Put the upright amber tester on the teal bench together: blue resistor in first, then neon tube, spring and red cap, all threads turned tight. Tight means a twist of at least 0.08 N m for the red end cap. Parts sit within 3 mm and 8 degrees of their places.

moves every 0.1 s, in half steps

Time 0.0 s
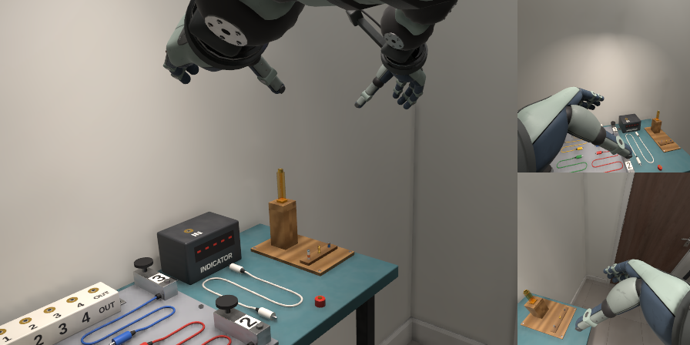C516 R549539470459575551580503560081t513490603i518589604m503590605r489590602e593463427 L492513383527559576582527450081t513510603i518411604m503411605r489410602e516492265

R503500499 L503498499
B502496500
B508487502
B515474503
B522462505
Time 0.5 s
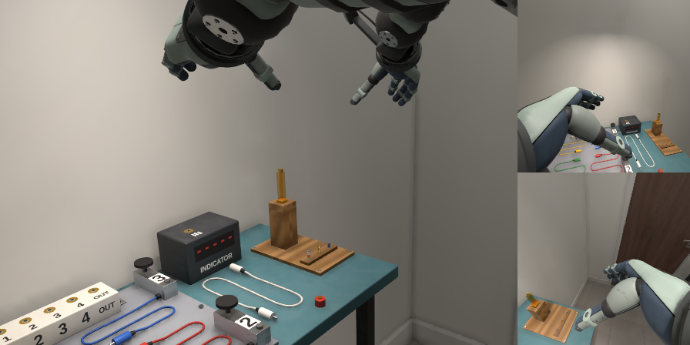C516 R547538476458575551580503561081t513490603i518589604m503590605r489590602e591463433 L491513388527558577583527451081t513510603i518411604m503411605r489410602e515492271

B528453505
B532447506
B532446506
B529449506
B525456505
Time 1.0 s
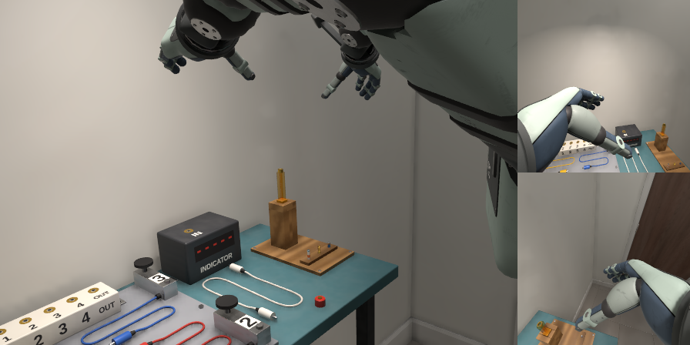C516 R538540508457576550578503562081t513490603i518589604m503590605r489590602e584463463 L484514420525559577584526452081t513510603i518411604m503411605r489410602e512492299

B520466504
R504494491 B514478503
hold
hold
hold
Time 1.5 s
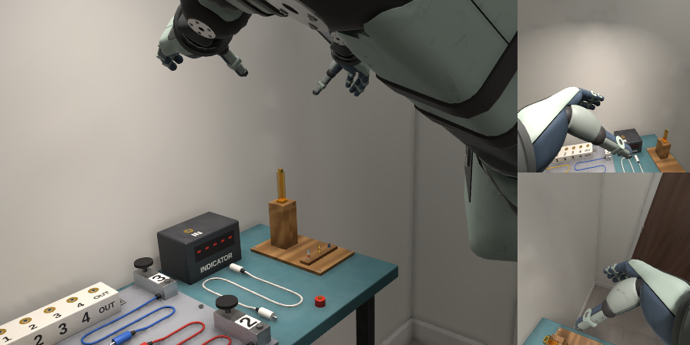C516 R536539515457575550578503563081t513490603i518589604m503590605r489590602e582463474 L482513427525559577584527453081t513510603i518411604m503411605r489410602e510492309

hold
hold
hold
hold
hold
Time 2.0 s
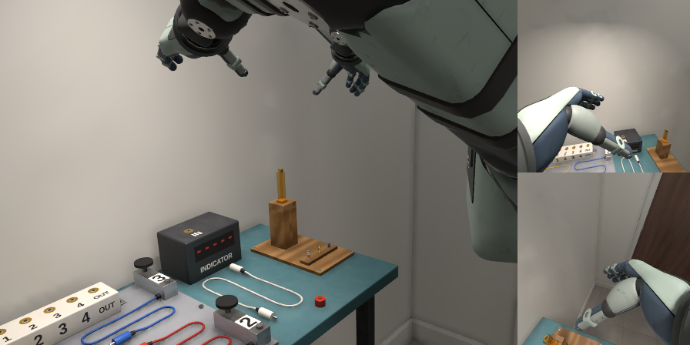C516 R536539516457576550578503563081t513490603i518589604m503590605r489590602e581463474 L482514427525559577584526453081t513510603i518411604m503411605r489410602e510492310

L504498495
hold
hold
Rm500499500
Ri498500500m500487500r500493501
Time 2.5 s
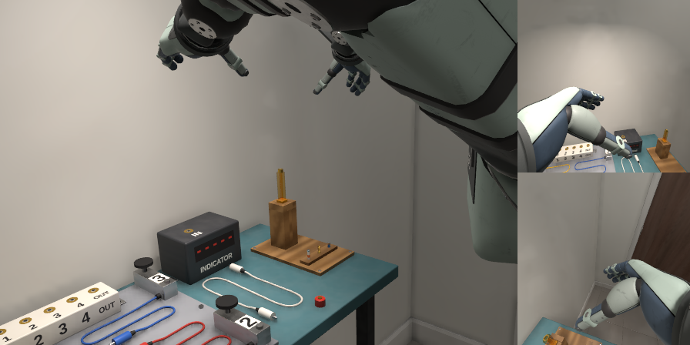C516 R536539515457575550578503563081t513490603i518589604m503589605r489590602e582463474 L482513427525559577584527453081t513510603i518411604m503411605r489410602e510492310

Ri497500500m500460488r500468497
Ri496500500m501453471r501447475
Ri497500500m502464460r502454458
Rm502484469r502477461
Ri499500500r501495479
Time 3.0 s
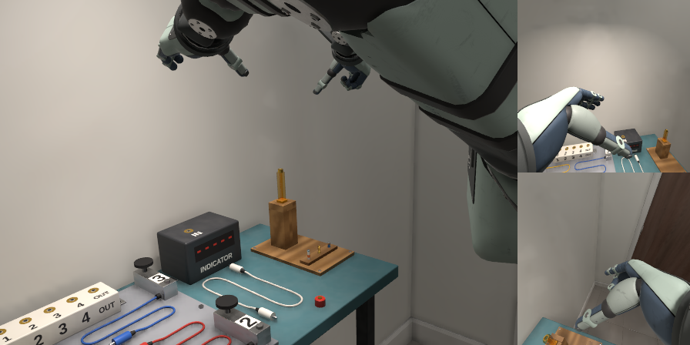C516 R536539515457575550578503563061t513490603i513589604m505537565r491534562e582463474 L482513427525559577584527453081t513510603i518411604m503411605r489410602e510492310

Rm500499495r501499493
Rm500500498r500500495
R503504499500496496500t500503501i500497501
R500514500499486488500t500507501i500494501e493496488
R500526500499476479500t500509499i500491498e490494475
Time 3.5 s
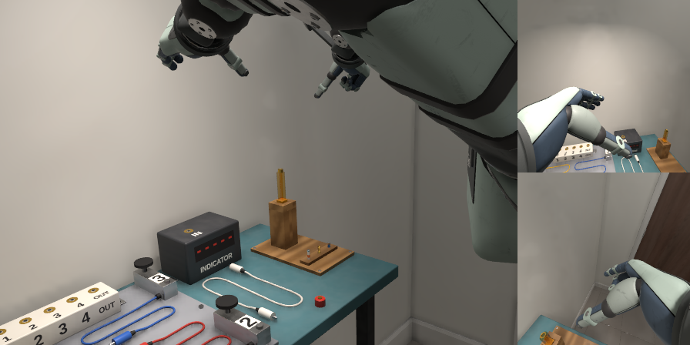C516 R536541515458578547574499568054t513494604i513584605m505537562r492534556e581463473 L482513427525559577584527453081t513510603i518411604m503411605r489410602e510492310

R498538499498466472500t500510494i500490493e484496477
R498546499498458468500t500511489i500490489e481502498
R498550499498454463500t500511488i500491489e479508516
R498552499497454461500t500510491i500491493
R496552500497454461500t501510496i501490497
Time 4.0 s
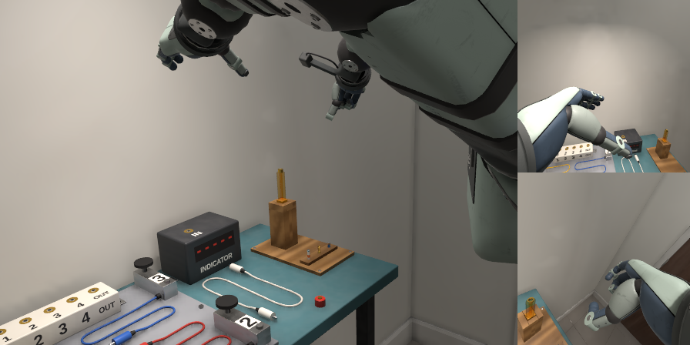C516 R535554514470590530540483590028t513511591i513567592m505537562r492534556e576464473 L482513427525559577584527453081t513510603i518411604m503411605r489410602e510492310

R496550500499456466500t501510498i501490499
R495546497500460469500t501510500i501490500e482536569
R495544497500460469500t501509500i501495500e490572622
R493548501500458469500i501495500e491580620
R496556503500456467500i500495500e484566579
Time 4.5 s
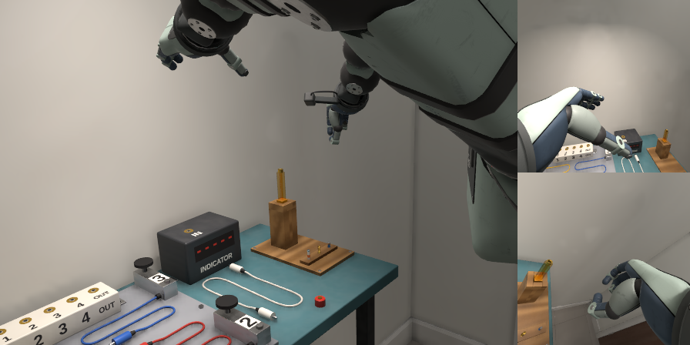C516 R533567514488597521497478598010t515524591i515556592m505537562r492534556e572476494 L482513427525559577584527453081t513510603i518411604m503411605r489410602e510492310

R496558498501454465500t499497499i500497499e480552546
R497560492503452466500t500502497i501491496m500500498r500500498e480546537
R498564490502450468500t500499500i500499500m500500501r500500499e471530515
R498576490502450468500t501503500m500500501r500500501e452518493
R495588493503454470500t500504499i500498500m499500500r500501500e432522480
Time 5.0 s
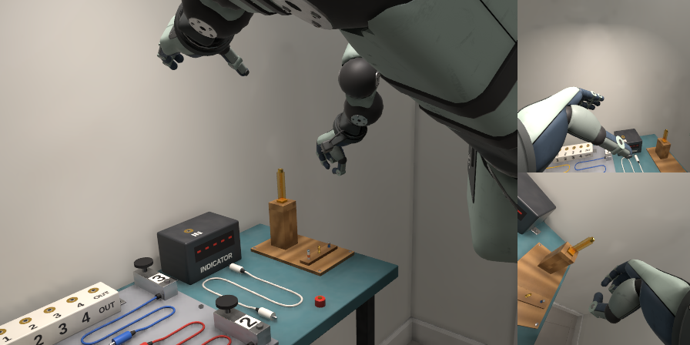C516 R533585512508597522450484585007t515525590i515552591m505537563r492534555e565486500 L482513427525559577584527453081t513510603i518411604m503411605r489410602e510492310

R494598495504458473500t500500501i500501500m499500500r500500501e424546488
R495598496503466479500t500500501i500501501m500501500e432566503
R499590497502474486500m500500501
R501570498503482490500
R503546499503488495500
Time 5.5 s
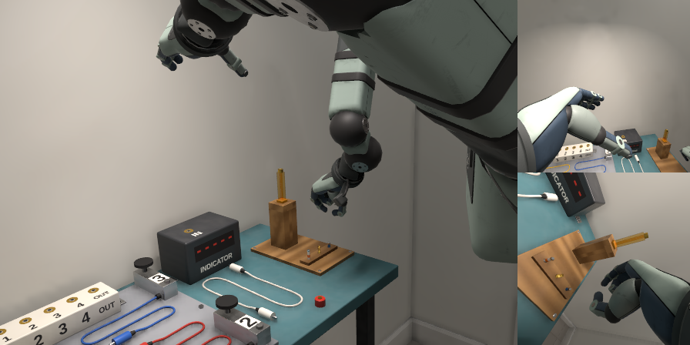C516 R532607512516595528429491570006t515526591i515552592m505537563r492534556e549501499 L482514427525559577584526453081t513510603i518411604m503411605r489410602e510492310

R502522496501494498500
hold
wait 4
R503498499
hold
hold
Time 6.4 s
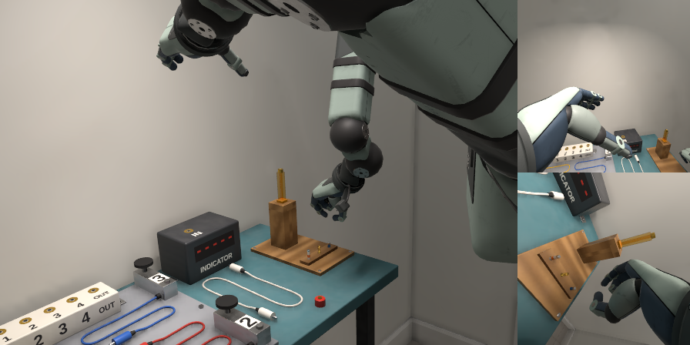C516 R532609512516594529428491569006t515526591i515552592m505537563r492534556e547503500 L482513427525559577584527453081t513510603i518411604m503411605r489410602e510492310

R502514501
R500534504
R498550508501500498500
R497556510
R499550506
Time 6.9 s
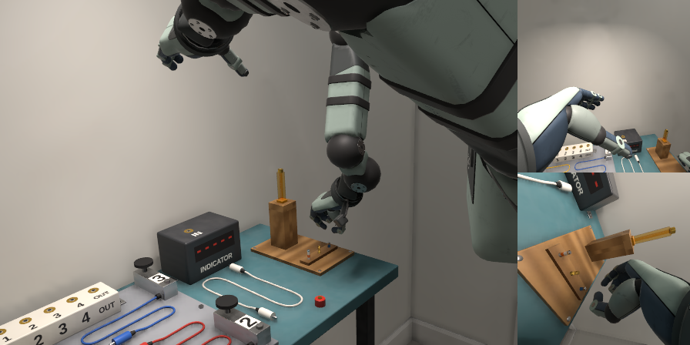C516 R532618513517594529428492569006t515526591i515552592m505537563r492534556e544512500 L482513427525559577584527453081t513510603i518411604m503411605r489410602e510492310

R501538503e496538509
R503528499e498530508
R503522499e495522502
R501514498
R501504498
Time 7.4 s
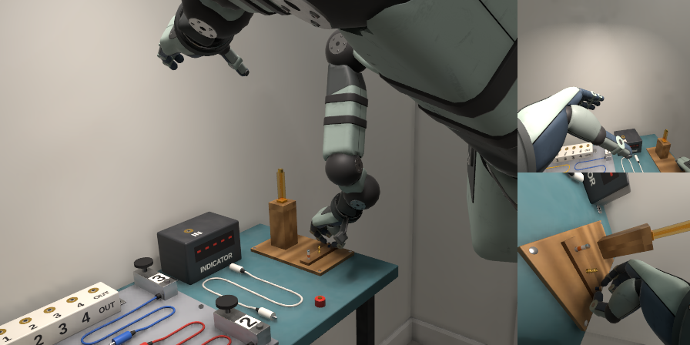C516 R532626514517594529428492569006t515526591i515552592m505537563r492534556e542519501 L482513427525559577584527453081t513510603i518411604m503411605r489410602e510492310

hold
hold
R504498502500498500500t500503500i500498500
Rt500506500i500495500
Ri501494500
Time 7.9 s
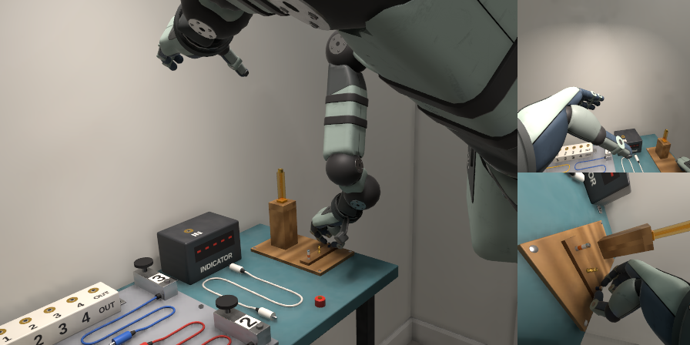C516 R532626514516594529427492568003t515528591i515551592m505536563r492534556e542519502 L482513427525559577584527453081t513510603i518411604m503411605r489410602e510492310

Ri501494500
Rt500503499i501494499
Rt500499499i500499499
Ri500499499m500500498r500500499
R503498499r500500498
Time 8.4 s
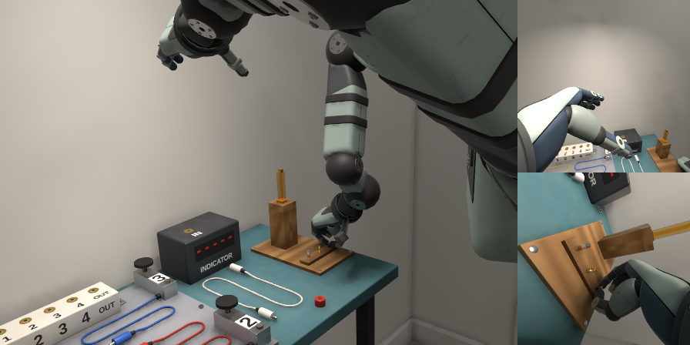C516 R532626514516594529427492568000t515530591i516546592m505536562r492534556e543519502 L482513427525559577584527453081t513510603i518411604m503411605r489410602e510492310

R503486499t500502499i500498499
R501470498m500500499
R498450499
R496432503r500501499
R494412504m500500499
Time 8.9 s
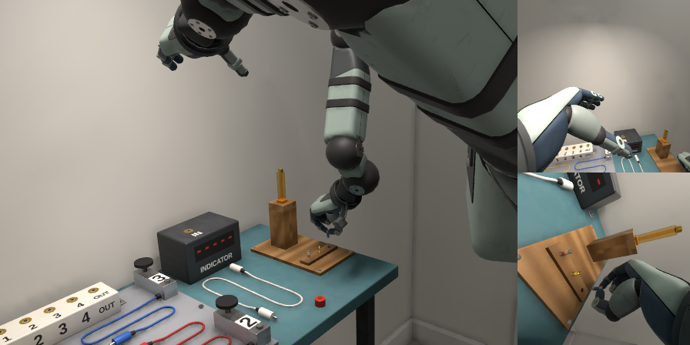C516 R531617514516594529427492568000t514530590i516546592m505536560r492534554e546510502 L482513427525559577584527453081t513510603i518411604m503411605r489410602e510492310

R491396505
R490388506e575406496
R490386506e585414494
R488388506500502500500
R485390508
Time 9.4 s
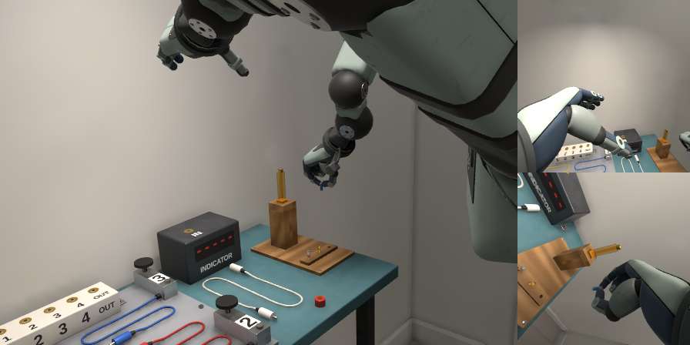C516 R528589516516594529427492568000t514530590i516546592m505536560r492535553e565486500 L482513427525559577584527453081t513510603i518411604m503411605r489410602e510492309

R470402517
R452422526
R434456535500502500500
R424486539
R433510532
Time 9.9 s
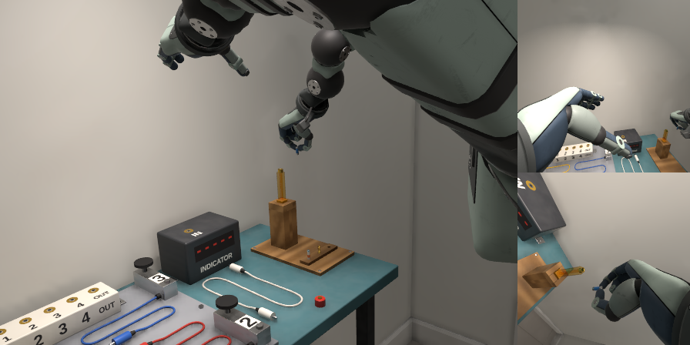C516 R514573523517594529428492569000t514530590i516546592m505536560r492535553e571480497 L482513427525559577584527453081t513510603i518411604m503411605r489410602e510492310

R453518524e463528509
R479520512
R496520503
R503512499
R503504499
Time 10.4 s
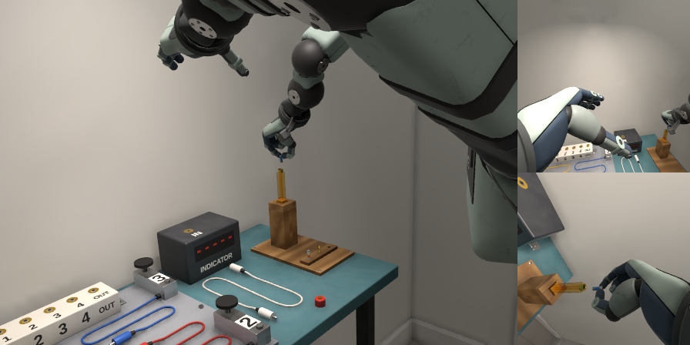C516 R508578527516594529428492569000t514530590i516546592m505536560r492535553e565485498 L482513427525559577584527453081t513510603i518411604m503411605r489410602e510492310

hold
hold
R498500495
R496502489
R498508490
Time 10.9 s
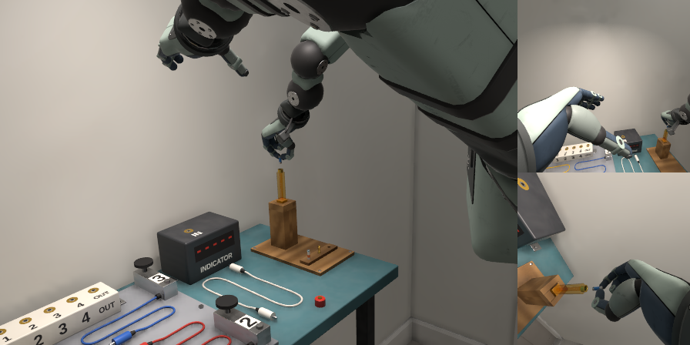C516 R507578526516594529428491569000t514530590i516546592m505536560r492535553e564485498 L482513427525559577584527453081t513510603i518411604m503411605r489410602e510492310

R500516496
R501516498
R502512501
R503510499
R503510499
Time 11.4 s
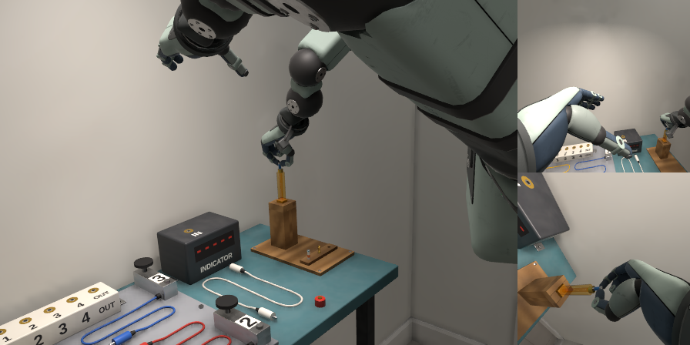C516 R507582525516594529428491569000t514530590i516546592m505536560r492535553e561487498 L482513427525559577584527453081t513510603i518411604m503411605r489410602e510492310

hold
hold
hold
R503500499t500501500i500499500
Rt501500500i500499500
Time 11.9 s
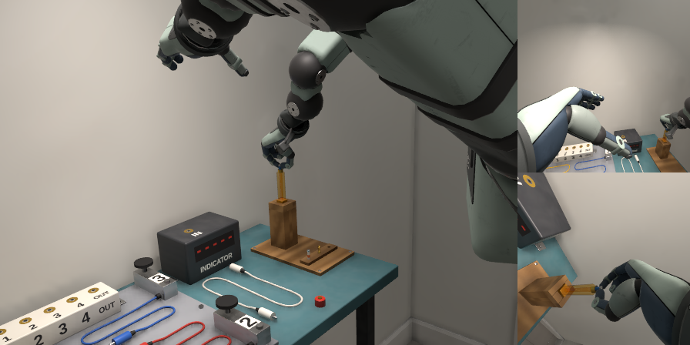C516 R507583525516594529428491569000t514530590i516546592m505536560r492535553e561487498 L482513427525559577584527453081t513510603i518411604m503411605r489410602e510492310

Rt500499500i500501500
Rt500499500
Rt500499500i500502500
Rt500498500i500502500
Rt500496500i500504500
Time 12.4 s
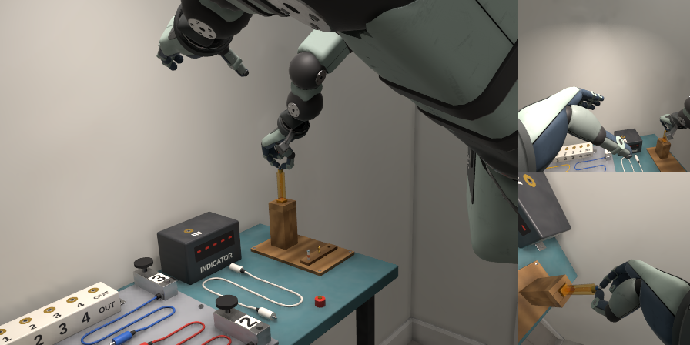C516 R507583525516594529428491569001t515529590i516547592m505536560r492535553e561487498 L482513427525559577584527453081t513510603i518411604m503411605r489410602e510492310

Ri499505500m500500501r500500501
Rt500498500m500500502r500499502
hold
R503488495m500500502
R507470490r500500501
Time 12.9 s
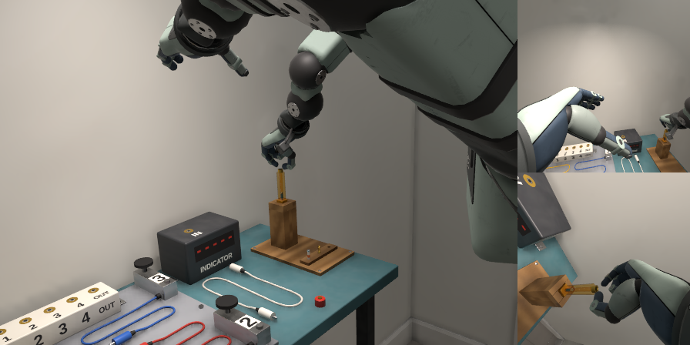C516 R507582525516594529428492569006t515526590i515552592m505536562r492534555e561487498 L482513427525559577584527453081t513510603i518411604m503411605r489410602e510492310

R517466468
R532478438
R542506418
R543536416
R534568434
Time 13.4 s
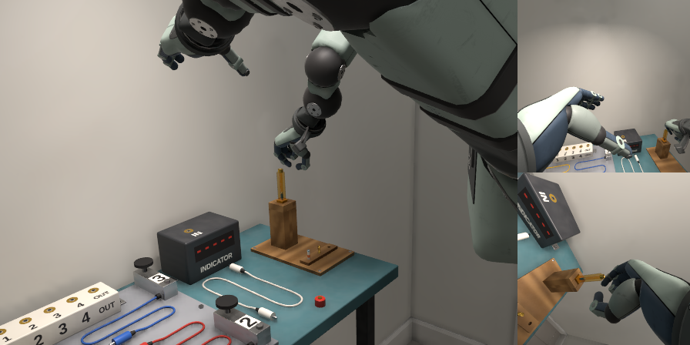C516 R515581510516594529428491569006t515526590i515553592m505536562r492534556e558482491 L482513427525559577584527453081t513510603i518411604m503411605r489410602e510492310

R520592459
R511608477500498500500e409582490
R510612483e414598490
R510606485e426598487
R510594485e443592486
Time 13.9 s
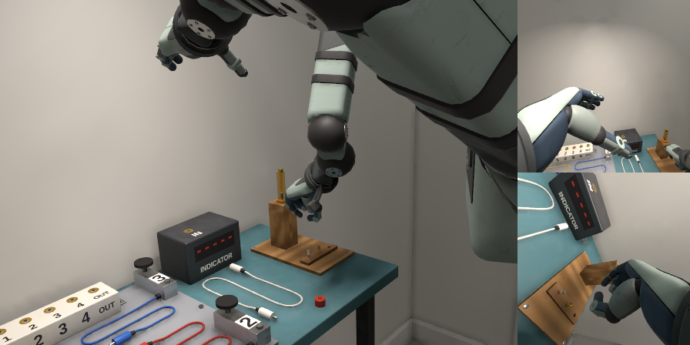C516 R518608503517594529428492568006t515526590i515553592m505536562r492534556e537502486 L482514427525559577584526453081t513510603i518411604m503411605r489410602e510492310

R508578488
R505558494
R503540499
R502530501
R502520501
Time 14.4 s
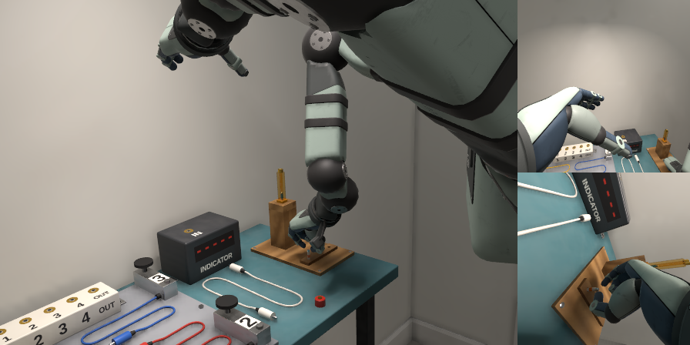C516 R519623501517594529428492569006t515526590i515553592m505536562r492534556e530516484 L482513427525559577584527453081t513510603i518411604m503411605r489410602e510492310

hold
hold
hold
R503502499t500503500i500496500
R502504496500498500500t500505500i501494500
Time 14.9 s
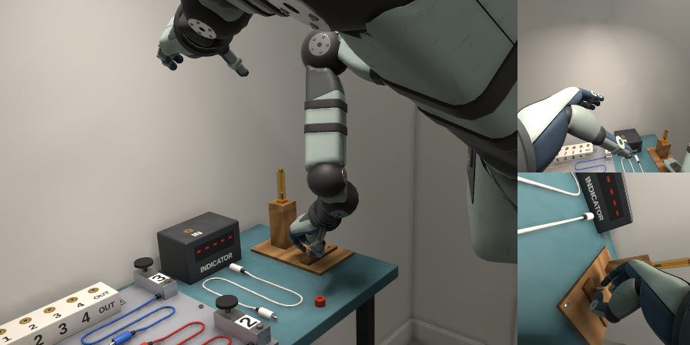C516 R519624501517594529428492568004t515527590i515551592m505536562r492534556e529518484 L482513427525559577584527453081t513510603i518411604m503411605r489410602e510492310

hold
R503500499t500503500i501494499
Rt500502500i501494499
Rt500498500i500499499
Rt500499499i500500499m500500499r500500499
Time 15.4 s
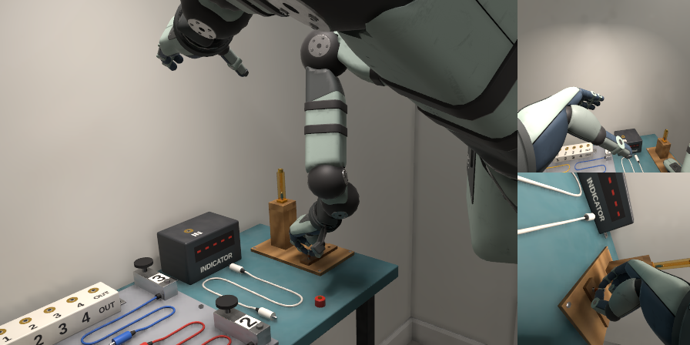C516 R519624501516594529427492568000t514529591i516545592m505536562r492534556e529518484 L482513427525559577584527453081t513510603i518411604m503411605r489410602e510492310

R503496499m500500498r500500498
R503486499t500502499i500498500
R502470501
R501450503m500500499
R500434504i500498499
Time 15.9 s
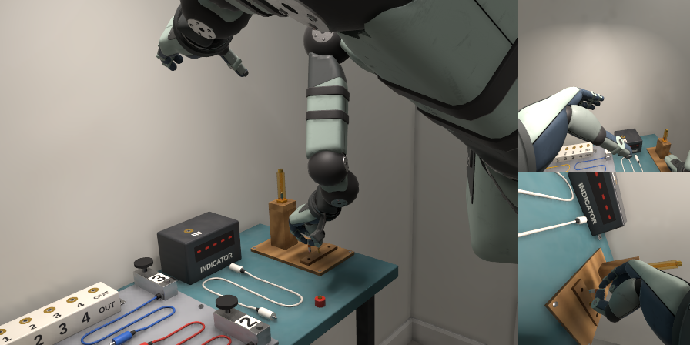C516 R519617501516594529427492568000t514529590i516545592m505536560r492534554e531512484 L482513427525559577584527453081t513510603i518411604m503411605r489410602e510492310

R498414508
R497398512e560406518
R496390513500502500500e575404520
R496388513e582410515
R496390513e587418508
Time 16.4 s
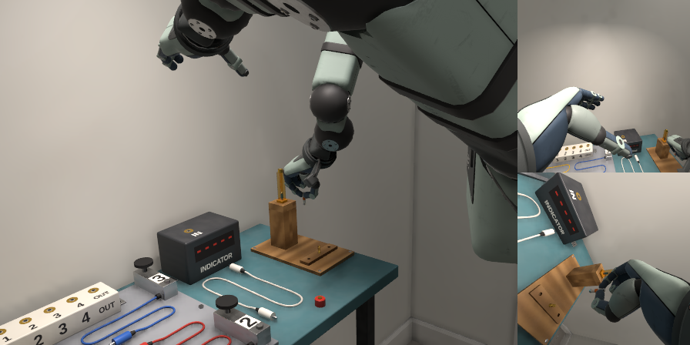C516 R517590504516594529427492568000t514529590i516545592m505536560r492534554e547489488 L482513427525559577584527453081t513510603i518411604m503411605r489410602e510492309

R494392517e590430508
R485408535e581454517
R476428555500502500500e564478524
R466462570e534504530
R462490575e509522531
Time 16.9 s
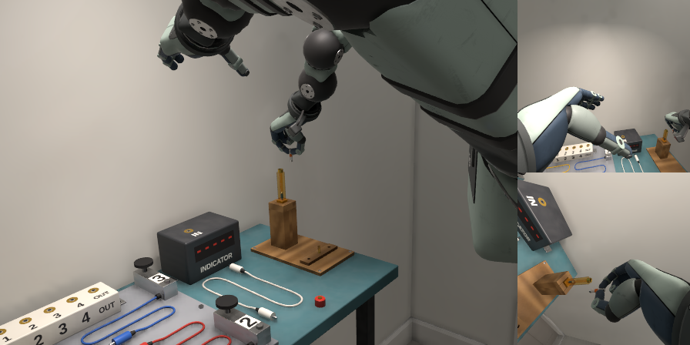C516 R511572517516594529428492568000t514529590i516545592m505536560r492534554e566479493 L482513427525559577584527453081t513510603i518411604m503411605r489410602e510492310

R468510567501500498500
R479518548
R491522522
R497520505
R501512498
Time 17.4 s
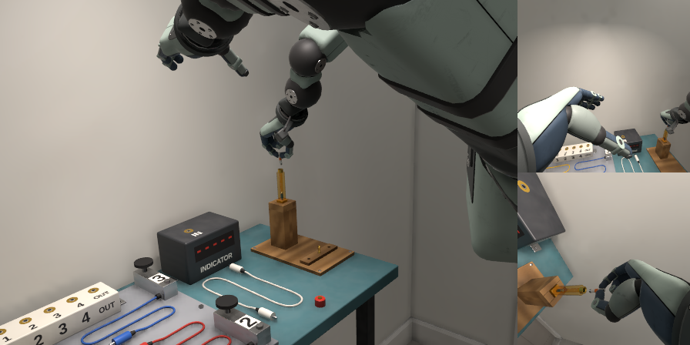C516 R506577526517594529427492568000t514529590i516545592m505536560r492534554e564484498 L482513427525559577584527453081t513510603i518411604m503411605r489410602e510492310

hold
hold
hold
R502500496501500503500
R501502494503500504500
R500508496
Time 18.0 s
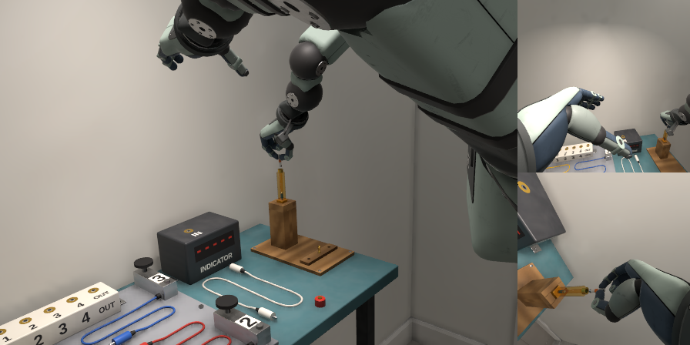C516 R506578525516594530428490568000t514529590i516545592m505536560r492534554e563485497 L482513427525559577584527453081t513510603i518411604m503411605r489410602e510492310

R501510498
R501512498
R503512499
R503514499
R503512499
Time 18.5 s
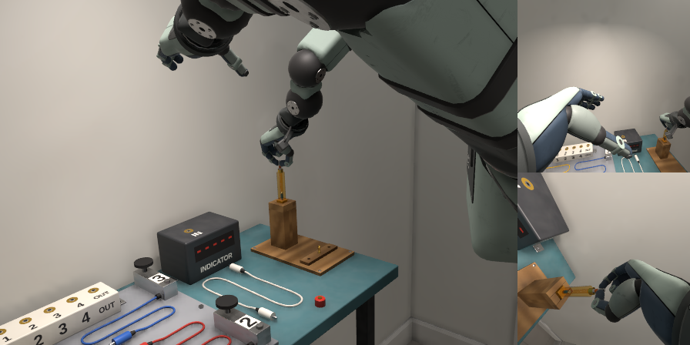C516 R506582525516594530428490568000t514529590i516545592m505536560r492534554e561486498 L482513427525559577584527453081t513510603i518411604m503411605r489410602e510492310

R501508498
hold
hold
hold
Rt500501500
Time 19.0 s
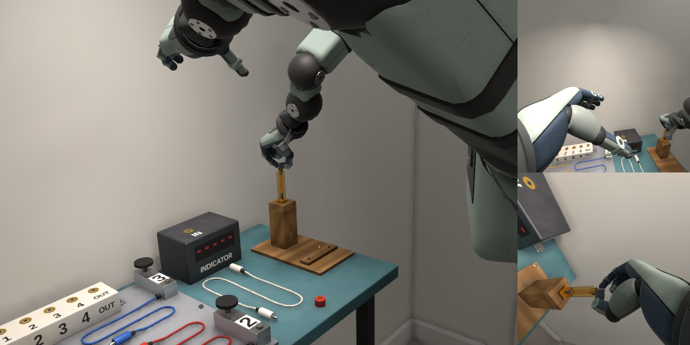C516 R506583525516594530428490568000t514529590i516545592m505536560r492534554e560487498 L482513427525559577584527453081t513510603i518411604m503411605r489410602e510492310

R503498499t500501500i500499500
Rt500499500i500501500
hold
Rt500499500i500501500
Rt500498500i500502500
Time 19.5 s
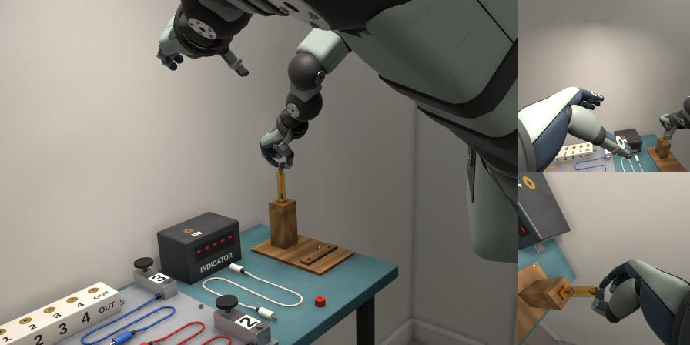C516 R506583525516594530428490568000t514528590i516546592m505536560r492534554e560487498 L482513427525559577584527453081t513510603i518411604m503411605r489410602e510492310

Rt500497500i499503500
Rt500496500i499506500m500500501
Rt500498500i499506500r500500501
Rm500500502
R504496497t501501500r500500502
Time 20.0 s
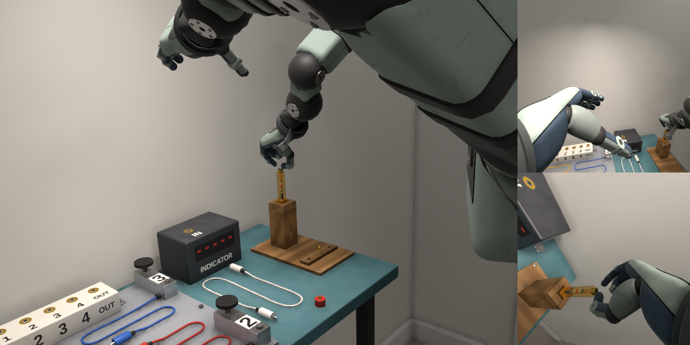C516 R506583525516594530428490568007t514525590i515553592m505536561r492534554e560487498 L482513427525559577584527453081t513510603i518411604m503411605r489410602e510492310

R507480495t500501500r500500501
R515466487
R541472464
R565492443
R571526436
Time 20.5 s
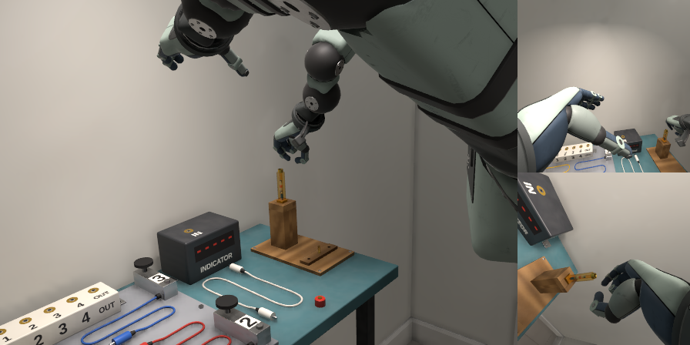C516 R515578517515594530428490568006t514526590i515553592m505536562r492534555e564482495 L482513427525559577584527453081t513510603i518411604m503411605r489410602e510492310

R560558444498500499500e458520491
R541588462e429550499
R521606479e415574501
R513614486e411590500
R514610489
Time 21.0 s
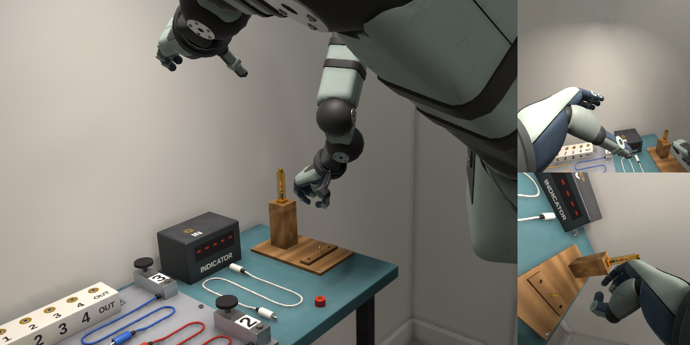C516 R524603509516594529428491569006t514526590i515553592m505536562r492534555e547495494 L482514427525559577584526453081t513510603i518411604m503411605r489410602e510492310

R514602489
R511590490500498500500
R508568493
R506550496
R503536499
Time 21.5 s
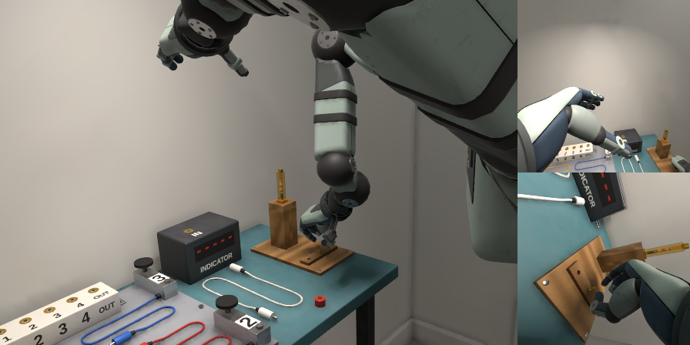C516 R526623507516594529427491568006t514526590i515553592m505536562r492534555e535515492 L482513427525559577584527453081t513510603i518411604m503411605r489410602e510492310

R503526499
R503514499
hold
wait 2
R500498500t500502500i500496499
R499498502t501504500i501494499
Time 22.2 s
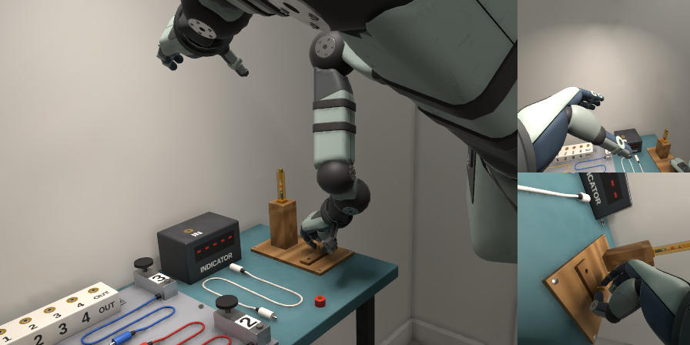C516 R526625507516594529427491568005t514526590i515553592m505536562r492534555e534519491 L482513427525559577584527453081t513510603i518411604m503411605r489410602e510492310

Ri501495500
R502498501t500503500i500495500m500500501
Rt500502500i501495500
Rt500502500i501495499
Rt500499500i500499499
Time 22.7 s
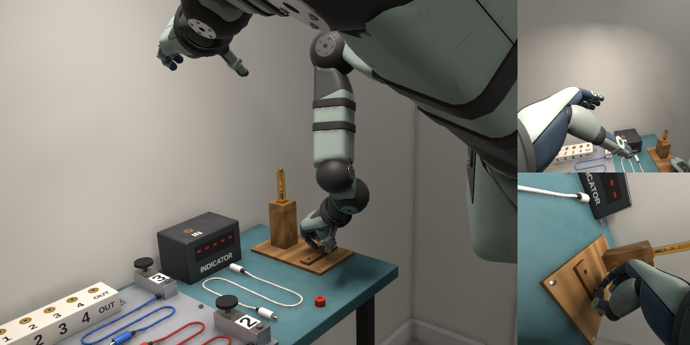C516 R525625508516594529427491568000t515530591i516546592m505536562r492534555e534519492 L482513427525559577584527453081t513510603i518411604m503411605r489410602e510492310

R503496499m500500499r500500499
R503484499t500500499m500500498
R503466499t500502499i500498500r500500498
R499440502m500500498
R496418505e541422515
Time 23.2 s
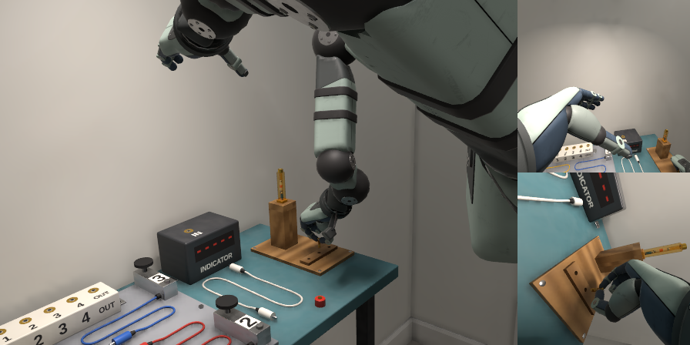C516 R525618508516594529427491568000t515529590i516545592m505536561r492534553e536512492 L482514427525559577584527453081t513510603i518411604m503411605r489410602e510492310

R494398508e561404516
R493384510i500499499
R493376510
R490376511
R485380517
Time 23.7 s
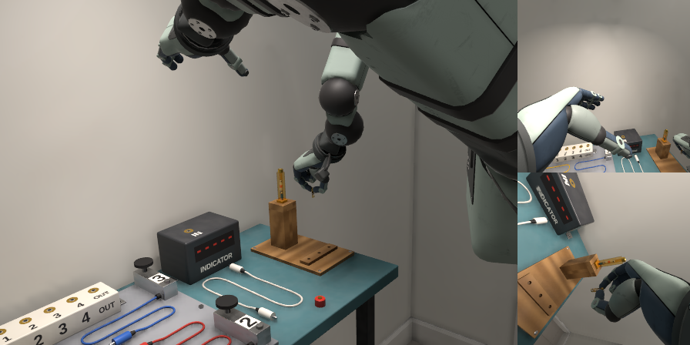C516 R523589510516594529427491568000t514529590i516545592m505536560r492534553e556486494 L482513427525559577584527453081t513510603i518411604m503411605r489410602e510492310

R474390525500502500500e588446502
R455426543
R441466558498502499500
R440498560
R450514549
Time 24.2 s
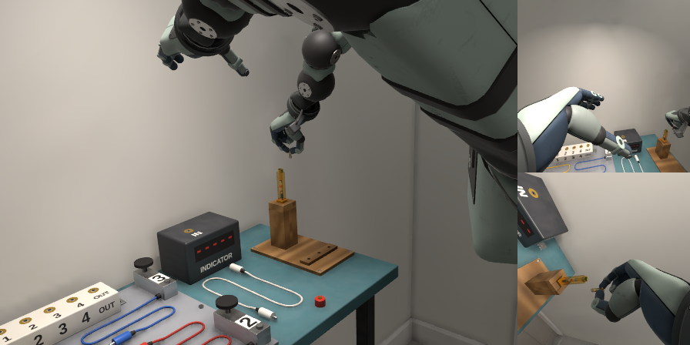C516 R510574522517594528428492569000t514529590i516545592m505536560r492534553e567481496 L482513427525559577584527453081t513510603i518411604m503411605r489410602e510492310

R474522527
R492522507
R503512499
R504504497
hold
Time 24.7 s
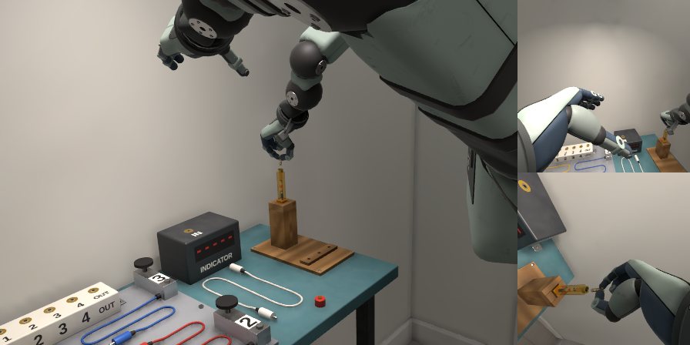C516 R507578525517594529428492569000t514529590i516545592m505536560r492534553e563485498 L482513427525559577584527453081t513510603i518411604m503411605r489410602e510492310

hold
R498500499502500501500
R499504497
R501508498501500503500
R501514498
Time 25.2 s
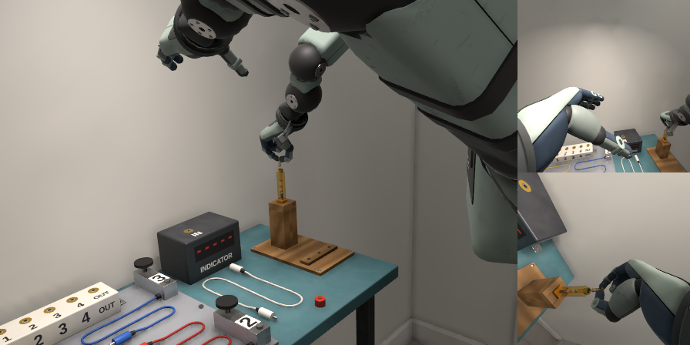C516 R506579525516594529428491568000t514529590i516545592m505536560r492534553e562485497 L482513427525559577584527453081t513510603i518411604m503411605r489410602e510492310

R503516499
R503512499
R503510499
R501510498
hold
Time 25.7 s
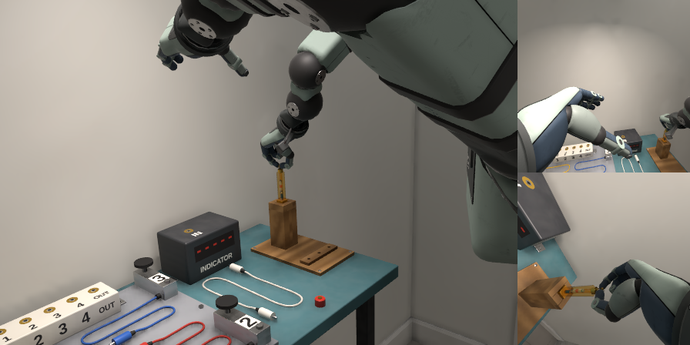C516 R506583525516594529428491569000t514529590i516545592m505536560r492534553e560487498 L482513427525559577584527453081t513510603i518411604m503411605r489410602e510492310

R501500498
R503498499
hold
hold
hold
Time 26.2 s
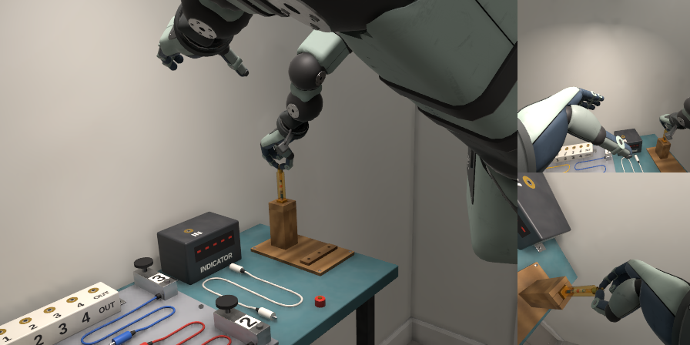C516 R506583525515594529428491569000t514529590i516545592m505536560r492534553e560487498 L482513427525559577584527453081t513510603i518411604m503411605r489410602e510492310

Rt500501500
Rt500499500i500499500
Ri500501500
Rt500499500
Rt500499500i500502500
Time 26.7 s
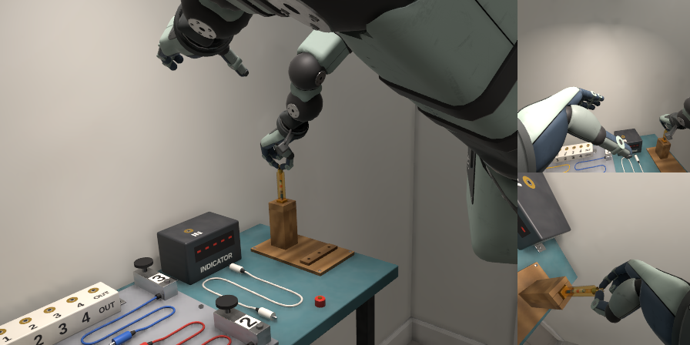C516 R506583525515594529428491569000t514528590i516546592m505536560r492534553e560487498 L482513427525559577584527453081t513510603i518411604m503411605r489410602e510492310

Rt500498500i500502500
Rt500495500i499505500
Rt500492501i499510500m500500501r500500501
Rt500494501m500500502r500500502
Rt500498500
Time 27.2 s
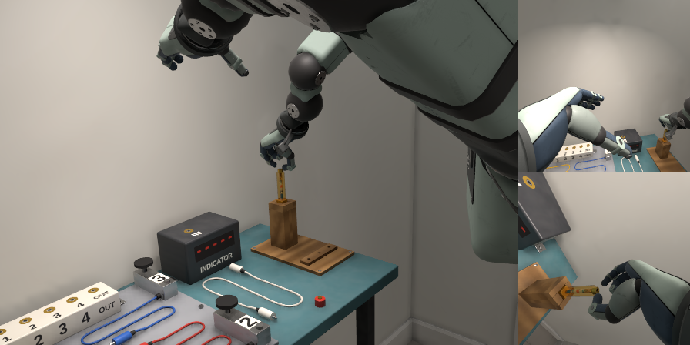C516 R506583525515594529428491569011t514521591i515555592m505536561r492534554e560487498 L482513427525559577584527453081t513510603i518411604m503411605r489410602e510492310

hold
Rm500500501
R503492499
R503482499
R503474499
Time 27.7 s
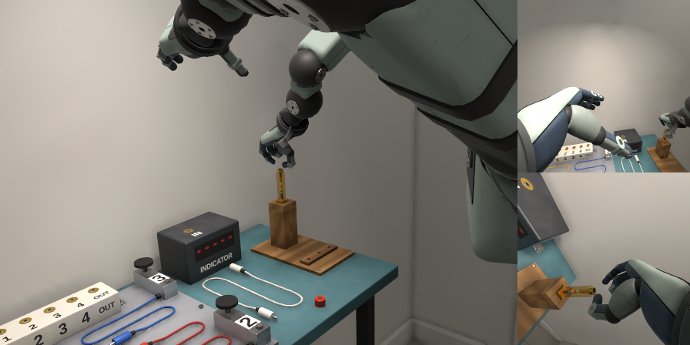C516 R506581525515594529428491569012t514522591i515557592m505536562r492534555e561486498 L482513427525559577584527453081t513510603i518411604m503411605r489410602e510492310

R504474497
R504478497
hold
hold
hold
Rt500500501i499501502m500500501
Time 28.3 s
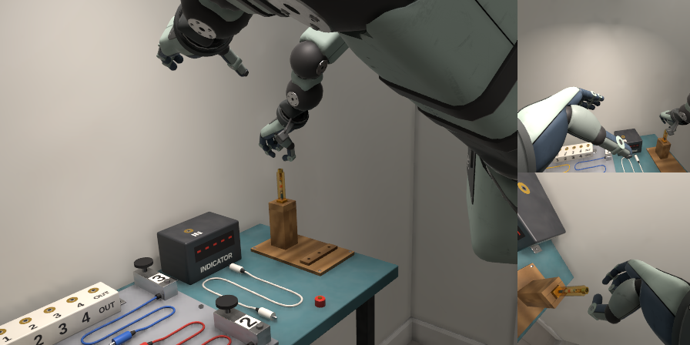C516 R506578525515594529428491568012t514522591i515557592m505536562r492534555e563484497 L482513427525559577584527453081t513510603i518411604m503411605r489410602e510492310

Rt501495507i499508508m499501510
Rt500483513i501520513m499509527
Rt500475512i504527510m499534539
Rt499475506i505523503m500550531
Ri505512499m501544515
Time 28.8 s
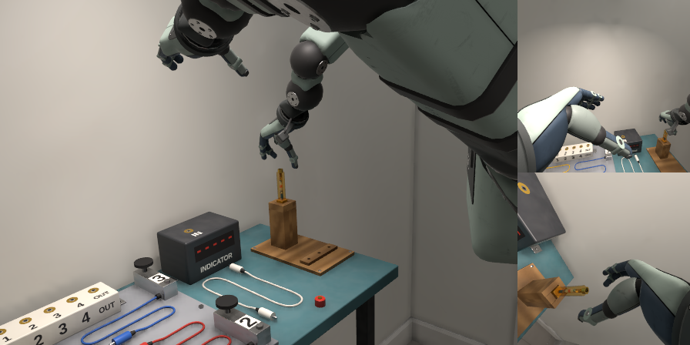C516 R506578525515594529428491568072t514495604i518587605m504574605r492534555e563484497 L482513427525559577584527453081t513510603i518411604m503411605r489410602e510492310

Rt499492499m501523502
Rt499496499m501509500
hold
R503496495500498500500t499505501i500494501m500496500
R504488482498488499500t500510501i500490501m500491500
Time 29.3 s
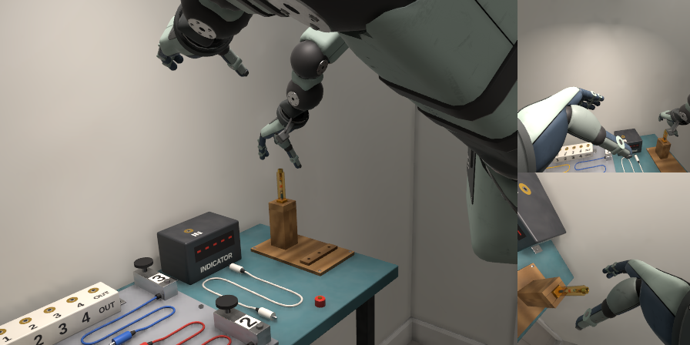C516 R506577524515594529427491567080t513493604i520585605m505586605r492534555e563484497 L482513427525559577584527453081t513510603i518411604m503411605r489410602e510492310

R509484462496474498500t500511501i500488501m500489500
R516490439495458497500t500510500i500489500m500489500e556492522
R521496419491446496500t500510500i500489500m500489500
R521500410488438497500t500511500i500489500m500489500
R521500410488438497500t500511500i500489500m500489500
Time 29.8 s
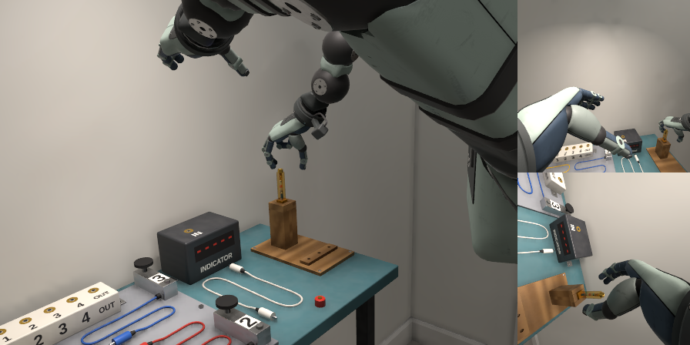C516 R510576506505596527405496531046t513509605i520567605m505569605r492534555e578483502 L482513427525559577584527453081t513510603i518411604m503411605r489410602e510492310

R521500410490438497500t500510500i500495500m500493500
R519500409491436496500t500503500i500495500m500495500
R518502411489438495500t500503500m500496500
R518506416489438495500i500499500m500499500e533538529
R517516424492438494500t500509498i500496499m500495499r500500499e517542530
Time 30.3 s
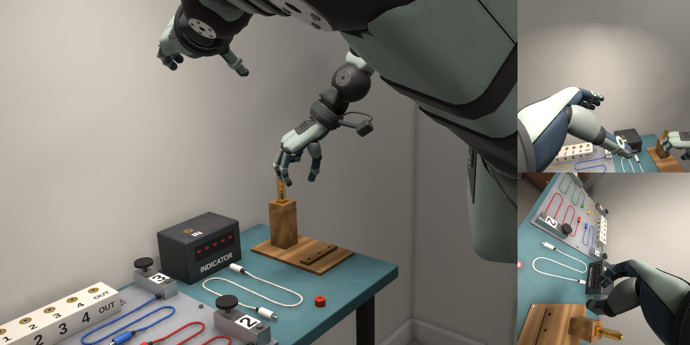C516 R515577483495598518403500475032t513517605i520561605m505562605r492534555e591490510 L482513427525559577584527453081t513510603i518411604m503411605r489410602e510492310

R515528436493438492500t500502500i500499500m500499500r500500501
R512540448494438490500i500500501
R509552458496438489500i500501500r500500501
R508560464498436490500
R507562468498438490500
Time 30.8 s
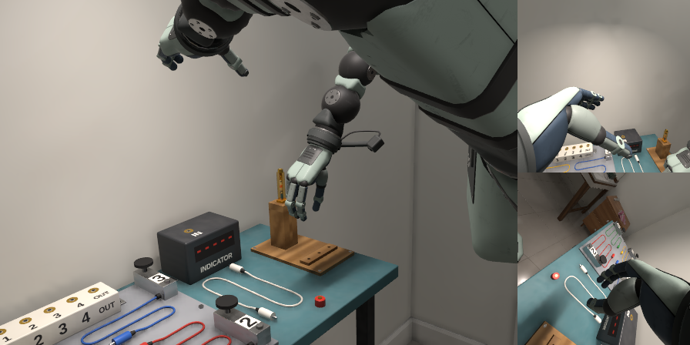C516 R517589471495599512432505427030t513518605i520560605m505561605r492534556e585498514 L482513427525559577584527453081t513510603i518411604m503411605r489410602e510492310

R506564469499438488500
R506564469499438488500
R506562469499438488500
R506564469498440490500
R507570472500446491500
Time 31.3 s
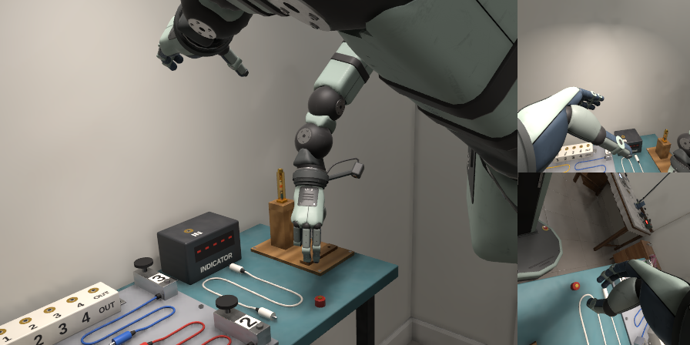C516 R519606463499600509481509402030t513518605i520560605m505561605r492534556e563502510 L482513427525559577584527453081t513510603i518411604m503411605r489410602e510492310

R506570478499458493500
R503558488499476497500
R502540496500492500500
R504520502
hold
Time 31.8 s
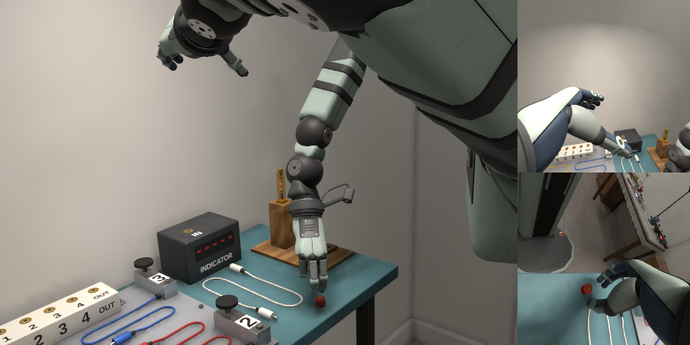C516 R519618461500600509496509400030t513518605i520560605m505561605r492534556e551510506 L482513427525559577584527453081t513510603i518411604m503411605r489410602e510492310

hold
hold
R503512495
R507524490e490524502
R507530490
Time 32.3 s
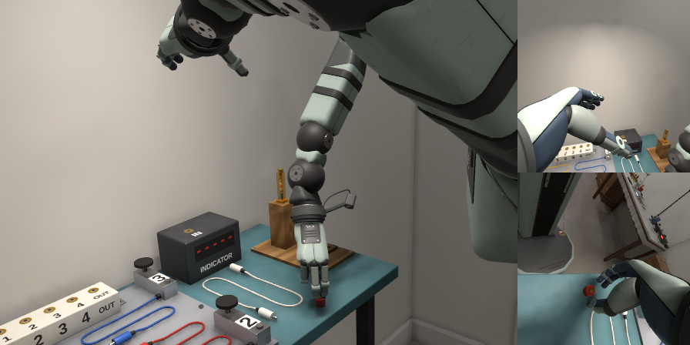C516 R520621460501600509496509400030t513518605i520560605m505561605r492534556e550512506 L482513427525559577584527453081t513510603i518411604m503411605r489410602e510492310

R505528494
R504524497
R503518499
R503512499
hold
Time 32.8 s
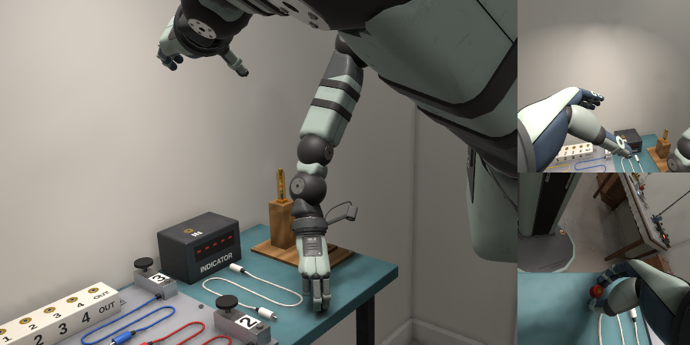C516 R520626460500600509496509400030t513518605i520560605m505560605r492534556e548517505 L482513427525559577584527453081t513510603i518411604m503411605r489410602e510492310

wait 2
R502498501t500505500i500498501m500496500
R502498501500498500500t500506500i500496501m500495500
Rt500506500i500496500m500495500
Rt500505500i500494500m500495500
Rt500505500i500494500m500495500
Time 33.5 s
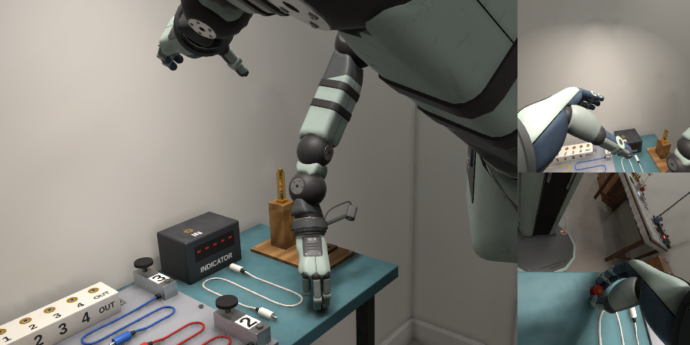C516 R520626460500600509497509400020t513524605i520557606m505556605r492534556e547516505 L482513427525559577584527453081t513510603i518411604m503411605r489410602e510492310

Rt500505500i500494500m500495500
Rt500501500m500499500
R501496498t500506498m500498499r500500499
R503478499t501511496i499496498m500497498r500500498
R502454501500498500500t501514496i499495498m500495498r500500497
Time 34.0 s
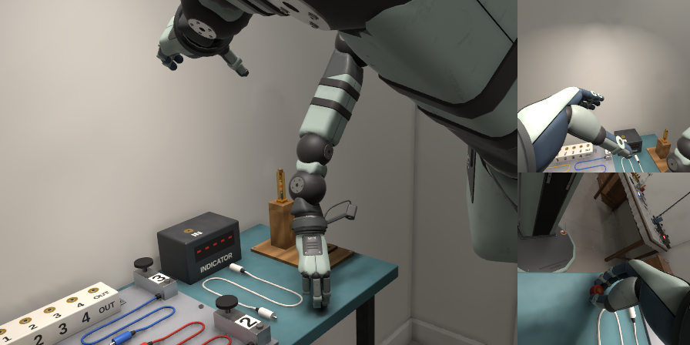C516 R520624460500600509497509400014t513526605i520552606m505553606r492534555e548515505 L482514427525559577584527453081t513510603i518411604m503411605r489410602e510492310

R499428511500488500500t501512496m500494497
R498410519500478500500i499494498r500500498
R495396529500466500500r500500498
R494388535500458500500r500500498e530424479
R493382539501456498500e527426471
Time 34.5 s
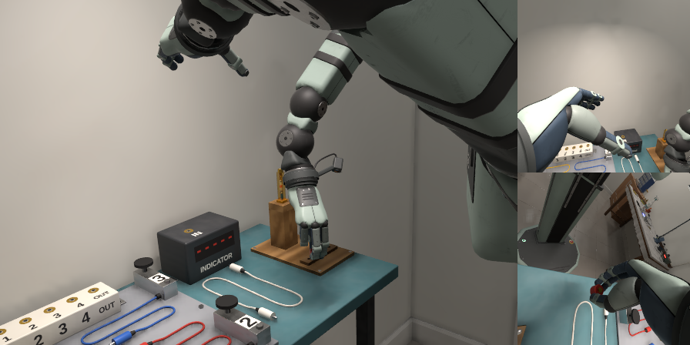C516 R519601466498600508519509402013t513527604i520552605m505552605r492534551e555497503 L482513427525559577584527453081t513510603i518411604m503411605r489410602e510492309

R493382539501456498500m500495498r500500498e523430462
R493384541501454498500
R493392548500454500500
R488420565500456500500r500501498
R483450585501458498500
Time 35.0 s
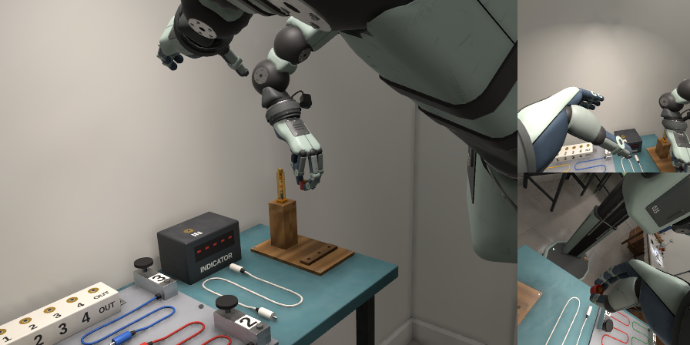C516 R516574478494600507556509418013t513527604i520553605m505552605r492534549e560481491 L482513427525559577584527453081t513510603i518411604m503411605r489410602e510492310

R479478599501462498500e443498444
R477496602501466498500e439518457
R479502603500468500500r500501499e441534476
R480504601500468500500
R483502600502468501500
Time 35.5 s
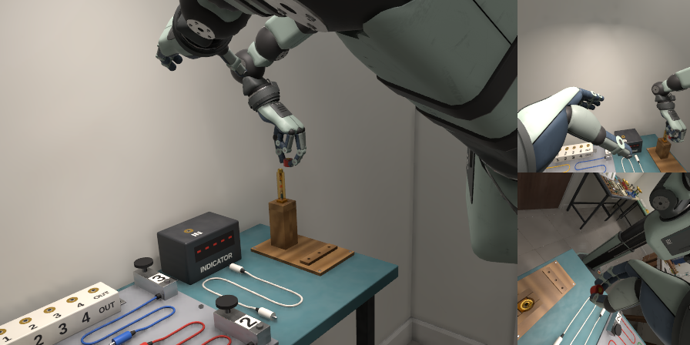C516 R510571505493600505579508439013t513527604i520553605m505552605r492536547e546485482 L482514427525559577584526453081t513510603i518411604m503411605r489410602e510492310

R481504600502470501500
R483510585500474500500e476574542
R488516567500478500500e483574545
R494520539e490552531
R498522513e493530514
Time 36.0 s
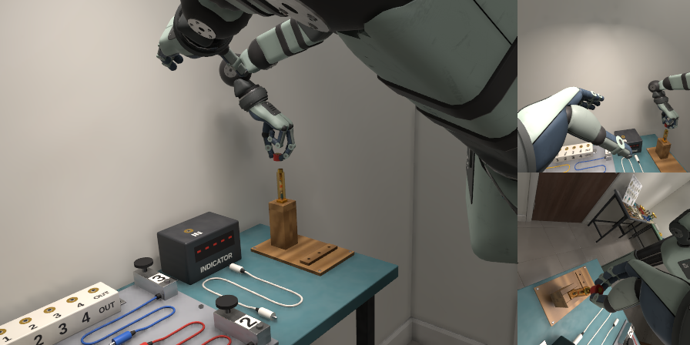C516 R505575525493600503590508458013t513527604i520553605m505552605r492536547e540501491 L482513427525559577584526453081t513510603i518411604m503411605r489410602e510492309

R501514498e496516505
R502504496502500501500e496510503
hold
hold
R513502502
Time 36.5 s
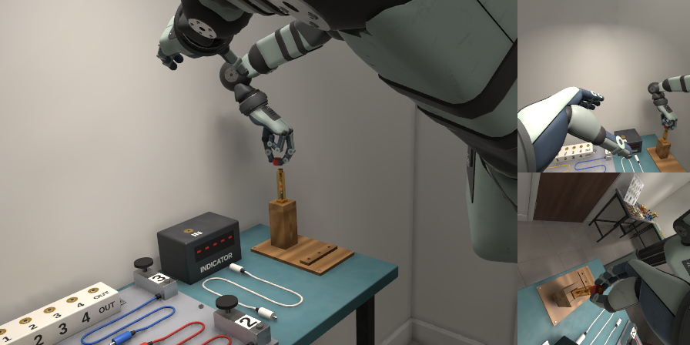C516 R505577525492600504590509458013t513527604i520553605m505552605r492536547e540502491 L482513427525559577584527453081t513510603i518411604m503411605r489410602e510492309

R521504501498500499500
R517506502
R509510500498500499500e502520514
R503510499498500499500
R503508499
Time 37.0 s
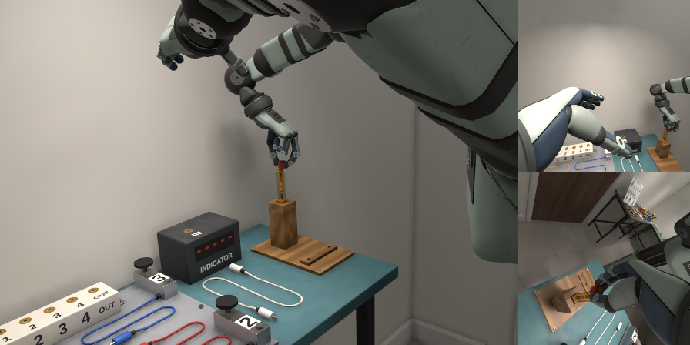C516 R508579525493600502590507458013t513527604i520553605m505552605r492536547e540504493 L482513427525559577584527453081t513510603i518411604m503411605r489410602e510492309

R501506498
R504506497t502511497i499494498e498516508
R504508497e499518511
R504508497e498516508
R501508498
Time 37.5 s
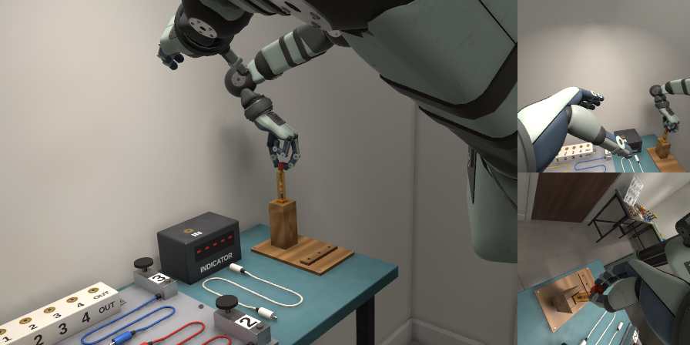C516 R508580525493600502590507458013t514527604i520552605m505552605r492536547e540506494 L482513427525559577584527453081t513510603i518411604m503411605r489410602e510492310

hold
hold
hold
hold
R503502499
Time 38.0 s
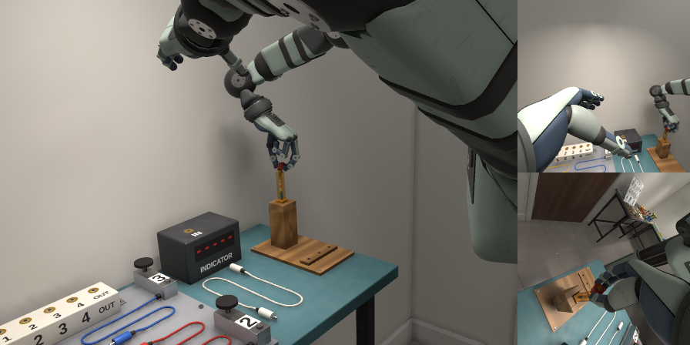C516 R508581525493600502590507458013t514527604i520553605m505552604r492536547e540506494 L482513427525559577584527453081t513510603i518411604m503411605r489410602e510492310

R504494497
R504486497
R504480497
R503478499e506502510
Rt499511496
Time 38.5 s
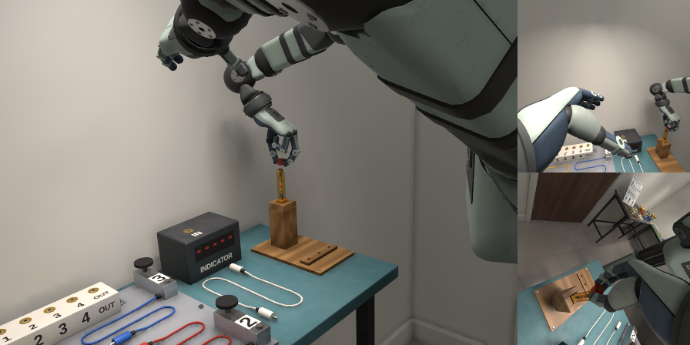C516 R508577525493600502590507458013t514527604i520553605m505552605r492536547e541505495 L482513427525559577584527453081t513510603i518411604m503411605r489410602e510492309

hold
hold
R502498496
hold
hold
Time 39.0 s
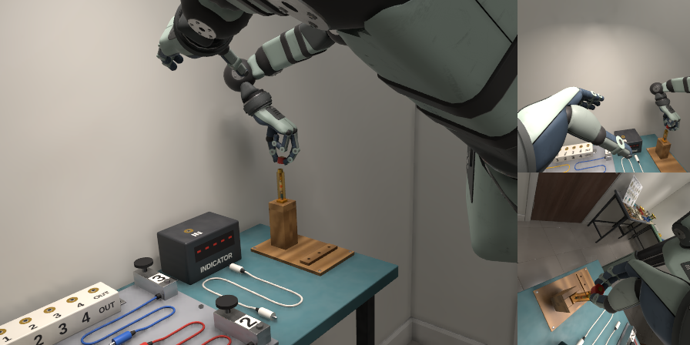C516 R508577525493600502590507458013t513527604i520552605m505552605r492536547e542505495 L482513427525559577584527453081t513510603i518411604m503411605r489410602e510492309

R500500496504500495500
R498502495510500489500
R495504491517500484500
R494504488518500480500
R494504488517500484500t502511497
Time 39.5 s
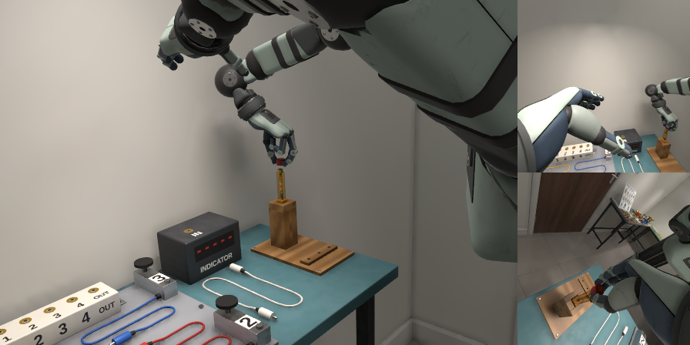C516 R507578524504599512591502458013t513527604i520552605m505552605r492536547e537507491 L482513427525559577584527453081t513510603i518411604m503411605r489410602e510492309

R497502492511500490500
R502500496505500494500
hold
hold
hold
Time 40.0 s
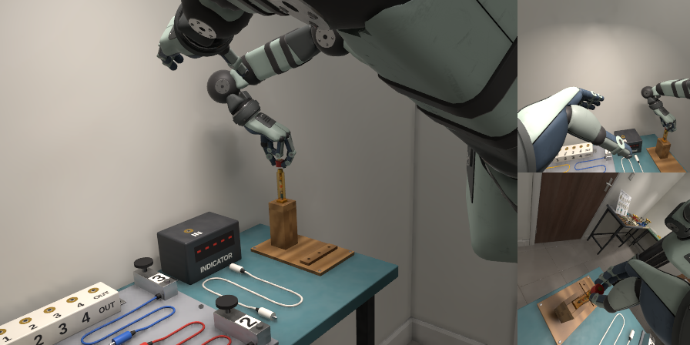C516 R506578524509598517591499458013t513527604i520552605m505552605r492536547e535509489 L482513427525559577584527453081t513510603i518411604m503411605r489410602e510492309

R503504499
R503506499
R503508499
R503506499
R503506499
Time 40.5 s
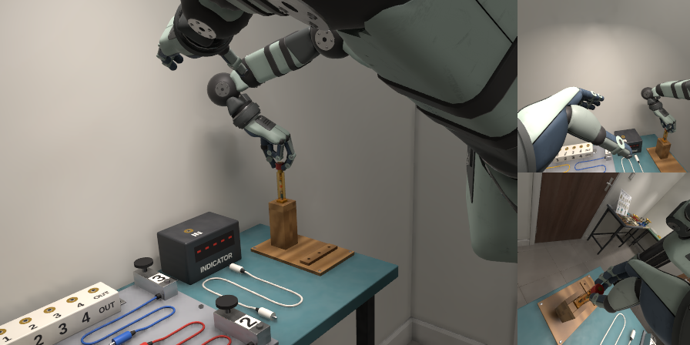C516 R506580524509598517591499458013t513527604i520552605m505552605r492536547e535510489 L482513427525559577584527453081t513510603i518411604m503411605r489410602e510492309

R503506499
R503506499
R503504499
hold
hold
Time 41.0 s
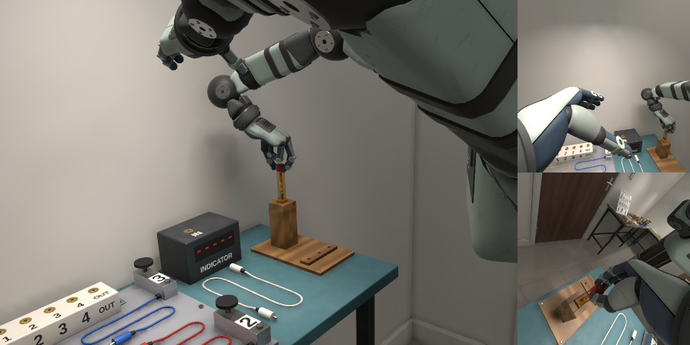C516 R506581524509598517591499458013t514527604i520552605m505552605r492536547e535511489 L482513427525559577584527453081t513510603i518411604m503411605r489410602e510492309

hold
Rt500505498i499497499m500498499
Rt499500500i500499500m500500501
Rt500499500i500501500m500501500
Rm500501500
Rt500499500i500501500m500501500
Rt500499500i500501500m500502500
R504500497t500495500i500505500m500506500
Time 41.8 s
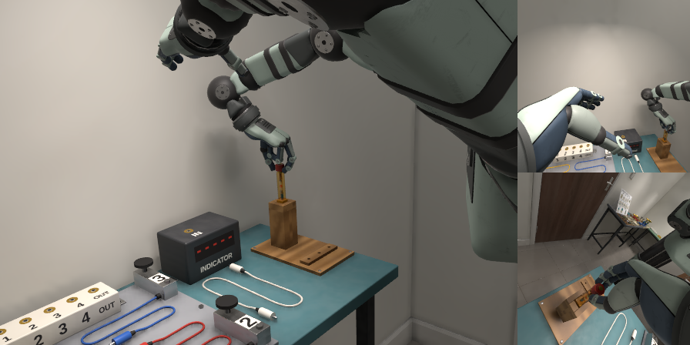C516 R506581524509598517591499458017t513524604i520555605m505555605r492536547e535511489 L482513427525559577584527453081t513510603i518411604m503411605r489410602e510492309

Rt500495500r500499504
hold
Rm500501500r500499505
R503498499498500504500t499499500r500499505
R504496500494500508500
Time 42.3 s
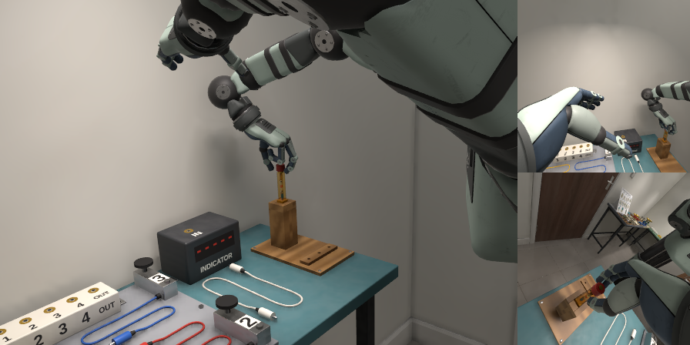C516 R506581524508598516591500458027t513520604i520559605m506559605r492534554e535511489 L482513427525559577584527453081t513510603i518411604m503411605r489410602e510492309

R508496502489500514500
R508494502485500522500r500500501
R508494502485500522500
R506496501488498516500
R504498500
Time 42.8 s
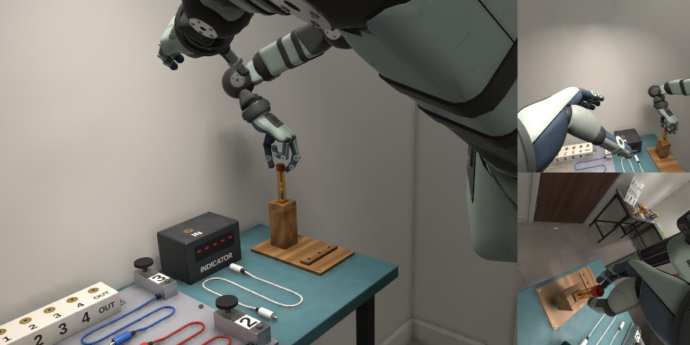C516 R507580524493600504590509458027t512520604i520559605m506559605r492534555e539506493 L482513427525559577584527453081t513510603i518411604m503411605r489410602e510492309

R504498497496500503500
R502498496
hold
hold
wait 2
R505500498
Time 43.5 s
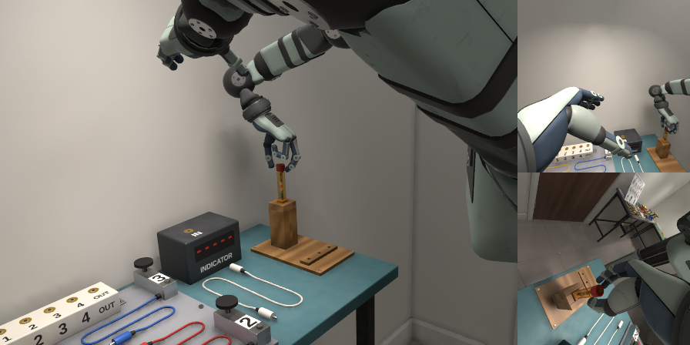C516 R507580524492600504590509458027t512520604i520559605m506559605r492534555e540506494 L482513427525559577584527453081t513510603i518411604m503411605r489410602e510492309

hold
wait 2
R501498498t500503500i499496500m500497500
R501498498500498500500t500505500i499495500m500496500
R502498496i500495500m500496500
Rt500504500i500494500m500496500
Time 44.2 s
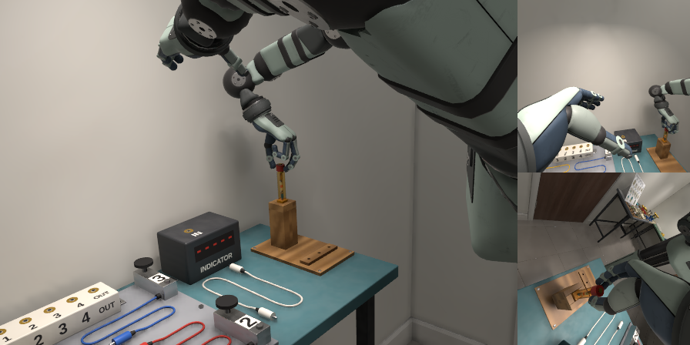C516 R507580524492600503591508459019t513523604i520555605m505556605r492534555e540506494 L482513427525559577584527453081t513510603i518411604m503411605r489410602e510492309

Rt500504500i500495500m500496500
Rt500504500i500494500m500496500
Rt500499500i500500499m500495500
R503498499500502500500t500503499i500497499m500499500
R503500499500510500500t501508498i499496499m500499499
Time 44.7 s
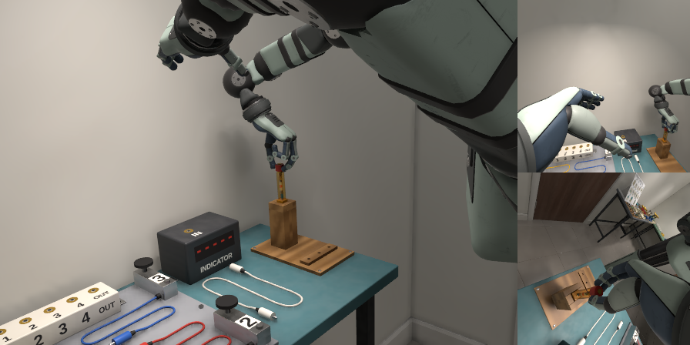C516 R507580524492600503590508458015t512523605i520551605m506551605r492534555e540506494 L482513427525559577584527453081t513510603i518411604m503411605r489410602e510492309

R503500499500522500500t501513496i499494498m500498498r500500497
R504498497500542500500t501510498i499495499
R504498497499562502500
R504498500499586502500t502508498r500500498
R504498500500602500500r500500498
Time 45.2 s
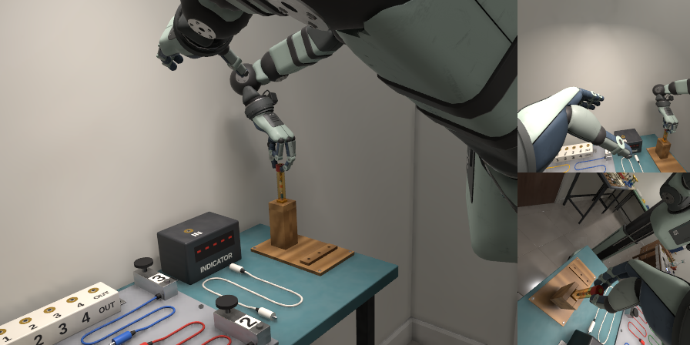C516 R507580524494600507563509423013t512526605i520551606m506552605r492534552e547505500 L482513427525559577584527453081t513510603i518411604m503411605r489410602e510492309

R504500497500610500500
R504500497499612502500r500500498
R504498497499612502500
R503500499500610500500
R503500499500612500500t503508498i499495498r500501498e577466515
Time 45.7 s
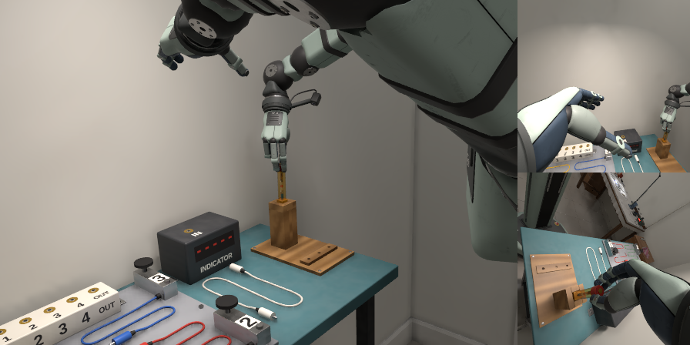C516 R507580524503600508469509405013t512526604i520551606m506552605r492534549e564497508 L482513427525559577584527453081t513510603i518411604m503411605r489410602e510492309

R501500498500610500500
R503500499500610500500
R503500499502612501500t503509497i499494498m499496499r500501499
R503500499502614501500t503510497
R503500499502612501500t503511497i498493498m499495498e528480492
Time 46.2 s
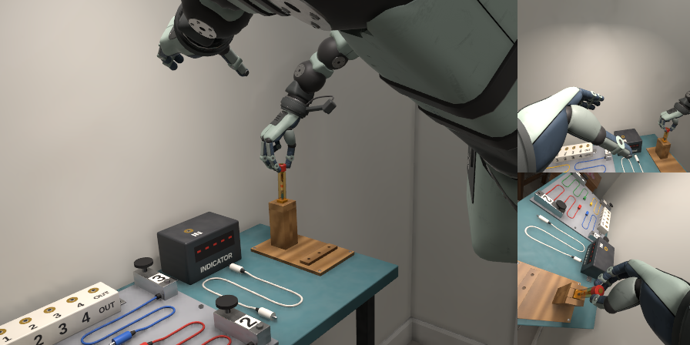C516 R507580523508600502403509475013t512526604i521551605m505552605r492536547e581490509 L482513427525559577584527453081t513510603i518411604m503411605r489410602e510492310

R503500499500612500500m500495498
R503498499500612500500
R501498498502614501500
R501498498502612501500
R501498498502612501500
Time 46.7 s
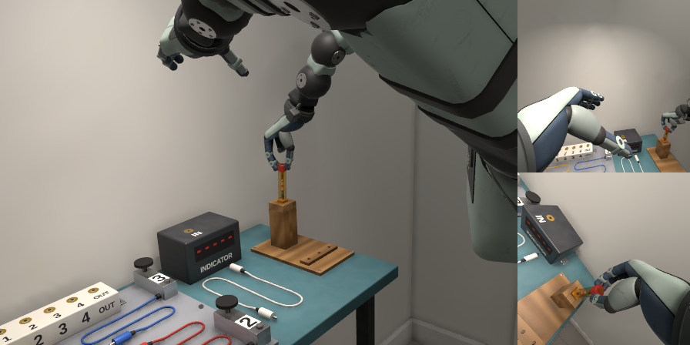C516 R507580523506600494427509568013t512526604i520551606m505552605r492536547e575483501 L482513427525559577584526453081t513510603i518411604m503411605r489410602e510492310

R501498498500612500500
R499498497500614500500
R501496498501614503500e407526458
R501496498501614503500
R503498499499614502500
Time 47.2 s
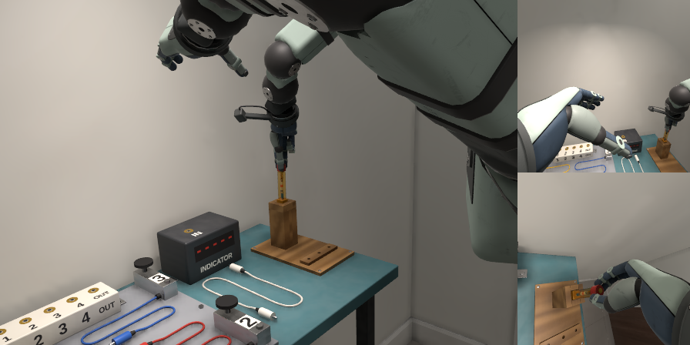C516 R506581524498600491519509598013t512526604i520551606m505552605r492536547e552486490 L482514427525559577584527453081t513510603i518411604m503411605r489410602e510492310

R504498497499612502500
R504500497500612500500e424558459
R504500497500612500500e424562450
R502500496499612502500e430572455
R503500499499612502500e443586470
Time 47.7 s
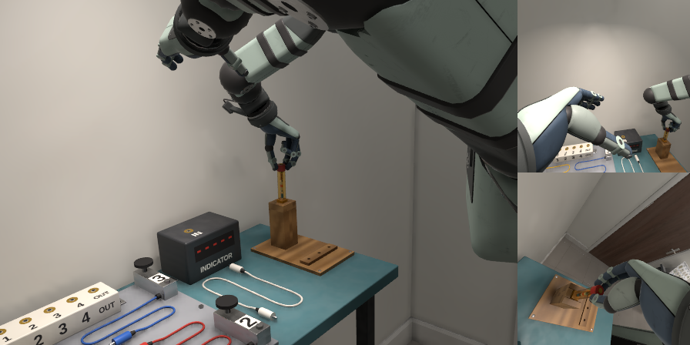C516 R507581524492600497593508535013t513526604i520551606m505552605r492536547e534500480 L482514427525559577584527453081t513510603i518411604m503411605r489410602e510492310

R501498498499612502500
R499498497498610504500
R502500496498608504500e504548538
R505500498497596501500e521514548
R506498496497574501500e524498543
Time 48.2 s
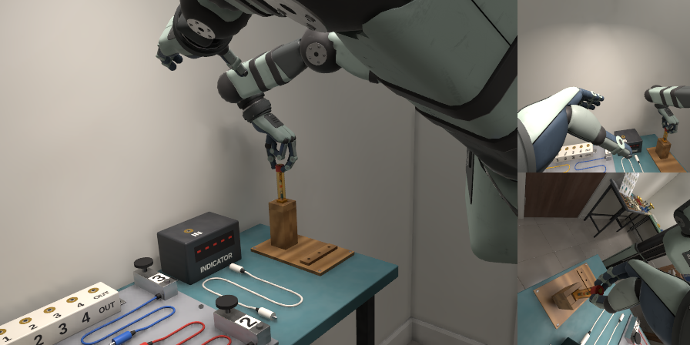C516 R506581524493600505582509444013t513526604i520551606m505552605r492536547e530515484 L482513427525559577584527453081t513510603i518411604m503411605r489410602e510492309

R504498497499542502500
hold
hold
R504498497500500500500
hold
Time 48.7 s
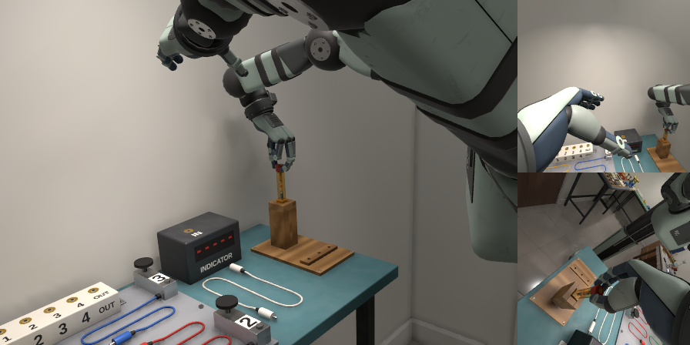C516 R507581524494600506570509430013t513526604i520551606m505552605r492536547e532515487 L482514427525559577584527453081t513510603i518411604m503411605r489410602e510492309

Rt501507498i499495498m500497499
R503498499500498500500t500501500i500499500m500499500
R503498499500496500500t500499500i500501500m500501500e503492499
R504498497500490500500
R504498497500480500500t500499500i500501500m500501500
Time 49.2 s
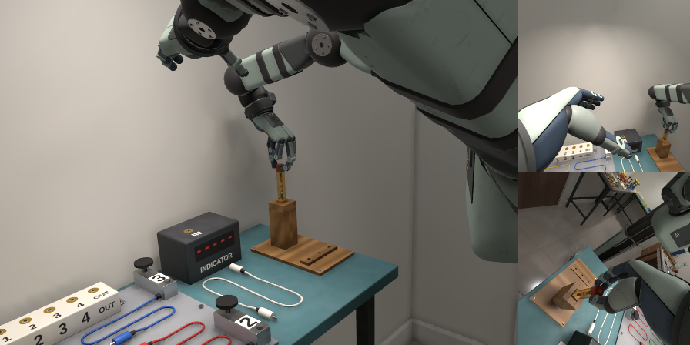C516 R507581524494600506573508432016t512524605i520552606m505553605r492536547e533513487 L482514427525559577584527453081t513510603i518411604m503411605r489410602e510492309

R501498498502464501500i500501500m500501500
R501498498502442501500t500496500i500505500m500504500
R503498499500414500500t500495500i500507500m500506500r500499503
R504498497501396498500r500499504
R504496497503388499500t500498500r500500505
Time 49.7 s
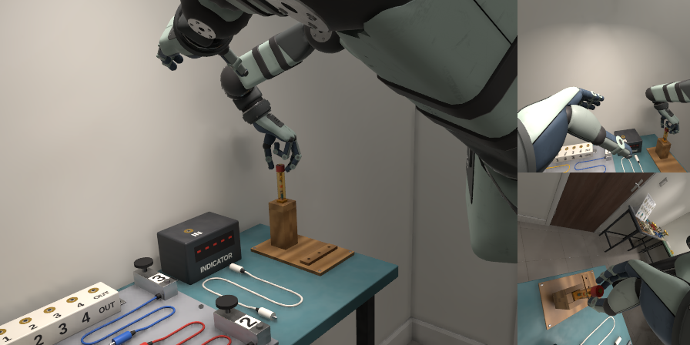C516 R506581524492600501599508486026t512520605i520559606m505558605r492535549e531505479 L482513427525559577584527453081t513510603i518411604m503411605r489410602e510492309

R503496499503388499500i500500499r500499505
R502498501501386498500r500499504
R502498501501388498500r500499503e523440458
R502498501500388500500
R502498501502388501500
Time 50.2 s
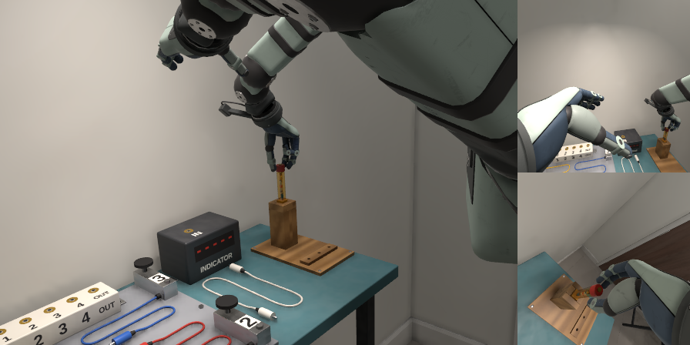C516 R506581524495600493564509576027t512519605i520559605m505559605r492534555e537488469 L482513427525559577584527453081t513510603i518411604m503411605r489410602e510492309

R502500501503386499500
R504500502501388498500
R504500502501388498500
R504500502500388500500
R502500501500386500500
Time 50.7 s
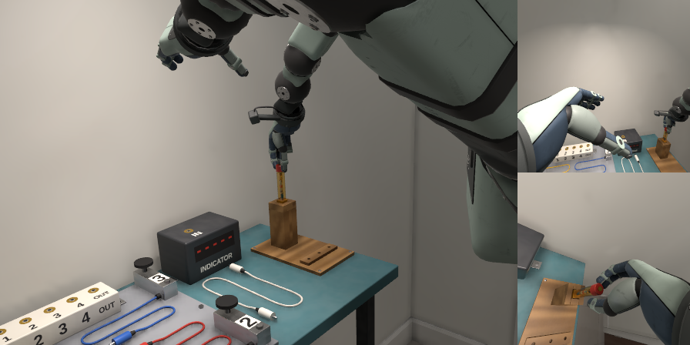C516 R507581523503600491469509594028t512519605i520559605m505559605r492534555e548477470 L482513426525559577584527453081t513510603i518411604m503411605r489410602e510492310

R502500501501386498500
R504500502501386498500
R502500501500386500500
R503500499500386500500
R503500499500386500500
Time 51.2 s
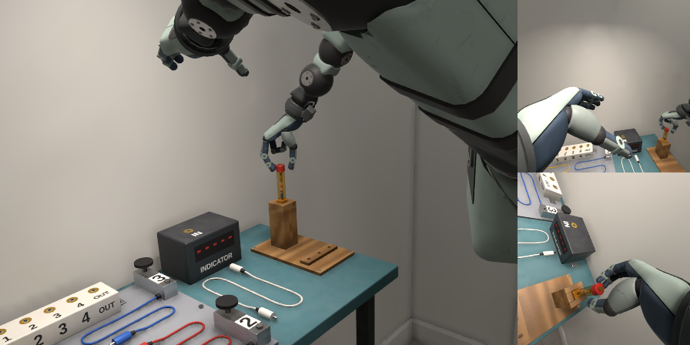C516 R507581523509600498403509523028t512519605i520559605m505559605r492534555e561478488 L482513427525559577584527453081t513510603i518411604m503411605r489410602e510492310

R501500498501386498500
R501500498500386500500
R501498498500386500500
R501498498500386500500
R502498496500386500500
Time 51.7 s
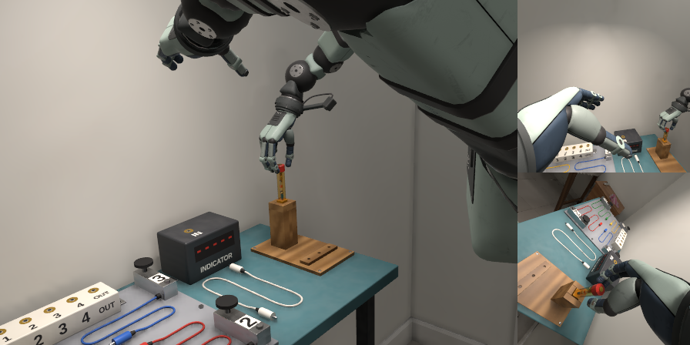C516 R507581524506600506430509429028t512519605i520559605m505559605r492534555e559492501 L482513427525559577584527453081t513510603i518411604m503411605r489410602e510492310

R502498496500388500500
R504498497501388498500
R504498497501388498500e476582522
R504498497501388498500
R504496495500388500500
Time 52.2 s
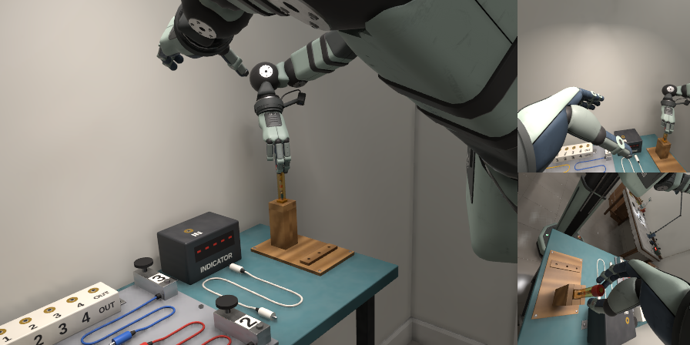C516 R507581524498600508524509403028t512519605i520559605m505559605r492534555e553512508 L482513427525559577584527453081t513510603i518411604m503411605r489410602e510492310

R504498495501388498500
R502498496503394499500e451506463
R500498496503410499500e455484456
R502494496500436500500e466482464
R504496497500468500500
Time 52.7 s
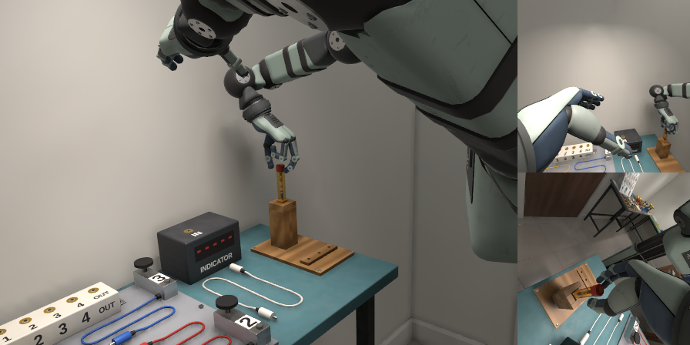C516 R506581524492600504588509454028t512519605i520559605m505559605r492534555e543513500 L482514427525559577584527453081t513510603i518411604m503411605r489410602e510492309

R504498500500490500500
R504500500
hold
Rt501504500i500498500m500498500
R504500497t501506500i500496500m500495500
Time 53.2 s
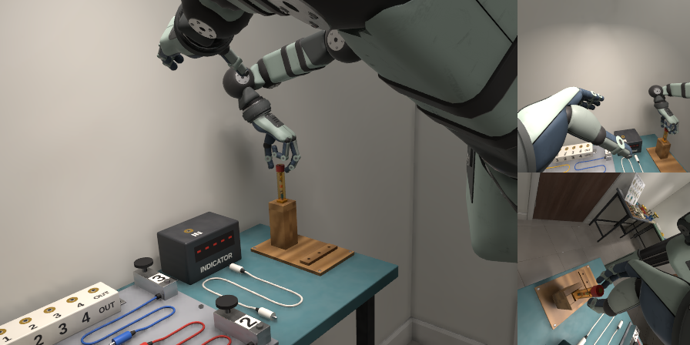C516 R507581524492600503590509458026t512520605i520558605m505559605r492534555e542513499 L482513427525559577584527453081t513510603i518411604m503411605r489410602e510492309

hold
R505500498500498500500t500505500i500496500m500495500
Rt500505500i500496500m500495500
Rt500505500i500496500m500495500
Rt500500499i500496500m500501500
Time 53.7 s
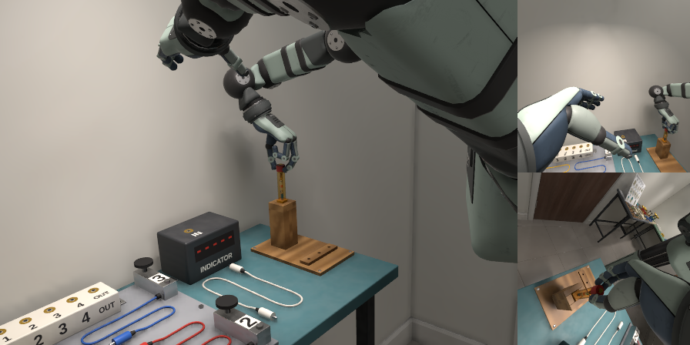C516 R507581524492600503591508459015t513525605i520553605m505553606r492534555e542513499 L482513427525559577584527453081t513510603i518411604m503411605r489410602e510492309

Rt500505498i499499500m500499499
R503500499500504500500t501510497i499498499m500497498r500500498
R503500499500514500500m500496498
R504498497502530501500r500500497
R504498497502548501500t500508498i499497499m500496499
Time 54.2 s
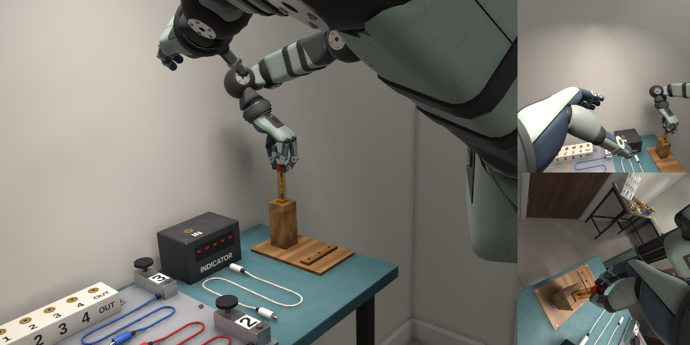C516 R507581524493600504586509450014t513527604i520553605m505553605r492534553e543513500 L482513427525559577584527453081t513510603i518411604m503411605r489410602e510492309

R504498497500568500500i499496499r500500498
R503500499499590502500r500500498
R503500499499606502500t502508498m500495498r500500498
R504500497499610502500r500500498
R504498497500612500500t503509498r500500498
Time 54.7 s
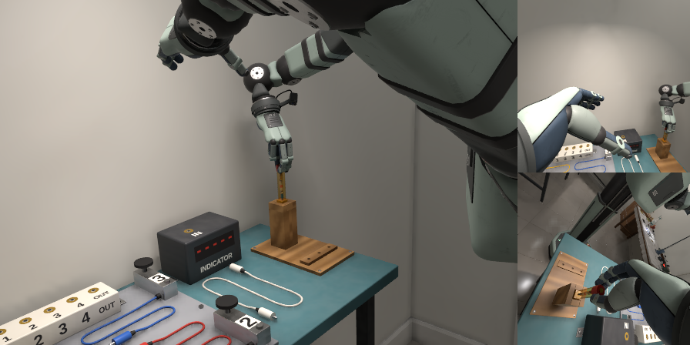C516 R507581524498600509523509403014t512527604i520552605m506553605r492534550e553507506 L482513427525559577584527453081t513510603i518411604m503411605r489410602e510492309

R503498499500612500500t503510497m499495498r500500498
R501500498499610502500r500501498
R501500498501612503500t502511497i500496499m499494498
R503500499502612501500i499495498e551442487
R503500499500612500500r500501499
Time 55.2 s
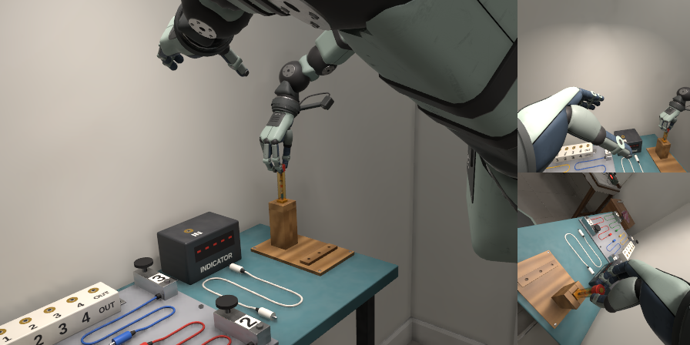C516 R507581524506600506430509430013t512527604i520553605m505553605r492535548e566491505 L482513427525559577584527453081t513510603i518411604m503411605r489410602e510492309

R503500499499610502500
R503500499502610501500
R503500499502612501500
R501498498502612501500
R501498498502612501500
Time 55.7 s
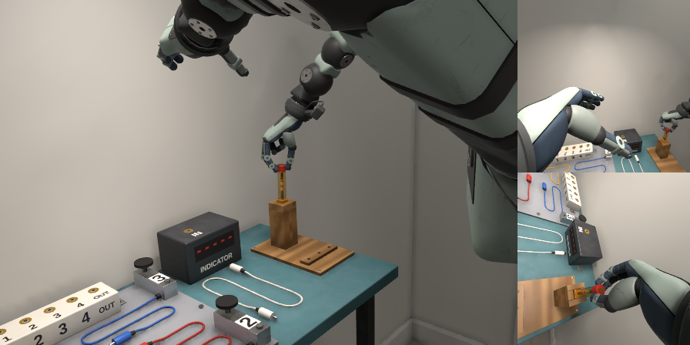C516 R507581523509600498403509522013t512527604i520553605m505553605r492536547e572480498 L482513427525559577584527453081t513510603i518411604m503411605r489410602e510492310

R500498500501610503500
R500498500499612502500
R500498500499612502500
R500496500501614503500
R502496501501614503500
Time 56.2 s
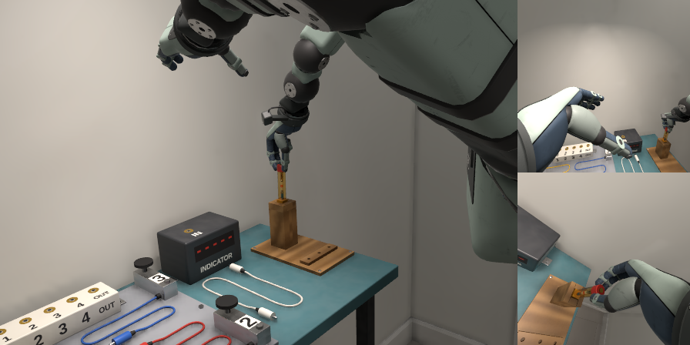C516 R507581523503600491465509593013t512527604i520553605m505553605r492536547e556478483 L482513427525559577584527453081t513510603i518411604m503411605r489410602e510492310

R503496499501614503500
R503498499499614502500
R503498499499614502500
R503498499499614502500
R503500499500612500500
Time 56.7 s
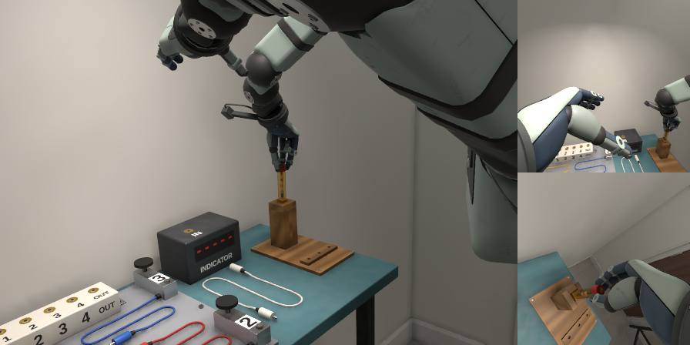C516 R506581524494600493561509579013t512527604i519553605m505553605r492536547e541489478 L482513427525559577584527453081t513510603i518411604m503411605r489410602e510492310

R503500499499614502500
R505500498499614502500
R505500498499612502500
R501500498499610502500
R499500497498610504500e483578521
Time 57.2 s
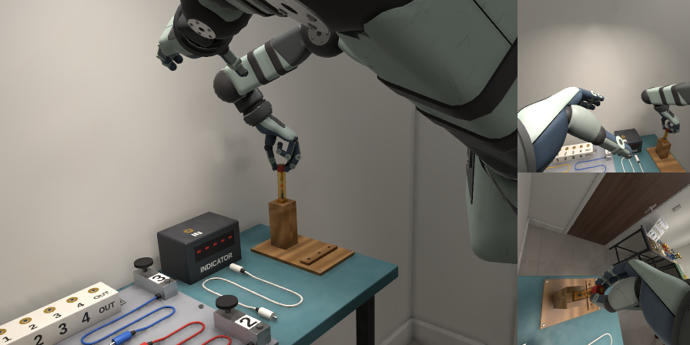C516 R507581524492600502599509490013t512527604i519553605m505553605r492536547e529511479 L482513427525559577584527453081t513510603i518411604m503411605r489410602e510492309

R502500496498604504500e505542536
R505498498497590501500e520514545
R505498498497564501500e521504539
R504498497497534501500
hold
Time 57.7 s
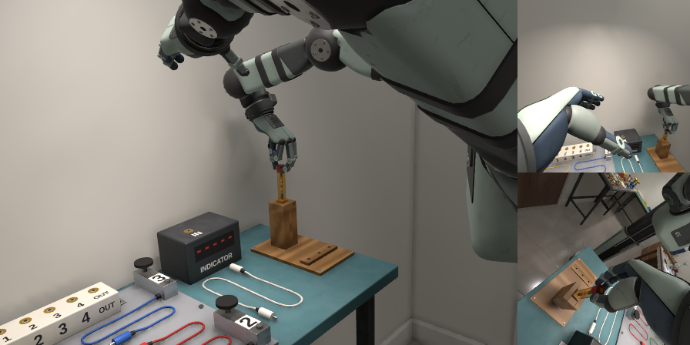C516 R507581524494600506571509430013t512527604i519553605m505553605r492536547e532515487 L482513427525559577584527453081t513510603i518411604m503411605r489410602e510492309

hold
hold
hold
R505496498t501509497i500496499m500495498
R505496498502498501500t500504499i500498499m500498499e503490499
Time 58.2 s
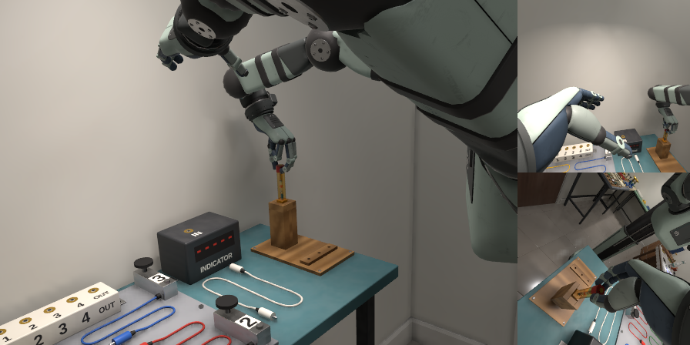C516 R507581524494600506570508430013t512527604i520553605m505553605r492536547e532515488 L482513427525559577584527453081t513510603i518411604m503411605r489410602e510492309

R503496499502492501500t500499500i500501500m500501500e503488499
R503498499500484500500e500490496
R504498497500468500500i500501500m500501500
R504498497500448500500t500499500i500501500m500501500
R501498498503422499500t500498500i500502500m500502500
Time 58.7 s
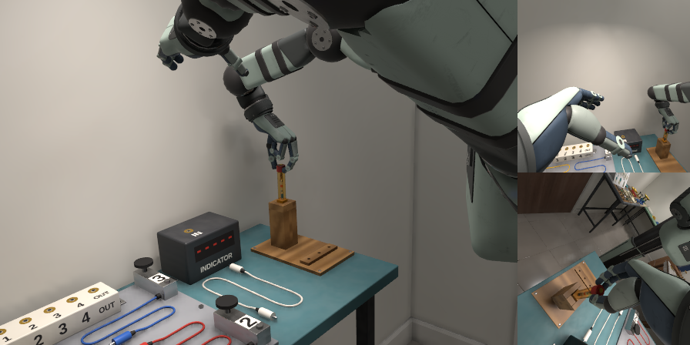C516 R507581524492600504585509448017t512525605i520555605m505555605r492536547e532510485 L482513427525559577584527453081t513510603i518411604m503411605r489410602e510492309

R501498498503400499500t500493500i500505500m500505500r500499502
R504496497501388498500t500494500m500504500r500499504
R504496497501388498500t500496500r500498505
R503498499503386499500t500499500i500500501m501501500r500499505
R502498501503388499500r500500504
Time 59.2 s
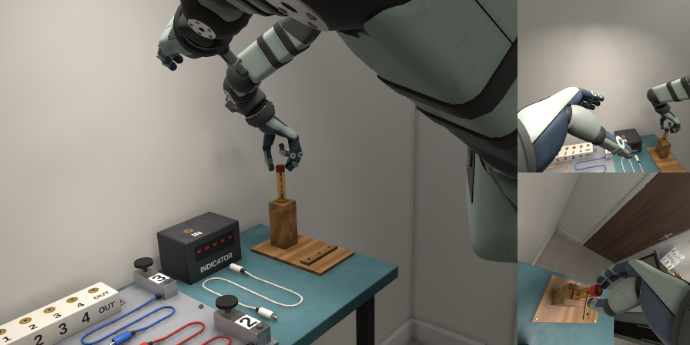C516 R506581524492600497591509540027t512519605i520559605m505559605r492534552e534495474 L482513427525559577584527453081t513510603i518411604m503411605r489410602e510492309

R501498503501386498500r500500503
R502498501501386498500e529448467
R502498501500386500500r500500501
R502498501500388500500i500501500
R504500502501388498500
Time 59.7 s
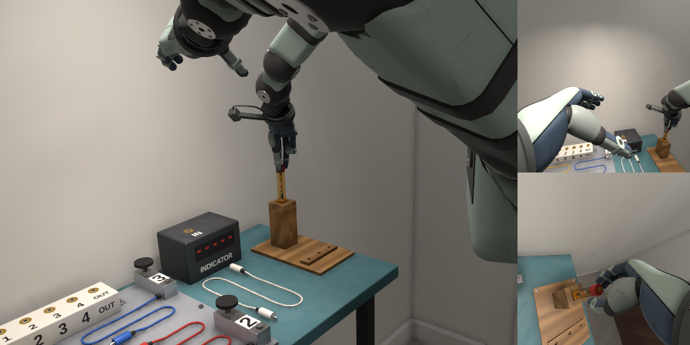C516 R507581523499600491514509599027t512519605i520559606m506559605r492534555e543481467 L482513426525559577584527453081t513510603i518411604m503411605r489410602e510492310

R504500502503388499500
R502500501500386500500
R502500501500388500500
R504500502501386498500
R504500502501386498500
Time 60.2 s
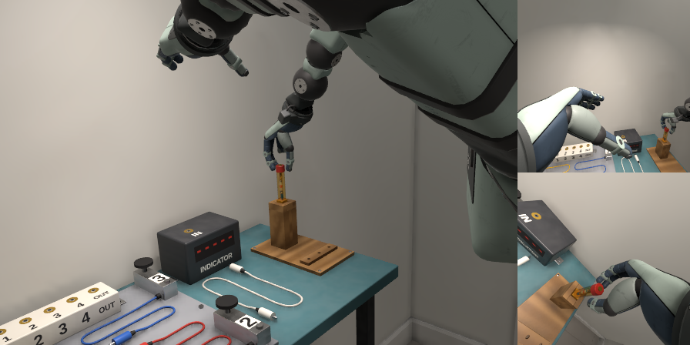C516 R507581523507600494424509564028t512519605i520559606m506559605r492534555e556476479 L482513427525559577584527453081t513510603i518411604m503411605r489410602e510492310

R503502499500386500500
R501500498500386500500
R501500498501386498500
R501500498501384498500
R501500498500386500500
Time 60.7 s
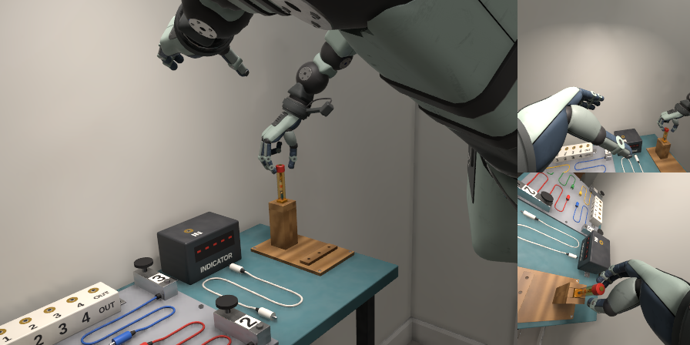C516 R507581524509600503405509469028t512519605i520559606m506559605r492534555e561484496 L482513427525559577584527453081t513510603i518411604m503411605r489410602e510492310

R502498496500386500500
R502498496500386500500
R502498496500386500500
R504498497501386498500
R504498497501388498500e478588527
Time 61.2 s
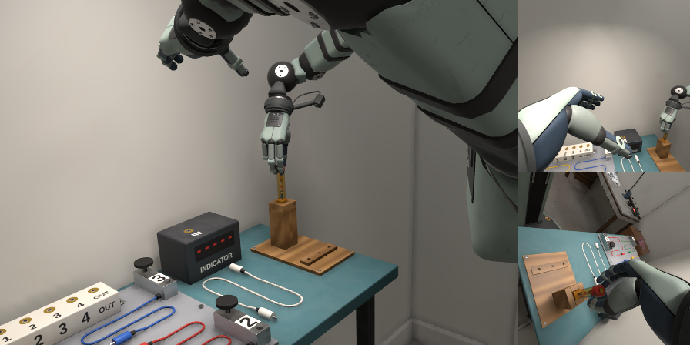C516 R507581524502600509478509403028t512519605i520559606m506559605r492534555e556503506 L482513427525559577584527453081t513510603i518411604m503411605r489410602e510492310

R503498499501388498500
R504496497501390498500
R504496497501388498500
R503496495501390498500e452510466
R503498495501404498500e454488458
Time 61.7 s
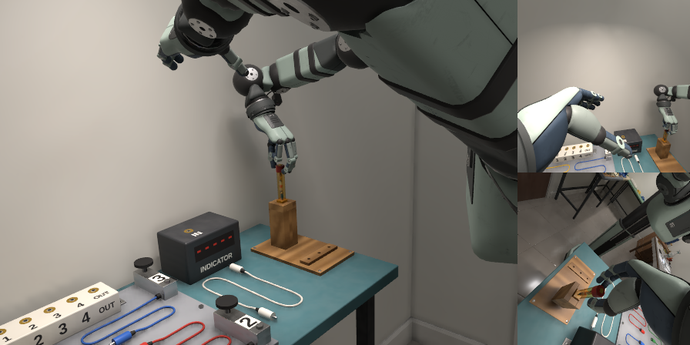C516 R507581525493600506571509430028t512519605i520559606m506559605r492534555e547516505 L482513427525559577584527453081t513510603i518411604m503411605r489410602e510492310

R502496496501426498500e462480459
R504498497500458500500
hold
hold
R503498499500500500500
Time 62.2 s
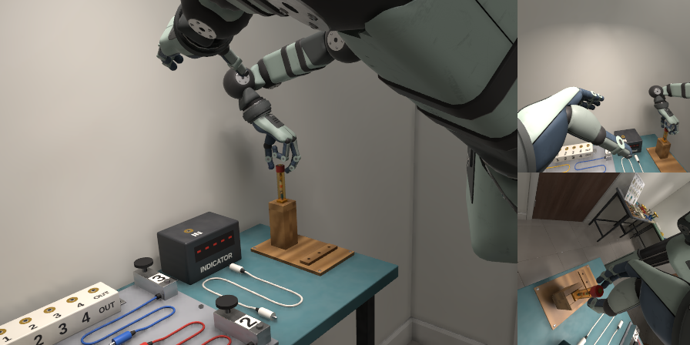C516 R507581524492600503590509458028t512519605i520559606m506559605r492534555e542513499 L482513427525559577584527453081t513510603i518411604m503411605r489410602e510492309

hold
hold
hold
hold
R503500499t500504500i500495500m500496500
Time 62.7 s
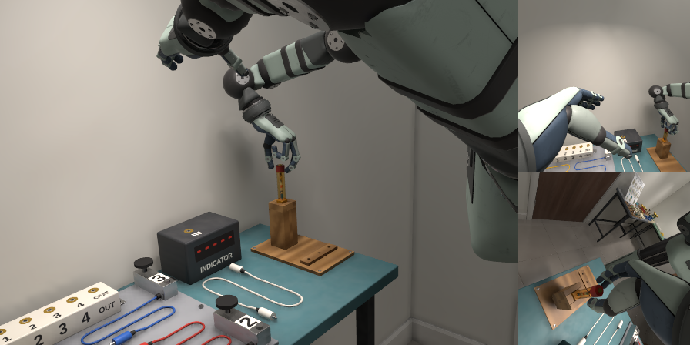C516 R507581524492600503590508458027t512519605i520559606m506559605r492534555e542513499 L482513427525559577584527453081t513510603i518411604m503411605r489410602e510492309

R503500499502498501500t500506500i500493500m500495500
R504500497i500493500m500495500
Rt500505500i500493500m500495500
Rt500505500i500493500m500495500
Rt501500500i500498499m500495500
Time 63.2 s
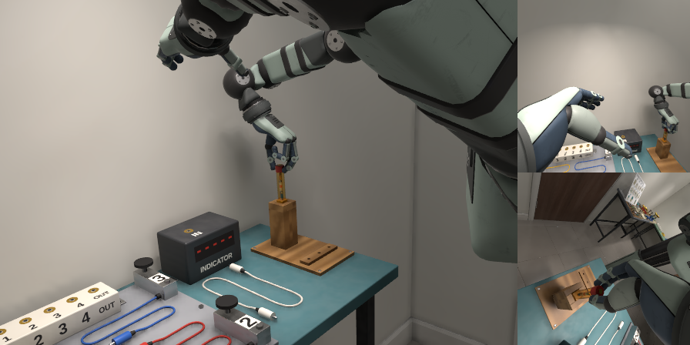C516 R507581524492600504591509459015t512524605i520551607m506552606r492534555e542513499 L482513427525559577584527453081t513510603i518411604m503411605r489410602e510492309

Rt501504498i499496498m500499499
R503500499500502500500t501510497i499495498m500498498r500500499
R503500499500510500500t501515496i499494498m499497498r500500497
R504498497500524500500i499493498m499496498
R504498497500542500500t501512497m500495498
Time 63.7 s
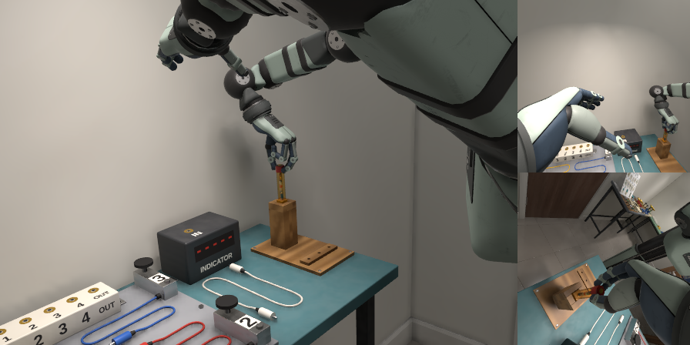C516 R507581524493600505585509449013t512526604i521550606m505552605r492534552e543513500 L482513427525559577584527453081t513510603i518411604m503411605r489410602e510492309

R504498497499562502500r500500498
R503498499499584502500r500500498
R503498499499602502500
R503498499500610500500t503512497r500500498
R504498497500612500500
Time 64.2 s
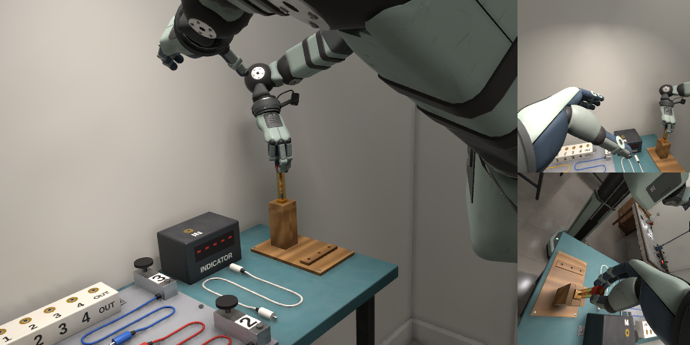C516 R507581524499600509519509402013t511526605i521550606m506552605r492534550e552508506 L482513427525559577584527453081t513510603i518411604m503411605r489410602e510492309

R504500497499612502500
R504500497499612502500t503512496r500501498
R503500499500612500500
R503500499500612500500
R503500499502612501500e550444484
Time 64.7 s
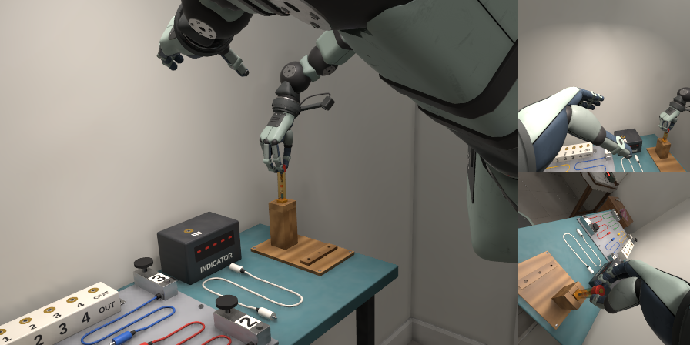C516 R507581524507600505427509432013t512526604i521550606m506553605r492535548e565493505 L482513427525559577584527453081t513510603i518411604m503411605r489410602e510492309

R503500499502612501500r499501499
R503500499502612501500
R503498499502612501500
R503498499502612501500
R502498501502610501500
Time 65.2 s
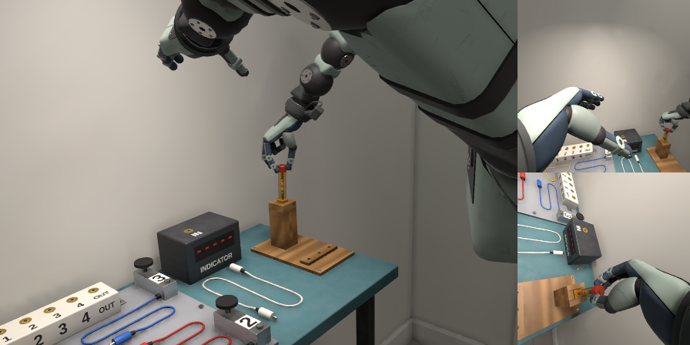C516 R507581523509600498404509525013t512526604i521551606m506553605r491536547e572481498 L482513427525559577584527453081t513510603i518411604m503411605r489410602e510492310

R500498500501612503500
R501498498501612503500
R501498498499612502500
R500496500499612502500
R500496500499614502500
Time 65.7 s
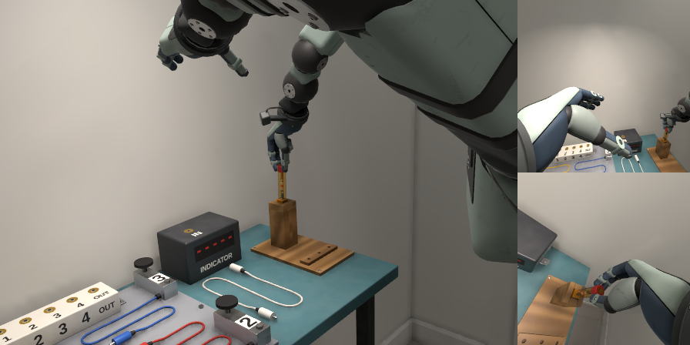C516 R507581524503600491469509595013t512526604i521551606m506553605r491536547e558477484 L482513427525559577584527453081t513510603i518411604m503411605r489410602e510492310

R501496498499614502500
R503498499500614500500
R503498499502614501500
R503498499501614503500
R503500499499614502500
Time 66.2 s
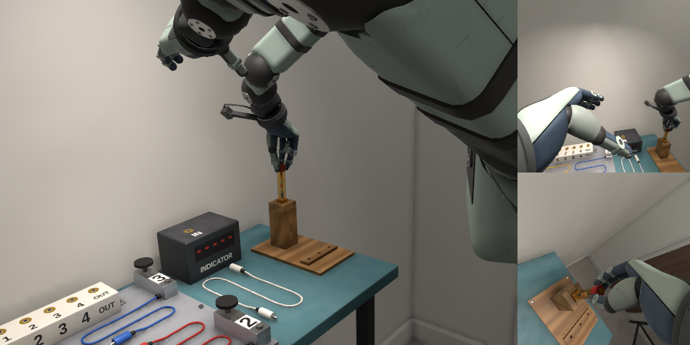C516 R506581524494600494564509576013t512526604i521551606m506553605r491536547e541488478 L482513427525559577584527453081t513510603i518411604m503411605r489410602e510492310

R505500498499612502500
R505500498499612502500
R504500497499612502500
R501500498497612501500
R499500497498612504500
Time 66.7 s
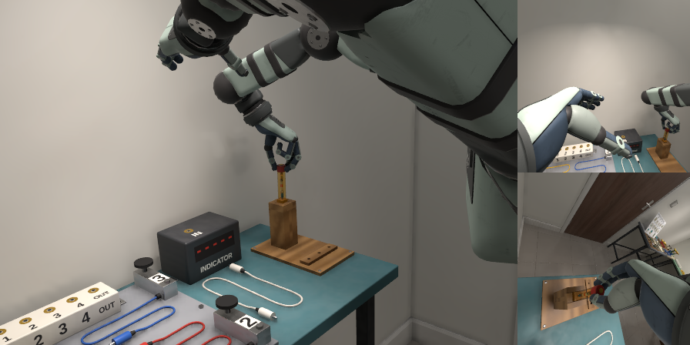C516 R507581524492600502599508485013t512526604i521551606m506553605r491536547e529509479 L482513427525559577584527453081t513510603i518411604m503411605r489410602e510492309

R500500496498606504500e501552534
R504498497496592503500e519518544
R505498498497574501500e524502543
R505498498500544500500
hold
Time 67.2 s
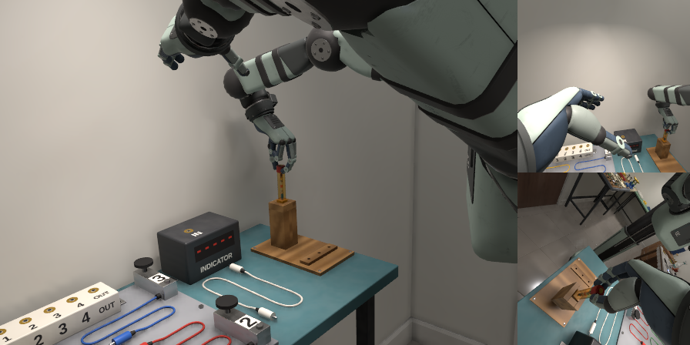C516 R507581524494600506570509430013t512526604i521551606m506553605r491536547e532515487 L482513427525559577584527453081t513510603i518411604m503411605r489410602e510492309

hold
hold
hold
R504496500t502509497
R504496500499498502500t501504499i499497499m500498499e503496504
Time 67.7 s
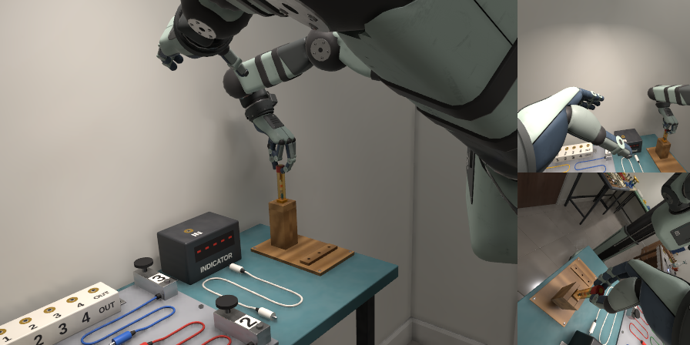C516 R507581524494600506571509430013t512526604i521550606m506552605r491536547e532515487 L482513427525559577584527453081t513510603i518411604m503411605r489410602e510492309

R504498500500492500500t500500499i500501500m500501500e504490502
R503498499500486500500t500499500
R503498499500468500500i500501500m500501500
R501496498502448501500i500501500m500501500
R502498496502420501500t500498500i500502500m500503500
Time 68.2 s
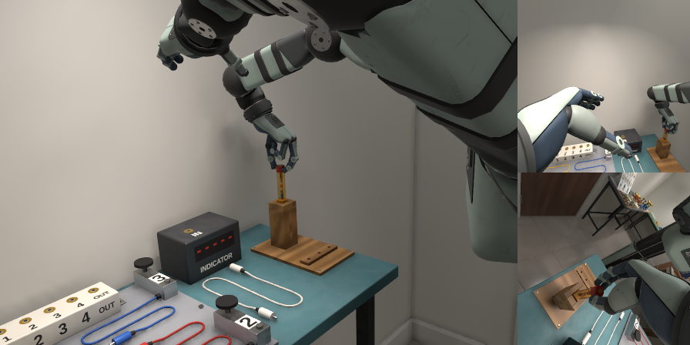C516 R507581525492600504588509453017t512524604i521553606m506554605r491536547e532511485 L482513427525559577584527453081t513510603i518411604m503411605r489410602e510492309

R502498496501400498500t500495500i500507500m500506500r500499502
R503498499501390498500r500499504
R503498499503388499500t500497500i499505499m500503500r501498506
R503496499503388499500r501499505
R502496501501388498500r500499504
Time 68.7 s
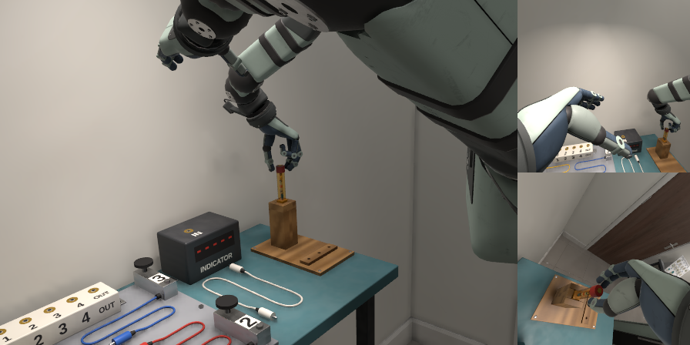C516 R506581524493600496587509548028t512519604i520559605m506560605r492534553e534495474 L482513427525559577584527453081t513510603i518411604m503411605r489410602e510492309

R500498500501388498500r500500503e525444461
R500500500503388499500
R502498501502390501500
R503498499500386500500
R503500499501386498500
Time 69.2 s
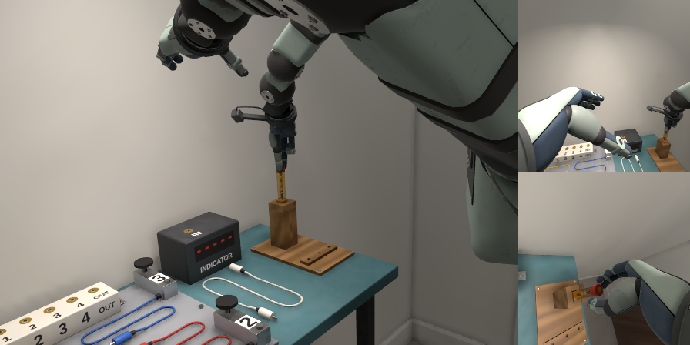C516 R506581523500600491505509599028t512519604i520559605m506560605r492534555e542481467 L482513426525559577584527453081t513510603i518411604m503411605r489410602e510492310

R502500501501388498500
R502500501501388498500
R504500502500388500500
R504500500500388500500
R504500500501386498500
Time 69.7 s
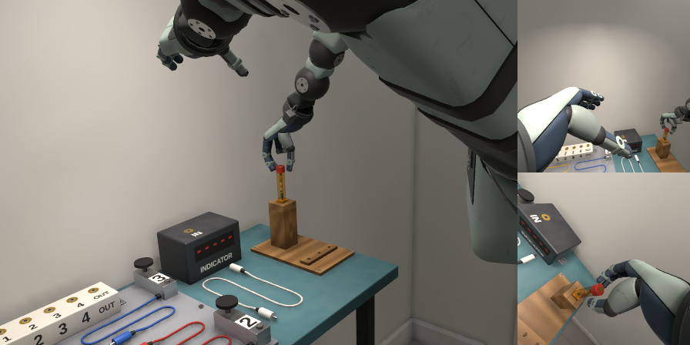C516 R507581523507600495418509557028t512519604i520560605m506560605r492534555e556476479 L482513427525559577584527453081t513510603i518411604m503411605r489410602e510492310

R503502499501388498500
R503500499500388500500
R503500499500386500500
R503500499500386500500
R501498498500386500500
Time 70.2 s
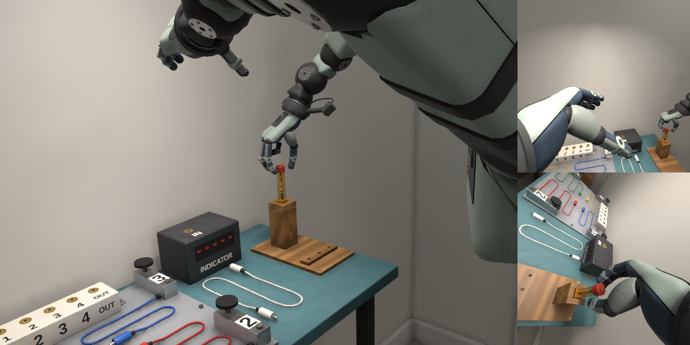C516 R507581524508600503408509461028t512519604i520560605m506560605r492534555e562484496 L482513427525559577584527453081t513510603i518411604m503411605r489410602e510492310

R501498498500386500500
R501498498501388498500
R504498497501388498500
R504498497500388500500
R504498497500388500500e479588530
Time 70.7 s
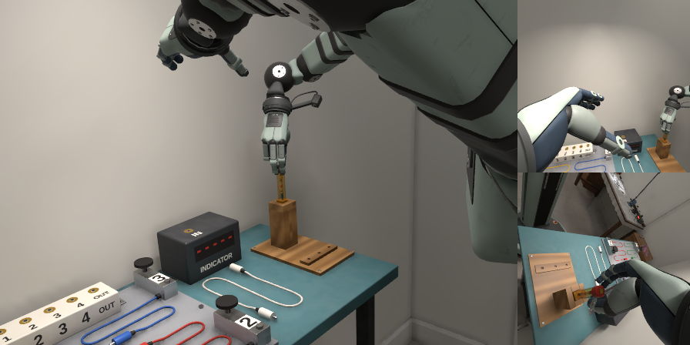C516 R507581524501600509486509401028t512519604i520560605m506560605r492534555e556503506 L482513427525559577584527453081t513510603i518411604m503411605r489410602e510492310

R503498499501390498500
R503496499501392498500
R504498497501406498500
R503498495501426498500e468518483
R502498496501458498500
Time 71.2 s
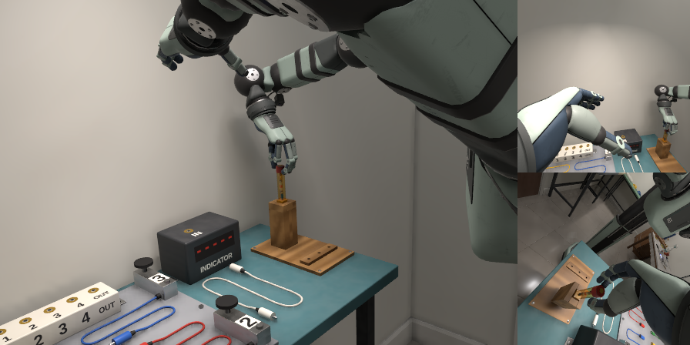C516 R507581524495600507562509422028t512519604i520560605m506560605r492534555e549516506 L482513427525559577584527453081t513510603i518411604m503411605r489410602e510492310

R504496497
hold
hold
R502498496500500500500t500501500i500499500m499498500
R502498496500498500500t500505500i500496500m499495500
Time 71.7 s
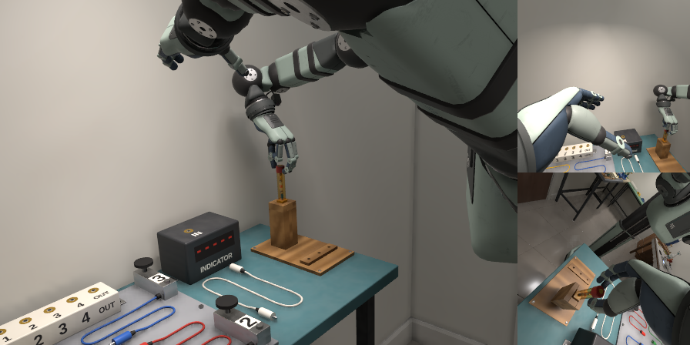C516 R507581524495600506565508424027t512520604i520559605m505559605r492534555e548516506 L482513427525559577584527453081t513510603i518411604m503411605r489410602e510492309

hold
Ri500496500m500495500
Rt500504500i500496500m500495500
Ri500496500m500495500
Rt500499500i500496500m501500500
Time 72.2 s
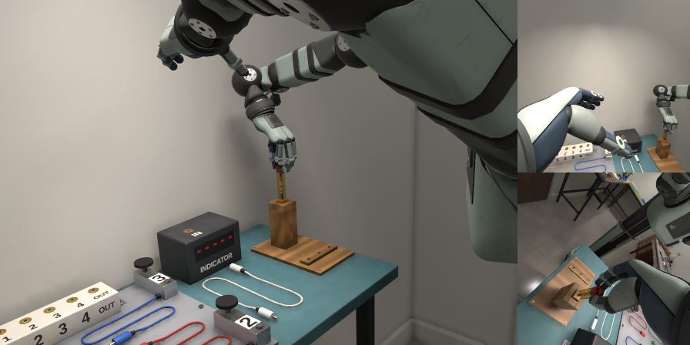C516 R507581524495600506565508424016t512524605i520553605m505553606r492534555e548516506 L482513427525559577584527453081t513510603i518411604m503411605r489410602e510492309

Ri500496500m500501499
Ri500496500
R502498496502502501500t500502500i499500500m500498500
R502498496500510500500t501509498i499498499m500495499r500500499
R504498497499522502500t501512497i499497498m500494498r500500497
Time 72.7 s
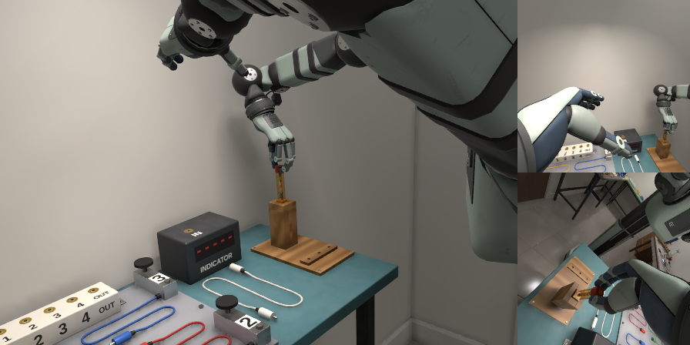C516 R507581524495600507561508421014t512524604i519551605m505552605r492534555e548516506 L482513427525559577584527453081t513510603i518411604m503411605r489410602e510492309

R504500497499538502500t501512497i500496498
R504498497500554500500t501512496i500495498m499494497
R504498497500572500500t502514496i499495499m499493497r500500498
R504500497500588500500m500492497r500500498
R504498497502596501500i499494498m500492497r500500498
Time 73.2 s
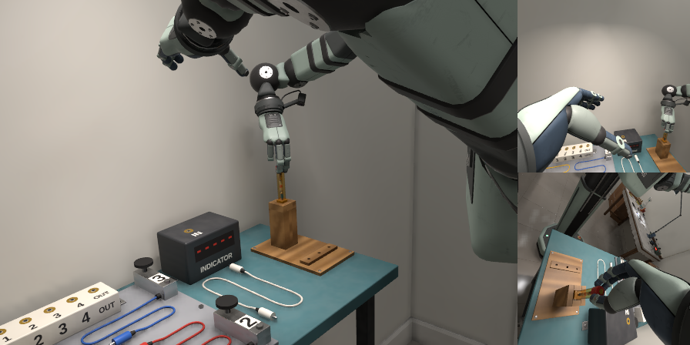C516 R507581524500600508505508400013t513526604i520550605m505552605r492534551e554510508 L482513427525559577584527453081t513510603i518411604m503411605r489410602e510492309

R504498497502596501500t501513496i499494498r500500498
R502500496499594502500
R502500496499596502500t501514496r500501498
R501498498501596503500e523434471
R503500499502596501500t502513496r500501498
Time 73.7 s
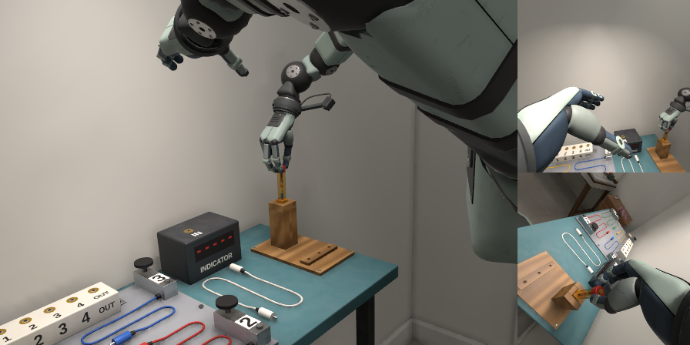C516 R507581523506600506427508432012t512526604i520550605m505552605r492535548e559493502 L482513427525559577584527453081t513510603i518411604m503411605r489410602e510492310

R501500498502596501500
R501500498500594500500
R501498498499596502500t502515495i499494498m500491496r500501499
R501498498501596503500t503517494i498493497m500490496
R501498498502596501500t503519493i498492497m500489495
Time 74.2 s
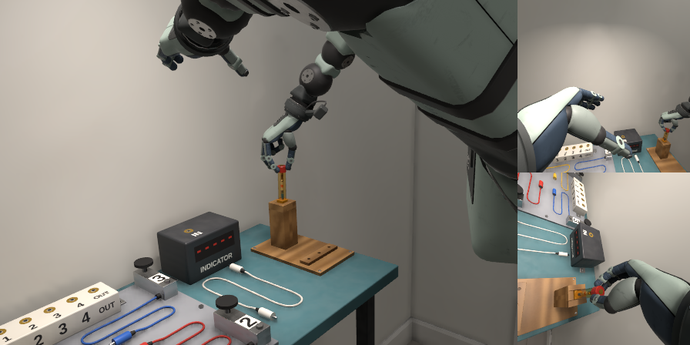C516 R507581523508600499401508511012t512526604i520550605m505552605r492536547e562480492 L482513427525559577584527453081t513510603i518411604m503411605r489410602e510492310

R501498498500594500500
R501498498500596500500
R501498498499596502500
R501498498499598502500
R500496500499598502500
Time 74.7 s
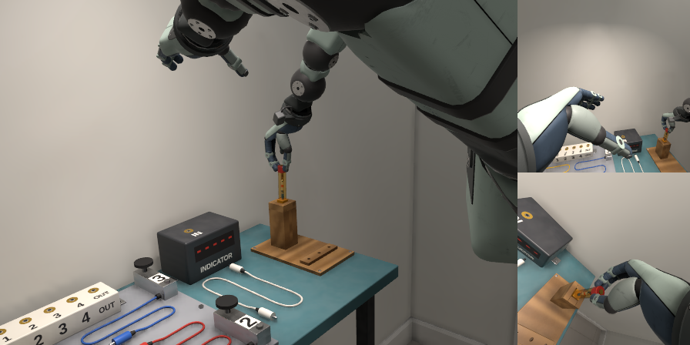C516 R507581523505600492445509583012t512527604i519550605m506553605r492536547e554476477 L482514427525559577584526453081t513510603i518411604m503411605r489410602e510492310

R499496497500596500500
R499496497499596502500
R501498498499598502500
R502498501499598502500
R502498501499598502500
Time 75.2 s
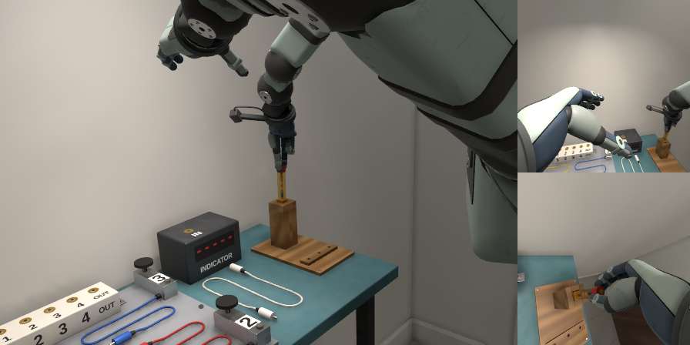C516 R506581524498600491527509596012t512527604i519550605m506552605r492536547e542482468 L482513427525559577584527453081t513510603i518411604m503411605r489410602e510492310

R503500499499598502500
R503500499499598502500
R503500499499596502500
R504500500499596502500
R505500498497596501500
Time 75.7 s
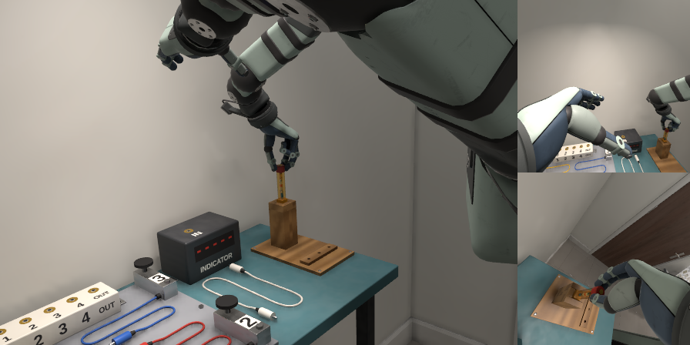C516 R506581524492600497591509541012t512526604i519550605m506552605r492536547e534494473 L482513427525559577584527453081t513510603i518411604m503411605r489410602e510492310

R505500498497596501500
R503500499497594501500
R503500499500582500500
R504500497500566500500
R504500497499554502500
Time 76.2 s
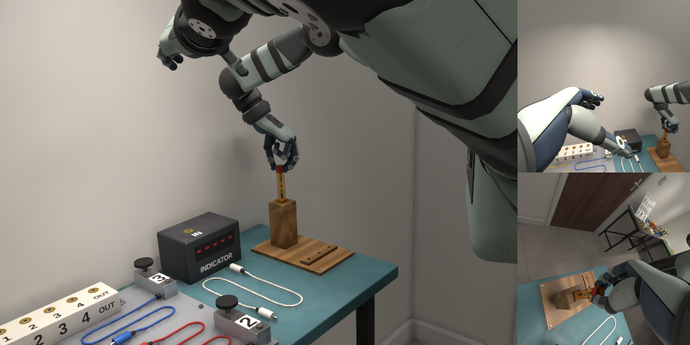C516 R507581524492600503595508470012t510526604i520549605m506553605r492536547e530508480 L482513427525559577584527453081t513510603i518411604m503411605r489410602e510492309

R504500497499550502500
R504500497499548502500t507518493m498487494
R504500497499548502500
R504500497499544502500
R503500499500540500500e511510523
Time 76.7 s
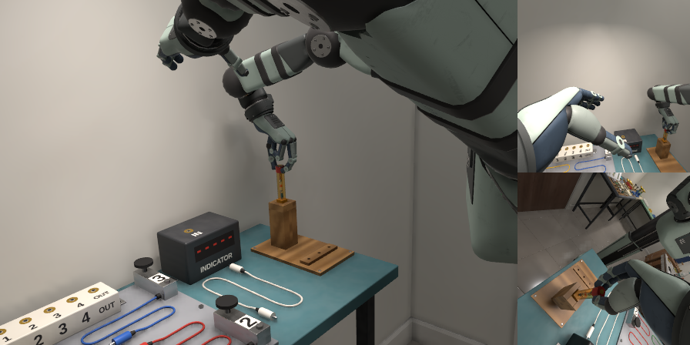C516 R507581524493600506575509434011t508527603i519549604m504552605r492536547e532513486 L482513427525559577584527453081t513510603i518411604m503411605r489410602e510492309

R503500499500536500500t510519494
R504498497499530502500
R504498497499518502500
hold
hold
Rt509515495i499495498m501491496
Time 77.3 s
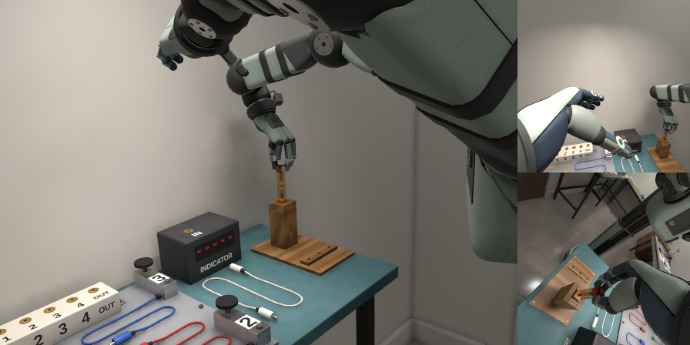C516 R507581524495600507562509422011t508526604i520549604m504552605r492536547e534514490 L482513427525559577584527453081t513510603i518411604m503411605r489410602e510492309

R501500498500498500500t503505499i500498500m500497499
Rt500499500i500501500m500501500
R504496497
R504478497t501499500i499501500m500501500
R504458495500498500500i500501500
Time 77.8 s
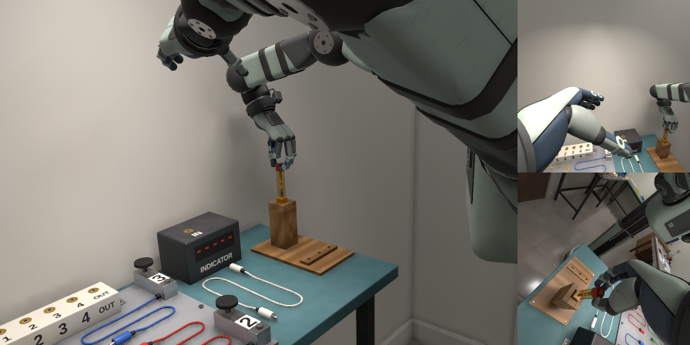C516 R507579524495600507563509423016t507524604i520550605m504554605r492536547e534513489 L482514427525559577584526453081t513510603i518411604m503411605r489410602e510492309

R514446489500484500500t501497500i500503500m500503500
R525448481500466500500t502493500i500509500m500507500r500499502
R530452474500452500500t503491500i500512500m501510500r500498505
R534460472500446500500t504490500i500513500m501511500r500498507
R533464474500446500500t503489500i500512500m501512500
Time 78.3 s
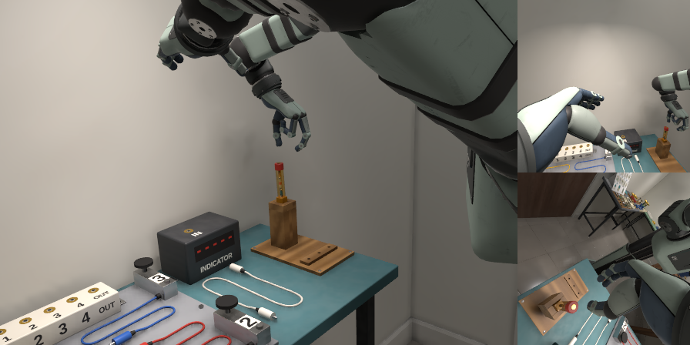C516 R513567519492600504586509450038t511514604i520564605m505565605r492534552e537497481 L482513427525559577584527453081t513510603i518411604m503411605r489410602e510492309

R529470476501452498500t502489500i500512500m501512500r500500504
R521478484501464498500t501488500i500512500m500512500
R514486489500476500500t501489500i500512500m500511500
R507492495t501488501i500508501m500511500
Rt500489500i500511500m500511500
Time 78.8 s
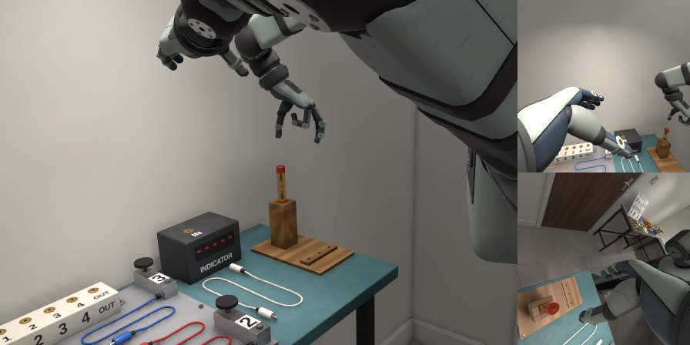C516 R516562516492600502595509472074t513496605i520582605m505584605r492534555e540487475 L482513427525559577584527453081t513510603i518411604m503411605r489410602e510492310

R503500499500500500500t500491499i500509499
hold
hold
hold
hold
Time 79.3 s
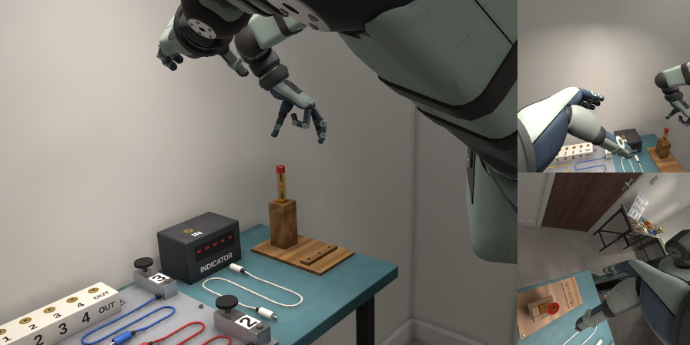C516 R516563516492600502596509472081t512489603i520589604m505589605r492534555e540487475 L482513427525559577584527453081t513510603i518411604m503411605r489410602e510492310

hold
hold
hold
hold
hold
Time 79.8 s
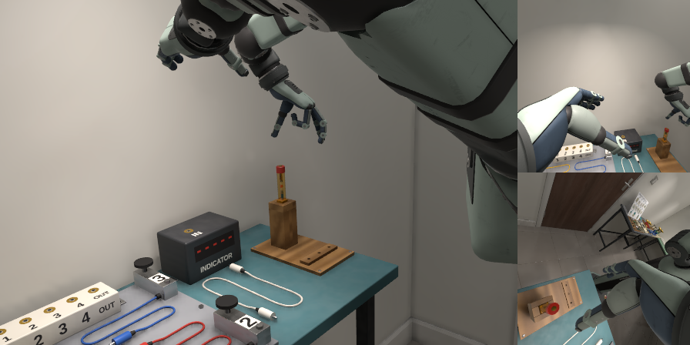C516 R516563516492600502595509472081t512489603i520589604m505589605r492534555e540487475 L482513427525559577584527453081t513510603i518411604m503411605r489410602e510492310

done
